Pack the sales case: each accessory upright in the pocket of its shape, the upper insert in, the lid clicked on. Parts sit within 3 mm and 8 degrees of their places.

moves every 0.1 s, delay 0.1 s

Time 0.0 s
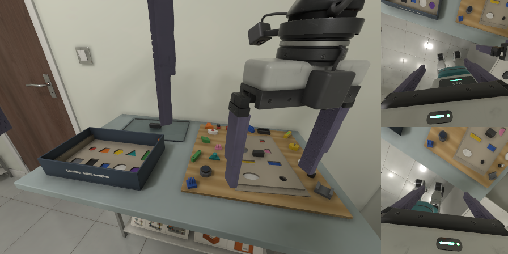C527 R533547299500600500598500521128e604493277 L477515282500600500598500521128e421474240 E488528

hold
L498497501
L494493502e497502504
L481498505e486509508
L465510510
L456519511
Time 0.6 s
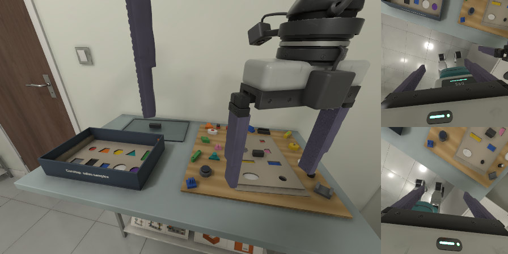C527 R533547299500600500598500521128e604493277 L469515285500600500598500521128e414478242 E488528

L453522510
L454524507e465516490
L454525504e468515485
L454525502e468518485
L454526500e468521486
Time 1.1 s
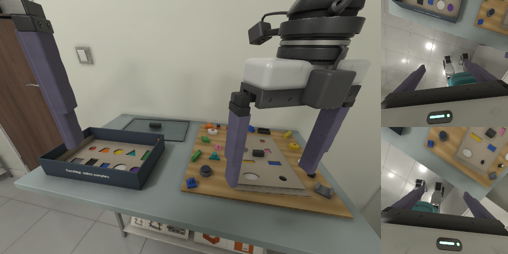C527 R533547299500600500598500521128e604493277 L443529288501600500598499521128e394488237 E488528

L454527498e469524485
L455528495e471526483
L456529493e472527481
L457529491e474529480
L466526492e481524483
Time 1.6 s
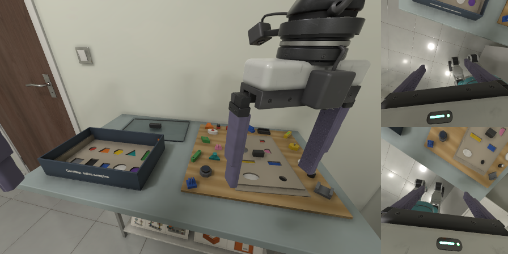C527 R533547299500600500598500521128e604493277 L418545285501600500598499521128e378503226 E488528

L479519495
L490510497
hold
L500500500
hold
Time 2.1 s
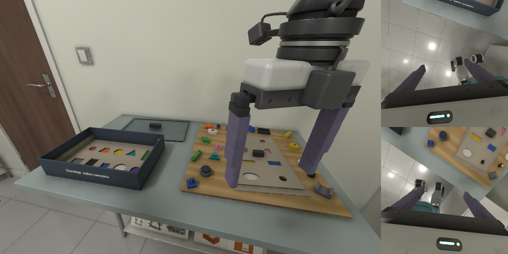C527 R533547299500600500598500521128e604493277 L412551283500600500598500521128e374508223 E488528

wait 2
B501500501
B507500510
B517500526
L499501501 B527501542
R498501502 B536502555
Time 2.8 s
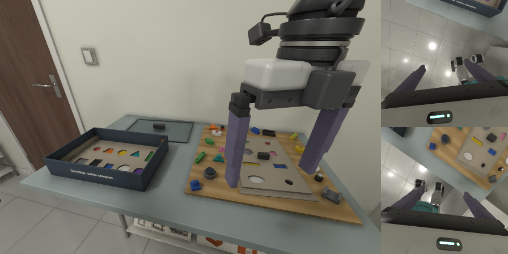C527 R533547299500600500598500521128e602493281 L412550283500600500598500521128e374508223 E488528

L499501500 B541502563
B543503566
L499500500 B542503563
B537502556
B529501545
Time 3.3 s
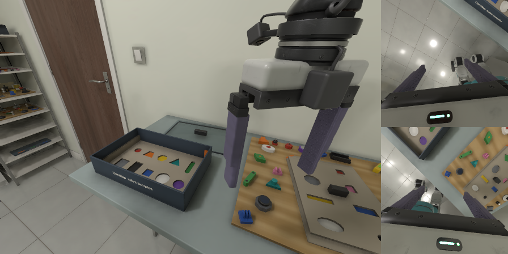C527 R533547299500600500598500521128e602493280 L412551283500600500598500521128e374508222 E488528

B519501531
L501499499 B509500514
R501499499 L502499500
L502499500
hold
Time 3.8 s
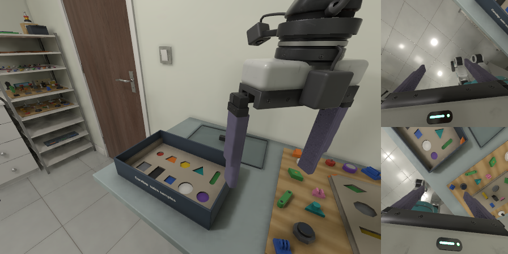C527 R533547299500600500598500521128e604493277 L412550283500600500598500521128e374507223 E488528

hold
R500500500
hold
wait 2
E495500
E474500
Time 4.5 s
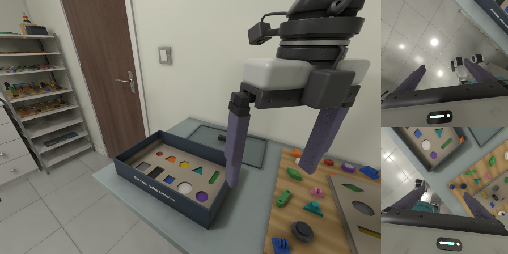C527 R533547299500600500598500521128e604493277 L412551283500600500598500521128e374508223 E488528

E442500
E412500
E396500
E399500
E422500
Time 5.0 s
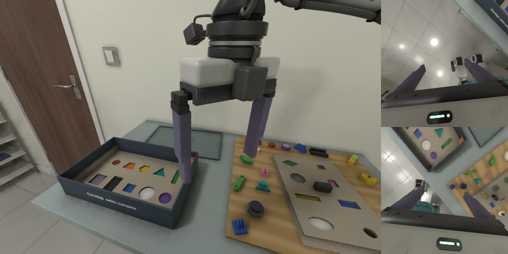C527 R504547306500600500583500555128e578493312 L398551247500600500583500556128e385508177 E466528

hold
hold
hold
hold
hold
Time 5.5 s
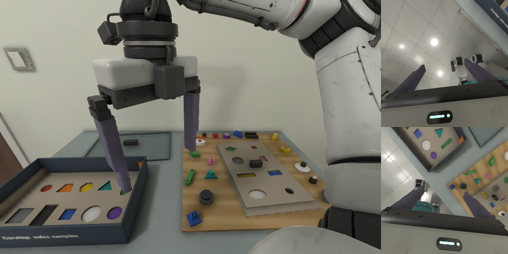C527 R488547305500600500570500572128e559493326 L396551224500600500569500572128e399508153 E454528

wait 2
R502496502500500500460
R505496505500500500460
R513509512500499500460
R521525519500499500460
R525535521500499500460e528528511
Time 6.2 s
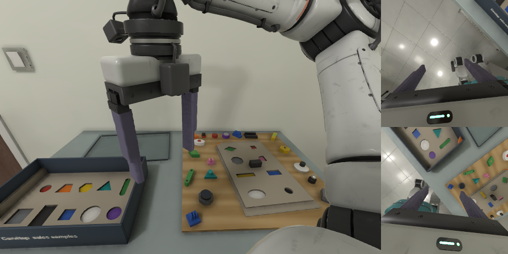C527 R492549309500600500569500572081e565498329 L396551224500600500569500572128e399508153 E454528

R525538521500498500474e529530509
R525539519e528532507
R524539519500499500500
R523540517500499499500
R521540515501498499500
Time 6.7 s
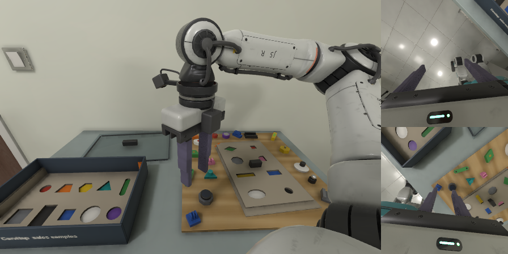C527 R505571320499600499567501574047e580517333 L396550224500600500569500572128e399508153 E454528

R514534510
R507526505
R502516502
R501508500
R500503500
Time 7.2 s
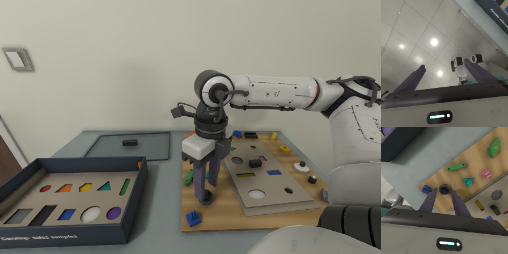C527 R511585324500600500566500575047e585526333 L396550224500600500569500572128e399508153 E454528

hold
hold
hold
R500505500
R500511500
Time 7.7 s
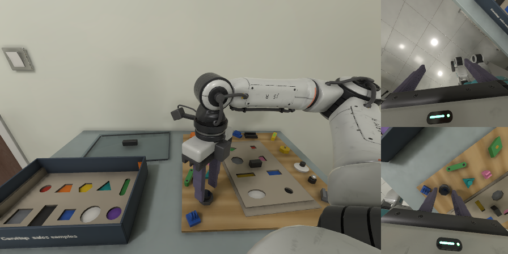C527 R511587324500600500566500575047e585526333 L396550224500600500569500572128e399508153 E454528

R500513500
R501511499
R501507499
R500502500
hold
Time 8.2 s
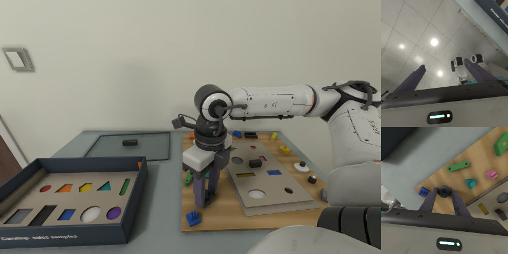C527 R511591324500600500566500575047e585528333 L396550224500600500569500572128e399508153 E454528

R500500500500500500487
R500500500
hold
hold
hold
hold
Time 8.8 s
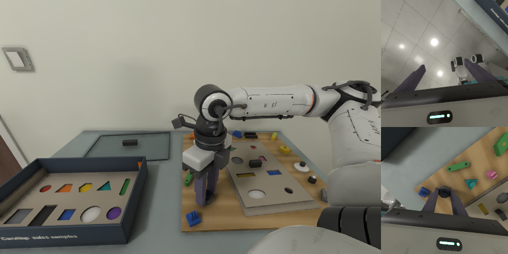C527 R511591324500600500566500575038e585528333 L396550224500600500569500572128e399508153 E454528

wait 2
R501493502500501500500
R504486505500503500500
R513481515500508500500
R521479526500514500500
R525482530499517500500
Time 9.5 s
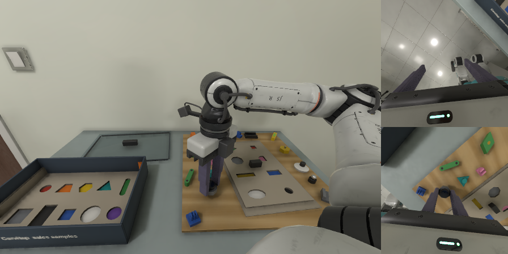C527 R516584331500600500575500566038e590531331 L396550224500600500569500572128e399508153 E454528

R526487532500517499500
R527493532501518499500
R527497533501518499500
R527499533501518499500
R527501532501518499500
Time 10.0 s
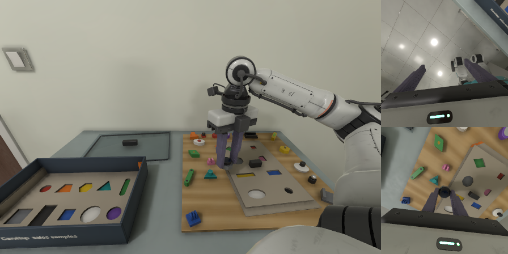C527 R531580348499600499593501538038e597541326 L396550224500600500569500572128e399508153 E454528

R527503532501518499500
R525506531500517499500
R518512523500512500500
R511517514501507500500
R505514506
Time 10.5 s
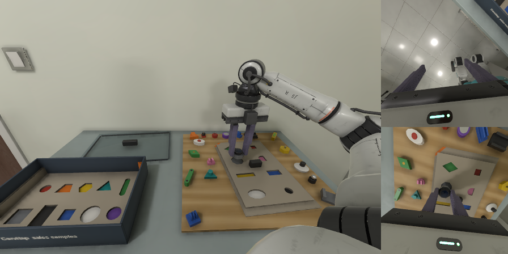C527 R542585362500600499599501512038e600545323 L396550224500600500569500572128e399508153 E454528

R501508502
R500503500
R500502500
hold
hold
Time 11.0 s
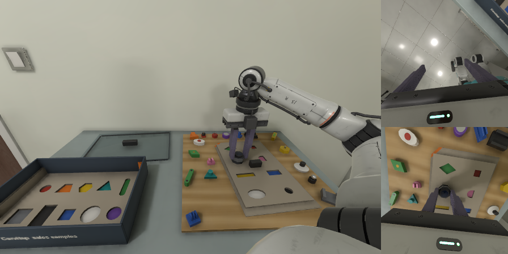C527 R542587362500600500599500512038e601546323 L396550224500600500569500572128e399508153 E454528

hold
R499502500
R499505500
R500506499
R500506499
R500505500500501500500
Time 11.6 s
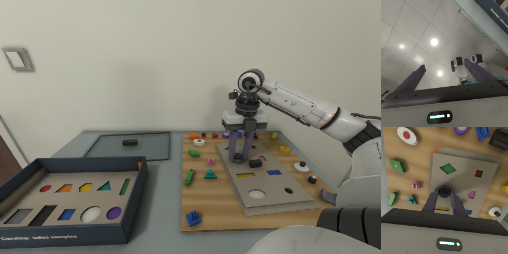C527 R542590362500600500599500512038e601547322 L396550224500600500569500572128e399508153 E454528

R500503500
R500501500500500500500
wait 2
R500500500500500500510
R500500500500500500507
hold
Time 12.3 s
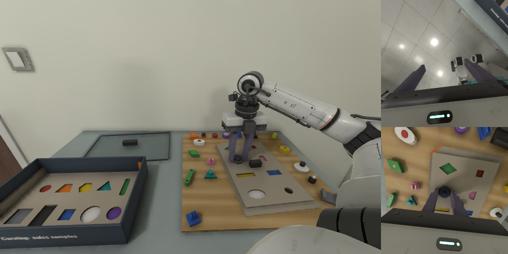C527 R542590362500600500599500512038e601547322 L396550224500600500569500572128e399508153 E454528

hold
hold
hold
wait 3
Re502494499 Le500500499
hold
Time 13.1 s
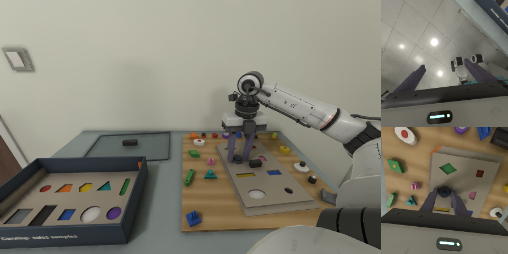C527 R542590362500600500599500512045e602546322 L396550224500600500569500572128e399507153 E454528

Re502495499
hold
Re501494499 Le501499500
hold
hold
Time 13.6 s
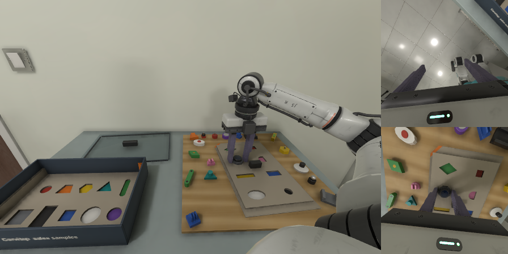C527 R542591362500600500599500512045e602544322 L396551224500600500569500572128e399507153 E454528

Re501494499 Le500501500
hold
Re501493499 Le500500501
hold
Re500496499
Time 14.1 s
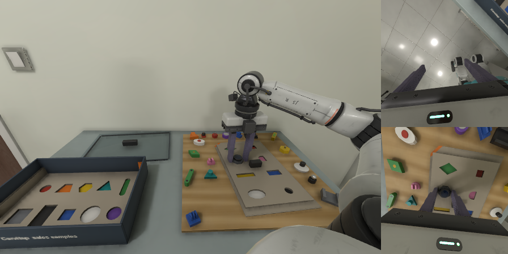C527 R542590362500600500599500512045e602541321 L396550224500600500569500572128e399507153 E454528

Re501493498 Le501499499
hold
Re500494498
hold
Re500492498
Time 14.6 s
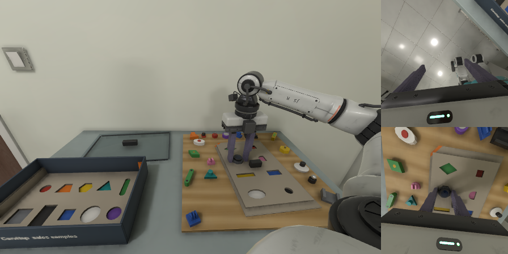C527 R542591362500600500599500511045e603538320 L396551224500600500569500572128e399507153 E454528

Re501490498 Le498504501
Re501489497
Re500490498
Re501488497
Re500485497
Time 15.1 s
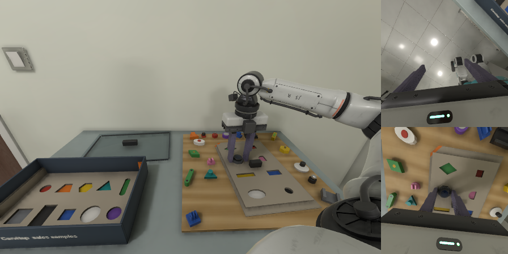C527 R542590362500600500599500512045e603532319 L396550224500600500569500572128e399508153 E454528

Re500483496
Re498480496
Re498476494
Re496476495
R500494500e497482496
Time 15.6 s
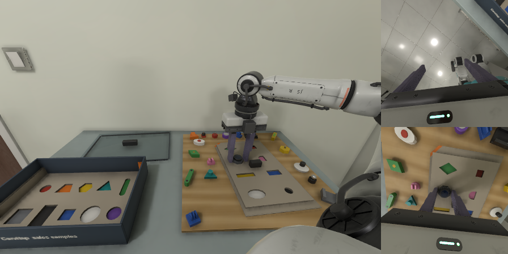C527 R542590362500600500599500512045e602520317 L396551224500600500569500572128e399508153 E454528

R500486500
R500472500
R501460501500501500477
R514465511500505500500
R530480523500511500500
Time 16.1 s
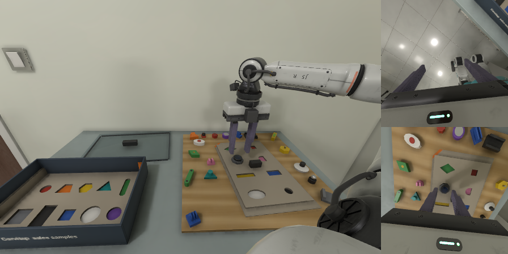C527 R543577363500600500599500510045e602516316 L396551224500600500569500572128e399508153 E454528

R539491531500515500500
R541497532500516499500
R541500532500516499500
R540501533500516499500
R541503533501516499500
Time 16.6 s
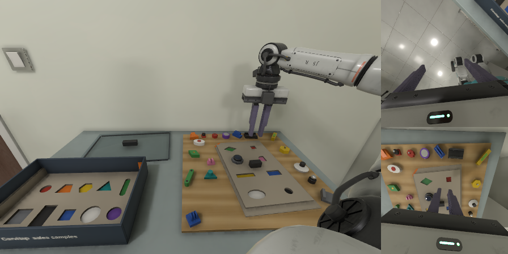C527 R564573380499600499598501482022e601517316 L396551224500600500569500572128e399508153 E454528

R541504533501516499500
R540505532501516499500
R539506531501515499500
R534507528501513499500
R527509523500511499500
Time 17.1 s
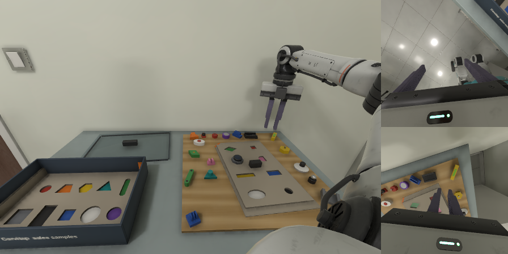C527 R586575397499600500589501454022e594519324 L396551224500600500569500572128e399508153 E454528

R524510520500510499500
R519514516501508499500
R510522509
R503524503
R500516501
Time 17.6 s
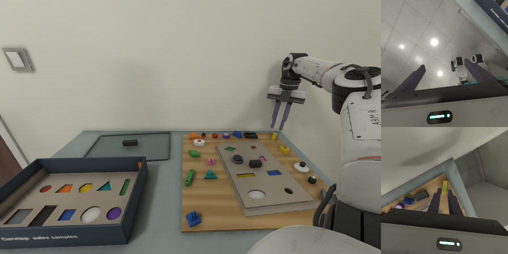C527 R595584404499600500582500443022e588522330 L396551224500600500569500572128e399508153 E454528

R500507501
hold
hold
R499505500
R499511500
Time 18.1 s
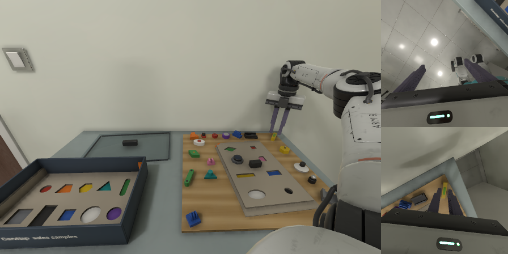C527 R595587405500600500582500443022e589523330 L396551224500600500569500572128e399508153 E454528

R500512500
R500510500
R500506500
hold
hold
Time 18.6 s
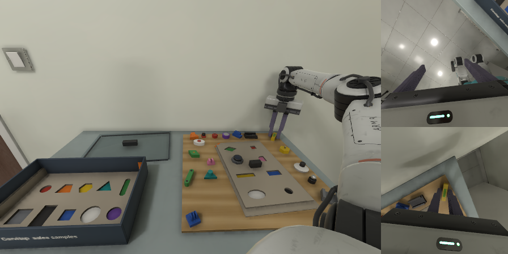C527 R595592405500600500582500443022e590525330 L396551224500600500569500572128e399508153 E454528

R500500500500500500488
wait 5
R500500500500500500496
hold
hold
R500493499
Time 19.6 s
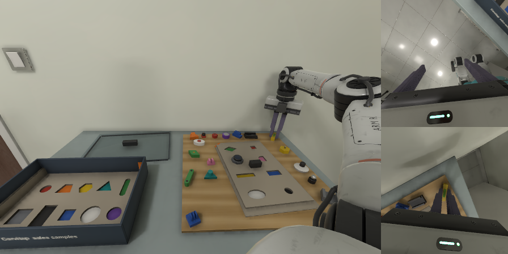C527 R595592405500600500582500443013e590525330 L396551224500600500569500572128e399508153 E454528

R498486497500501500500
R492486491500504499500e507487491
R487490485500506499500e512484485
R485492482500507500500e513484483
R482492479499508501500e512485483
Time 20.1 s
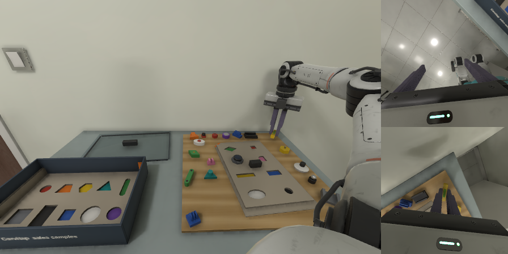C527 R591586400501600501578500437013e594518324 L396550224500600500569500572128e399508153 E454528

R476490472499511501500e513480478
R471490465500514501500
R469490462500515500500
R468491461499515501500
R467492461499515501500
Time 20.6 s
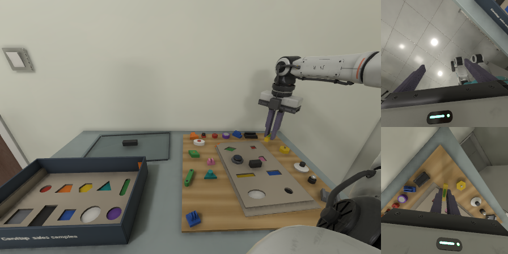C527 R576581383501600501561500421013e600506310 L396551224500600500569500572128e399508154 E454528

R467493462499516501500
R467493462499516501500
R467495462499515501500
R467498462499515500500e493481484
R466502463499515500500e497489489
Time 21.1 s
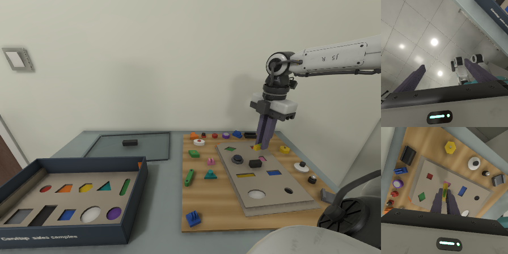C527 R559578361500600500534500406013e599495299 L396551224500600500569500572128e398508154 E454528

R467507463500515501500e501497494
R471511467500513501500e502501498
R481517479500509501500e500503504
R490520490499504501500
R496514497
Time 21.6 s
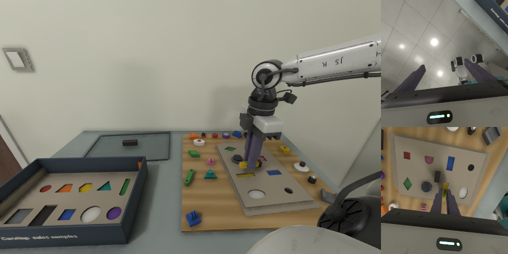C527 R545584345500600500512500401013e599495299 L396551224500600500569500572128e399508153 E454528

R499507500500501500500
R500503500
R500502500
hold
hold
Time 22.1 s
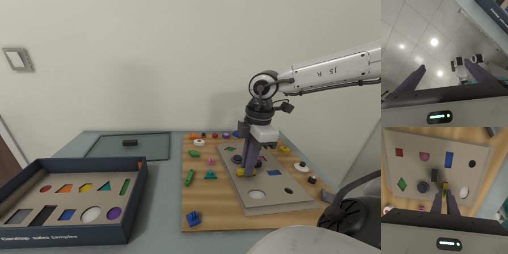C527 R544588344500600500511500401013e599495299 L396551224500600500569500572128e399508153 E454528

R500502500
R501505501
R501506501
R500506500
R500505499
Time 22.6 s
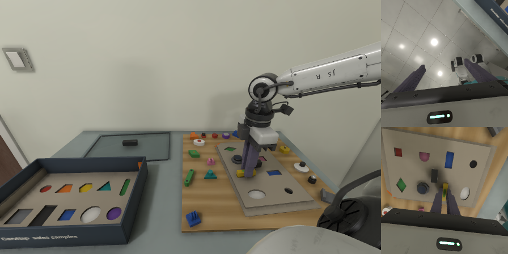C527 R544590345500600500511500401013e599496300 L396551224500600500569500572128e399508153 E454528

R500503500
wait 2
R500500500
hold
R500500500500500500510
R500500500500500500507
hold
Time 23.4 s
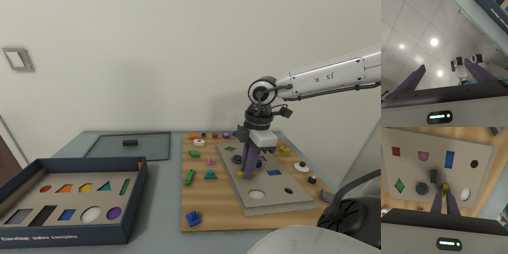C527 R544591344500600500511500401013e599496301 L396551224500600500569500572128e399508153 E454528

hold
R500499500
R500493500
R498485501
R489478507500499500500
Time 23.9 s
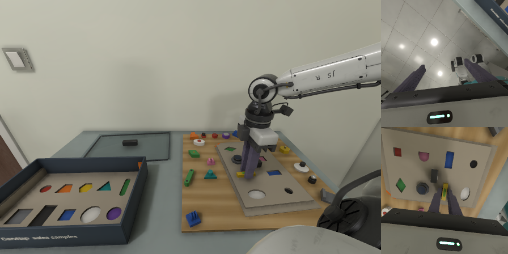C527 R544588345500600500511500401020e599495300 L396551224500600500569500572128e399508153 E454528

R478476514500498500500
R468482521500498500500e478498526
R461491525500497500500e469497533
R458499526500496500500e464498534
R460504526500497501500
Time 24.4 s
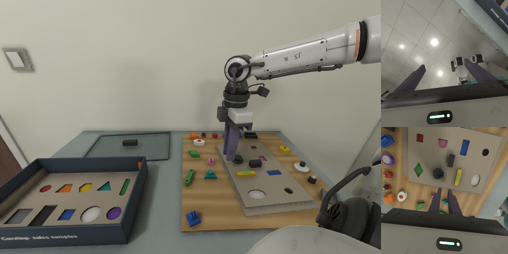C527 R526580356501600500517499401020e585494314 L396551224500600500569500572128e399508153 E454528

R472512518500498501500
R486518509
R496515504
R499508501
R500503500
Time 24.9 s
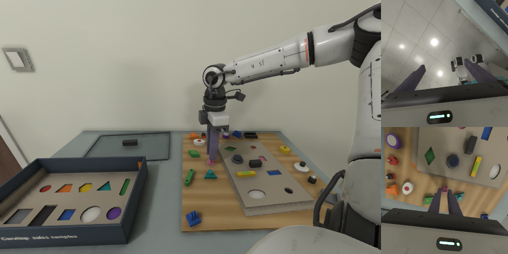C527 R518586361500600499518499402020e577495321 L396550224500600500569500572128e399508153 E454528

hold
hold
R500500500
R500501500
R500505500500499500500
R500508500
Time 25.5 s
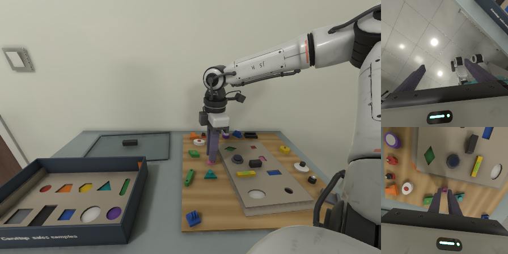C527 R518587361500600500519500402020e577496321 L396551224500600500569500572128e399508153 E454528

R500509500
R500508500
R500505500
hold
hold
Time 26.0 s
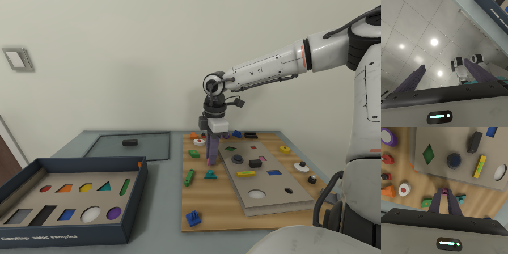C527 R518590361500600500519500402020e577497322 L396551224500600500569500572128e399508153 E454528

R500500500500499500489
hold
hold
hold
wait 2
R502493500500499500500
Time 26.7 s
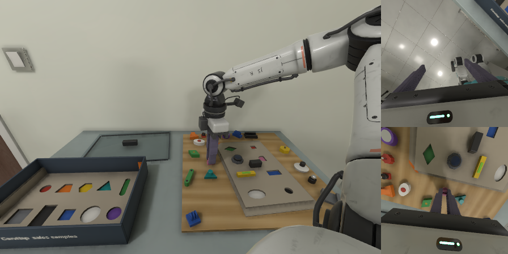C527 R518590361500600500520500402013e577497322 L396551224500600500569500572128e399508153 E454528

R504487500500497500500
R510484501500491500500
R517485501500485500500
R520486502500482500500
R520487502500482499500
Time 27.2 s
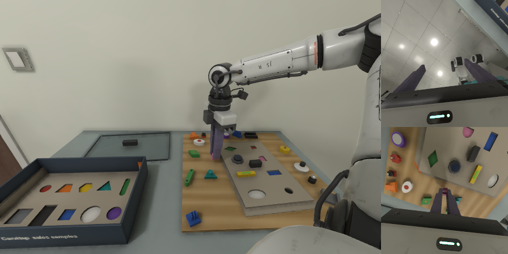C527 R524583361499600500536500407013e585499319 L396551224500600500569500572128e399508153 E454528

R521489502500482499500
R521491502500482499500
R521494502500482500500e514507493
R520498501500482500500
R520499501500482499500
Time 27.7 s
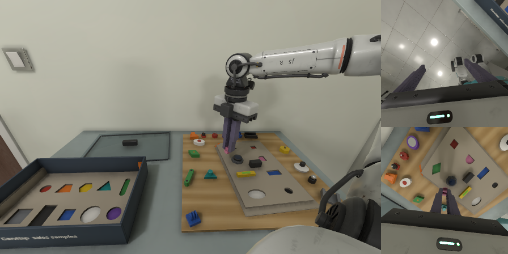C527 R535578363499600500566500425013e595504315 L396551224500600500569500572128e399508153 E454528

R520500502500481499500
R520500503500481499500
R521500502500482499500
R521500501500482500500
R521500501500482500500
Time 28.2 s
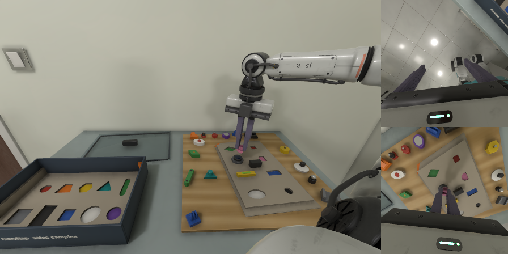C527 R547578364500600500588500453013e601509311 L396551224500600500569500572128e399508153 E454528

R520501502500482499500
R520501502500482499500
R520502502500482500500
R521503502500482500500
R521504502500481499500
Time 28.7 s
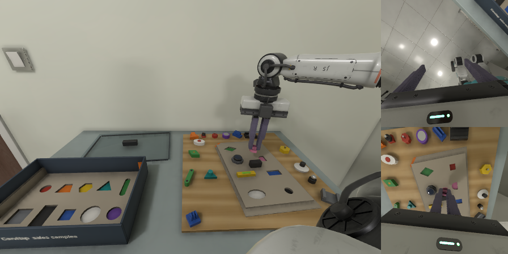C527 R558579365499600500599501486013e606511306 L396551224500600500569500572128e399508153 E454528

R519505501500482499500
R515510501500486500500
R510514501500491500500
R505513501
R501509500500499499500
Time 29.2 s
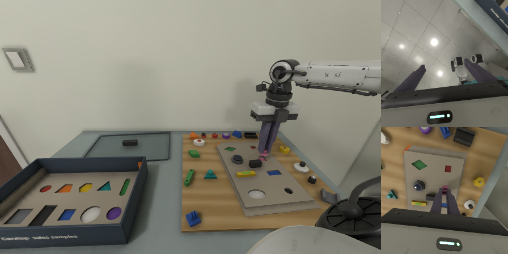C527 R566584365500600500599500512013e608513304 L396551224500600500569500572128e398508153 E454528

R500505500
hold
hold
hold
R500503500500501501500
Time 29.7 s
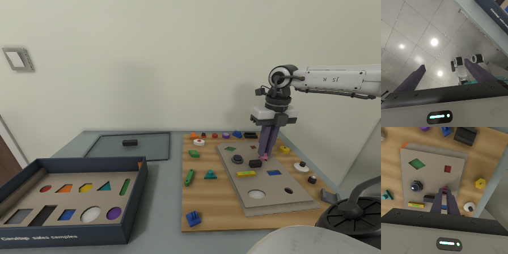C527 R566586365500600500599500512013e608513304 L396551224500600500569500572128e399508153 E454528

R500505499500502501500
R500506499500502500500
R499506500
R499505500
R500504500
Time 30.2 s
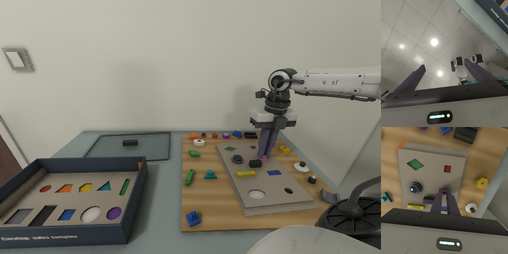C527 R566589365500600500600500510013e608513304 L396551224500600500569500572128e399508153 E454528

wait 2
R500500500
hold
R500500500501500500510
R500500500500500500506
R500500500500500500500
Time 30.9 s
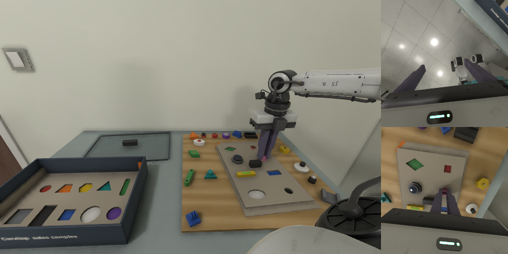C527 R566590365500600500600500510013e608513304 L396551224500600500569500572128e399508153 E454528

hold
hold
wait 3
R500498500 L500498500
R500491500e499490500 L500491500e500491500
R500483500e499481500 L500483500e500482500
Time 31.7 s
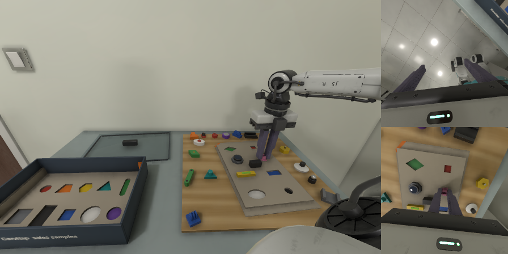C527 R566589365500600500600500510019e608512304 L396550224500600500569500572128e399506153 E454528

R500477500e500478500 L500477500e500478500
R500474500e500478500 L500475500e500477501
R500475500e500478500 L500475500e501477501
R500479500e500479500 L500479500e500479500
R500484500e500480501 L500483500e499481499
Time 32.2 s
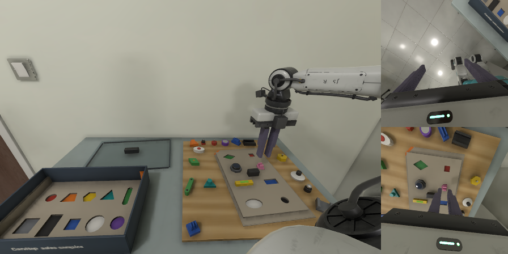C527 R566588365500600500600500510019e608512304 L396549224500600500569500572128e399506154 E454528

R500490500e500484501 L500490500e499486498
hold
hold
hold
hold
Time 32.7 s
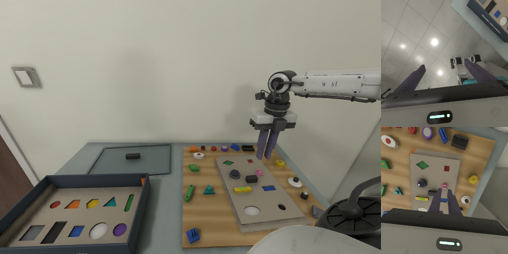C527 R566590365500600500600500510019e608513304 L396551224500600500569500572128e399508153 E454528

hold
R502494499
R506489498500501500500
R520493493500504500500
R535502487500507500505
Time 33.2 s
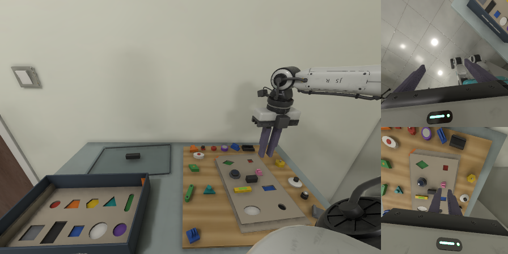C527 R570587364500600500600500507019e610511300 L396551224500600500569500572128e399508153 E454528

R542509484500508500500
R542514483500508500500
R541519485500507500500
R537522487500506500500
R524522491499505499500
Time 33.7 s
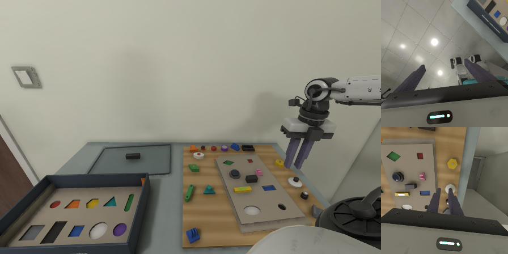C527 R592596355499600501600501493024e614509286 L396551224500600500569500572128e398508153 E454528

R510520496
R502515499
R501508500
hold
R500500500
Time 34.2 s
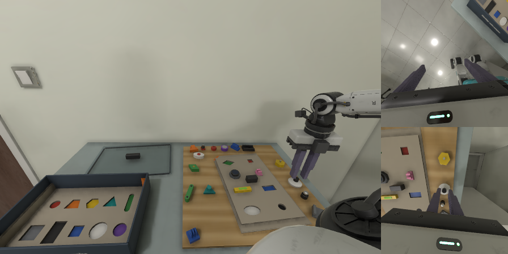C527 R595603354500600500600500491024e614510286 L396551224500600500569500572128e399508153 E454528

hold
hold
R500505500
R499510500
R499511500
R500509500
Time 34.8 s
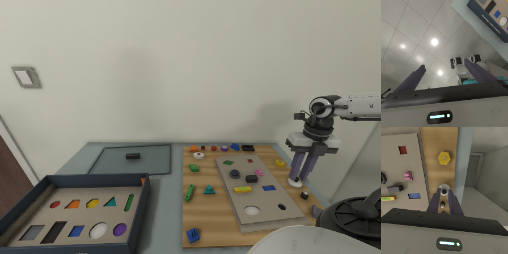C527 R595606354500600500600500491024e614511287 L396551224500600500569500572128e399508153 E454528

R500505500
hold
hold
R500500500501500500487
hold
hold
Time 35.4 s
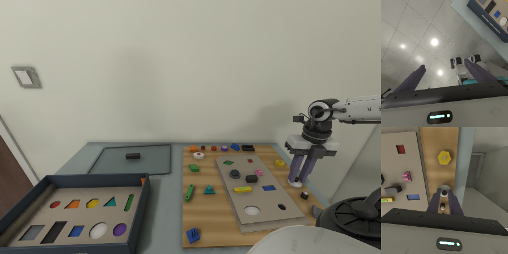C527 R595607354500600500600500491024e614511287 L396551224500600500569500572128e399508153 E454528

hold
hold
hold
hold
hold
hold
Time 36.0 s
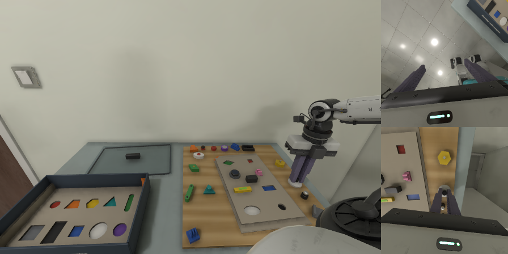C527 R595607354500600500600500491015e614511287 L396551224500600500569500572128e399508153 E454528

hold
Re503506498
Re507515497
Re509520496
Re508521497
Re508522496
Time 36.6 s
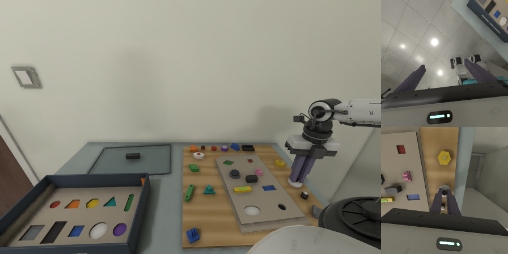C527 R595607354500600500600500491015e618519286 L396551224500600500569500572128e398508153 E454528

Re507522497
R500500500e506522498
R500498500e505521498
R498492500
R492486499
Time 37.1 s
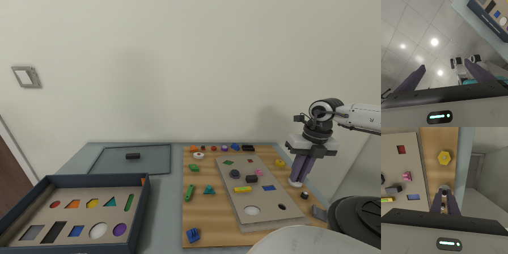C527 R595606354500600501600500491015e621529284 L396551224500600500569500572128e398508153 E454528

R476482497
R460481495
R452483494
R450485494499500501500e494505523
R450487493
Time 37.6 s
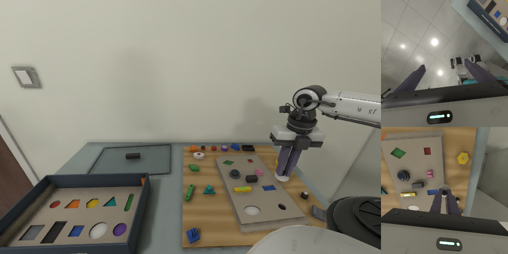C527 R574596352501600500600499491015e619528292 L396551224500600500569500572128e399508153 E454528

R449488492
R448491491
R448494491
R449495491
R449495490
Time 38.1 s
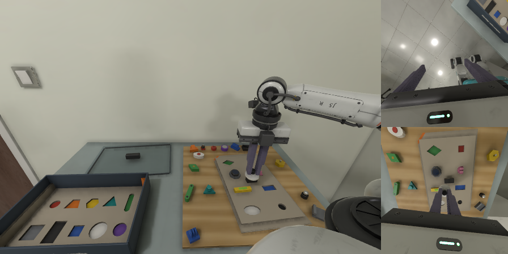C527 R545591347500600500600500491015e610533310 L396550224500600500569500572128e399508153 E454528

R448495489
R448496489
R449496488
R449496487e453519537
R449496487e448514532
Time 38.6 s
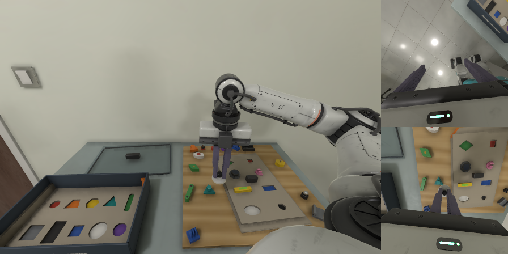C527 R517589340500600500600500491015e588545333 L396551224500600500569500572128e399508153 E454528

R449496487e447510527
R449496485e448503522
R449496485e450491516
R450496484e453483512
R450497483e455477507 Le500501500
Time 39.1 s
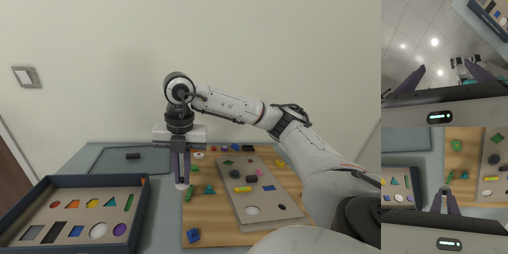C527 R489587332501600500600499491015e558544344 L396551224500600500569500572128e398508153 E454528

R450498484e454476503
R450498484e454483500
R450500483
R451504482
R453512482
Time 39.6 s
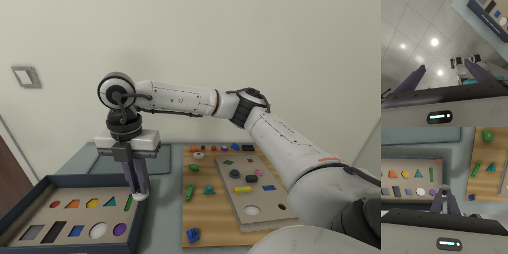C527 R461586323501600500600499491015e531536343 L396550224500600500569500572128e399508153 E454528

R456519483
R458524484
R461528484
R471529488
R482525493
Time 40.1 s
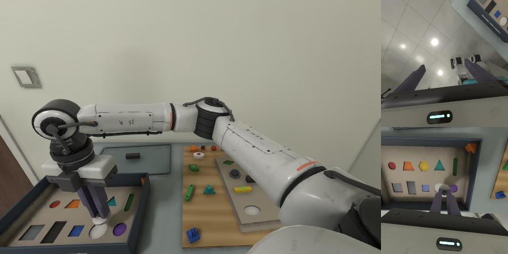C527 R440599314501600500600499491015e510541337 L396551224500600500569500572128e399508154 E454528

R491517497
R497510499
R500505500
R501502500
hold
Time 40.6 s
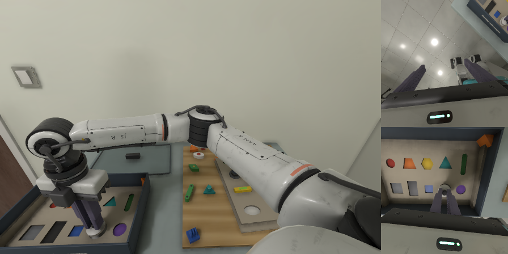C527 R437605313500600500600500491015e509543336 L396550224500600500569500572128e399508153 E454528

hold
R501503500
R502506500
R501507500
R500506500
R500505500
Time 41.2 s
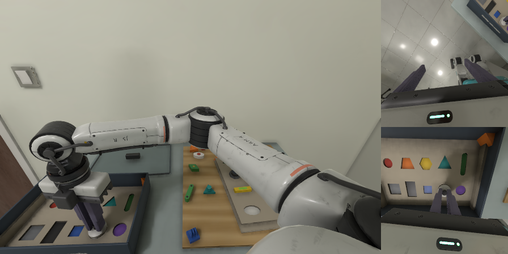C527 R438607313500600500600500491015e509545336 L396550224500600500569500572128e399508153 E454528

R500504500
hold
hold
R500500500500500500510
R500500500500500500507
hold
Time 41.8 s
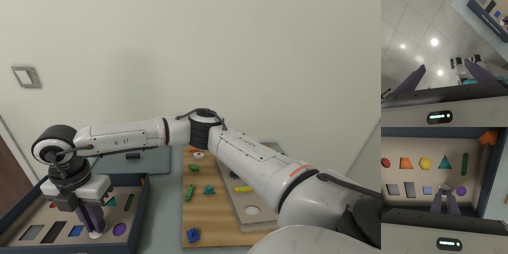C527 R438608313500600500600500491015e509545336 L396550224500600500569500572128e399508153 E454528

hold
hold
hold
R500498500
R500491500
R502483503
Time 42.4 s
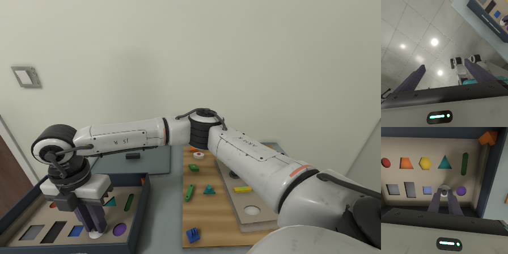C527 R438607313500600500600500491022e509544336 L396550224500600500569500572128e399508153 E454528

R512478514500501500500
R523475528500503500503
R529475536500503500500
R532478538500503499500
R532482539500504499500
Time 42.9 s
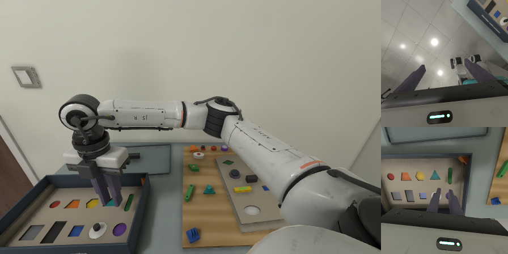C527 R450594328500600500599500487025e523539342 L396550224500600500569500572128e399508153 E454528

R533486539500504500500
R534492541500503500500
R535497542500503499500
R535500542500504499500
R534500542501504500500
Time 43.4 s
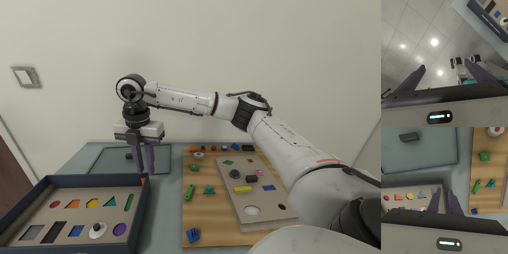C527 R469590351500600500598500480025e542538345 L396550224500600500569500572128e399508153 E454528

R534502542501504500500e528498500
R535504542500504499500
R534504541500503499500
R534504541500503500500
R535505542501504500500
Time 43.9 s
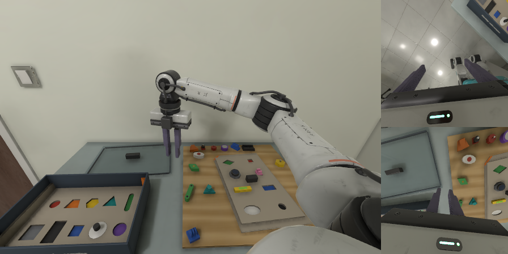C527 R488591374500600499596500473025e556539345 L396550224500600500569500572128e399508153 E454528

R535505542501504500500
R534506542501504500500
R534506542501504499500
R534507541500503499500
R532509539501503500500
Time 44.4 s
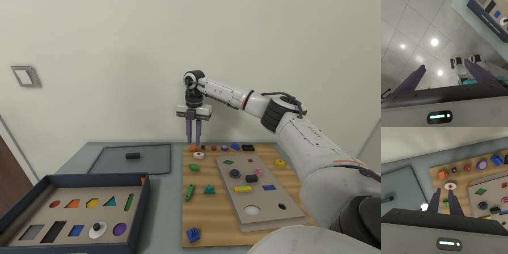C527 R507595397500600499594500466025e559540344 L396550224500600500569500572128e399508153 E454528

R525514531501503500500
R517518521
R507515511501501499500
R501509503
R499504500
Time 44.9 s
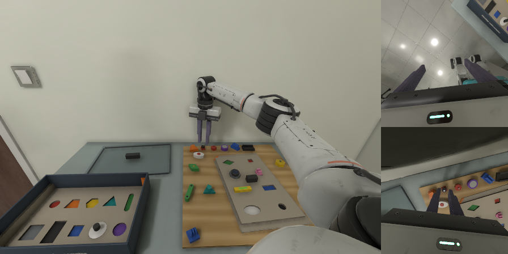C527 R515602407500600500593500463025e556542345 L396550224500600500569500572128e399508153 E454528

hold
hold
R499506500
R500512500
R500513499
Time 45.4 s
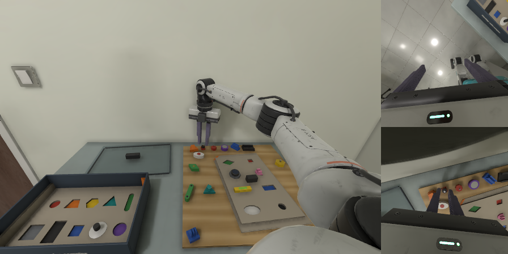C527 R515605407500600500593500463025e557543345 L396550224500600500569500572128e399508153 E454528

R500511500
R500506500
R500502500
hold
R500500500500500500487
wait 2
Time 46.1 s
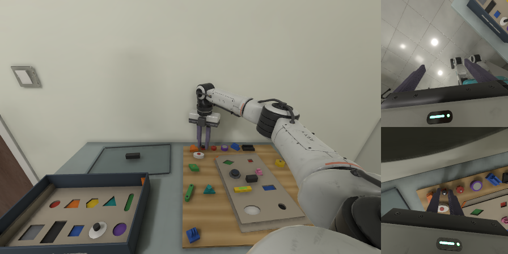C527 R515608407500600500593500463025e557544345 L396550224500600500569500572128e399508153 E454528

hold
hold
hold
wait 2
R500492500
R502484499
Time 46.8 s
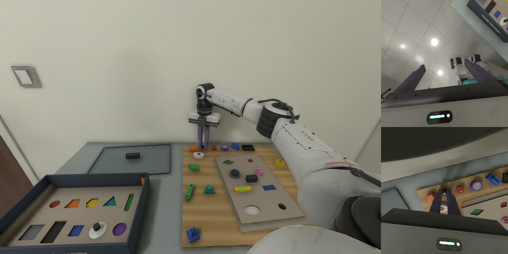C527 R515607407500600500593500463016e557543344 L396550224500600500569500572128e399508153 E454528

R512476494
R524473488
R536480483
R543491479499501500500
R545497477
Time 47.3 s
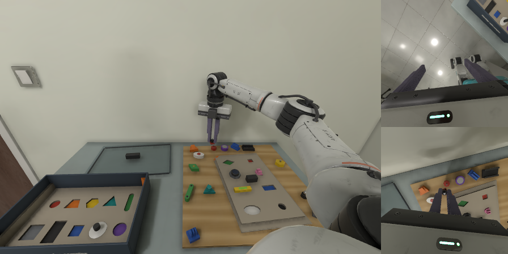C527 R530596400500600501593500463016e574541340 L396550224500600500569500572128e399508153 E454528

R545498477499501500500
R545500477
R545502477499501500500
R545505478
R541508480
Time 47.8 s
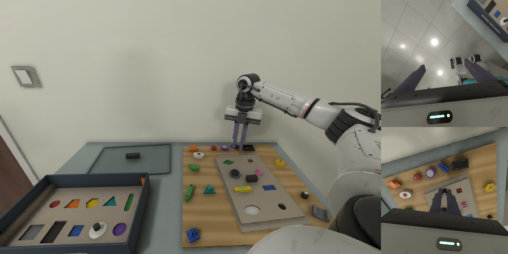C527 R555597387500600501592500461016e597542326 L396550224500600500569500572128e399508153 E454528

R529513485
R516517492
R506514497
R502508500500501500500
R500503500
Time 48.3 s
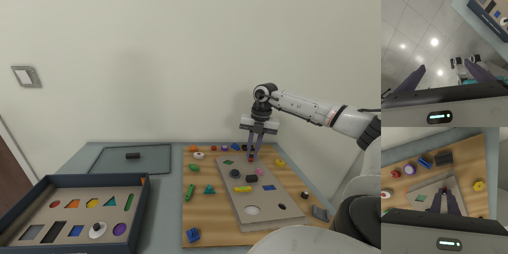C527 R564603383500600500592500461016e604541320 L396550224500600500569500572128e399508153 E454528

R500501500
R500501500
hold
hold
hold
R500502500500499500500
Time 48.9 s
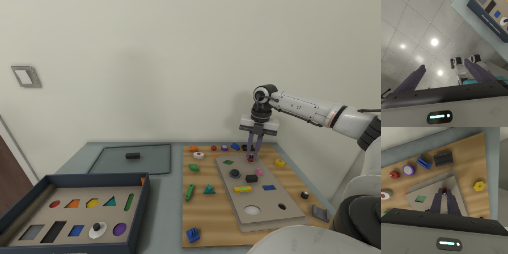C527 R564604383500600500592500460016e604541319 L396550224500600500569500572128e399508153 E454528

R500505500500498500500
R500506500
R500506500
R500505500
R500503500
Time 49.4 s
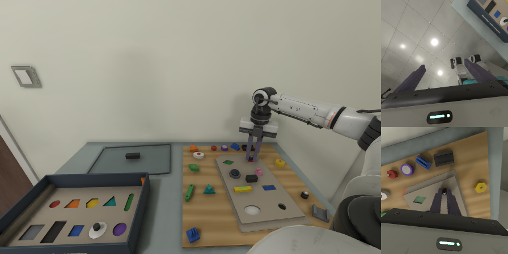C527 R564607383500600500593500462016e604541319 L396550224500600500569500572128e399508153 E454528

hold
R500501500
hold
hold
R500500500500500500510
R500500500500500500507
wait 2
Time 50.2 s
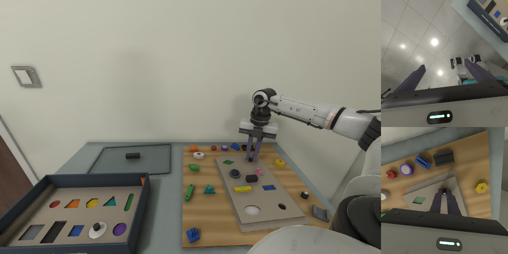C527 R564607383500600500593500462023e604541319 L396550224500600500569500572128e399508153 E454528

R500498500
R500491500
R501482500
R507471499500502500500
R517465498500504500518e503503497 Le500499500
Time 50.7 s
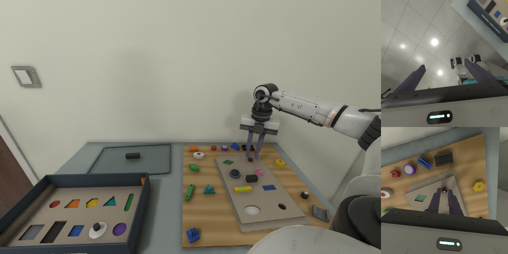C527 R565599383500600500592500461023e604541319 L396550224500600500569500572128e399508153 E454528

R533475496500507500500
R547490494500510500500
R553502493499511499500
R550509493499511500500
R534518496500508500500
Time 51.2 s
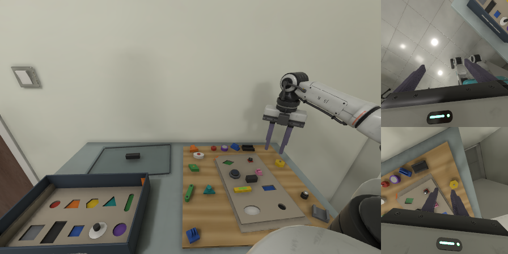C527 R589595380499600500584500445041e611542310 L396551224500600500569500572128e399508153 E454528

R517524498500504499500
R506519499500501499500
R501510500e502503498
Re501503499
R500501500
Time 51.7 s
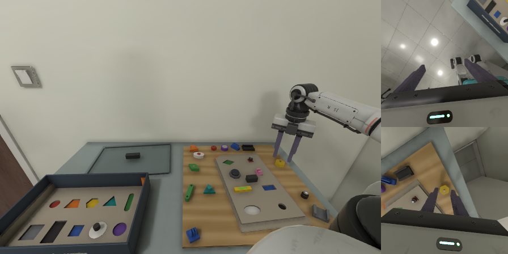C527 R594602379500600500582500442041e613542307 L396550224500600500569500572128e399507154 E454528

hold
R500500500
R500500500
R500504500
R500509500
R500511500
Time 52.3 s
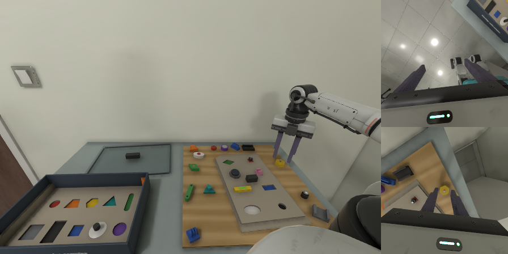C527 R594604379500600500582500442041e613542307 L396550224500600500569500572128e399507154 E454528

R500511500
R500510500
R500507501
R500503500
hold
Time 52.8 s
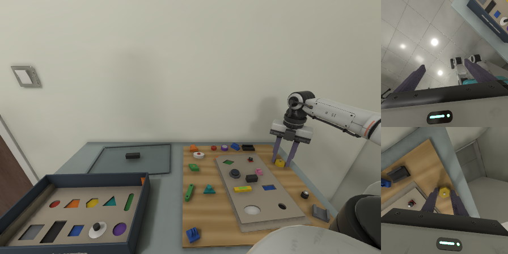C527 R594609379500600500582500442041e613542307 L396550224500600500569500572128e399507153 E454528

R500500500500500500487
hold
hold
hold
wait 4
R498493499
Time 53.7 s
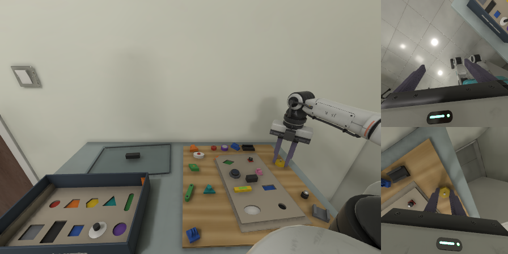C527 R594609379500600500582500442032e613542307 L396550224500600500569500572128e399507153 E454528

R493486498
R478482494500499500500
R462482490e498502505
R454483488500499500500e496502508
R451484487e493500511
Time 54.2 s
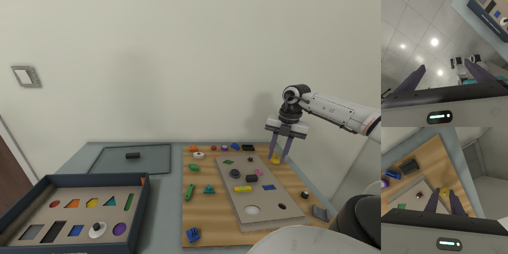C527 R582600376501600501582500443032e612542309 L396550224500600500569500572128e399507154 E454528

R450488487499499501500e491499514
R450492487e489499517
R449494487500499501500e487499519
R449494486500498500500e484499520
R449494486
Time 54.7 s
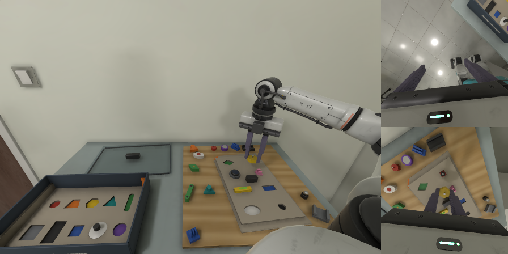C527 R554595369500600501583500445032e605542318 L396550224500600500569500572128e399508153 E454528

R449494487
R450494487500499501500
R450494487
R449495486500499501500
R449496486
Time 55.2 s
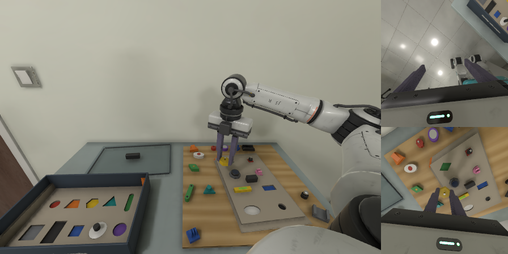C527 R526592361500600501584500446032e590541332 L396550224500600500569500572128e399508153 E454528

R449495487499499500500e463493521
R450495487499498500500e461494520
R449495487e460494517
R449496486500499501500e456496515
R449495487e454496512
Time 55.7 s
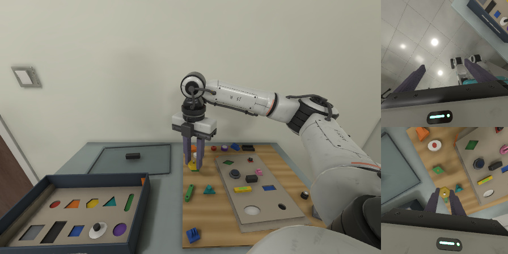C527 R497590353501600500586499448032e566538342 L396551224500600500569500572128e399507153 E454528

R450496487500499501500e453496509
R450496487e454495505
R449498486501499501500e453494502
R449499487
R449501487500499501500
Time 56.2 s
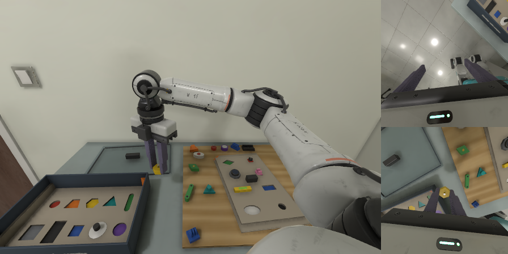C527 R469588346501600500586500450032e539535345 L396551224500600500569500572128e399507153 E454528

R451508487500498501500
R451514487
R452518488
R452518488501499501500
R453519488
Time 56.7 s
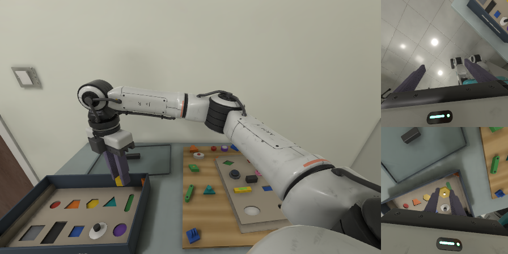C527 R442594339501600500587499451032e513538338 L396551224500600500569500572128e399508153 E454528

R455520489500499501500
R465521491
R476522495501499501500
R489517499
R497510500
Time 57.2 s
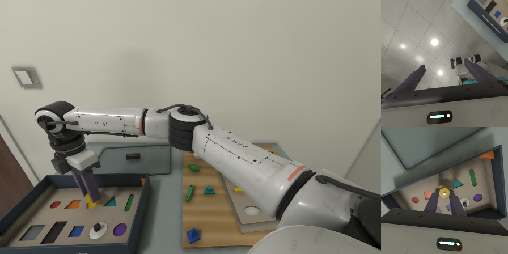C527 R423605333500600500588500453032e497542328 L396551224500600500569500572128e399508153 E454528

hold
R500502500
hold
hold
hold
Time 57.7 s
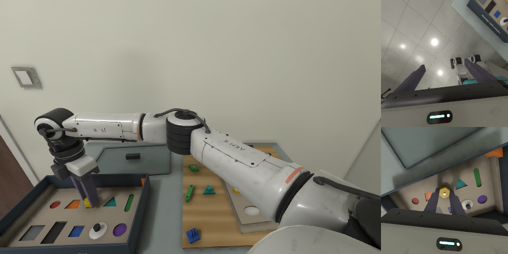C527 R422607333500600500588500453032e497543328 L396551224500600500569500572128e399508153 E454528

R500502501500498500500
R500504501500496500500
R500506500500496500500
R500506500
R500505500
R500504500
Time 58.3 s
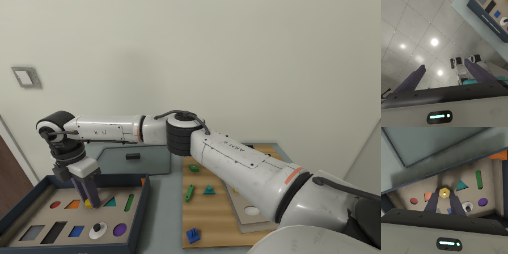C527 R422609334500600500590501457032e497544328 L396551224500600500569500572128e398508153 E454528

R500505500
hold
hold
R500500500500500500510
R500500500500500500507
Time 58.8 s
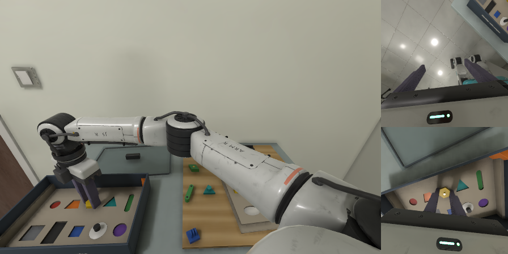C527 R422611334500600500590500457032e497544328 L396551224500600500569500572128e399508153 E454528

hold
hold
R500499500
R500492500
R500482500
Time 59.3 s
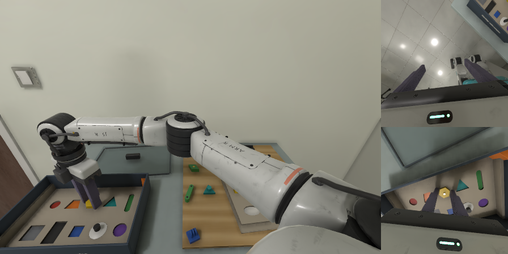C527 R422609334500600500590500457039e498544328 L396551224500600500569500572128e399508153 E454528

R503469502500502500500
R509460504500504500496
R521460509500508500500
R531465515500512500500
R538474519499515499500
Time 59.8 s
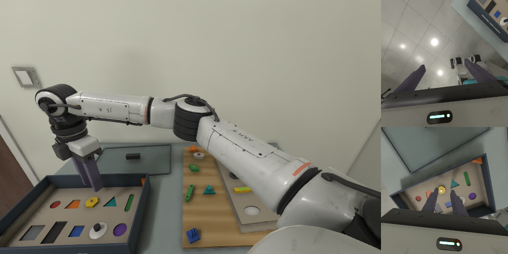C527 R431590338499600501585501447035e506535333 L396551224500600500569500572128e399508153 E454528

R541482519499516499500
R543490520499517499500
R544495521500518499500
R545499521500518500500
R545500521500518500500
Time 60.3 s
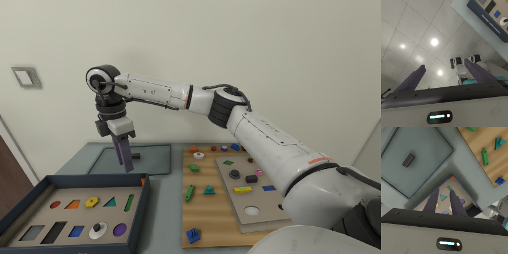C527 R455584349499600501562501422035e528534343 L396551224500600500569500572128e399508153 E454528

R545502521499518499500
R544505521499518499500
R544510521500518499500
R545514521500517500500
R545516521500517500500
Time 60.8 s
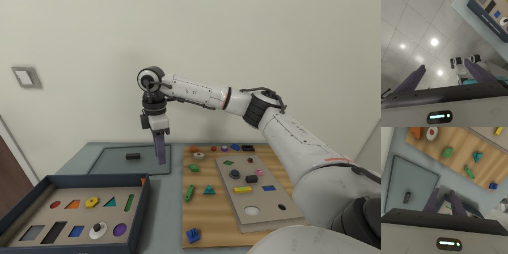C527 R480589361499600500532500405035e552537345 L396551224500600500569500572128e399508153 E454528

R544517522500518499500
R543518521500518499500
R542520519500516500500
R531522515500512500500
R517522509500507500500
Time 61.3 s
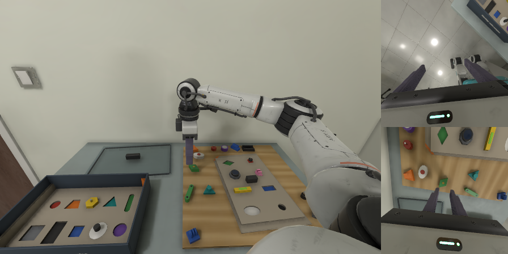C527 R502599371500600500502500400035e570542342 L396551224500600500569500572128e398508153 E454528

R507516503
R502509500
R500504500500500499500
hold
hold
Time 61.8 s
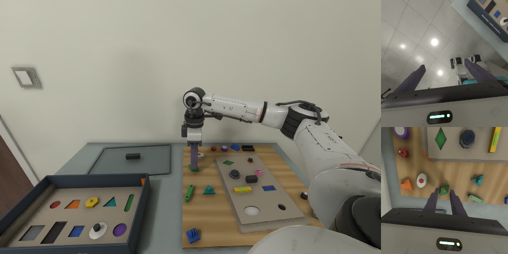C527 R504604372500600500499500400035e571543341 L396551224500600500569500572128e399508153 E454528

hold
R500505500500501500500e502498500
R500511500e501499501
R500512500
R500510500
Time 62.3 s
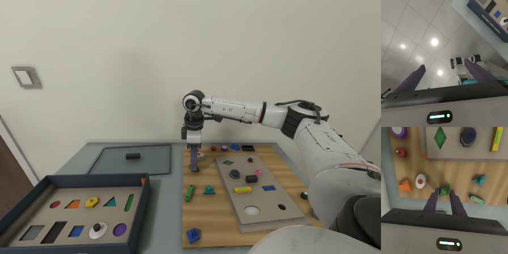C527 R504607372500600500498500400035e572543341 L396551224500600500569500572128e399508153 E454528

R500506500
R500502500
hold
R500500500500501500487
hold
hold
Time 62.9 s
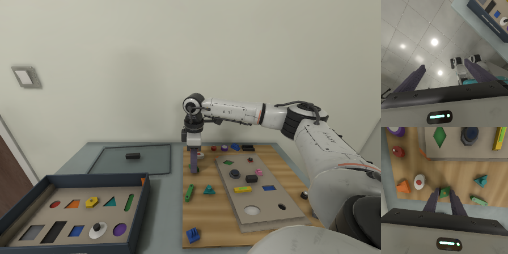C527 R504609372500600500498500400035e572543341 L396551224500600500569500572128e399508153 E454528

hold
hold
hold
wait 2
R502493500500499500500
R505487501500497500500
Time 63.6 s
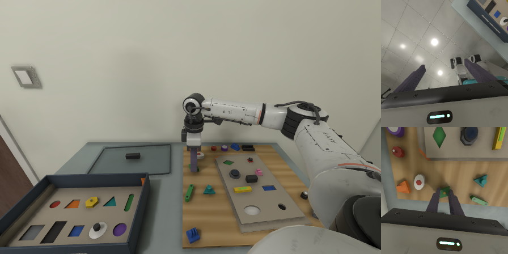C527 R504609372500600500498500400026e572543341 L396551224500600500569500572128e399508153 E454528

R514485503500492500500
R524486505500487500500
R529488506500484500500
R531491507500483500500
R531493507499483500500
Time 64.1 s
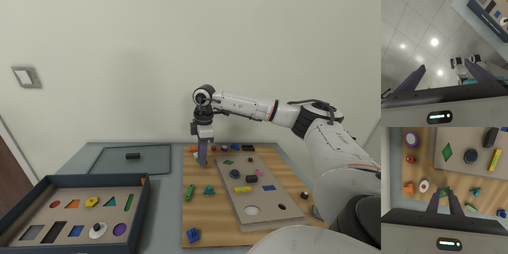C527 R515601375500600500519501402026e581542337 L396551224500600500569500572128e399508153 E454528

R531494506499483500500
R531495506500483500500
R531497507501483499500
R531499507500483499500
R529503506500484500500
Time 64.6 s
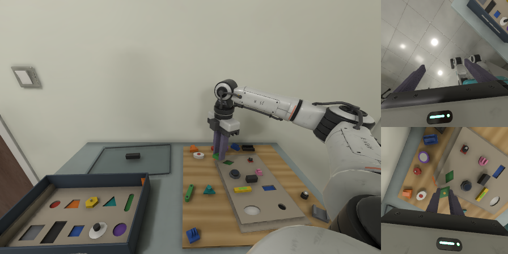C527 R532599379500600500550500413026e591542331 L396551224500600500569500572128e399508153 E454528

R521510504500489500500
R512515503500494499500
R504513502500497499500
R500508500
hold
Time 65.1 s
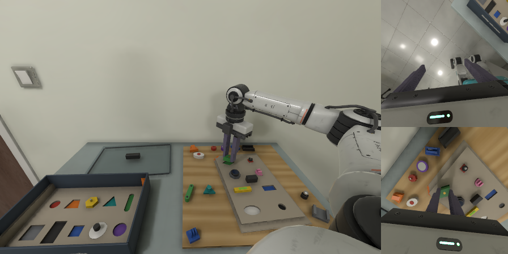C527 R540604380500600500563500422026e594542329 L396551224500600500569500572128e399508153 E454528

R500501500
hold
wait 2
R500503500
R500505500
R500506500
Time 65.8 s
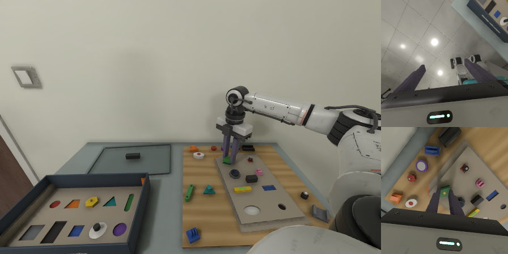C527 R540606380500600500563500422026e594542329 L396551224500600500569500572128e399508153 E454528

R500506500
R500505500
R500503500
R500502500
hold
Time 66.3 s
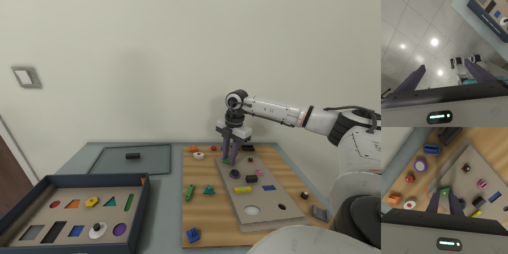C527 R540608380500600500563500422026e594542329 L396551224500600500569500572128e399508153 E454528

hold
R500500500500500500510
R500500500500500500507
hold
hold
R500498500
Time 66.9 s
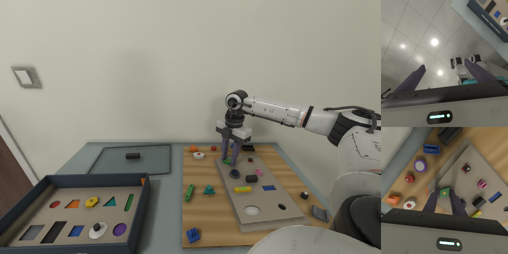C527 R540608380500600500563500422036e594542329 L396551224500600500569500572128e399508153 E454528

R500491500
R500483503500499500500
R501479520500493500500
R501480539500488500509
R501486550500485500500
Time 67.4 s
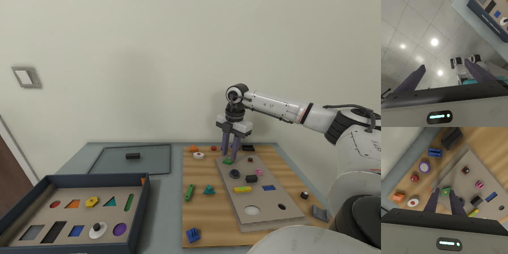C527 R540601387500600500568500427033e589542333 L396551224500600500569500572128e399508154 E454528

R502494551500484500500e462494521 Le500500500
R502506539501488500500
R502515524502493499500
R501516512
R500509504501499500500
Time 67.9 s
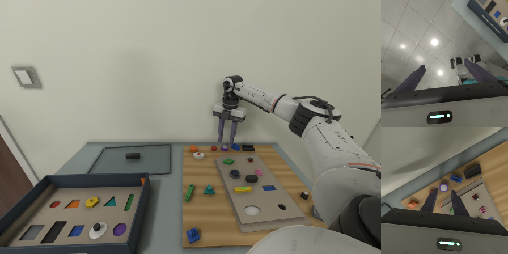C527 R541602406500600499582500443042e575541340 L396551224500600500569500572128e399508153 E454528

R500504501
hold
R500500500
hold
R500501500
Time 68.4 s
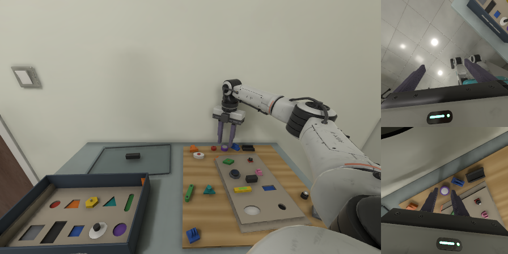C527 R541604407500600500582500443042e575542340 L396551224500600500569500572128e399508153 E454528

R500505500
R500510500
R500512500
R500511500
R500506500
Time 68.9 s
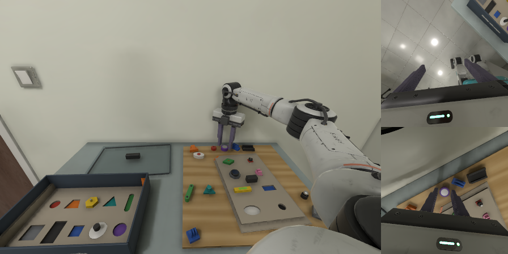C527 R541608407500600500582500443042e575543340 L396551224500600500569500572128e399508153 E454528

hold
hold
R500500500500500500487
hold
hold
hold
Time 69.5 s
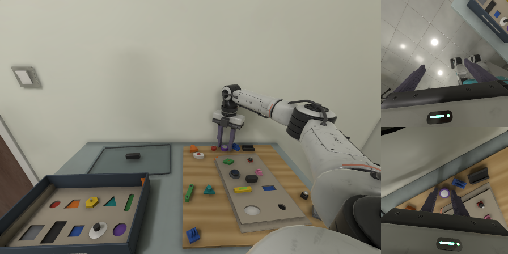C527 R541609407500600500582500443033e575543340 L396551224500600500569500572128e399508153 E454528

hold
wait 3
R500492500
R499483498
R491475491
R482472482
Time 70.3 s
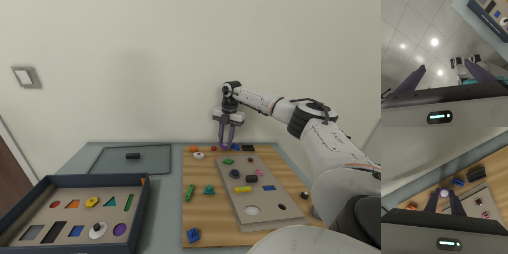C527 R539602405500600500582500443033e576541339 L396551224500600500569500572128e399508153 E454528

R474479472
R468487466
R465491463
R464493462
R464494463
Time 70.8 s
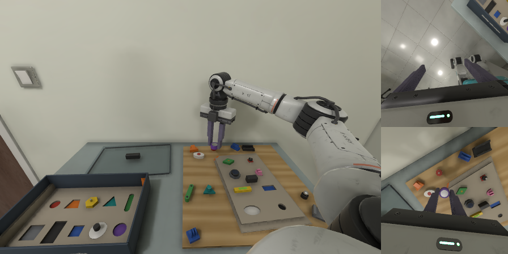C527 R522594387500600501582500443033e578540338 L396551224500600500569500572128e399508153 E454528

R464494463
R464494462
R464494462e486495505
R464495463e483494506
R464495463
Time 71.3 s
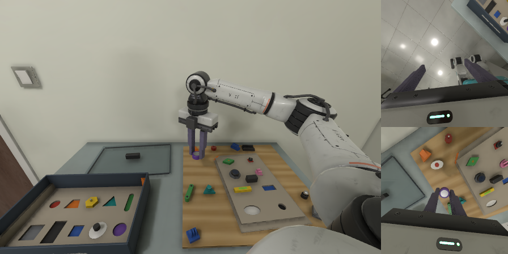C527 R502591366500600501582500443033e572539341 L396550224500600500569500572128e399507154 E454528

R464496463
R464496463
R464496463
R464496463
R464496462
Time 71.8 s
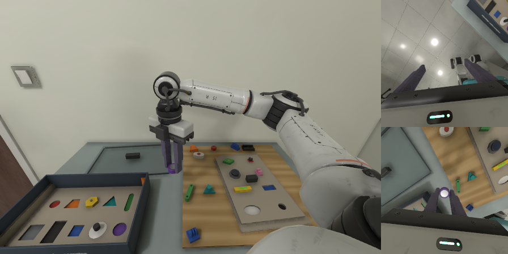C527 R482588345500600500582500443033e556537345 L396550224500600500569500572128e399507153 E454528

R465497462e465494502
R465499463e464493500
R464500463e461495498
R464502463e458496495
R465507465
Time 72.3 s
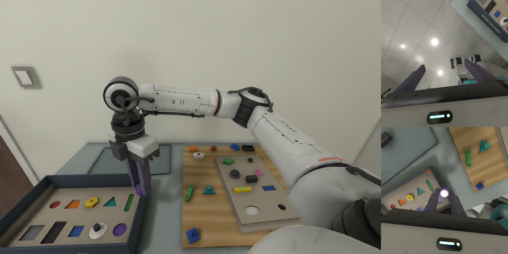C527 R463589324500600500582500443033e533534344 L396551224500600500569500572128e399508153 E454528

R471520471
R479532478
R488536487
R494532494
R498521498
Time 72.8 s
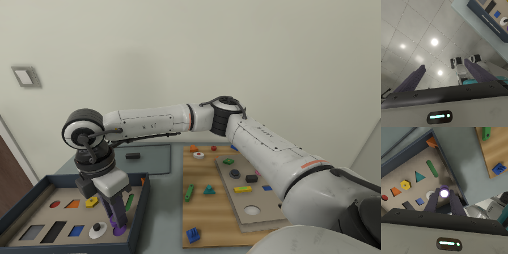C527 R452604314500600500582500443033e522541341 L396550224500600500569500572128e399508153 E454528

R500511500
hold
R500501500
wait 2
R500503500
R500506500
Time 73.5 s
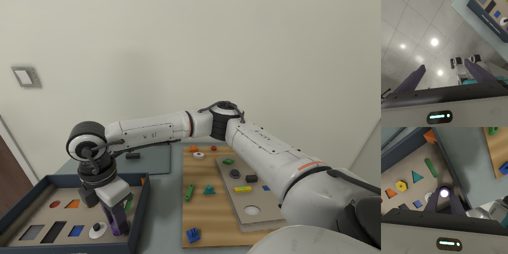C527 R452607314500600500582500443033e522543341 L396550224500600500569500572128e399508153 E454528

R501506500
R501505500
R500505501
R500504501
hold
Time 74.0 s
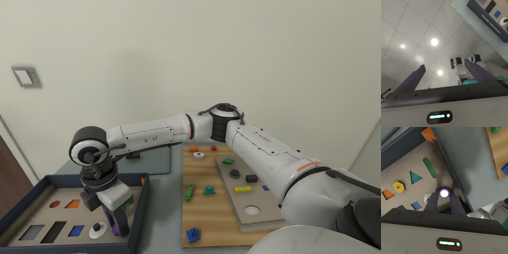C527 R452610314500600500582500443033e522544342 L396550224500600500569500572128e399508153 E454528

hold
hold
R500500500500500500510
R500500500500500500507
hold
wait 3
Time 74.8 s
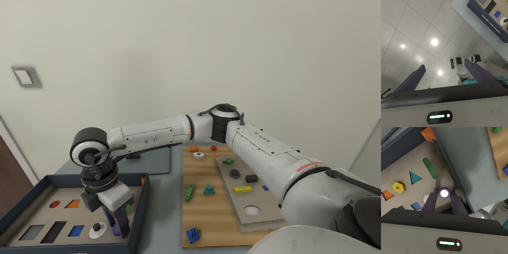C527 R452610314500600500582500443040e522544342 L396550224500600500569500572128e399508153 E454528

R500496500
R500488500
R501475501500501500500
R503461504500502500500
R509460513500505500497
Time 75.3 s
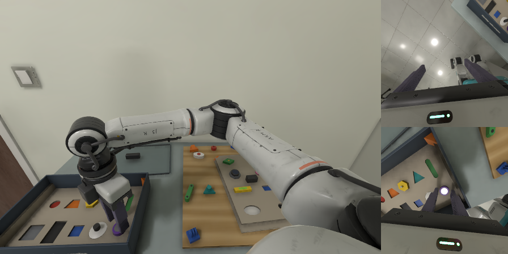C527 R453600315500600500581500442040e523539342 L396550224500600500569500572128e399508153 E454528

R518471525500510500500
R526483534500515499500
R529491540500517499500
R530496542500518500500
R531498543500518500500e538499503
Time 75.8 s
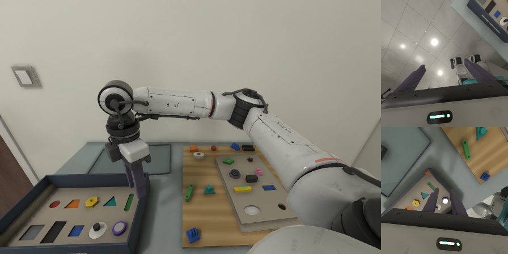C527 R466590333499600500562500422037e540536345 L396550224500600500569500572128e399508153 E454528

R532500543500518499500e533500501
R531502542501518499500e532500499
R531505542501518500500
R531505543500518500500
R531506542500518499500
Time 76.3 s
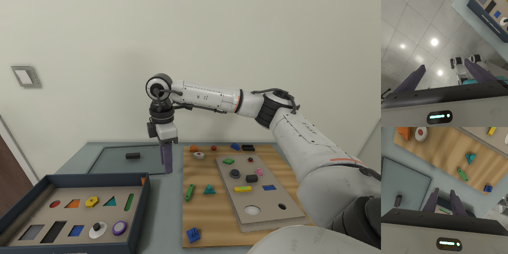C527 R484591357500600499531500405037e557537344 L396550224500600500569500572128e399508153 E454528

R530506542501518499500
R531507542501517500500
R531508542501517500500
R531508542501518500500
R530509542500518500500
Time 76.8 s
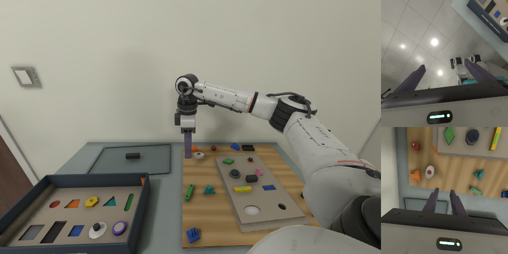C527 R501595381500600500497500400037e565539343 L396550224500600500569500572128e399508153 E454528

R526513536500515500500
R518518524501510500500
R509517513501505499500
R503512505501502499500
R499506501
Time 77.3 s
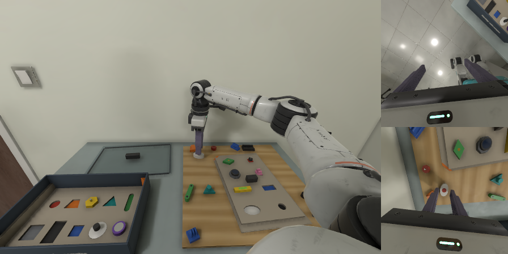C527 R510603392500600500480500402037e566542343 L396550224500600500569500572128e399508153 E454528

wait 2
R500500500
hold
R500503500
R500508500
R500511500
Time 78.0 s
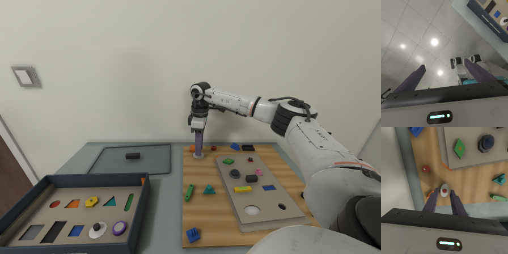C527 R510605392500600500480500402037e566542343 L396550224500600500569500572128e399507153 E454528

R500511500
R500508500
R500504500
hold
hold
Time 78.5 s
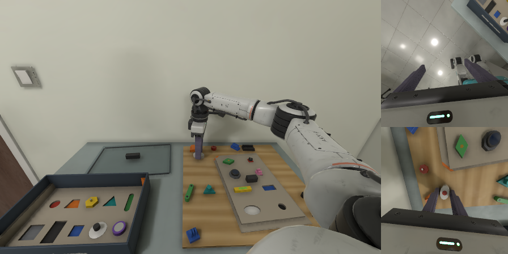C527 R510609392500600500480500402037e566543343 L396550224500600500569500572128e399507153 E454528

R500500500500500500488
hold
hold
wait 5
R501492498
R503485493
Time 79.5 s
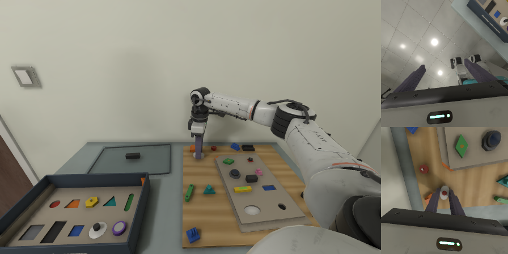C527 R510609392500600500480500402029e566543343 L396550224500600500569500572128e399507153 E454528

R512484479500497500500
R520486464500495500500
R525488457499494501500
R526490454498493500500
R526492453499493500500
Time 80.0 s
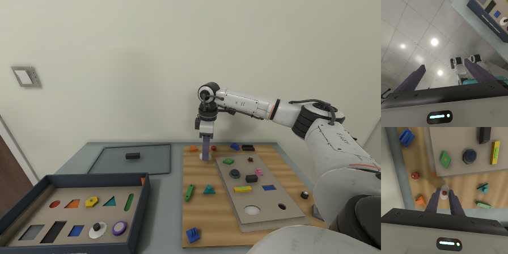C527 R519601376500600501488501401029e585542335 L396550224500600500569500572128e399508153 E454528

R526493453499494500500
R527494452498494499500
R527496452498493499500
R526498453499493500500
R526500453499494500500e530505466 Le500500499
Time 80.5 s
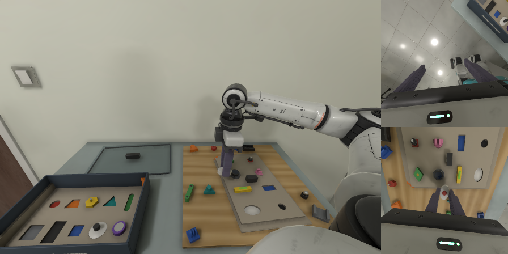C527 R533597350500600501501501400029e604541320 L396550224500600500569500572128e399507153 E454528

R527503452499494499500e528508464
R525506454499493500500e525506461
R519512465498495500500e519504467
R512516478498497500500
R506514490
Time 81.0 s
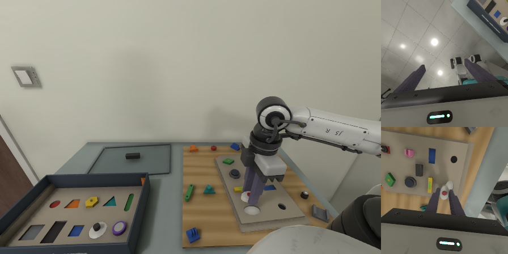C527 R545601328500600500511500401029e616544302 L396550224500600500569500572128e399508154 E454528

R502509497
R500504500
R500502501
hold
hold
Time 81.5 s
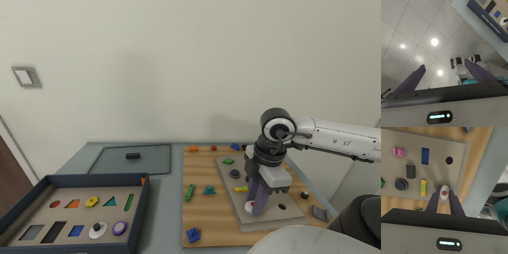C527 R547605327500600500512500401029e617544300 L396550224500600500569500572128e399508153 E454528

hold
R500502500
R500505500
R500506500
R500506500
R500505500
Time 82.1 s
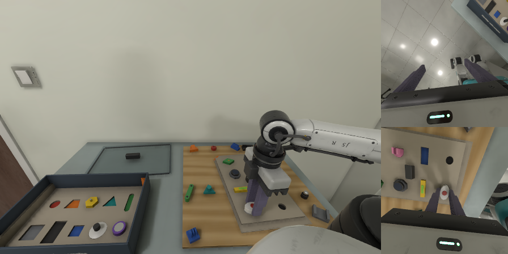C527 R547607327500600500512500401029e617544300 L396550224500600500569500572128e399508153 E454528

R500503500501499500500
hold
R500500500500500500500
hold
hold
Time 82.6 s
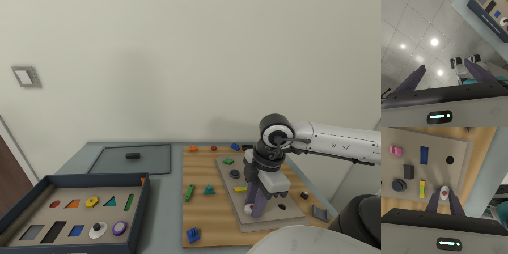C527 R547608327500600500513500401029e617544300 L396550224500600500569500572128e399508153 E454528

R500500500500500500510
R500500500500500500507
hold
hold
hold
hold
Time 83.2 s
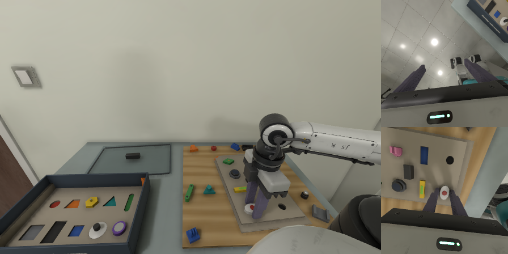C527 R547608327500600500512500401036e617544300 L396550224500600500569500572128e399508153 E454528

R500496500
R500487500
R510481503
R528480508500499500500e509506476
R543483511500499500492e512503464
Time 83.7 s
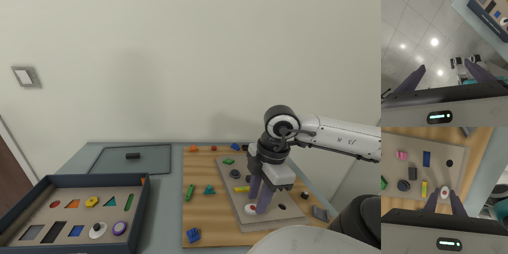C527 R552601328500600500513500401036e619545295 L396551224500600500569500572128e399508153 E454528

R549488512500499500500e511492461
R551491513500499499500e508482462
R551493514500498499500
R552495514
R552499514500499499500
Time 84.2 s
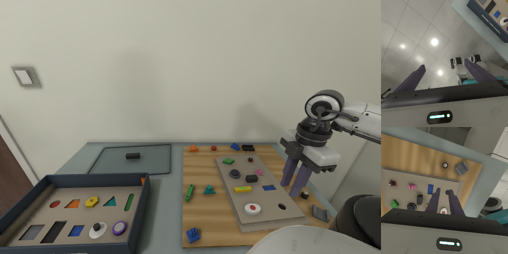C527 R580596336499600500515500401028e623540275 L396550224500600500569500572128e399508153 E454528

R544505512500499499500
R529514508e501505492
R515516505501499499500
R505511502
R501505500
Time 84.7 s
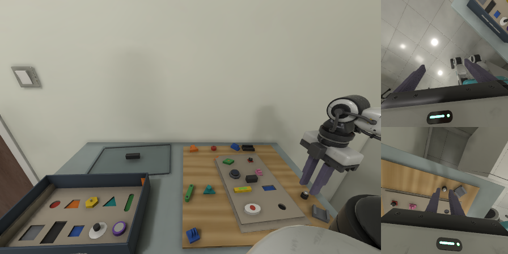C527 R594601340500600500517500401028e624542271 L396551224500600500569500572128e399508153 E454528

R499502500
hold
hold
R500500500
R500503500
R500507500
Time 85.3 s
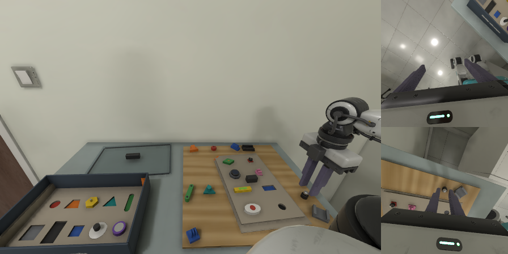C527 R594602340500600500517500401028e624542271 L396551224500600500569500572128e399508153 E454528

R500511500
R500513500
R500512500
R500509500
R500505500
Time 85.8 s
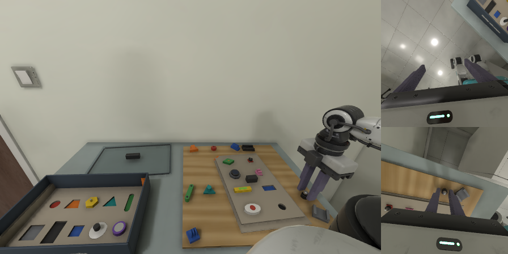C527 R594608340500600500517500401028e624542270 L396551224500600500569500572128e399508153 E454528

hold
hold
R500500500500500500487
hold
hold
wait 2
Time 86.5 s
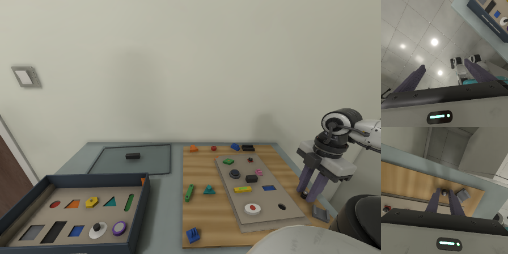C527 R594609340500600500517500401019e624542270 L396551224500600500569500572128e399508153 E454528

hold
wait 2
R498492499
R493485497e500501501
R480481491e500501504
R465481486e500499507
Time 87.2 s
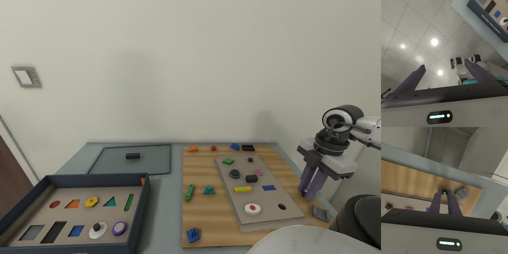C527 R592605339500600501517501401019e624542271 L396551224500600500569500572128e399508153 E454528

R456486482e500498511
R455494481
R467505485
R481513491
R492513497
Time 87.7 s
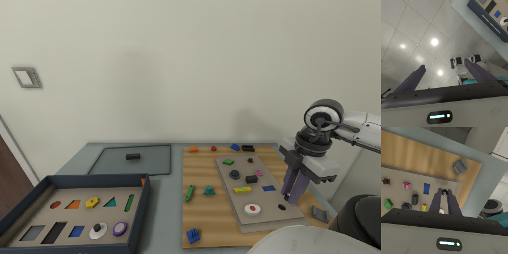C527 R572602330501600500517500401019e623542276 L396551224500600500569500572128e399508153 E454528

R498508500
R500504500
R500502500
hold
hold
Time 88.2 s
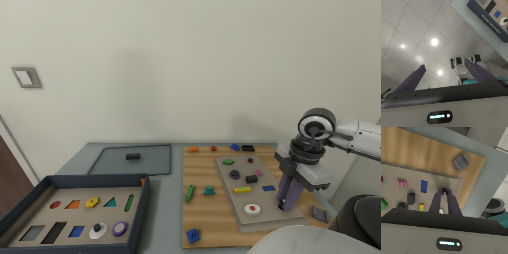C527 R571606330500600500517500401019e623542276 L396551224500600500569500572128e399508153 E454528

R500502500
R500505499
R500506499
R500506500
R500505500
R500503500
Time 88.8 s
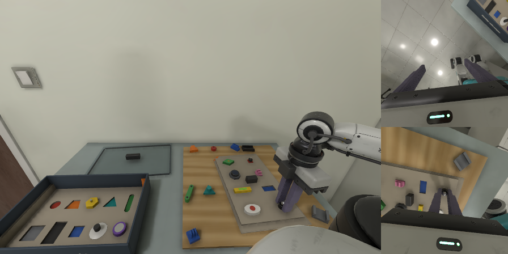C527 R570608329500600500517500401019e623541276 L396551224500600500569500572128e399508153 E454528

R500502500
hold
hold
R500500500500500500510
R500500500500500500507
hold
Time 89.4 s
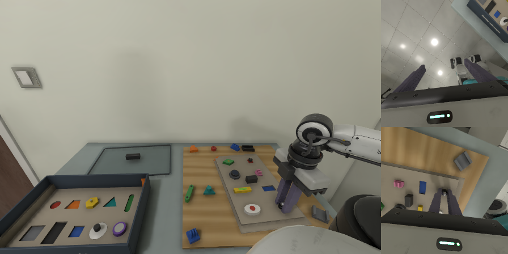C527 R570609329500600500517500401021e623541276 L396551224500600500569500572128e399508153 E454528

hold
R500499500
R500492500e499504500
R500483500
R500469500
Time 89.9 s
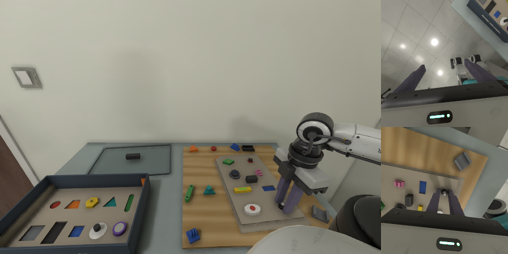C527 R570606329500600500517500401026e623541276 L396550224500600500569500572128e399508153 E454528

R500459503500500500514
R500466519499502500500e496485522
R499479537499503500500e493476532
R499490548500503500500e490479536
R499495551500504500500
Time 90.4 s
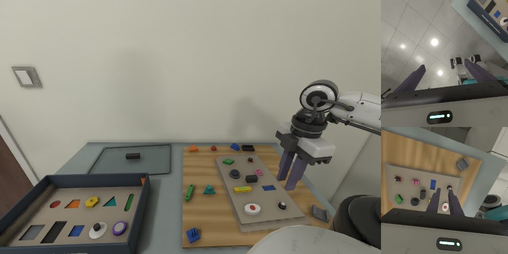C527 R570590340500600500514500401026e620533288 L396551224500600500569500572128e399508153 E454528

R499497552500504500500
R500499552501504500500
R500500552501505499500
R500501553501504499500
R500502553502504500500
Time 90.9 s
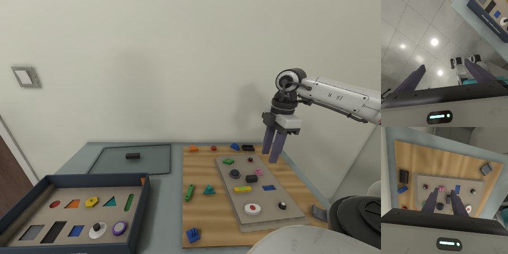C527 R570588369500600499506499400040e610535311 L396550224500600500569500572128e399508153 E454528

R500503553502504499500
R500504553501504499500
R500507553501504499500
R501514551502504499500
R500520545502504499500
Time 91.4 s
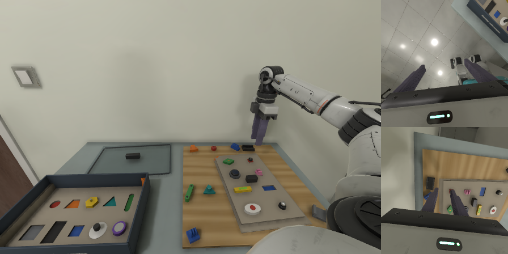C527 R569591397499600499498499400040e591543331 L396550224500600500569500572128e399508153 E454528

R500526527
R501527510
R503520503
R501510501
hold
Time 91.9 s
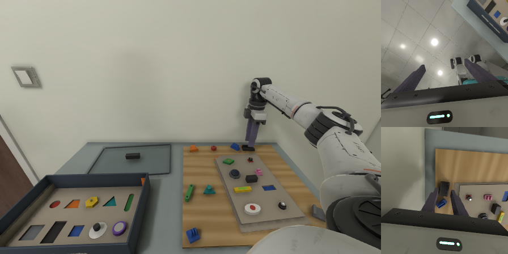C527 R569603407500600500495500400040e586546334 L396550224500600500569500572128e399508153 E454528

R500501500500500500500
hold
hold
R500505500
R500510500
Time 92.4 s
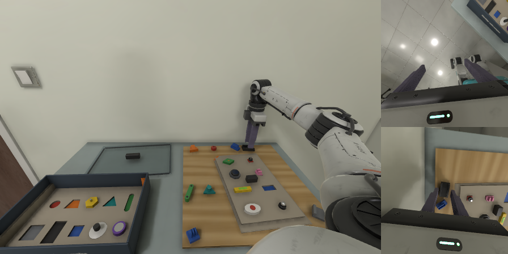C527 R569604407500600500495500400040e586546334 L396550224500600500569500572128e399508153 E454528

R500512500
R500510500
R501506500
hold
hold
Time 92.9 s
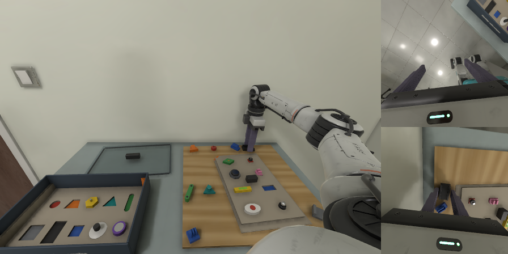C527 R570609407500600500495500400040e587547334 L396550224500600500569500572128e399508153 E454528

R499499500500500500487
hold
hold
hold
hold
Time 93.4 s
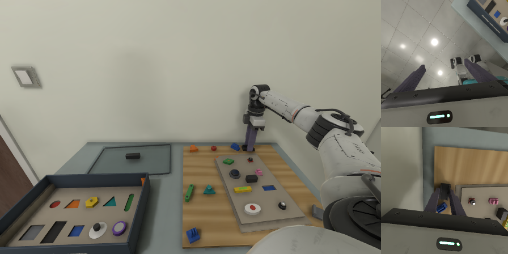C527 R569609407500600500495500400032e586547334 L396550224500600500569500572128e399508153 E454528

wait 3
R500492500e501495500
R498483499500499500500
R490475494500497500500
R479473488500494500500
R467479481500490500500
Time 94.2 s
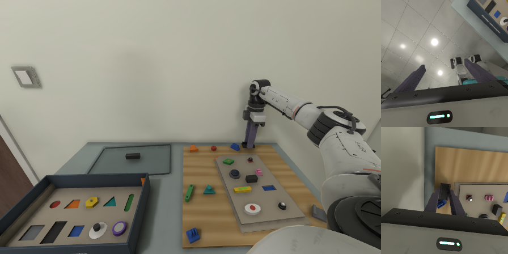C527 R566601405500600500499500400032e587545333 L396551224500600500569500572128e399508153 E454528

R458488475499487500500
R455493473499487500500
R454493473499487500500
R453494473499487501500
R454494473499487501500
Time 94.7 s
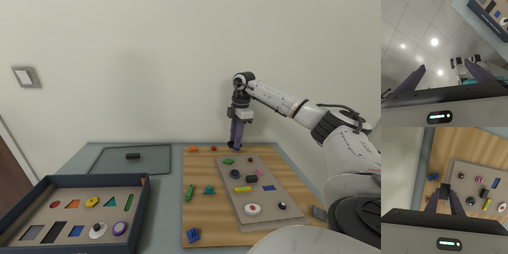C527 R543594391501600501523500403032e587545334 L396551224500600500569500572128e399508153 E454528

R454495473499486501500
R454495473500486500500
R454495473500487500500e481502510
R454494474499487501500e477500511
R454495474499486501500
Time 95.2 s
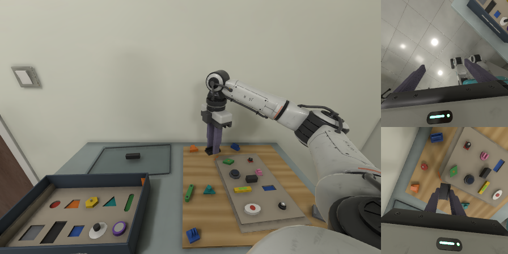C527 R517591376500600501547500412032e577546339 L396551224500600500569500572128e399508153 E454528

R455496473500486500500
R454495473500487500500e469501510
R454495473499487500500e469492509
R455496473499487500500e467486508
R454496474500487501500e467485506 Le500500500
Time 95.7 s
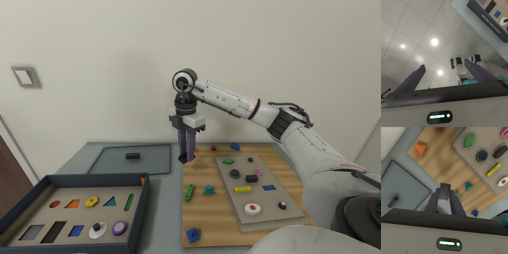C527 R492589361501600500568499427032e559544344 L396550224500600500569500572128e399507153 E454528

R454496474500487501500e463489504
R454496473500486501500e462487502 Le501499499
R454498473500486501500e460487499
R455500473500487500500
R455501474500487500500
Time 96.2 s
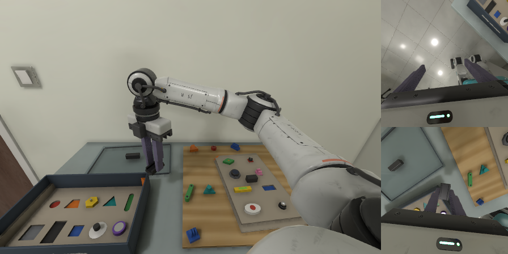C527 R466586346500600500585500447032e536536345 L396549224500600500569500572128e399507154 E454528

R454503474500486501500
R455508473500487501500
R455511474500487501500
R455513474500487501500
R456514474500487501500
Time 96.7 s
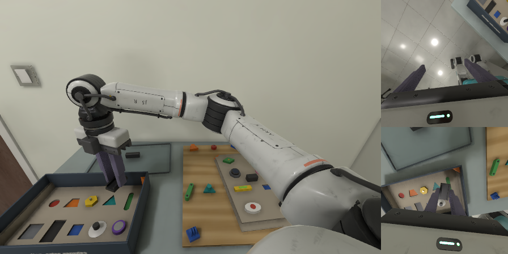C527 R441589332501600500595499470032e512537337 L396549224500600500569500572128e399507154 E454528

R456514474500487501500
R456513475500487501500
R456514475500487501500
R458515476501488501500
R466518481501490501500
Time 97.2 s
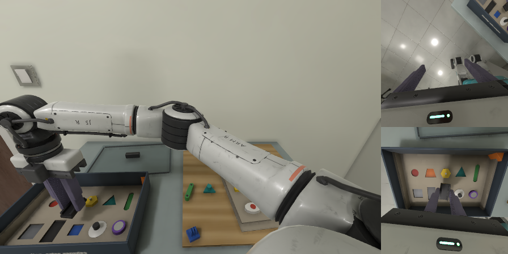C527 R417597317501600499600499495032e489539320 L396549224500600500569500572128e399507154 E454528

R477519487500493501500
R489515494
R497509499
R500505501
hold
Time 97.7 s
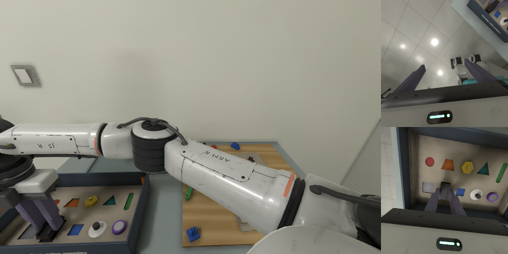C527 R409605312500600500600500503032e484542314 L396549224500600500569500572128e399507154 E454528

R500501500
hold
hold
hold
R500502500
R500504499
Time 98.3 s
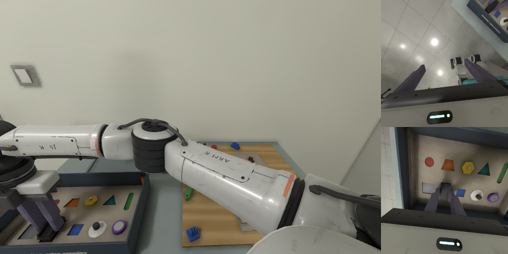C527 R409606312500600500600500503032e484542314 L396549224500600500569500572128e399507154 E454528

R500506499
R500506500
R500505500
R500503500
hold
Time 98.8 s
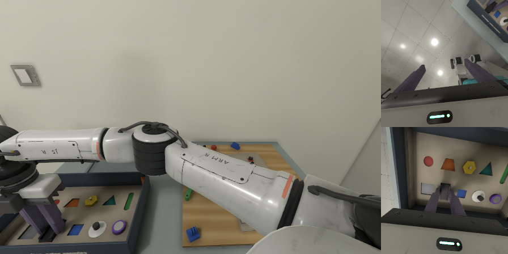C527 R409609312500600500600500503032e484544314 L396549224500600500569500572128e399507154 E454528

hold
R500500500500500500510
R500500500500500500507
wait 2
R500499500
R500492500
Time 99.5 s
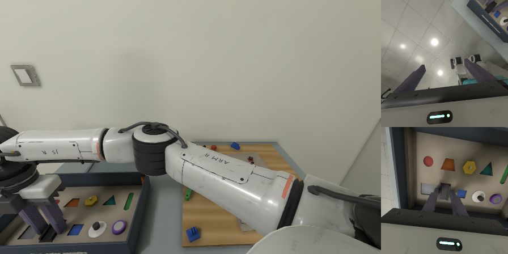C527 R409609312500600500600500503039e484544314 L396549224500600500569500572128e399507154 E454528

R503484501
R519479506500502500500
R536478512500504500485
R546480516500505500500
R549482517500505499500
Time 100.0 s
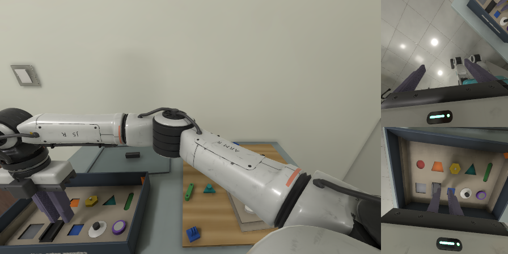C527 R422598316499600501600501498024e496539327 L396549224500600500569500572128e399507153 E454528

R550484516499505499500
R550485516499506499500
R550485517500506499500
R551486517500505499500
R552490516499505499500
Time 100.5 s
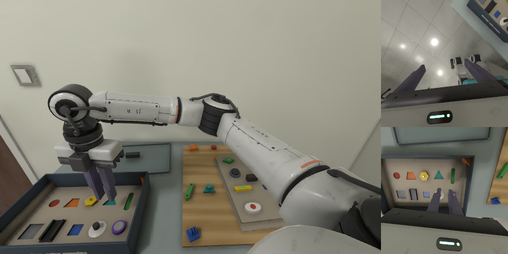C527 R449590326499600501599501488024e522537341 L396549224500600500569500572128e399507154 E454528

R552495517499506499500
R552500517499506499500
R552502517500506499500
R551507517500506499500
R550512516500505499500
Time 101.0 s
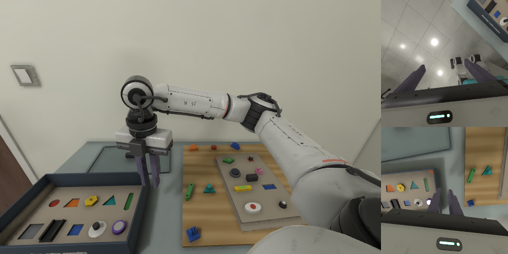C527 R477590335499600501597501477024e551540345 L396549224500600500569500572128e399507154 E454528

R549516516499505499500
R546517515499505499500
R535520512500504499500
R522521508
R510516503500501499500
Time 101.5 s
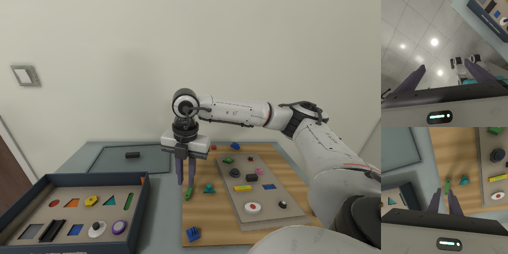C527 R499600342499600500595501470024e573544340 L396549224500600500569500572128e399507154 E454528

R503510501
hold
R500501500
R500500500
hold
R500501500
R500506500
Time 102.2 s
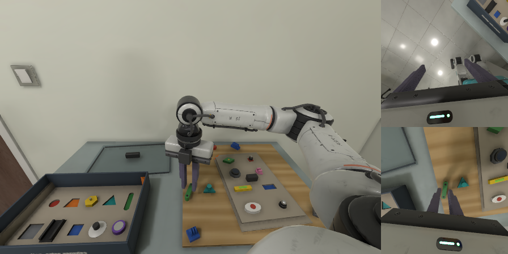C527 R499603342500600500595500470024e574544340 L396549224500600500569500572128e399507154 E454528

R500510500
R500511500
R500510500
R500506500
hold
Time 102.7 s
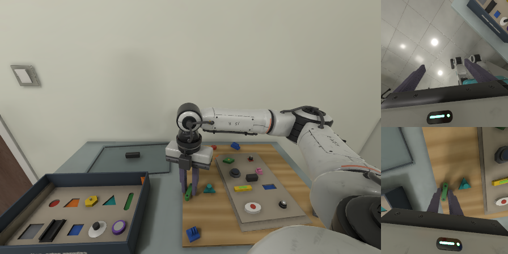C527 R499608342500600500595500470024e574546340 L396549224500600500569500572128e399507154 E454528

R500500500
R500500500500499500487
hold
hold
hold
hold
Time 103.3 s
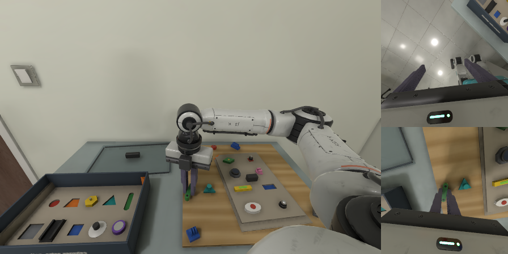C527 R499608342500600500596500470014e574546340 L396549224500600500569500572128e399507154 E454528

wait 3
R498493500
R494485499500499500500
R481478497500496500500e479491508
R467474495500493500500
R459473493500492500500
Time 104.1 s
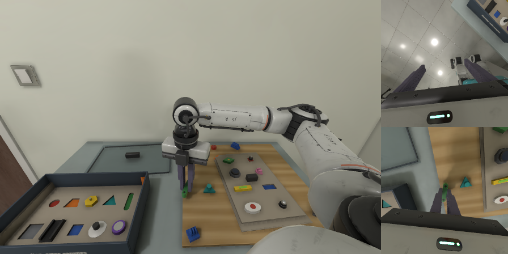C527 R493600341500600500597500475014e565542343 L396549224500600500569500572128e399507154 E454528

R456474493500491500500
R455476493500491500500
R454479493500491501500
R452490492501490501500
R452503493501490501500
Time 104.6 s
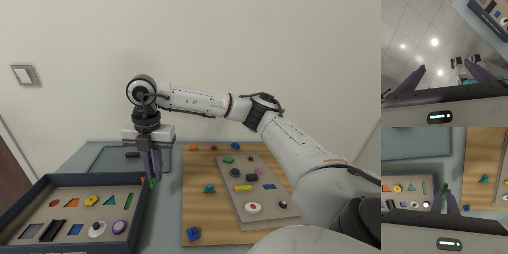C527 R469587337500600499600500491014e538538345 L396549224500600500569500572128e399507154 E454528

R460521494500492500500
R471535496500494501500
R482537498501496501500
R491531499
R497520500
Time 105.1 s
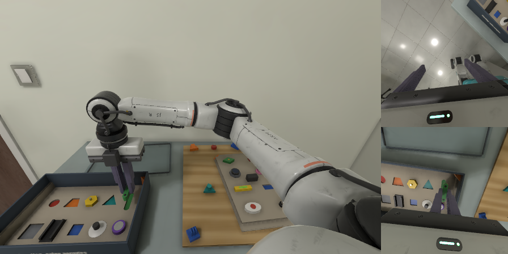C527 R452601335501600500600499504014e525544342 L396549224500600500569500572128e399507154 E454528

R500510500
R500504500
hold
hold
hold
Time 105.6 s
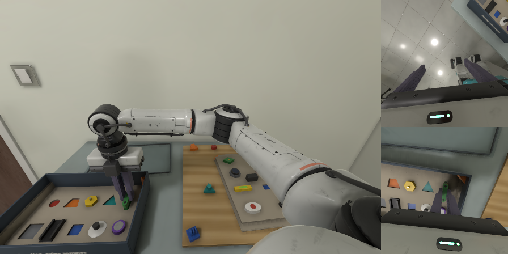C527 R451605335500600500600500504014e525545342 L396549224500600500569500572128e399507154 E454528

R500503500
R500505500
R500506500
R500506500
R500505500
R500504500
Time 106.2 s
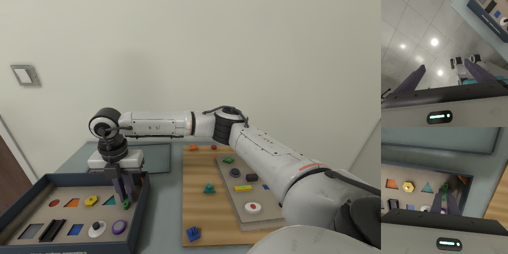C527 R451608335500600500600500504014e525547342 L396549224500600500569500572128e399507154 E454528

R500502500
hold
hold
R500500500500500500510
R500500500500501500507
hold
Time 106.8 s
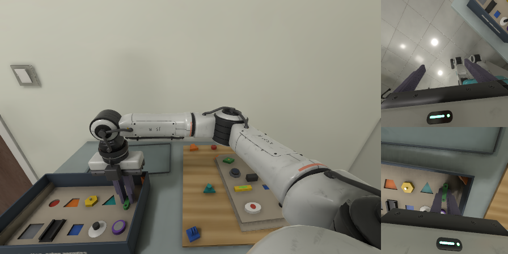C527 R451609335500600500600500504015e526547342 L396549224500600500569500572128e399507154 E454528

hold
R500498500
R500491500
R500481500
R501466501
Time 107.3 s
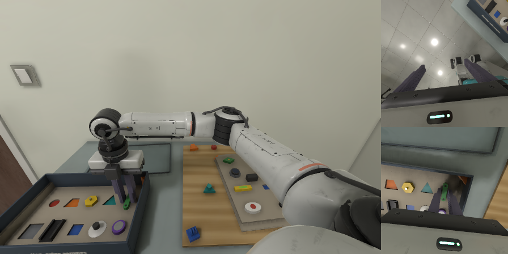C527 R451606335500600500600500503021e525545342 L396549224500600500569500572128e399507154 E454528

R505456503500501500529
R519465513499504500500
R534481524499508500500
R542492531500510500500
R544496532500510500500
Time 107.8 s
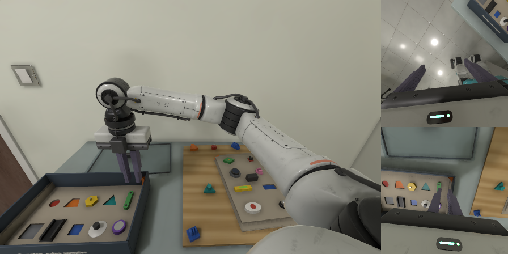C527 R462590342500600500600500494021e538539345 L396549224500600500569500572128e399507154 E454528

R545498531500510500500e542499502
R545499531500510499500e541498499
R545500532500510499500
R544501532500511499500
R544502532500511500500
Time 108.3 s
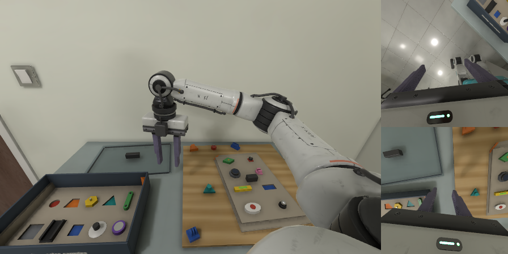C527 R487589360500600500597500475050e560540344 L396549224500600500569500572128e399507153 E454528

R545503532500510500500
R545502532500510499500
R544502532500510499500
R544503532501511500500
R545504531501511500500
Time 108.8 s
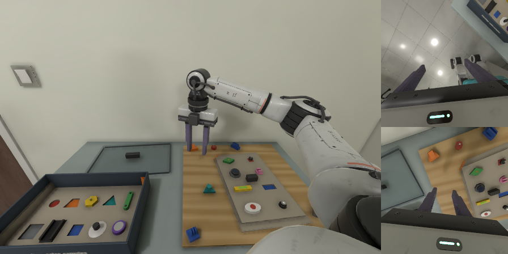C527 R511591378500600499590500456050e575541340 L396549224500600500569500572128e399507153 E454528

R545504531500510499500
R544504532500510499500
R544505532501510500500
R544505532501510500500
R544506532501510499500
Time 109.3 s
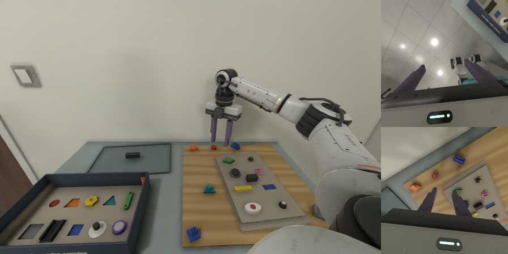C527 R536593395499600500579500439050e581542337 L396549224500600500569500572128e399507153 E454528

R542509530501510499500
R533513524500508499500
R522516517501505499500
R510514509501502499500
R503509503501501500500
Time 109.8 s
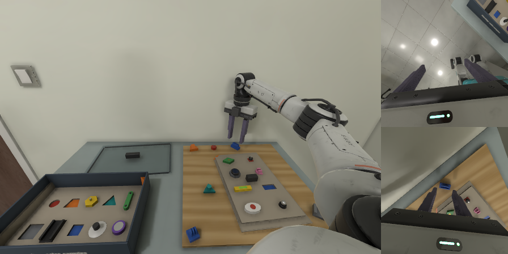C527 R554600408500600500570500428050e579543338 L396549224500600500569500572128e399507153 E454528

R499505500
hold
hold
hold
R500504500500502500500
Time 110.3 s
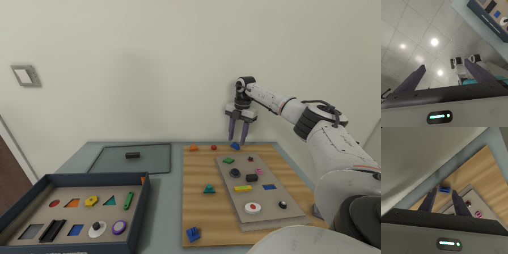C527 R554601408500600500570500428050e579543338 L396549224500600500569500572128e399507154 E454528

R500509500500503500500
R500512500
R500512500
R500510500
R500507500
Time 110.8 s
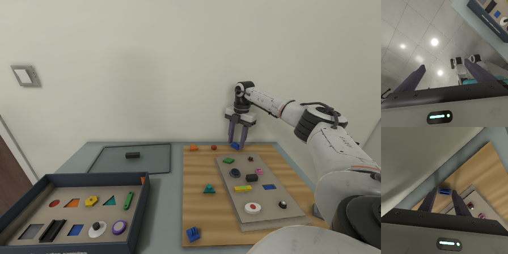C527 R554607408500600500568500426050e580544338 L396549224500600500569500572128e399507154 E454528

hold
hold
R500500500500500500487
hold
hold
hold
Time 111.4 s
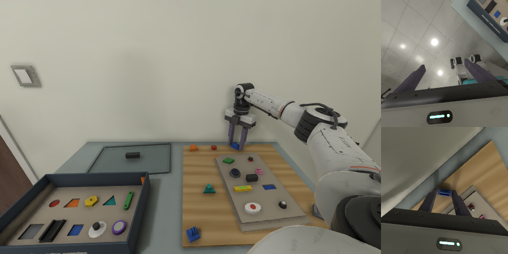C527 R554608408500600500568500426041e580545338 L396549224500600500569500572128e399507154 E454528

hold
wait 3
R500493499
R500485496500498500500
R503479484500493500500
R507477470500487500500
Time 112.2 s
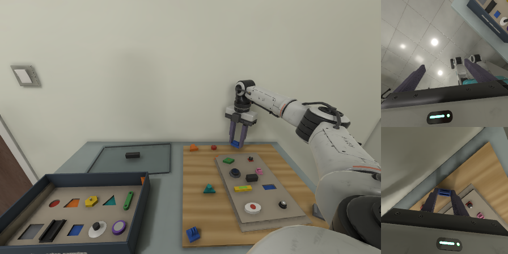C527 R555602405500600500571500430041e583543336 L396549224500600500569500572128e399507153 E454528

R509477464499484500500
R509481462499483500500
R509489461499483500500
R509495460499483500500
R509498461498483500500e525501476
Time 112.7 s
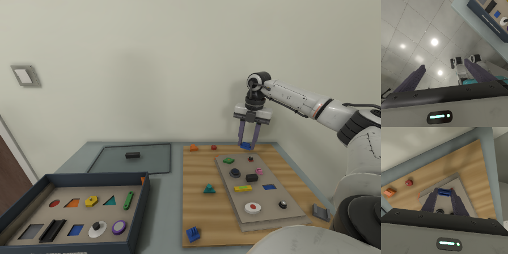C527 R560594385500600501590500455041e601541323 L396549224500600500569500572128e399507154 E454528

R508499462498482500500e522503476
R508500462499482500500e522503474
R508501461499483501500e522502472
R509502461499483501500e519502471
R509503462499483500500e518502471
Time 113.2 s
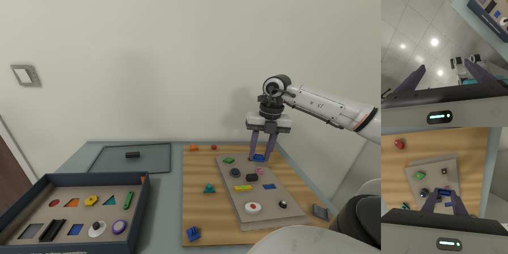C527 R565594363500600501599500487041e613542307 L396549224500600500569500572128e399507154 E454528

R508506462499483500500e515502470
R508510464499484500500e515501470
R506516474499489500500e510501477
R503520487499494500500e505502487 Le500499500
R501516495
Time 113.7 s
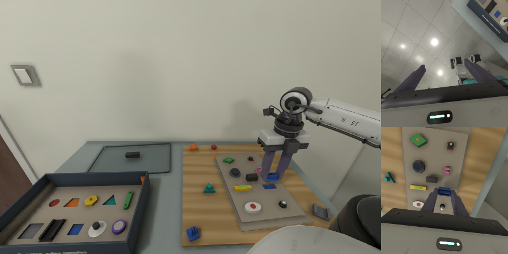C527 R568601348500600500599500512041e619543294 L396549224500600500569500572128e399507154 E454528

R500509499
R500504500
R500502501
hold
hold
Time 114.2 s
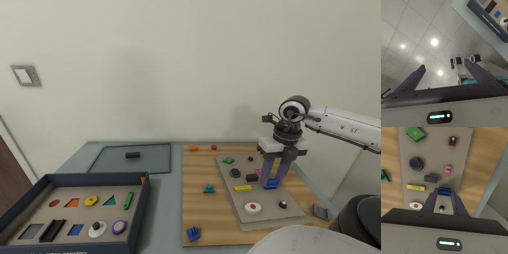C527 R568604347500600500599500512041e620543293 L396549224500600500569500572128e399507154 E454528

hold
R500502500
R500505500500499500500
R501506500
R500506500
R500505500
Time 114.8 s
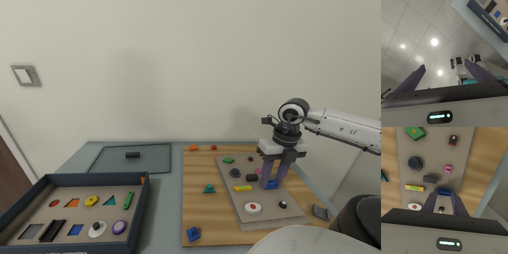C527 R568606347500600500599500513041e620543293 L396549224500600500569500572128e399507154 E454528

R500503500
hold
hold
R500500501500500500510
R500500501500500500507
R500500500
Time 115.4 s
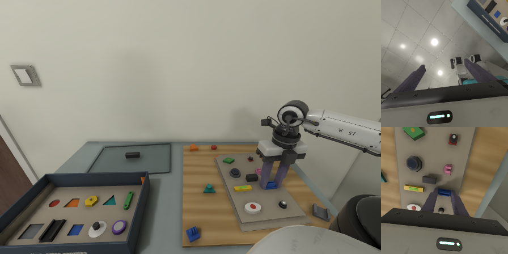C527 R568607348500600500599500513051e620543293 L396549224500600500569500572128e399507154 E454528

hold
R500499500
R500493500
R500484500
R500470500
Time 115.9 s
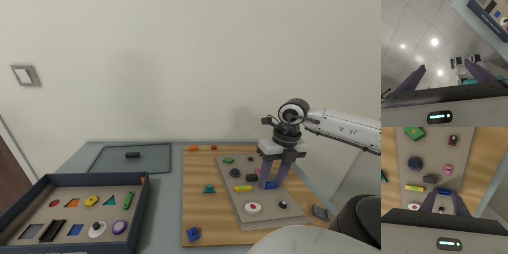C527 R568603348500600500599500513048e620542293 L396549224500600500569500572128e399507154 E454528

R497460500500500500476e498491507 Le500500501
R481465499500499500500e493483516
R464477498500497500500e488487527
R454488498499495500500e482496537
R451494498499495500500e477504542
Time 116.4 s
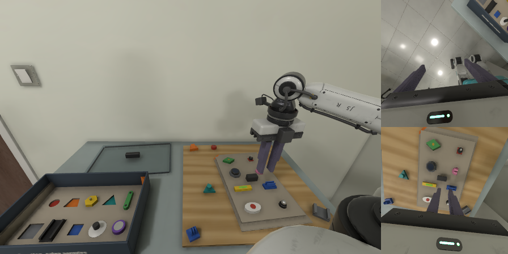C527 R555588347500600500599500517024e614537305 L396549224500600500569500572128e399507154 E454528

R450499498500496500500
R449502498500496500500
R449505497500495500500
R451508498500495501500
R455514499500496501500
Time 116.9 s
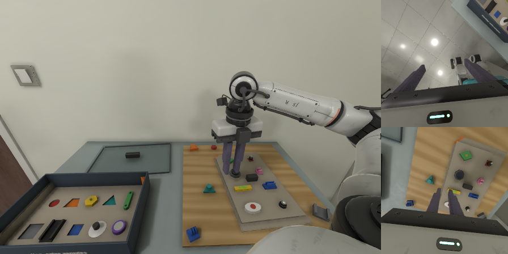C527 R527589346501600500597499525024e597541327 L396549224500600500569500572128e399507154 E454528

R461521498500497501500
R477525499500498501500
R493525500
R500518500
R500509500
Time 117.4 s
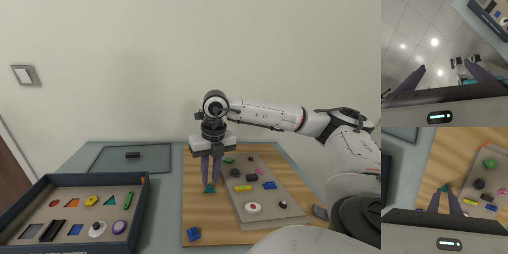C527 R516601345500600500596500528024e589544332 L396549224500600500569500572128e399507154 E454528

R500503500
R501501500
hold
hold
R500505500
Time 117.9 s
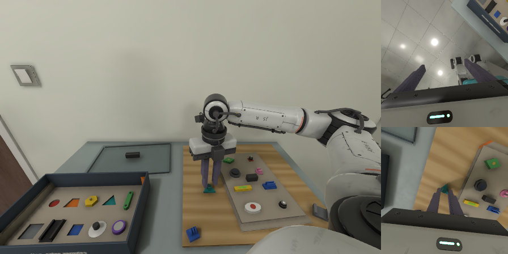C527 R516602345500600500596500528024e590544332 L396549224500600500569500572128e399507154 E454528

R500510500
R500511500
R500509500
R500505500
hold
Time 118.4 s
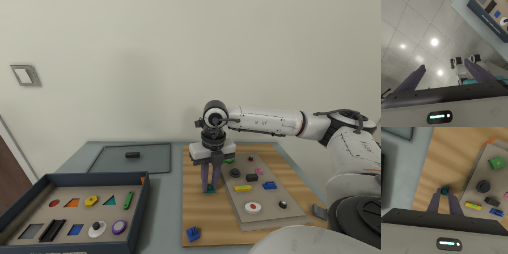C527 R516607345500600500596500528024e590545332 L396549224500600500569500572128e399507154 E454528

R500500500
R500500500500500500487
hold
hold
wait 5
R498492500
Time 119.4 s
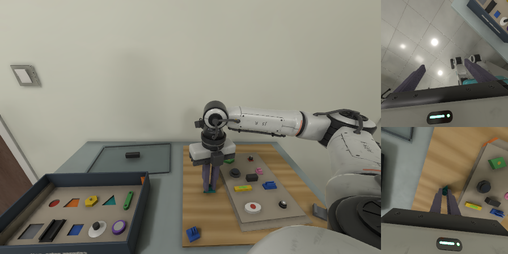C527 R516607345500600500596500528015e590545332 L396549224500600500569500572128e399507154 E454528

R494484499
R478479497
R462478495
R454478494e452502523
R452479493e448498520
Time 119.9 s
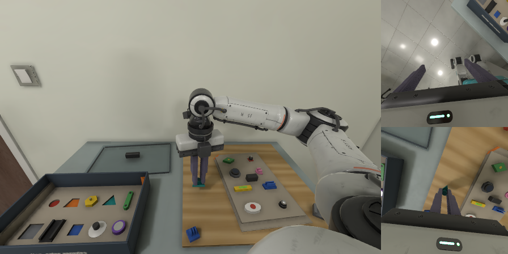C527 R502596343500600500596500528015e575546340 L396550224500600500569500572128e399507153 E454528

R450480493e448496516
R450481493e448489512
R450482492e451480507 Le501500500
R450484492e453473502
R449491493501499501500e453476498
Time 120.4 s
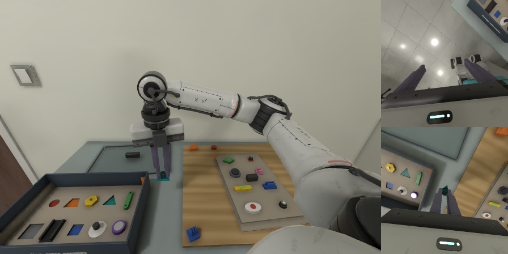C527 R474586339501600500596499528015e546537345 L396549224500600500569500572128e399506154 E454528

R448499493e451487495
R449510493
R451519494
R455527494
R458531494
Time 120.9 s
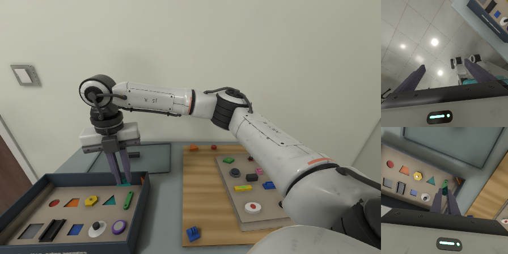C527 R447592335501600500596499529015e520536341 L396549224500600500569500572128e399506154 E454528

R469531496
R481528498
R491520499
R498512499
R500505500
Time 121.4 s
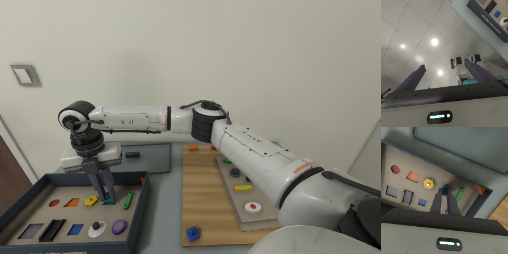C527 R437604334500600500596500529015e512541337 L396549224500600500569500572128e399506154 E454528

hold
R500501500
hold
hold
hold
R501503500
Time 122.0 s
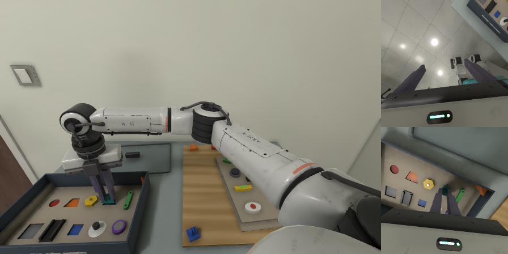C527 R437605334500600500596500529015e512542337 L396549224500600500569500572128e399506154 E454528

R501505500
R500506500
R500506500
R500505500
R500503500
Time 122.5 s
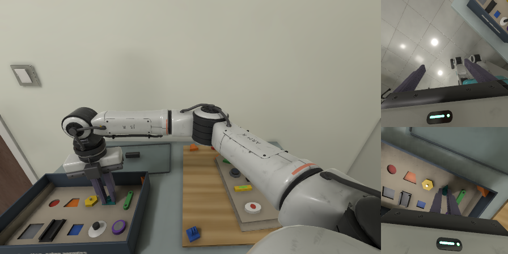C527 R437608334500600500596500529015e512543337 L396549224500600500569500572128e399506154 E454528

hold
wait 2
R500500500500499500510
R500500500500499500507
hold
hold
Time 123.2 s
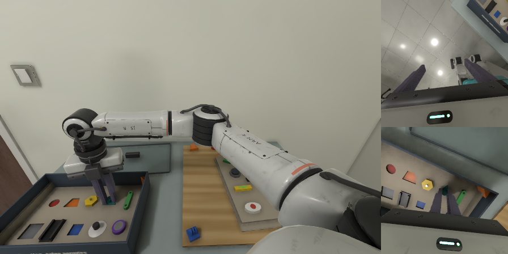C527 R437608334500600500595500530025e512543337 L396549224500600500569500572128e399506154 E454528

R500495500
R500487500
R507477497
R521469492
R533467488500499500500
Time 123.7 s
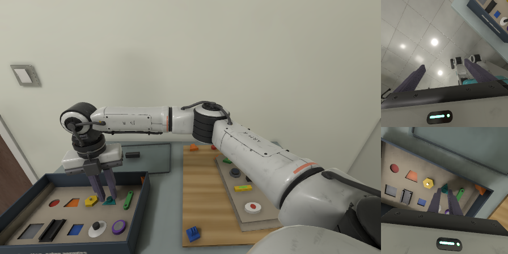C527 R439601333500600500595500530022e516539339 L396549224500600500569500572128e399506154 E454528

R540468486499498500503
R544475484499497499500
R548485482500497499500
R550493481500497499500
R552499480499497499500
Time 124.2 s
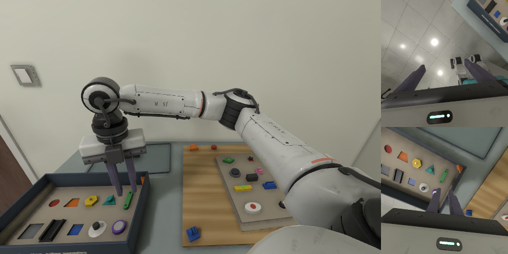C527 R463587324499600501594501534025e536536344 L396549224500600500569500572128e399506154 E454528

R551504480e544502503
R551509481499498499500e544503500
R551512481499497498500e544505498
R551515481499497498500
R543518483499498499500
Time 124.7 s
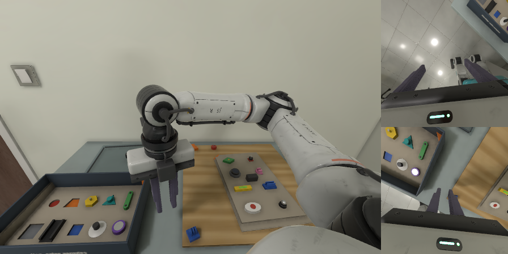C527 R491591314499600501592500539025e561538344 L396549224500600500569500572128e399506153 E454528

R529521488
R516519493499499499500
R506513497
R502507499
R500503500
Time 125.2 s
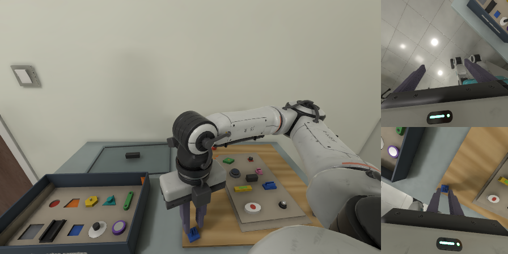C527 R502600309500600500591500541025e569542342 L396550224500600500569500572128e399507153 E454528

hold
hold
hold
R500504500
R500508500
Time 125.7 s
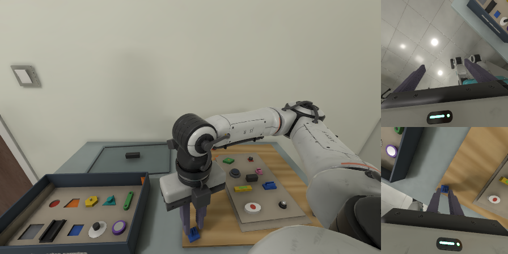C527 R502601309500600500591500541025e569542342 L396550224500600500569500572128e399507153 E454528

R500511500
R500512500
R500510500
R500506500
R500503500
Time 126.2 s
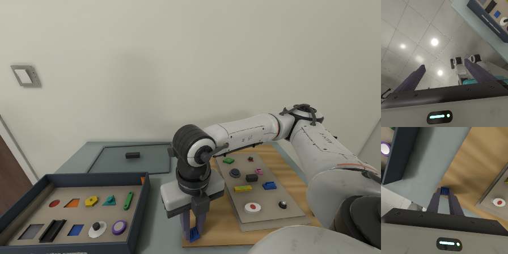C527 R502607309500600500591500541025e570544342 L396549224500600500569500572128e399507153 E454528

hold
hold
R500499500500500500486
hold
hold
hold
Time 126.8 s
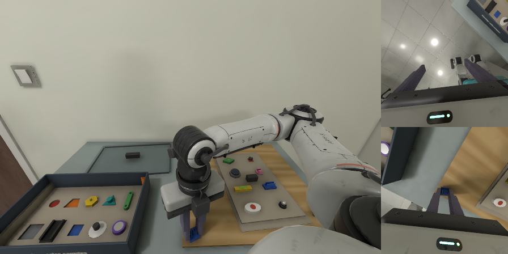C527 R502607309500600500591500541025e570544342 L396550224500600500569500572128e399507153 E454528

hold
hold
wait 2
R498493500
R493485501500501500500
R479479501500503500500
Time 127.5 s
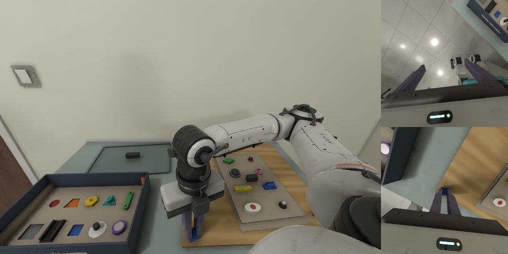C527 R501605309500600500591500541015e568543342 L396549224500600500569500572128e399507153 E454528

R465475501500505500500e459487509 Le500501500
R457473502500506500500
R455473502500506500500
R454475502500506501500
R453478502501507501500
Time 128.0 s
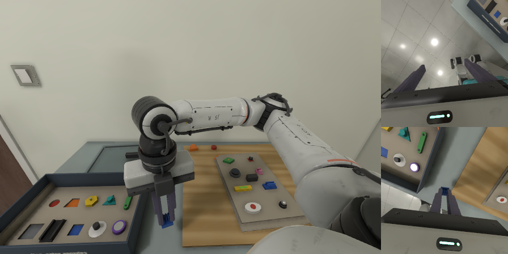C527 R480590310501600499595500531015e543536345 L396549224500600500569500572128e399506154 E454528

R451487502501507500500
R449497502500507501500
R449506502500507501500
R450513503501507501500
R450517503501507501500
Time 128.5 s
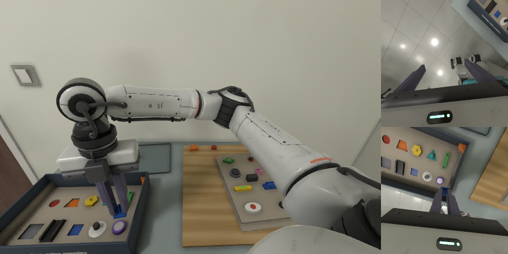C527 R453587311501600499598499518015e518534339 L396549224500600500569500572128e399506153 E454528

R450519502500507501500
R451521502500507502500
R454522503501506502500
R465523502501505501500
R479523502501503501500
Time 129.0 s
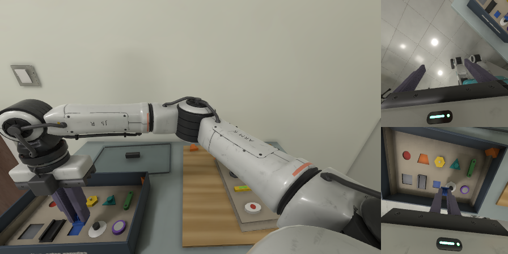C527 R427598312501600499600499505015e498539328 L396549224500600500569500572128e399506154 E454528

R491517502
R498510501
R500505500
hold
R500501501
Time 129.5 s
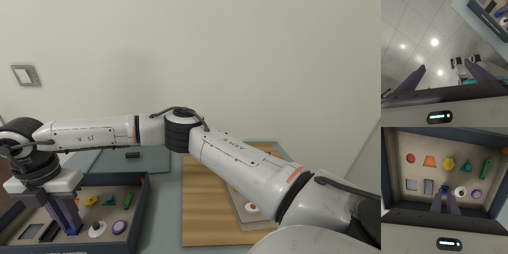C527 R423604312500600500600500503015e497541327 L396549224500600500569500572128e399506153 E454528

hold
hold
hold
R500503500
R500505500
R500506501
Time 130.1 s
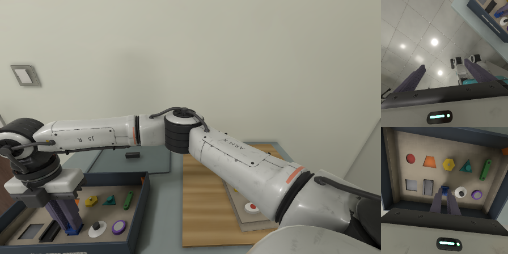C527 R423605312500600500600500503015e497542327 L396549224500600500569500572128e399507153 E454528

R500506501
R500505500
R500503500
hold
hold
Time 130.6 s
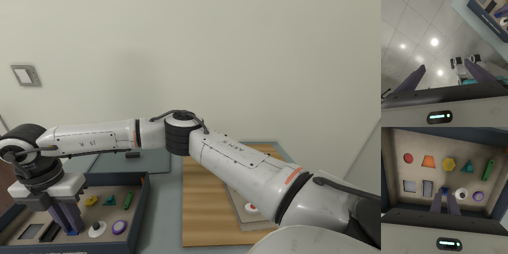C527 R423608313500600500600500503015e497543328 L396549224500600500569500572128e399506153 E454528

R500500500
hold
R500500500500500500510
R500500500500500500506
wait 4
R500499500
R500492500
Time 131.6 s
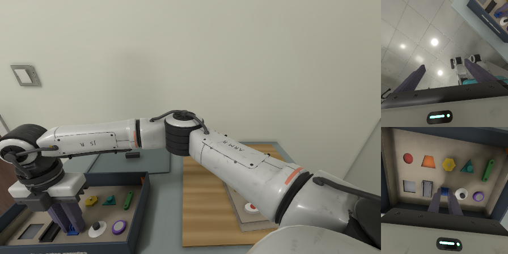C527 R423608313500600500600500503021e497543328 L396549224500600500569500572128e399506153 E454528

R500481500
R501467500
R505458502
R519462511
R535473520
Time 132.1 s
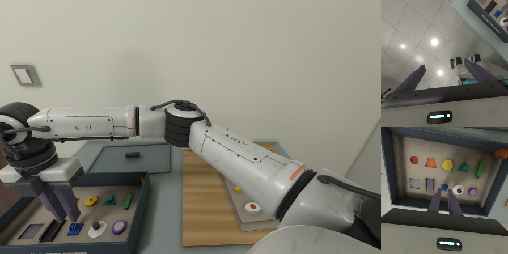C527 R425592314500600500600500504021e500535330 L396549224500600500569500572128e399507154 E454528

R543480525
R544482525e541490521
R544483525
R545485525
R545485526e543488511
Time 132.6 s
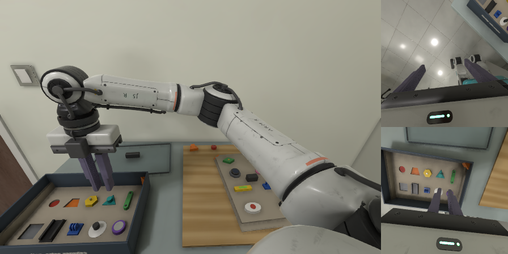C527 R448581327499600500600501503021e523531341 L396549224500600500569500572128e399507154 E454528

R545485525e545488508
R545486525e543495506
R545487526e542495503
R544487526e542491499
R545487525
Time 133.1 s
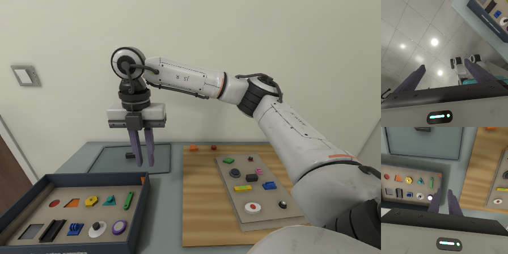C527 R473573342499600500600501503021e549526343 L396549224500600500569500572128e399507153 E454528

R545488526
R545489527
R545490526
R544492525
R533496519
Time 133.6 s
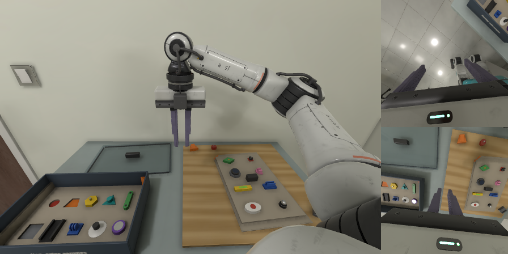C527 R498567356499600500600501504021e568529341 L396549224500600500569500572128e399506153 E454528

R520500512
R509501505
hold
R500500500
hold
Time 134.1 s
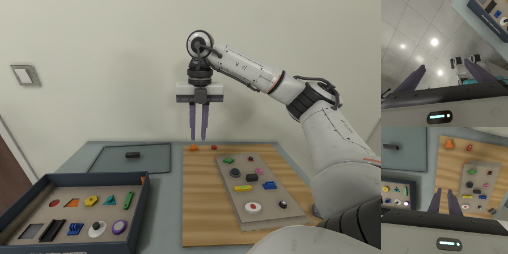C527 R506567361500600500600500503021e572530340 L396549224500600500569500572128e399506154 E454528

B500500499
B498500493
B495500482
B492500470
R502500500 L501500501 B490500458
B488501448
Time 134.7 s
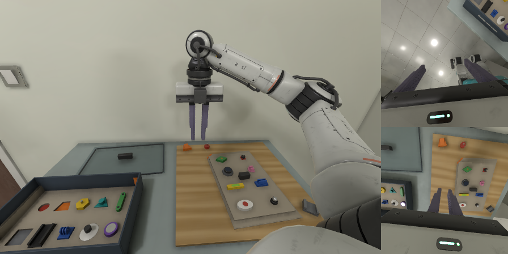C527 R506567361500600500600500503021e575530338 L396549224500600500569500572128e399506155 E454528

B485501439
R501500500500501500500 B484501433
L501499500 B483501428
B482501426
B482501426
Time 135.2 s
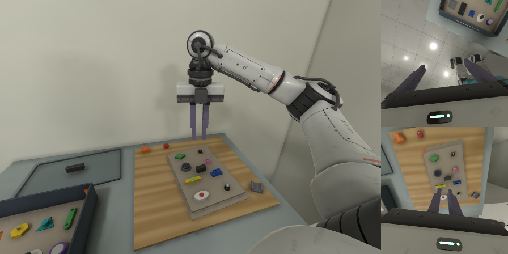C527 R507567361500600500600500502021e577530337 L396549225500600500569500572128e398506156 E454528

B483501428
B484501432
B485501439
B487501448
R499500499 B490501458
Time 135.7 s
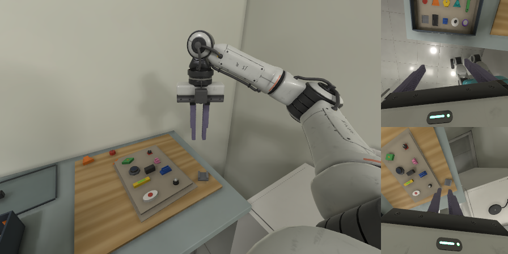C527 R507567361500600500600500503021e575530338 L396549225500600500569500572128e398506155 E454528

B493500469
R498500500 B496500481
L499500499
R499500500500499500500
hold
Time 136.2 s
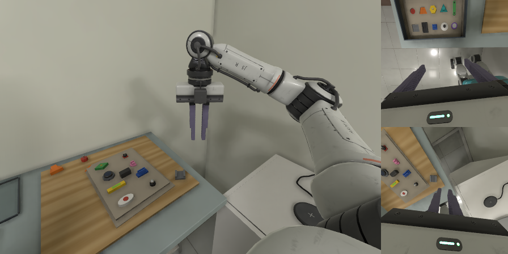C527 R506567361500600500600500503021e572530340 L396549225500600500569500572128e399506154 E454528

L501500500
L501500500
hold
hold
B501500499
B505500491
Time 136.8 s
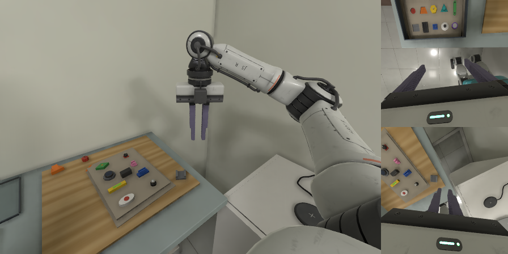C527 R506567361500600500600500503021e572530340 L396549224500600500569500572128e399506154 E454528

B511500478
R500501501 B519499464
L500500502 B526499451
R501501501 B532498441
L500500502 B535498434
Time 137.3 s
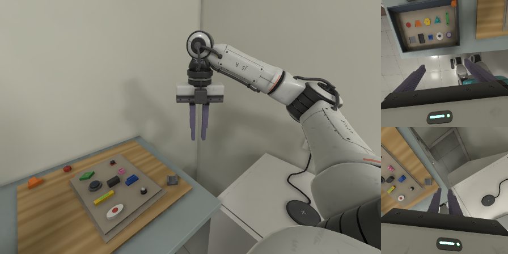C527 R507567361500600500600500503021e574530340 L396549225500600500569500572128e396506158 E454528

B537498430
B537498429
B536498432
B533498438
B529498446
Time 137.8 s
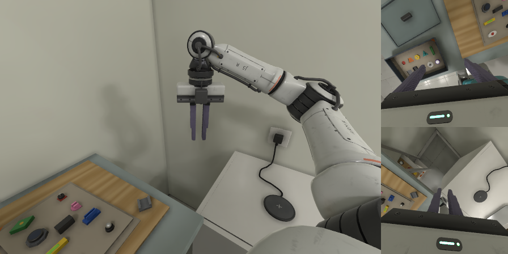C527 R507567360500600500600500503021e574530339 L396549225500600500569500572128e397506158 E454528

L500500499 B523498457
B515499470
R500499499 B508500484
R499499499 L501500497
L500500498
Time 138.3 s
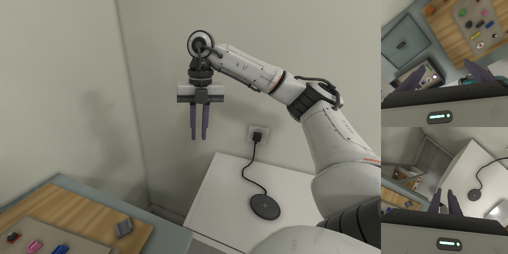C527 R507567360500600500600500503021e572530340 L396549225500600500569500572128e399506154 E454528

hold
hold
R500500500
hold
hold
E506500
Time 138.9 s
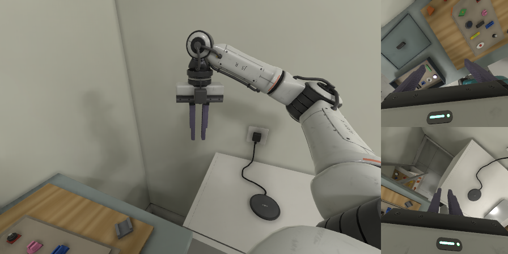C527 R506567361500600500600500503021e572530340 L396549225500600500569500572128e399506154 E454528

E523500
E550500
E580500
E609500
E632500
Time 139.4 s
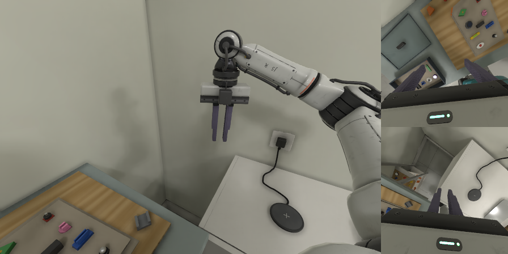C527 R537567355500600500598500480021e596530320 L398549249500600500584500554128e385506180 E468528

E649500
E659500
E661500
E654500
E640500
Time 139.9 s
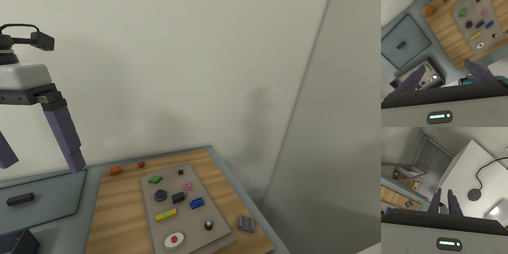C527 R620567287500600500551500414021e633530219 L447549318500600500597500474128e387506281 E515528

E619500
E592500
E560500
hold
hold
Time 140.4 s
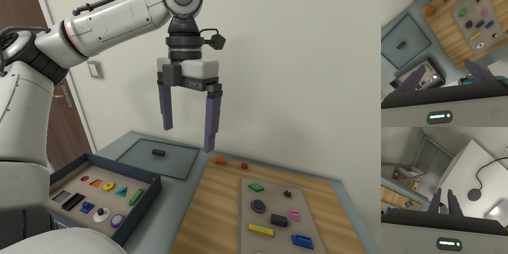C527 R633567215500600500498500400021e609530151 L503549332500600500568500427128e432506333 E547528

hold
hold
hold
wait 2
L503496502500500500460
L509495505500500500460
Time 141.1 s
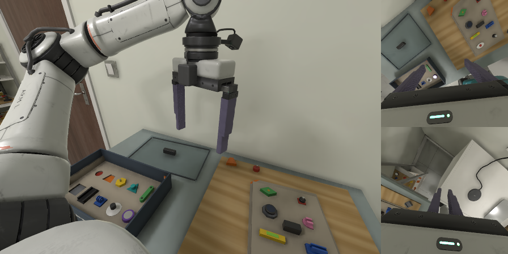C527 R632567212500600500496500400021e607530148 L505549332500600500566500425128e435506335 E549528

L521505513500501500460
L532517520500502500460
L537525524500502500460
L538528524501501500460e531500505
L538529523501501499460e532501504
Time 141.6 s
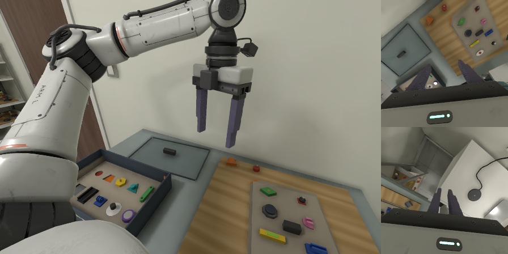C527 R632567212500600500496500400021e607530148 L520556341499600499565500424078e449505337 E549528

L538529523501502499467e533505504
L537530524e535508504
L537530524501502499500e536511503
L537530523e538512501
L537531523501501499500
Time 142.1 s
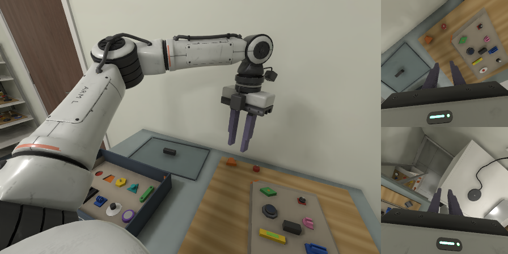C527 R632567212500600500496500400021e607530148 L541572354499600499562500422034e470510339 E549528

L537532523501502499500
L536533523
L536533522501501499500
L534533521501501499500
L524531516501501499500
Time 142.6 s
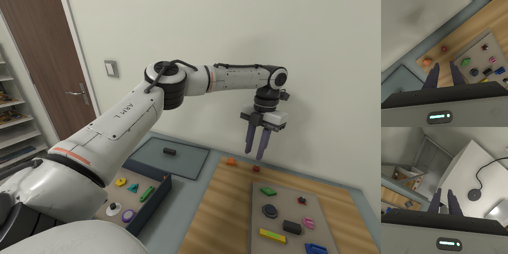C527 R632567212500600500496500400021e607530148 L560590366499600499560500420034e495524335 E549528

L514527510501501499500
L507518505
L503510501
hold
hold
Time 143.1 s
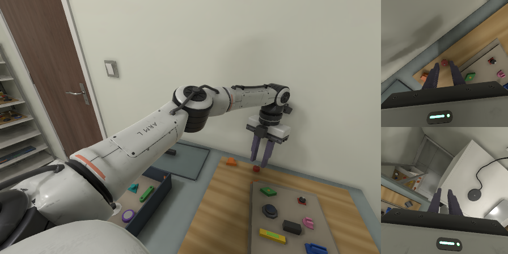C527 R632567212500600500496500400021e607530148 L566601370500600500559500419034e500531333 E549528

hold
hold
L500505500
L500509500
L500512500e502503500
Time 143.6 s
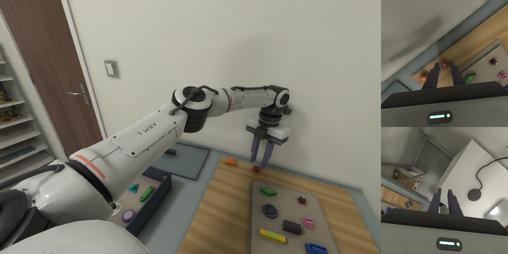C527 R632567212500600500496500400021e607530148 L566603370500600500559500420034e500532333 E549528

L500512500e502503500
L500510500e501504501
L499507500e500502501
L500504500
hold
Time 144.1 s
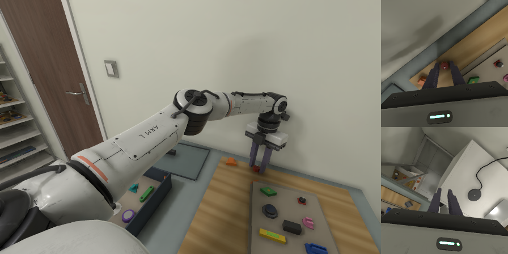C527 R632567212500600500496500400021e607530148 L566607370500600500559500420034e500533333 E549528

hold
L500500500500500500486
hold
hold
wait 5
L497492500
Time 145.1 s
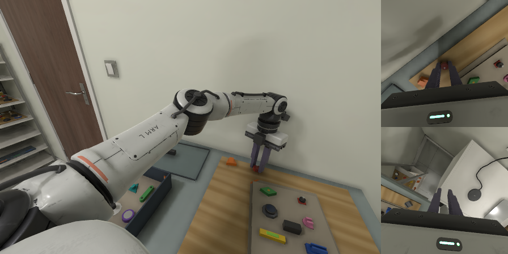C527 R632567212500600500496500400021e607530148 L566608370500600500559500420024e500533333 E549528

L492485500
L477481500500501500500
L461480499499502500500
L451483499499502500500
L448488498499503501500e444484514
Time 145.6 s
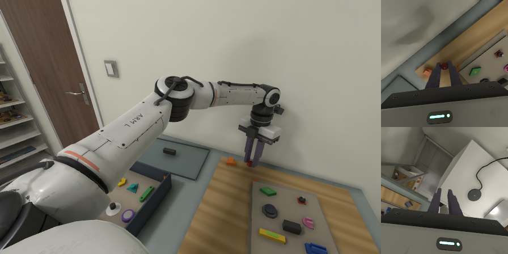C527 R632567212500600500496500400021e607530148 L553599370501600501558500418024e480523341 E549528

L447490497499503501500e446487509
L447491498499502501500
L446492499499502501500
L446492499499503501500
L446492498500503501500
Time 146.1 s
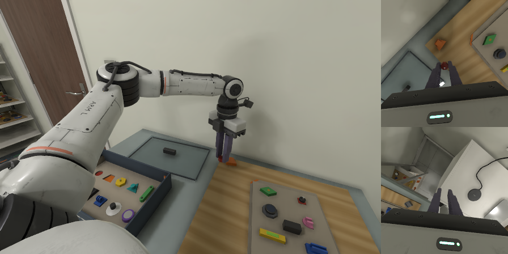C527 R632566212500600500496500400021e607530148 L524594369501600500554500416024e450521344 E549528

L446493498500503501500e450506493
L446493499499503501500
L447493499499503501500
L447494499500502501500
L446493499500502501500
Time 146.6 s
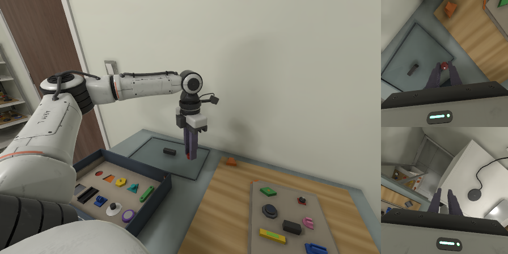C527 R632567212500600500496500400021e607530148 L495590368501600500549500413024e422529338 E549528

L446493499499503501500
L446494499499503502500
L446495499500503502500
L447495498500503501500
L451497498
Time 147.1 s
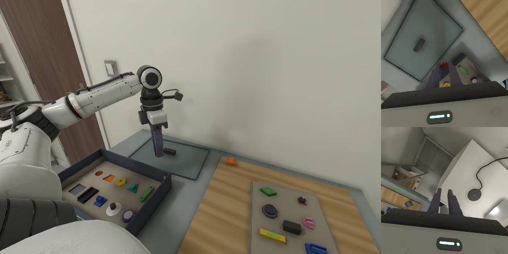C527 R632567212500600500496500400021e607530148 L465587367501600500544500410024e404547327 E549528

L455500499499502501500e481512480
L455501500499503502500e479503477
L450501499500502502500e478499474
L448504499500502501500e478500471
R500500500 L448510499500503500500e478498467
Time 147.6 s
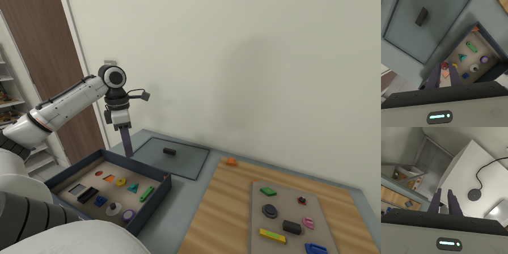C527 R632566212500600500496500400021e607530148 L439586366500600500541500409024e393551313 E549528

L451518499500503500500e479490466
L455526499500502501500e481486466
L463530499e486486472
L473529499501501500500e491494479
L483524500501501500500
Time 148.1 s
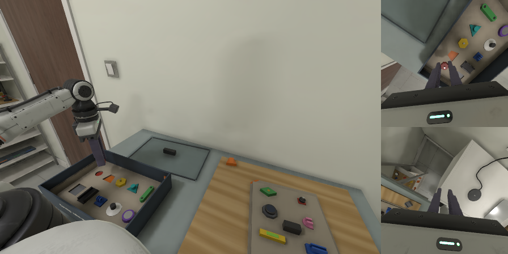C527 R632567212500600500496500400021e607530148 L415599365500600499537499407024e384545297 E549528

L493515500
L499508500
L501503500
L501501500
hold
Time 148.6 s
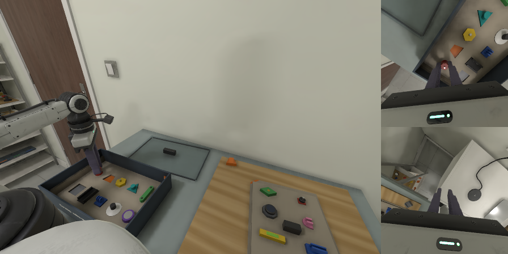C527 R632567212500600500496500400021e607530148 L412605365500600500536500407024e384546296 E549528

hold
L501503500
L501506499
L500506499
L500506500
L500505500
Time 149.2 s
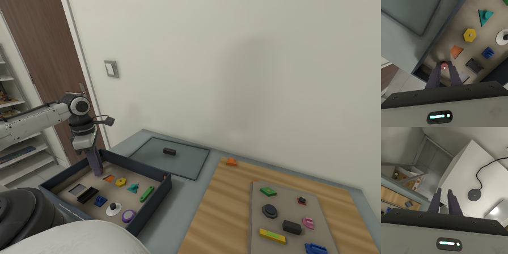C527 R632567212500600500496500400021e607530148 L412608365500600500536500407024e384546296 E549528

L500503500
hold
hold
L500500500500500500510
L500500500500500500508
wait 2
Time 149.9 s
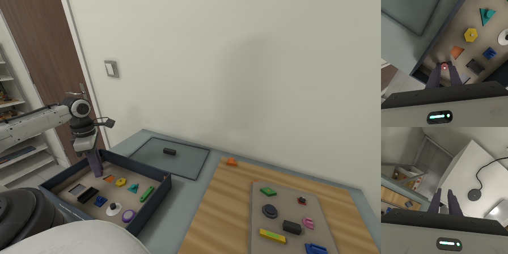C527 R632567212500600500496500400021e607530148 L412609365500600500536500407026e384546295 E549528

L500499500
L500492500
L501482500
L504468501
L509458501500501500506e503487510
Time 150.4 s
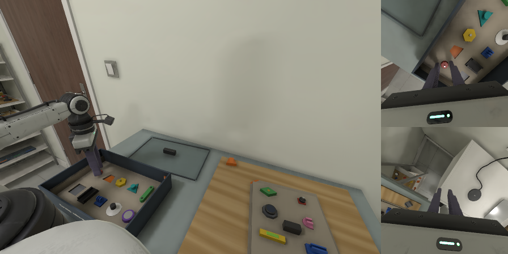C527 R632567212500600500496500400021e607530148 L413603365500600500536500407032e384545296 E549528

Re499498499 L520457502500503500500e506482515
L532462503499504500500
L543475505499505500500
L550488506500506500500
L553496506500507500500
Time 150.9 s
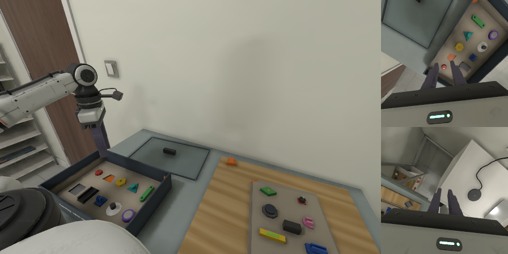C527 R632567212500600500496500400021e607529148 L429584367500600500530500405038e390539309 E549528

L553498506500507500500
L553499506500507500500
L553499506500507499500
L553500506500507499500
L553502506500506500500
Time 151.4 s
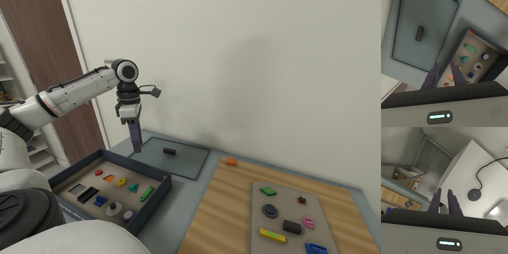C527 R632567212500600500496500400021e607529148 L459583370500600500517500401038e405540328 E549528

L553504506500506500500
L553505506500507499500
Re500500500 L553506506500507499500e539501522
L553507506501507499500
L552507506501507500500
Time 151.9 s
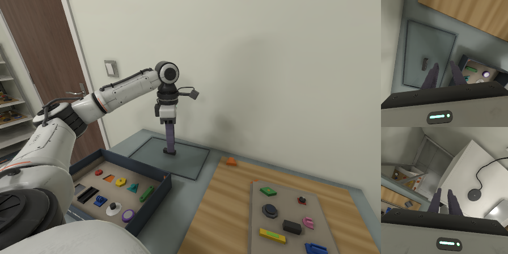C527 R632567212500600500496500400021e607529148 L488586374500600499504499400038e428542342 E549528

L552508506500507500500
L553508506500506499500
L552509506501506499500
L552509506501507499500
L552509506501507500500
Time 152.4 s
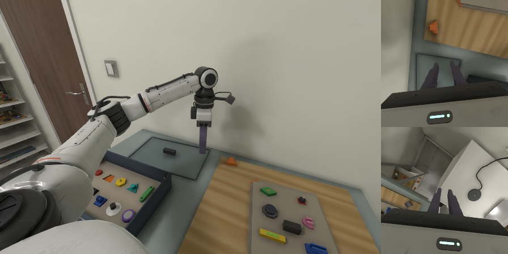C527 R632567212500600500496500400021e607529148 L517590377500600499491499400038e455544347 E549528

L552510507501507500500e550497497
L549512506501506499500e548497494
L536517505501504499500e535500494
L521522503501503499500e520505496
L509517503e506508498
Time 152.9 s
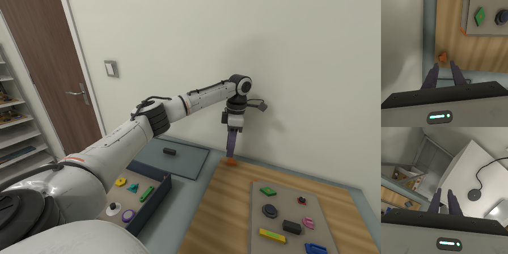C527 R632567212500600500496500400021e606529148 L541598380499600500481499402038e477543345 E549528

L502510502
L500504500
L500501500500500500500
hold
hold
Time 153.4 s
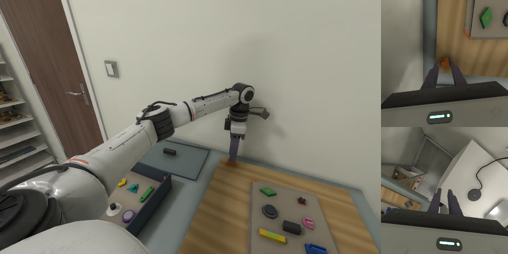C527 R632567212500600500496500400021e607529148 L543602380500600500480500402038e478546344 E549528

L500505500
L500511499
L500514500
L499512500
L500507500
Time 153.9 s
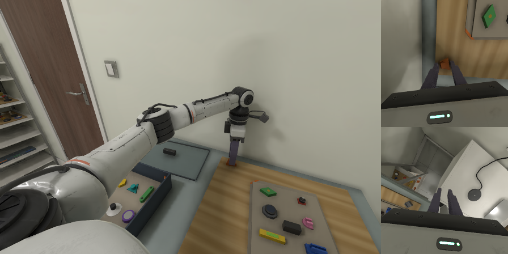C527 R632567212500600500496500400021e607529148 L543607380500600500480500402038e477548344 E549528

hold
L500500500
L499500500500500500487
hold
L500500500
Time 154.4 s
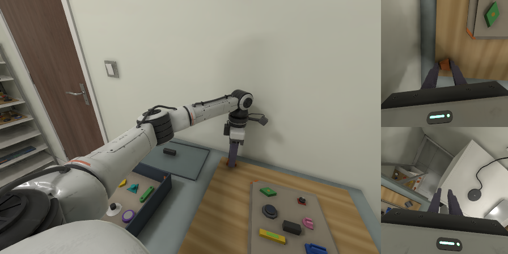C527 R632567212500600500496500400021e607529148 L543608380500600500480500402038e477548344 E549528

hold
hold
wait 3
L498492500
L492485499
L475482496500501500500
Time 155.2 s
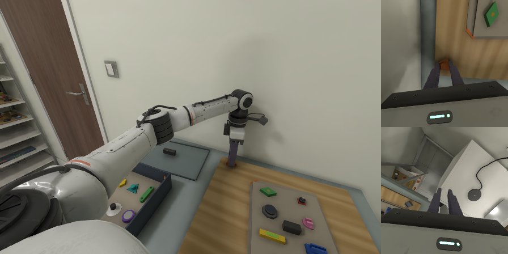C527 R632567212500600500496500400021e606529148 L542606380500600500480500402029e475547345 E549528

L459483492500503500500
L450485491499503500500
L448486490499503500500e447494502
L448487490499503500500
L447488490499503501500
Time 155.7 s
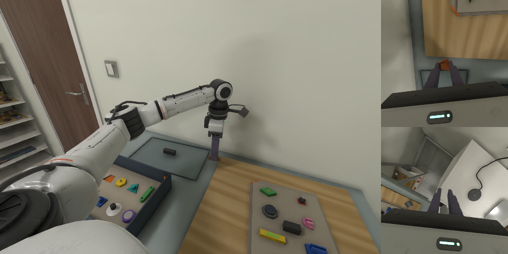C527 R632567212500600500496500400021e607529148 L518597376501600501475501403029e447545347 E549528

L446489490498503501500
L447489490499503501500
L447489490499503501500
L447489491499503500500
L446490491499503500500
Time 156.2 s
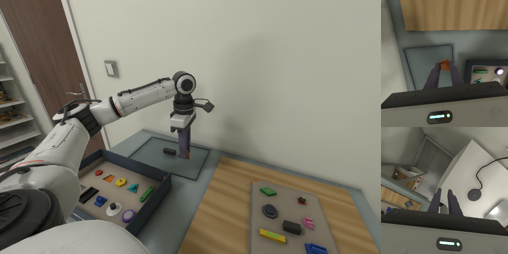C527 R632567212500600500496500400021e607529148 L489590370500600500470501405029e421543338 E549528

L446490490499503501500
L447492490500503501500
L448494491500503500500
L447497491499503500500e466497467
L447501490499503501500
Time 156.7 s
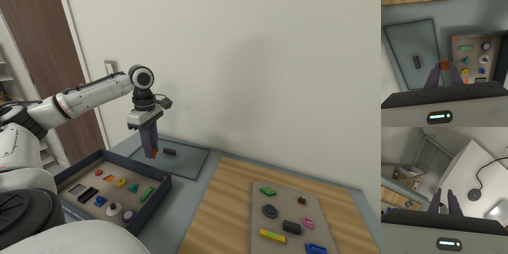C527 R632567212500600500496500400021e607529148 L460586365501600500464501407029e399540321 E549528

L447506491500503501500
L448511491500503501500
L454521492500502500500
L461531493500502500500e484500467
L471533495e490503477
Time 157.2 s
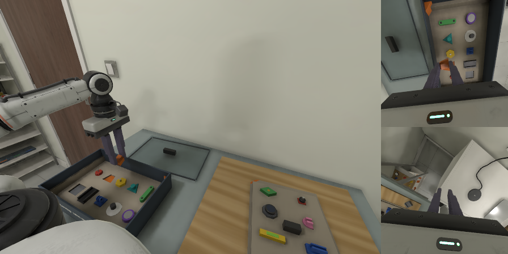C527 R632567212500600500496500400021e607529148 L432593360500600500460500409029e386538300 E549528

L481529497e494502485
L491520499e497502493
Re501502501 L497511500500501501500e499501498
L500505500
L500502500500500500500
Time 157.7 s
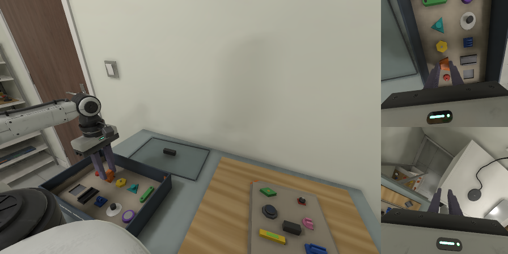C527 R632567212500600500496500400021e607530148 L425605359500600500458500409029e384539296 E549528

hold
hold
hold
L500502500
L500505500
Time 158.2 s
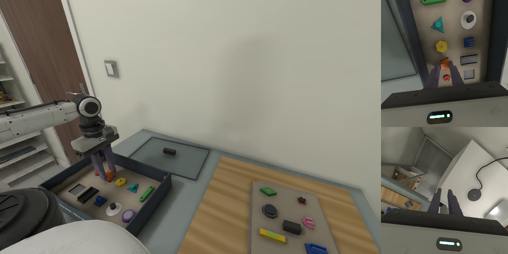C527 R632567212500600500496500400021e607530148 L425606359500600500458500409029e384539296 E549528

L500506500
L500506500
L500505500
L500503500
L500502500
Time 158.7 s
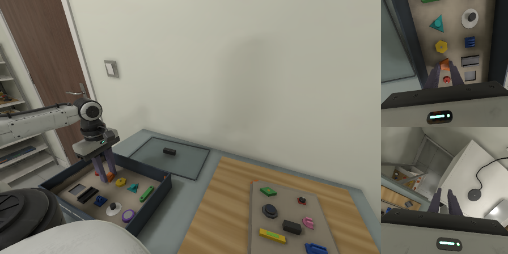C527 R632567212500600500496500400021e607530148 L425609359500600500458500409029e384539296 E549528

hold
hold
L500500500500501500510
L500500500500501500507
L500500500500500500500
hold
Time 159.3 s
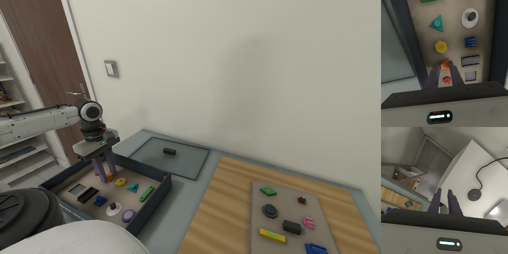C527 R632567212500600500496500400021e607530148 L425609359500600500457500410039e384539296 E549528

L500498500
L500491500
L501483500
L506471499500499500500
L513462497500498500510
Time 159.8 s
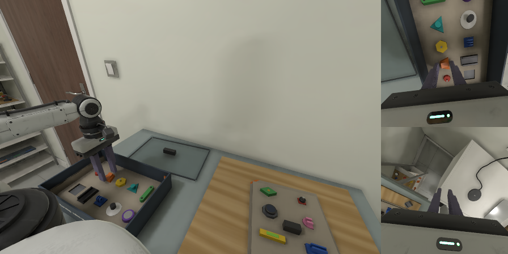C527 R632567212500600500496500400021e607530148 L425603359500600500458500409036e384538296 E549528

L526463494500496500500e506500515
L538469492500495500500e510496522
L545475491500494500500e514491527
L547481489499493500500e516492529
L549489487499493500500e518494530
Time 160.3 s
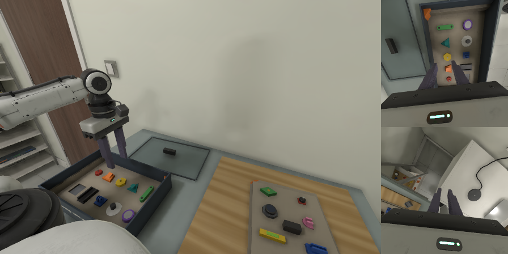C527 R632567212500600500496500400021e607530148 L444586355500600501466500406046e390535308 E549528

L550496486499493499500e521502532
L551499485500492499500
L551498484500492499500
L550499482499492500500
L550499482499492500500
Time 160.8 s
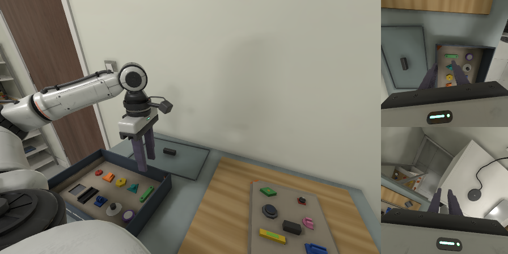C527 R632567212500600500496500400021e607530148 L471583347500600500480500402046e406539328 E549528

L549500481500492499500
L549501480500492499500
L548502478500492500500e550509526
L548503477500492500500e550503521
L548503476500493499500e547495516
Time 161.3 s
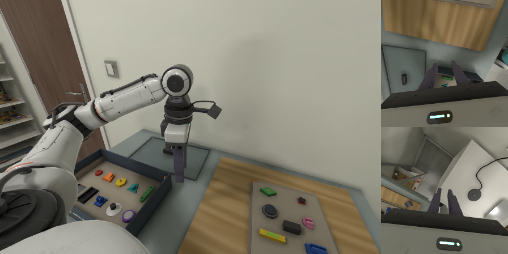C527 R632567212500600500496500400021e607530148 L499584335499600500495500400046e433545343 E549528

Re500500500 L547503476499493499500e545486511
L546503475500492499500e546483507
L545504474500492499500e547488504
L545504472500492499500e549494501
L545504471499492499500e548489497
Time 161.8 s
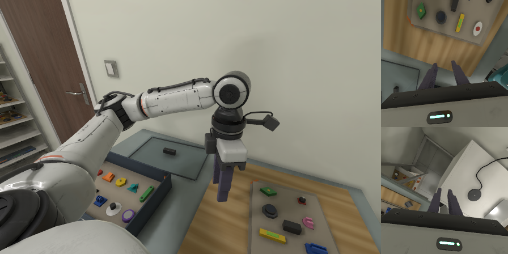C527 R632567212500600500496500400021e607530148 L524586321499600500510500400046e460538347 E549528

L544504470499492499500e547487493
L543504470500492499500e548490489
L542505469500493499500
L542504468500493499500
L541504467500492499500
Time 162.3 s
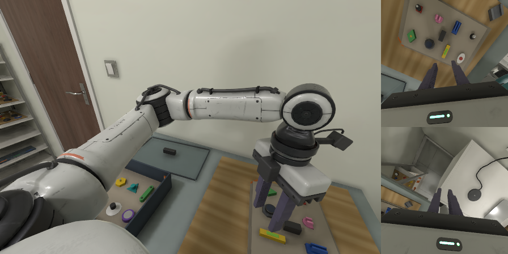C527 R632567212500600500496500400021e607530148 L549588304499600500524500403046e488533340 E549528

L540505466500492499500
L539505465500493499500
L539505464499493499500e538497471
L538506464499493499500
L537507464500493499500
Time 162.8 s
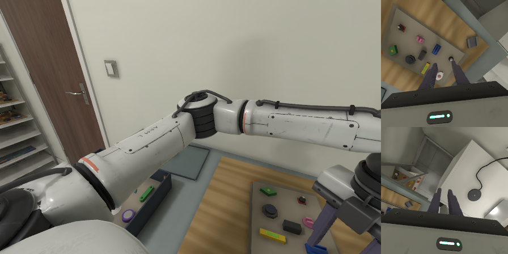C527 R632567212500600500496500400021e607530148 L571591285499600500538500408046e511533324 E549528

L536511463500493499500
L534514464500493499500
L525518473500495499500
L516521483500497499500
L508517492
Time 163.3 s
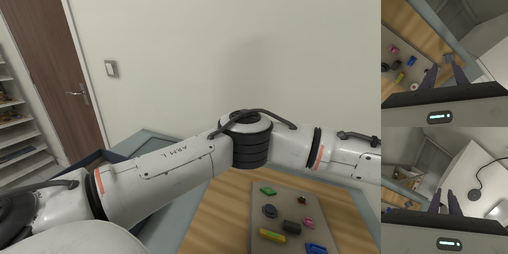C527 R632567212500600500496500400021e607530148 L587598267499600500549501413046e525537306 E549528

L503510498
L500504500
hold
hold
hold
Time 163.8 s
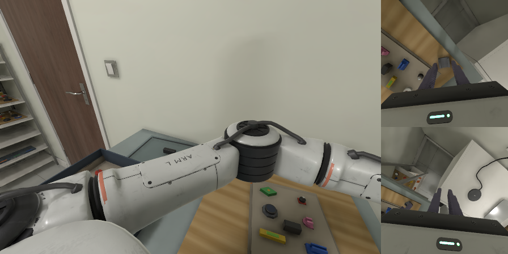C527 R632567212500600500496500400021e607530148 L589602266500600500549500413046e526539306 E549528

L500506501e499498501
L500511501e501502500
L501511501
L500510500
L500507500
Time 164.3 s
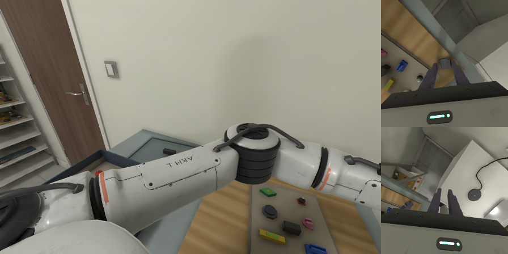C527 R632568212500600500496500400021e607530148 L589607266500600500549500413046e526541306 E549528

hold
hold
L500500500500500500487
hold
hold
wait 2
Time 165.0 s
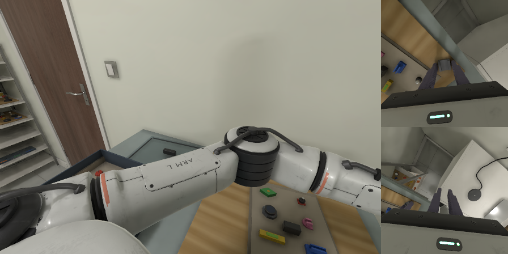C527 R632568212500600500496500400021e607530148 L589608266500600500549500413038e525541306 E549528

hold
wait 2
L499492501
L496485505500499500500
L487479518500498500500
L477477530500497500500
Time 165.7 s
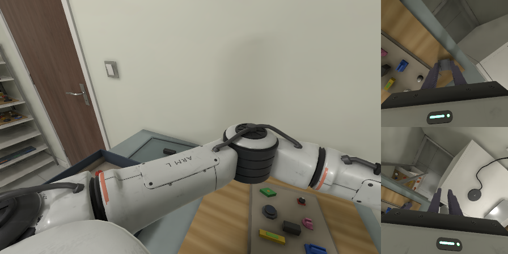C527 R632568212500600500496500400021e607530148 L587604268500600500550500414037e523539310 E549528

L471479536500496500500e473488536
L469482538500496501500e471489534
L467488539500496501500e467495534
L464492539500496501500e464499533
L462495538500496501500e462499530
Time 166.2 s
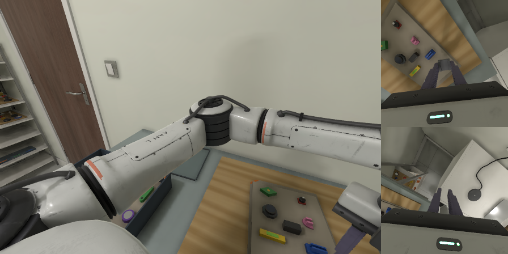C527 R632567212500600500496500400021e607530148 L571594288501600500556500417037e505534330 E549528

L462495537500496501500e460499527
L461495536500496501500e458500524
L461496535500495501500e456500521
L460496534500495501500e454500518
L458495533500496501500
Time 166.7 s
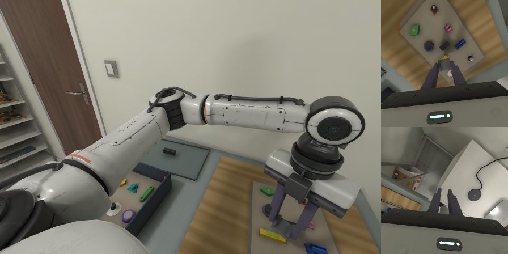C527 R632567212500600500496500400021e607530148 L549591308501600500563500423037e480534343 E549528

L457495531500496501500
L457495530500495501500
L456496528500495501500
L454496526500496501500
L453496525500496501500
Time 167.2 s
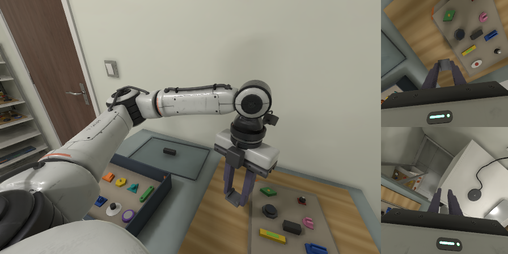C527 R632567212500600500496500400021e607530148 L525588325501600500570500428037e451536347 E549528

L453496524500495501500
L452496522500495501500
L451497520500495501500
L451497518500496501500
L450497517500496501500
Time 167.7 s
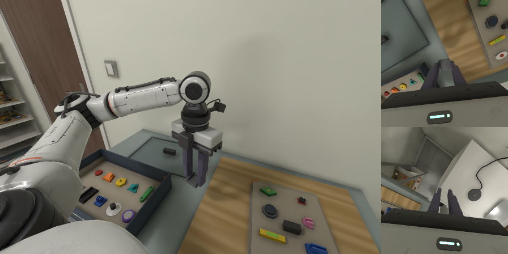C527 R632567212500600500496500400021e607530148 L498586337500600500576500435037e423539339 E549528

L449498515500495501500
L449500513500495500500
L449503512500496500500
Re500499500 L449506511501496501500e464509465
L449507509501495501500e468511464
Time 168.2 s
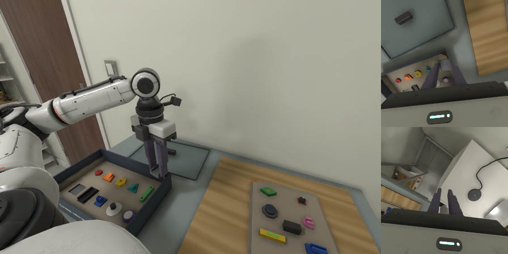C527 R632567212500600500496500400021e607530148 L470587345501600500581499441037e399543321 E549528

L449509506500495501500e470506461
L447510505500496501500e471496457
L448509504500496501500e475484453
L448508502500495501500e480484456
L448508501500495501500e483492457
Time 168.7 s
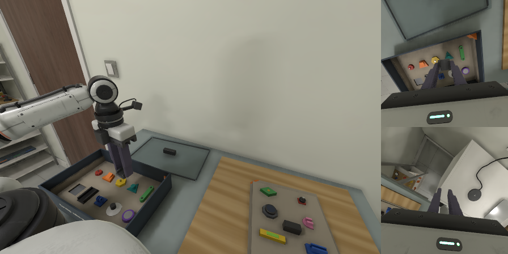C527 R632567212500600500496500400021e607530148 L441592348500600500586500449037e384540297 E549528

L448510500501496500500e488498460
L448510498500496500500e491501464
L448510497500496501500e494502469
L451512496500496501500e496504474
L463516497
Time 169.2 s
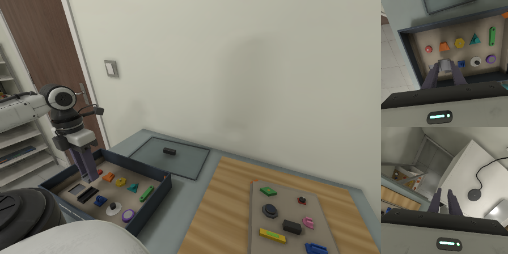C527 R632566212500600500496500400021e607530148 L412597347500600500590500456037e380540278 E549528

L477520498500498501500
L490516499500499501500
L498510500
L500505500
hold
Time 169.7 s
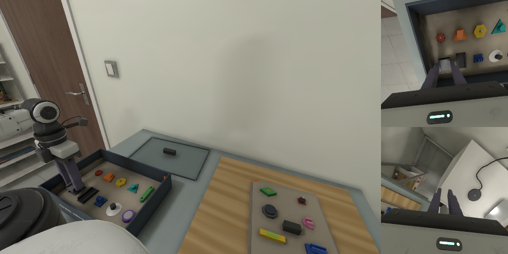C527 R632567212500600500496500400021e607530148 L403605346500600500591500458037e379542275 E549528

hold
L501500500
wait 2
L500503500
L500505500
L500506500
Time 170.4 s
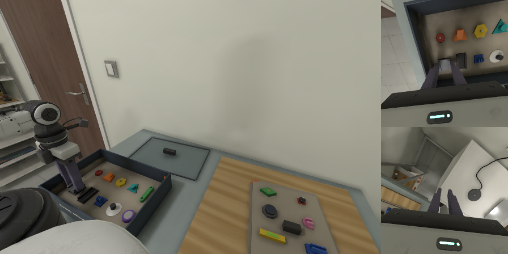C527 R632567212500600500496500400021e607530148 L403607346500600500591500458037e379542275 E549528

L501506500
L501505500
L500503500
hold
hold
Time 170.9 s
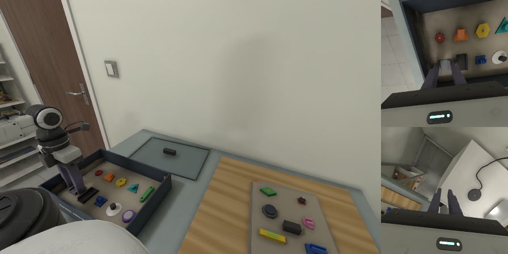C527 R632567212500600500496500400021e607530148 L403609346500600500591500458037e379542275 E549528

L500500500500500500510
L500500500500500500507
hold
hold
L500499500
L500491500
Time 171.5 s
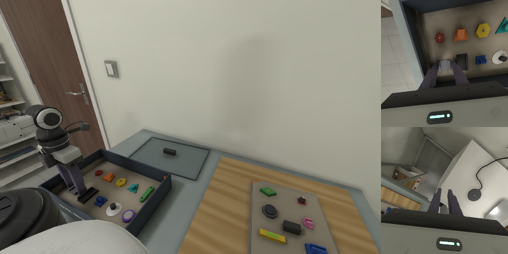C527 R632567212500600500496500400021e607530148 L403609346500600500591500458044e379542275 E549528

L502483500
L514477501500503500500e501499508
L529475503500507500488
L542480504500510500500
L550486504500513500500
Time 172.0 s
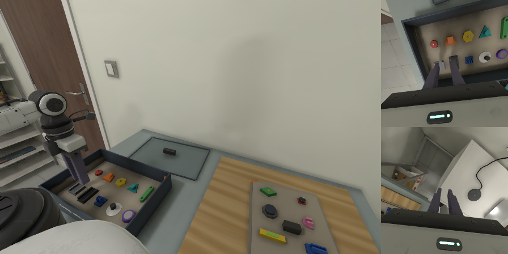C527 R632567212500600500496500400021e607530148 L415597347500600500586500449032e380540281 E549528

L553490503500514500500
L554491502499513499500
L554491501499513499500e513503541
L554492499500514499500
L553492498500514500500
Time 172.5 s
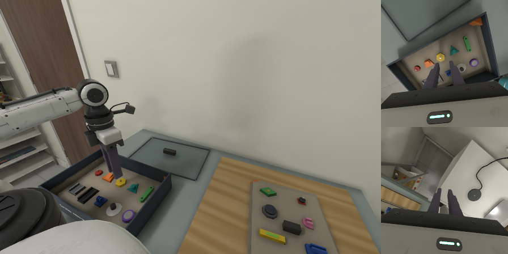C527 R632567212500600500496500400021e607530148 L445592348500600500570500428032e387540303 E549528

L553492497500513500500
L554492496500513499500
L554493494500514499500
L554496493500514499500
L554499492500514499500
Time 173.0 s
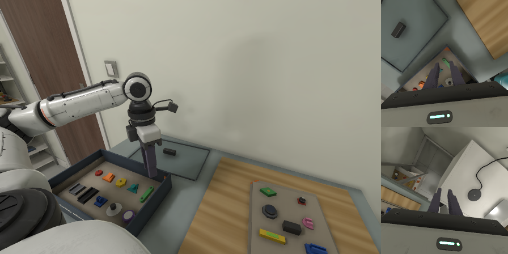C527 R632567212500600500496500400021e607530148 L475588345500600500549500413032e404540327 E549528

L554501491500514500500
L553501489500513500500
L553501487500514499500
L553502486500514499500
L552502485500514499500e553501517
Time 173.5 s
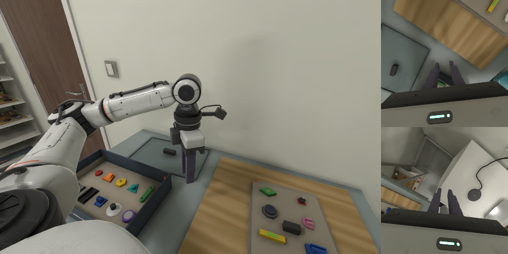C527 R632567212500600500496500400021e607530148 L504589339499600500524500403032e433543344 E549528

L552502484500514499500e552498513
L552502482500514499500
L551503481500514499500
Re500499500 L550504480500513499500e550492499
L550504479500513499500e548490496
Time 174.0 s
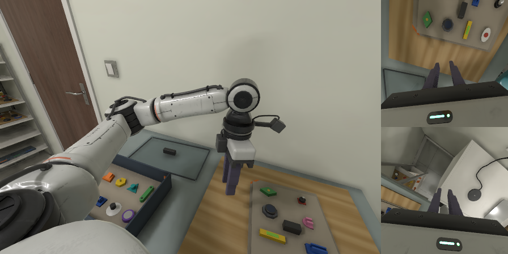C527 R632567212500600500496500400021e607530148 L533590329499600500497500400032e463541347 E549528

L549503477500514499500e549495492
L548505476500514499500e550499488
L549505476500513499500e547499485
L546506476500512499500
L536511480500510499500
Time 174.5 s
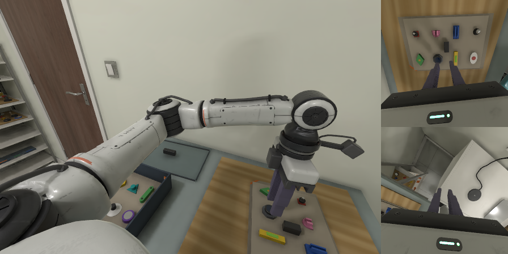C527 R632567212500600500496500400021e607530148 L560594316499600500472500404032e490540340 E549528

L525516486500507499500
L512514493
L503509498500501499500
L500504500
hold
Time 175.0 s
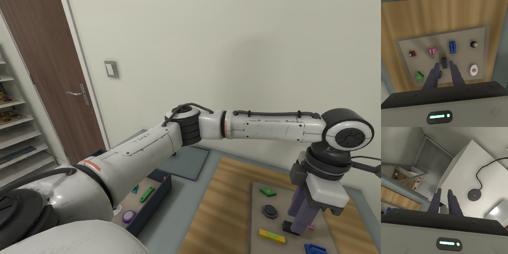C527 R632567212500600500496500400021e607530148 L566599312500600500466500406032e497543337 E549528

hold
L500505500
L500510500
L500513500
L500514500
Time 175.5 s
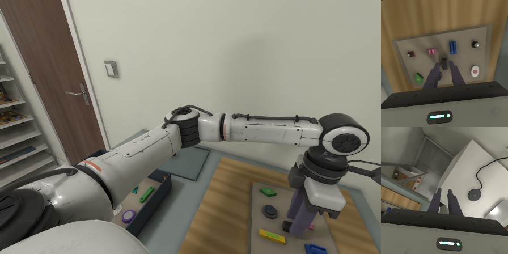C527 R632567212500600500496500400021e607530148 L566603312500600500466500406032e496545337 E549528

L500511500
L500508500
hold
hold
L500499500500500500468
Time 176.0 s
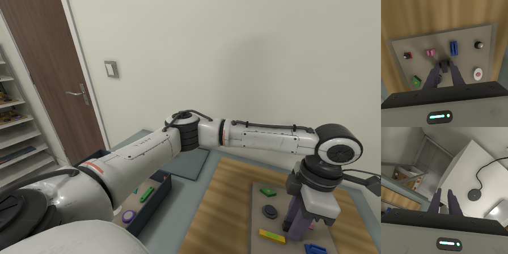C527 R632567212500600500496500400021e607530148 L566607312500600500466500406032e496547337 E549528

hold
hold
hold
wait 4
L500495500
L498489502500501500500
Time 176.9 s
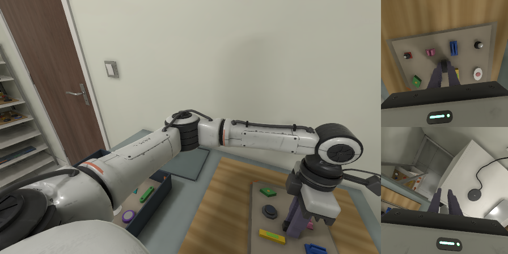C527 R632567212500600500496500400021e607530148 L566607312500600500466500406017e496547337 E549528

L488483508500505500500
L476481515500509500500
L466480522500513500500e467489516
Re500499501 L461480524500515500500e460489516
L458480524500516500500
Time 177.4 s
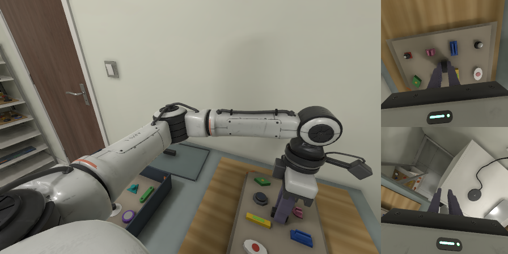C527 R632568212500600500496500400021e607530148 L555598319501600500451500413017e481542343 E549528

L456481523500516501500
L456481522500516501500
L455482521500517501500
L454483520500517501500
L453486519501517501500
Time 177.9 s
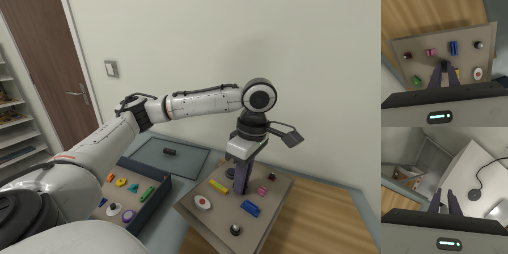C527 R632567212500600500496500400021e607529148 L530587331500600500426500433017e457540347 E549528

L452491517501517500500
L451495515500517500500
L450497514500518501500
L450498513500518501500
L450499511500517501500
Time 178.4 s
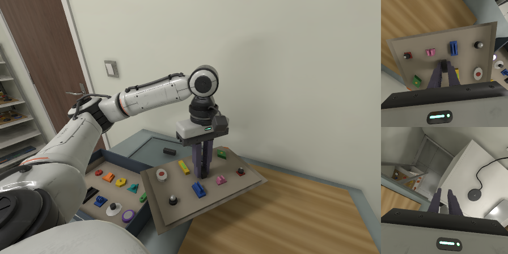C527 R632567212500600500496500400021e607529148 L503584340501600500407501462017e429541342 E549528

L449498509500517501500
L449498507500518501500
L449499506500518501500
L448499504500518501500
L448499502500518500500e461503463
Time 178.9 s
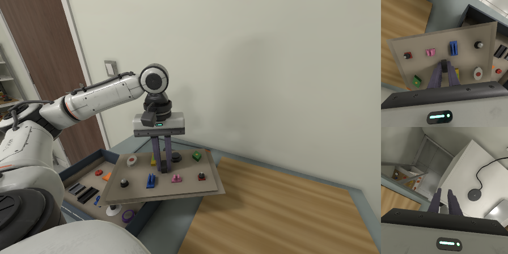C527 R632567212500600500496500400021e607529148 L474584344500600500400500496017e403540325 E549528

L448500501500518500500
L448501499500518500500e467500455
L448502497500517501500e470489451
Re501502500 L449502496500517501500e476482449
L457504497501514501500e483486457
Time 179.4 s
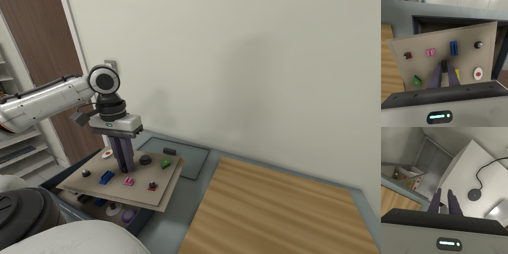C527 R633567212500600500496500400021e607530148 L445585344501600500404501530017e385537299 E549528

L468506497501510501500
L483507498500506501500
L495506500
L501503500
L501501500
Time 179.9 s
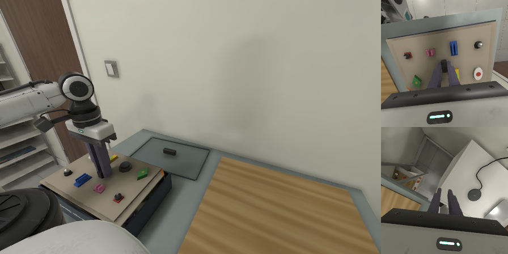C527 R632567212500600500496500400021e607530148 L434589343500600500409500542017e382536290 E549528

hold
L500500500
hold
hold
hold
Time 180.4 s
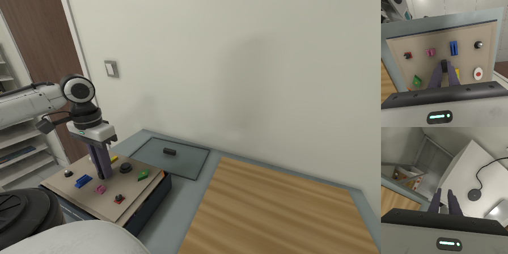C527 R632567212500600500496500400021e607530148 L434589343500600500409500542017e382536290 E549528

L500500500
L500502500
L500504500
L500504500
L500504500
L500504500
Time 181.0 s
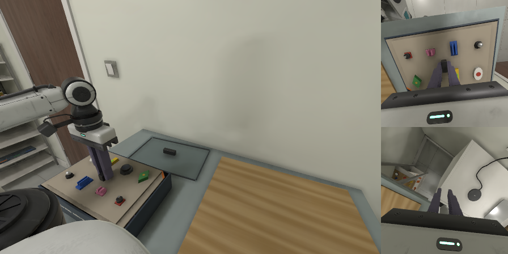C527 R632567212500600500496500400021e607530148 L434592343500600500409500542017e382536290 E549528

L500504499
L500504499
L500504500
L500504500
L500504500
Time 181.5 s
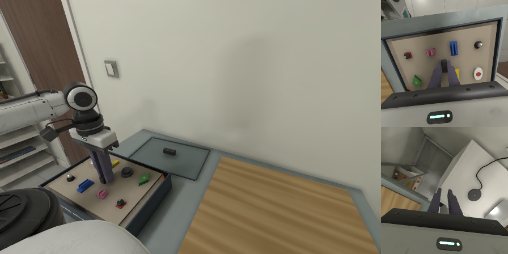C527 R632567212500600500496500400021e607530148 L434595343500600500409500542017e382536289 E549528

L500504500
L500504500
L500504500
L500504500
L500504500
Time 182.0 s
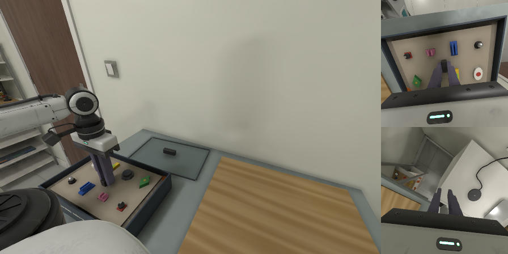C527 R632567212500600500496500400021e607530148 L434597343500600500409500542017e382536289 E549528

L500504500
L500504500
L500503499
hold
hold
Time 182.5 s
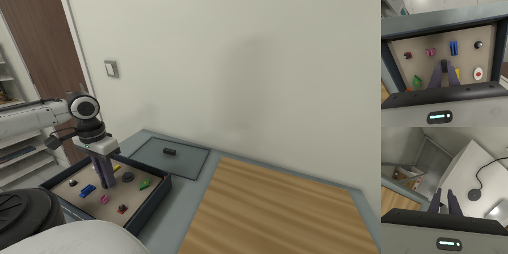C527 R632567212500600500496500400021e607530148 L434600343500600500409500542017e382536289 E549528

hold
L500500500500500500513
hold
hold
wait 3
L500496500
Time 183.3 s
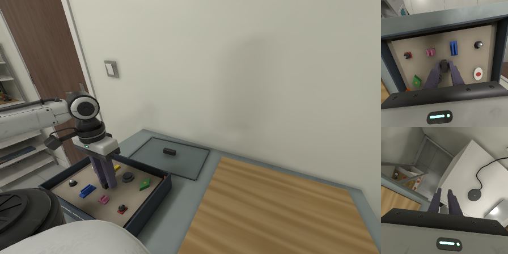C527 R632567212500600500496500400021e607530148 L434600343500600500409500542030e382536289 E549528

L500488500
L501478501500499500500e501501504
L503467504500497500500e503502511
L508469509500492500500e506495518
L513482515500486500500e508485520
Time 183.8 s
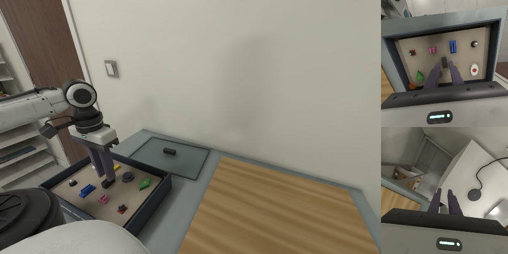C527 R632567212500600500496500400021e607530148 L435588344500600501408500539030e383535293 E549528

L516492520499483500500
L517495521500482500500
L516496521500482500500
L516497521500482500500
L516497521501482500500
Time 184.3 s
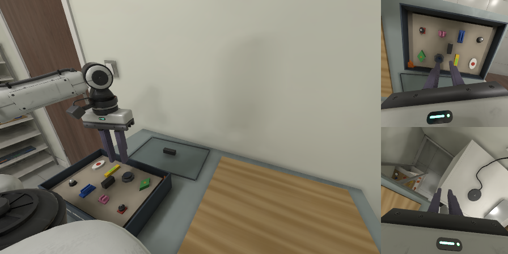C527 R632567212500600500496500400021e607530148 L443583355500600499400500507030e390532308 E549528

L516498520501482500500
L517499520501482500500
L517500521500482500500
L516500521500482500500
L516500520501482500500
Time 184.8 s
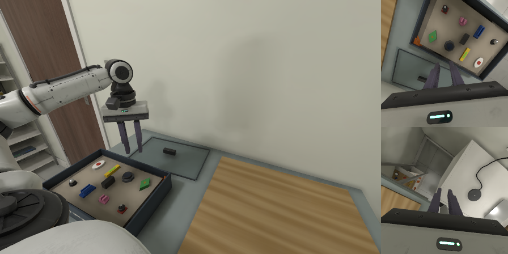C527 R632567212500600500496500400021e607530148 L453583367500600499404500472030e399536321 E549528

L516501520501482500500
L517505521500482500500
L517508521500482500500
L516509520501482500500
L516509520501482500500
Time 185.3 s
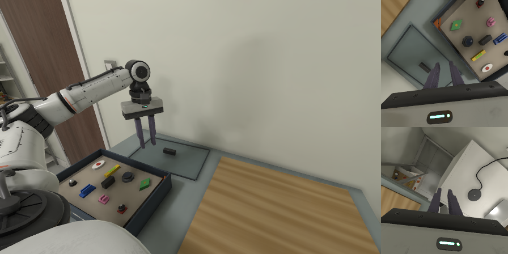C527 R632567212500600500496500400021e607530148 L462585378500600499420499440030e410541331 E549528

L517510521501482500500
L517511521501482500500
L516510521501482500500e520505513
L516511521501482500500
L517512521501482500500
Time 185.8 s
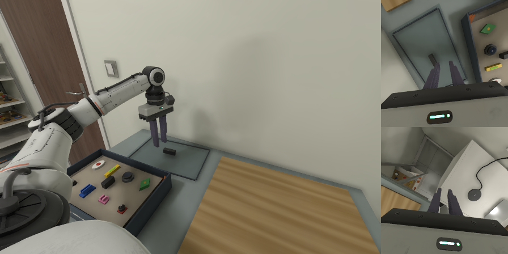C527 R632567212500600500496500400021e607530148 L471591389500600500445500416030e422546339 E549528

L514516517500485500500
L510520512500490500500
L505519507501494500500
L502513503
L500507500
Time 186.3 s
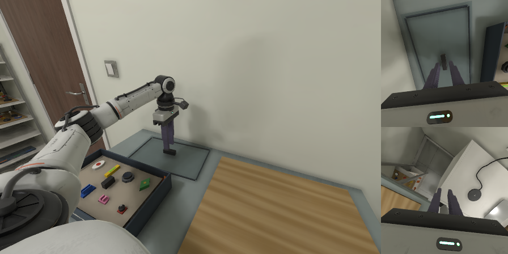C527 R632567212500600500496500400021e607530148 L476600396500600500464500407030e428549341 E549528

hold
hold
hold
L500505500
L500510500
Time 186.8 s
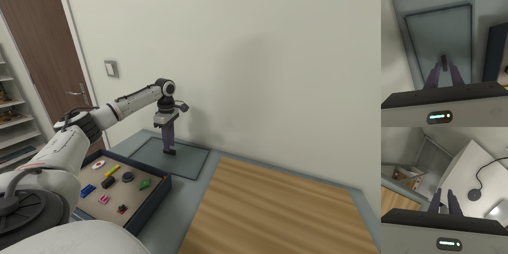C527 R632567212500600500496500400021e607530148 L476602396500600500464500407030e427549341 E549528

L500513500
L500513500
L500511499
L500508500
hold
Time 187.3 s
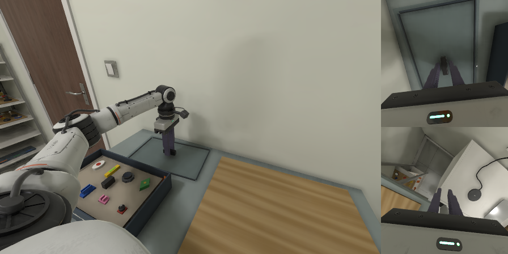C527 R632567212500600500496500400021e607530148 L476608396500600500464500407030e427550341 E549528

L500501500
L500500500500500500470
hold
hold
hold
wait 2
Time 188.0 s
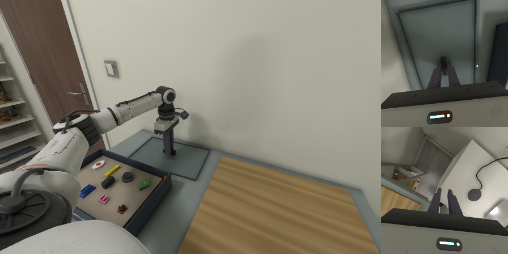C527 R632567212500600500496500400021e607530148 L476608396500600500464500407017e427550341 E549528

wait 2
L500495500
L500488499
L497476496
L494466493
L492456490
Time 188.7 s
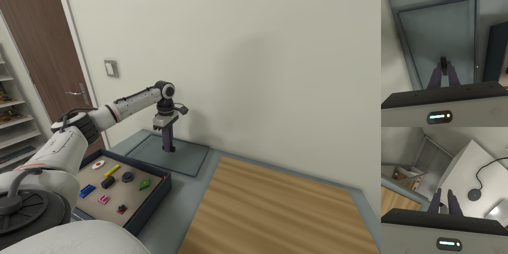C527 R632567212500600500496500400021e607530148 L475600395500600500464500407017e425548340 E549528

L489453486500501500500
L482465476
L474481467499501500500
L468491462499501500500
L467494460499502500500
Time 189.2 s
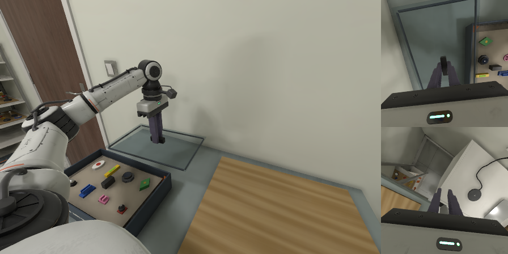C527 R632567212500600500496500400021e607530148 L464584380500600501463501407017e411542332 E549528

L467496459e458482463
L467498458499501500500e461485459
L467499459499501500500
L467500459499501500500
L468501459499502500500
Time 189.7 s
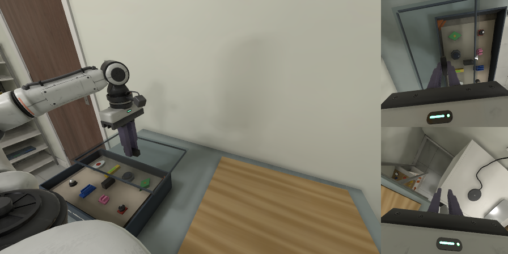C527 R632567212500600500496500400021e607530148 L445584358500600501460501408017e391533309 E549528

L469503460
L475507468
L482509478
L491508489499501500500
L497506497
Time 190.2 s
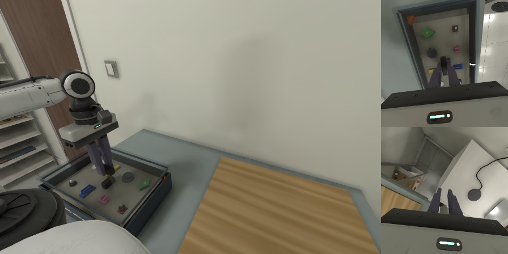C527 R632567212500600500496500400021e607530148 L434588343500600500458500409017e383531289 E549528

L500503500
L500501500
hold
hold
L500499500
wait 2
L501501500500499500500
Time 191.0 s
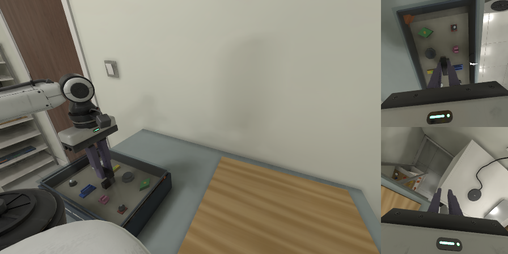C527 R632567212500600500496500400021e607530148 L434589343500600500458500409017e383531289 E549528

L501502500
L500503500
L500503500
L500503499
L500502499e499503499
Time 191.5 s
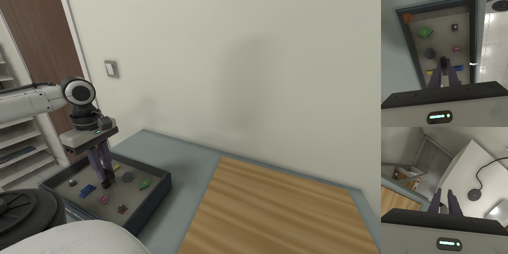C527 R632567212500600500496500400021e607530148 L434591343500600500459500409017e383531288 E549528

L500502500e500503501
L500502500e500503501
Le500501500
hold
hold
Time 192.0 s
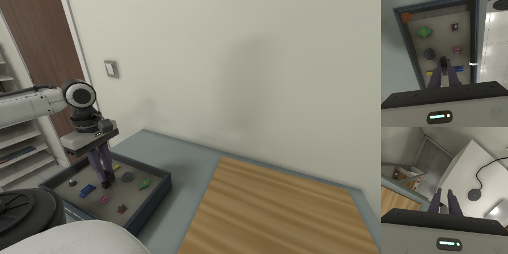C527 R632567212500600500496500400021e607530148 L434592343500600500459500409017e382532289 E549528

L500503500
L500506500
L500510500
L500514500
L500517500
L500519500
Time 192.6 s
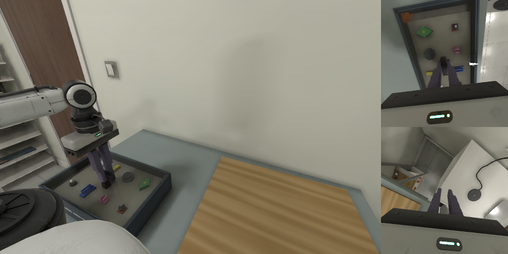C527 R632567212500600501496501400021e607530149 L433593344500600500459500409017e382532289 E549528

L500520500
L500522500
hold
L500521500
L500517500
L500512500
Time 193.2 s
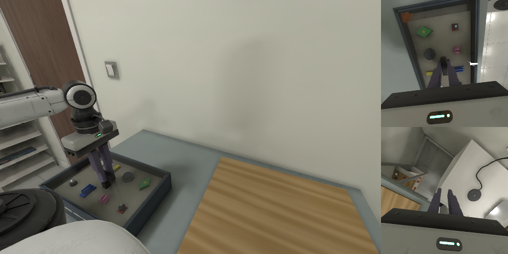C527 R632567212500600501496501400021e607530149 L433592344500600501459501409017e382531289 E549528

L500507500
L500503500
L501502500
hold
hold
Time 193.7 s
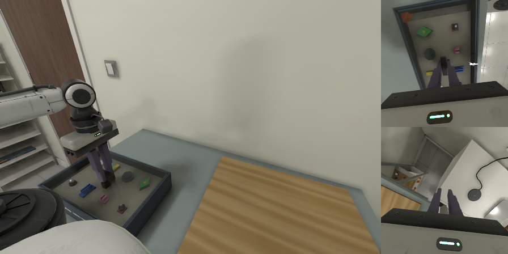C527 R632567212500600500496500400021e607530148 L434592343500600501459501409017e382531288 E549528

hold
L500499500500500500500
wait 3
L500500500500500500512
hold
hold
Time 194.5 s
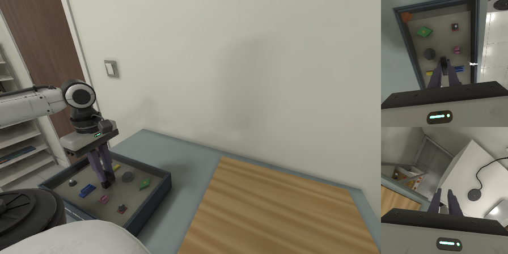C527 R632567212500600500496500400021e607530148 L434592343500600501459501409021e382531288 E549528

hold
hold
L500495500
L500486500
L499472501499500500500
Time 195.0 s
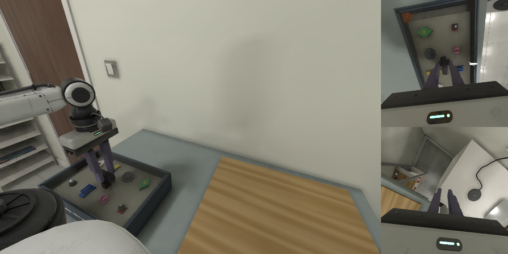C527 R632567212500600500496500400021e607530148 L434589343500600501459501409029e382531288 E549528

L496458504e504486505
L489454512e507471502
L481457520e509465500
L482469520e508474502
L488483515e506483501
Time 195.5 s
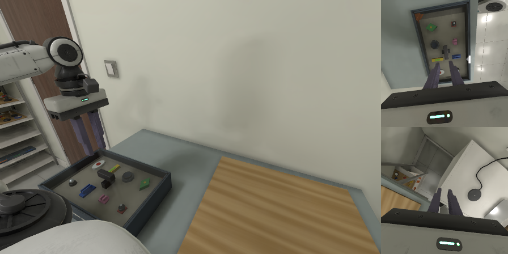C527 R632567212500600500496500400021e607530148 L427567350500600500459500409029e386518290 E549528

L494493508e504490500
hold
hold
hold
hold
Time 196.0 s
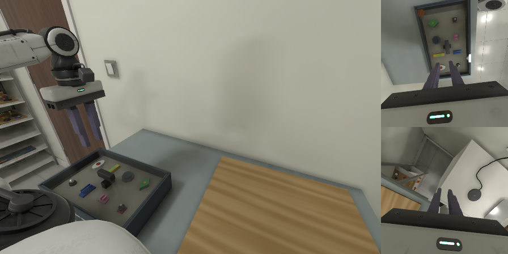C527 R632566212500600500496500400021e607530148 L425565352500600500459500409029e387515290 E549528

hold
hold
hold
hold
hold
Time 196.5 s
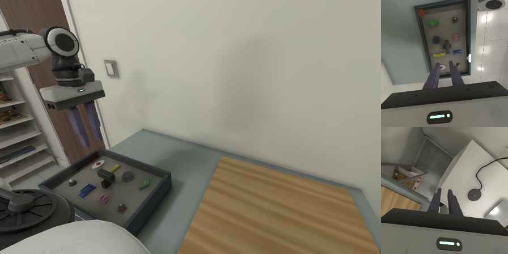C527 R632566212500600500496500400021e607530148 L425565352500600500459500409029e387515290 E549528

done
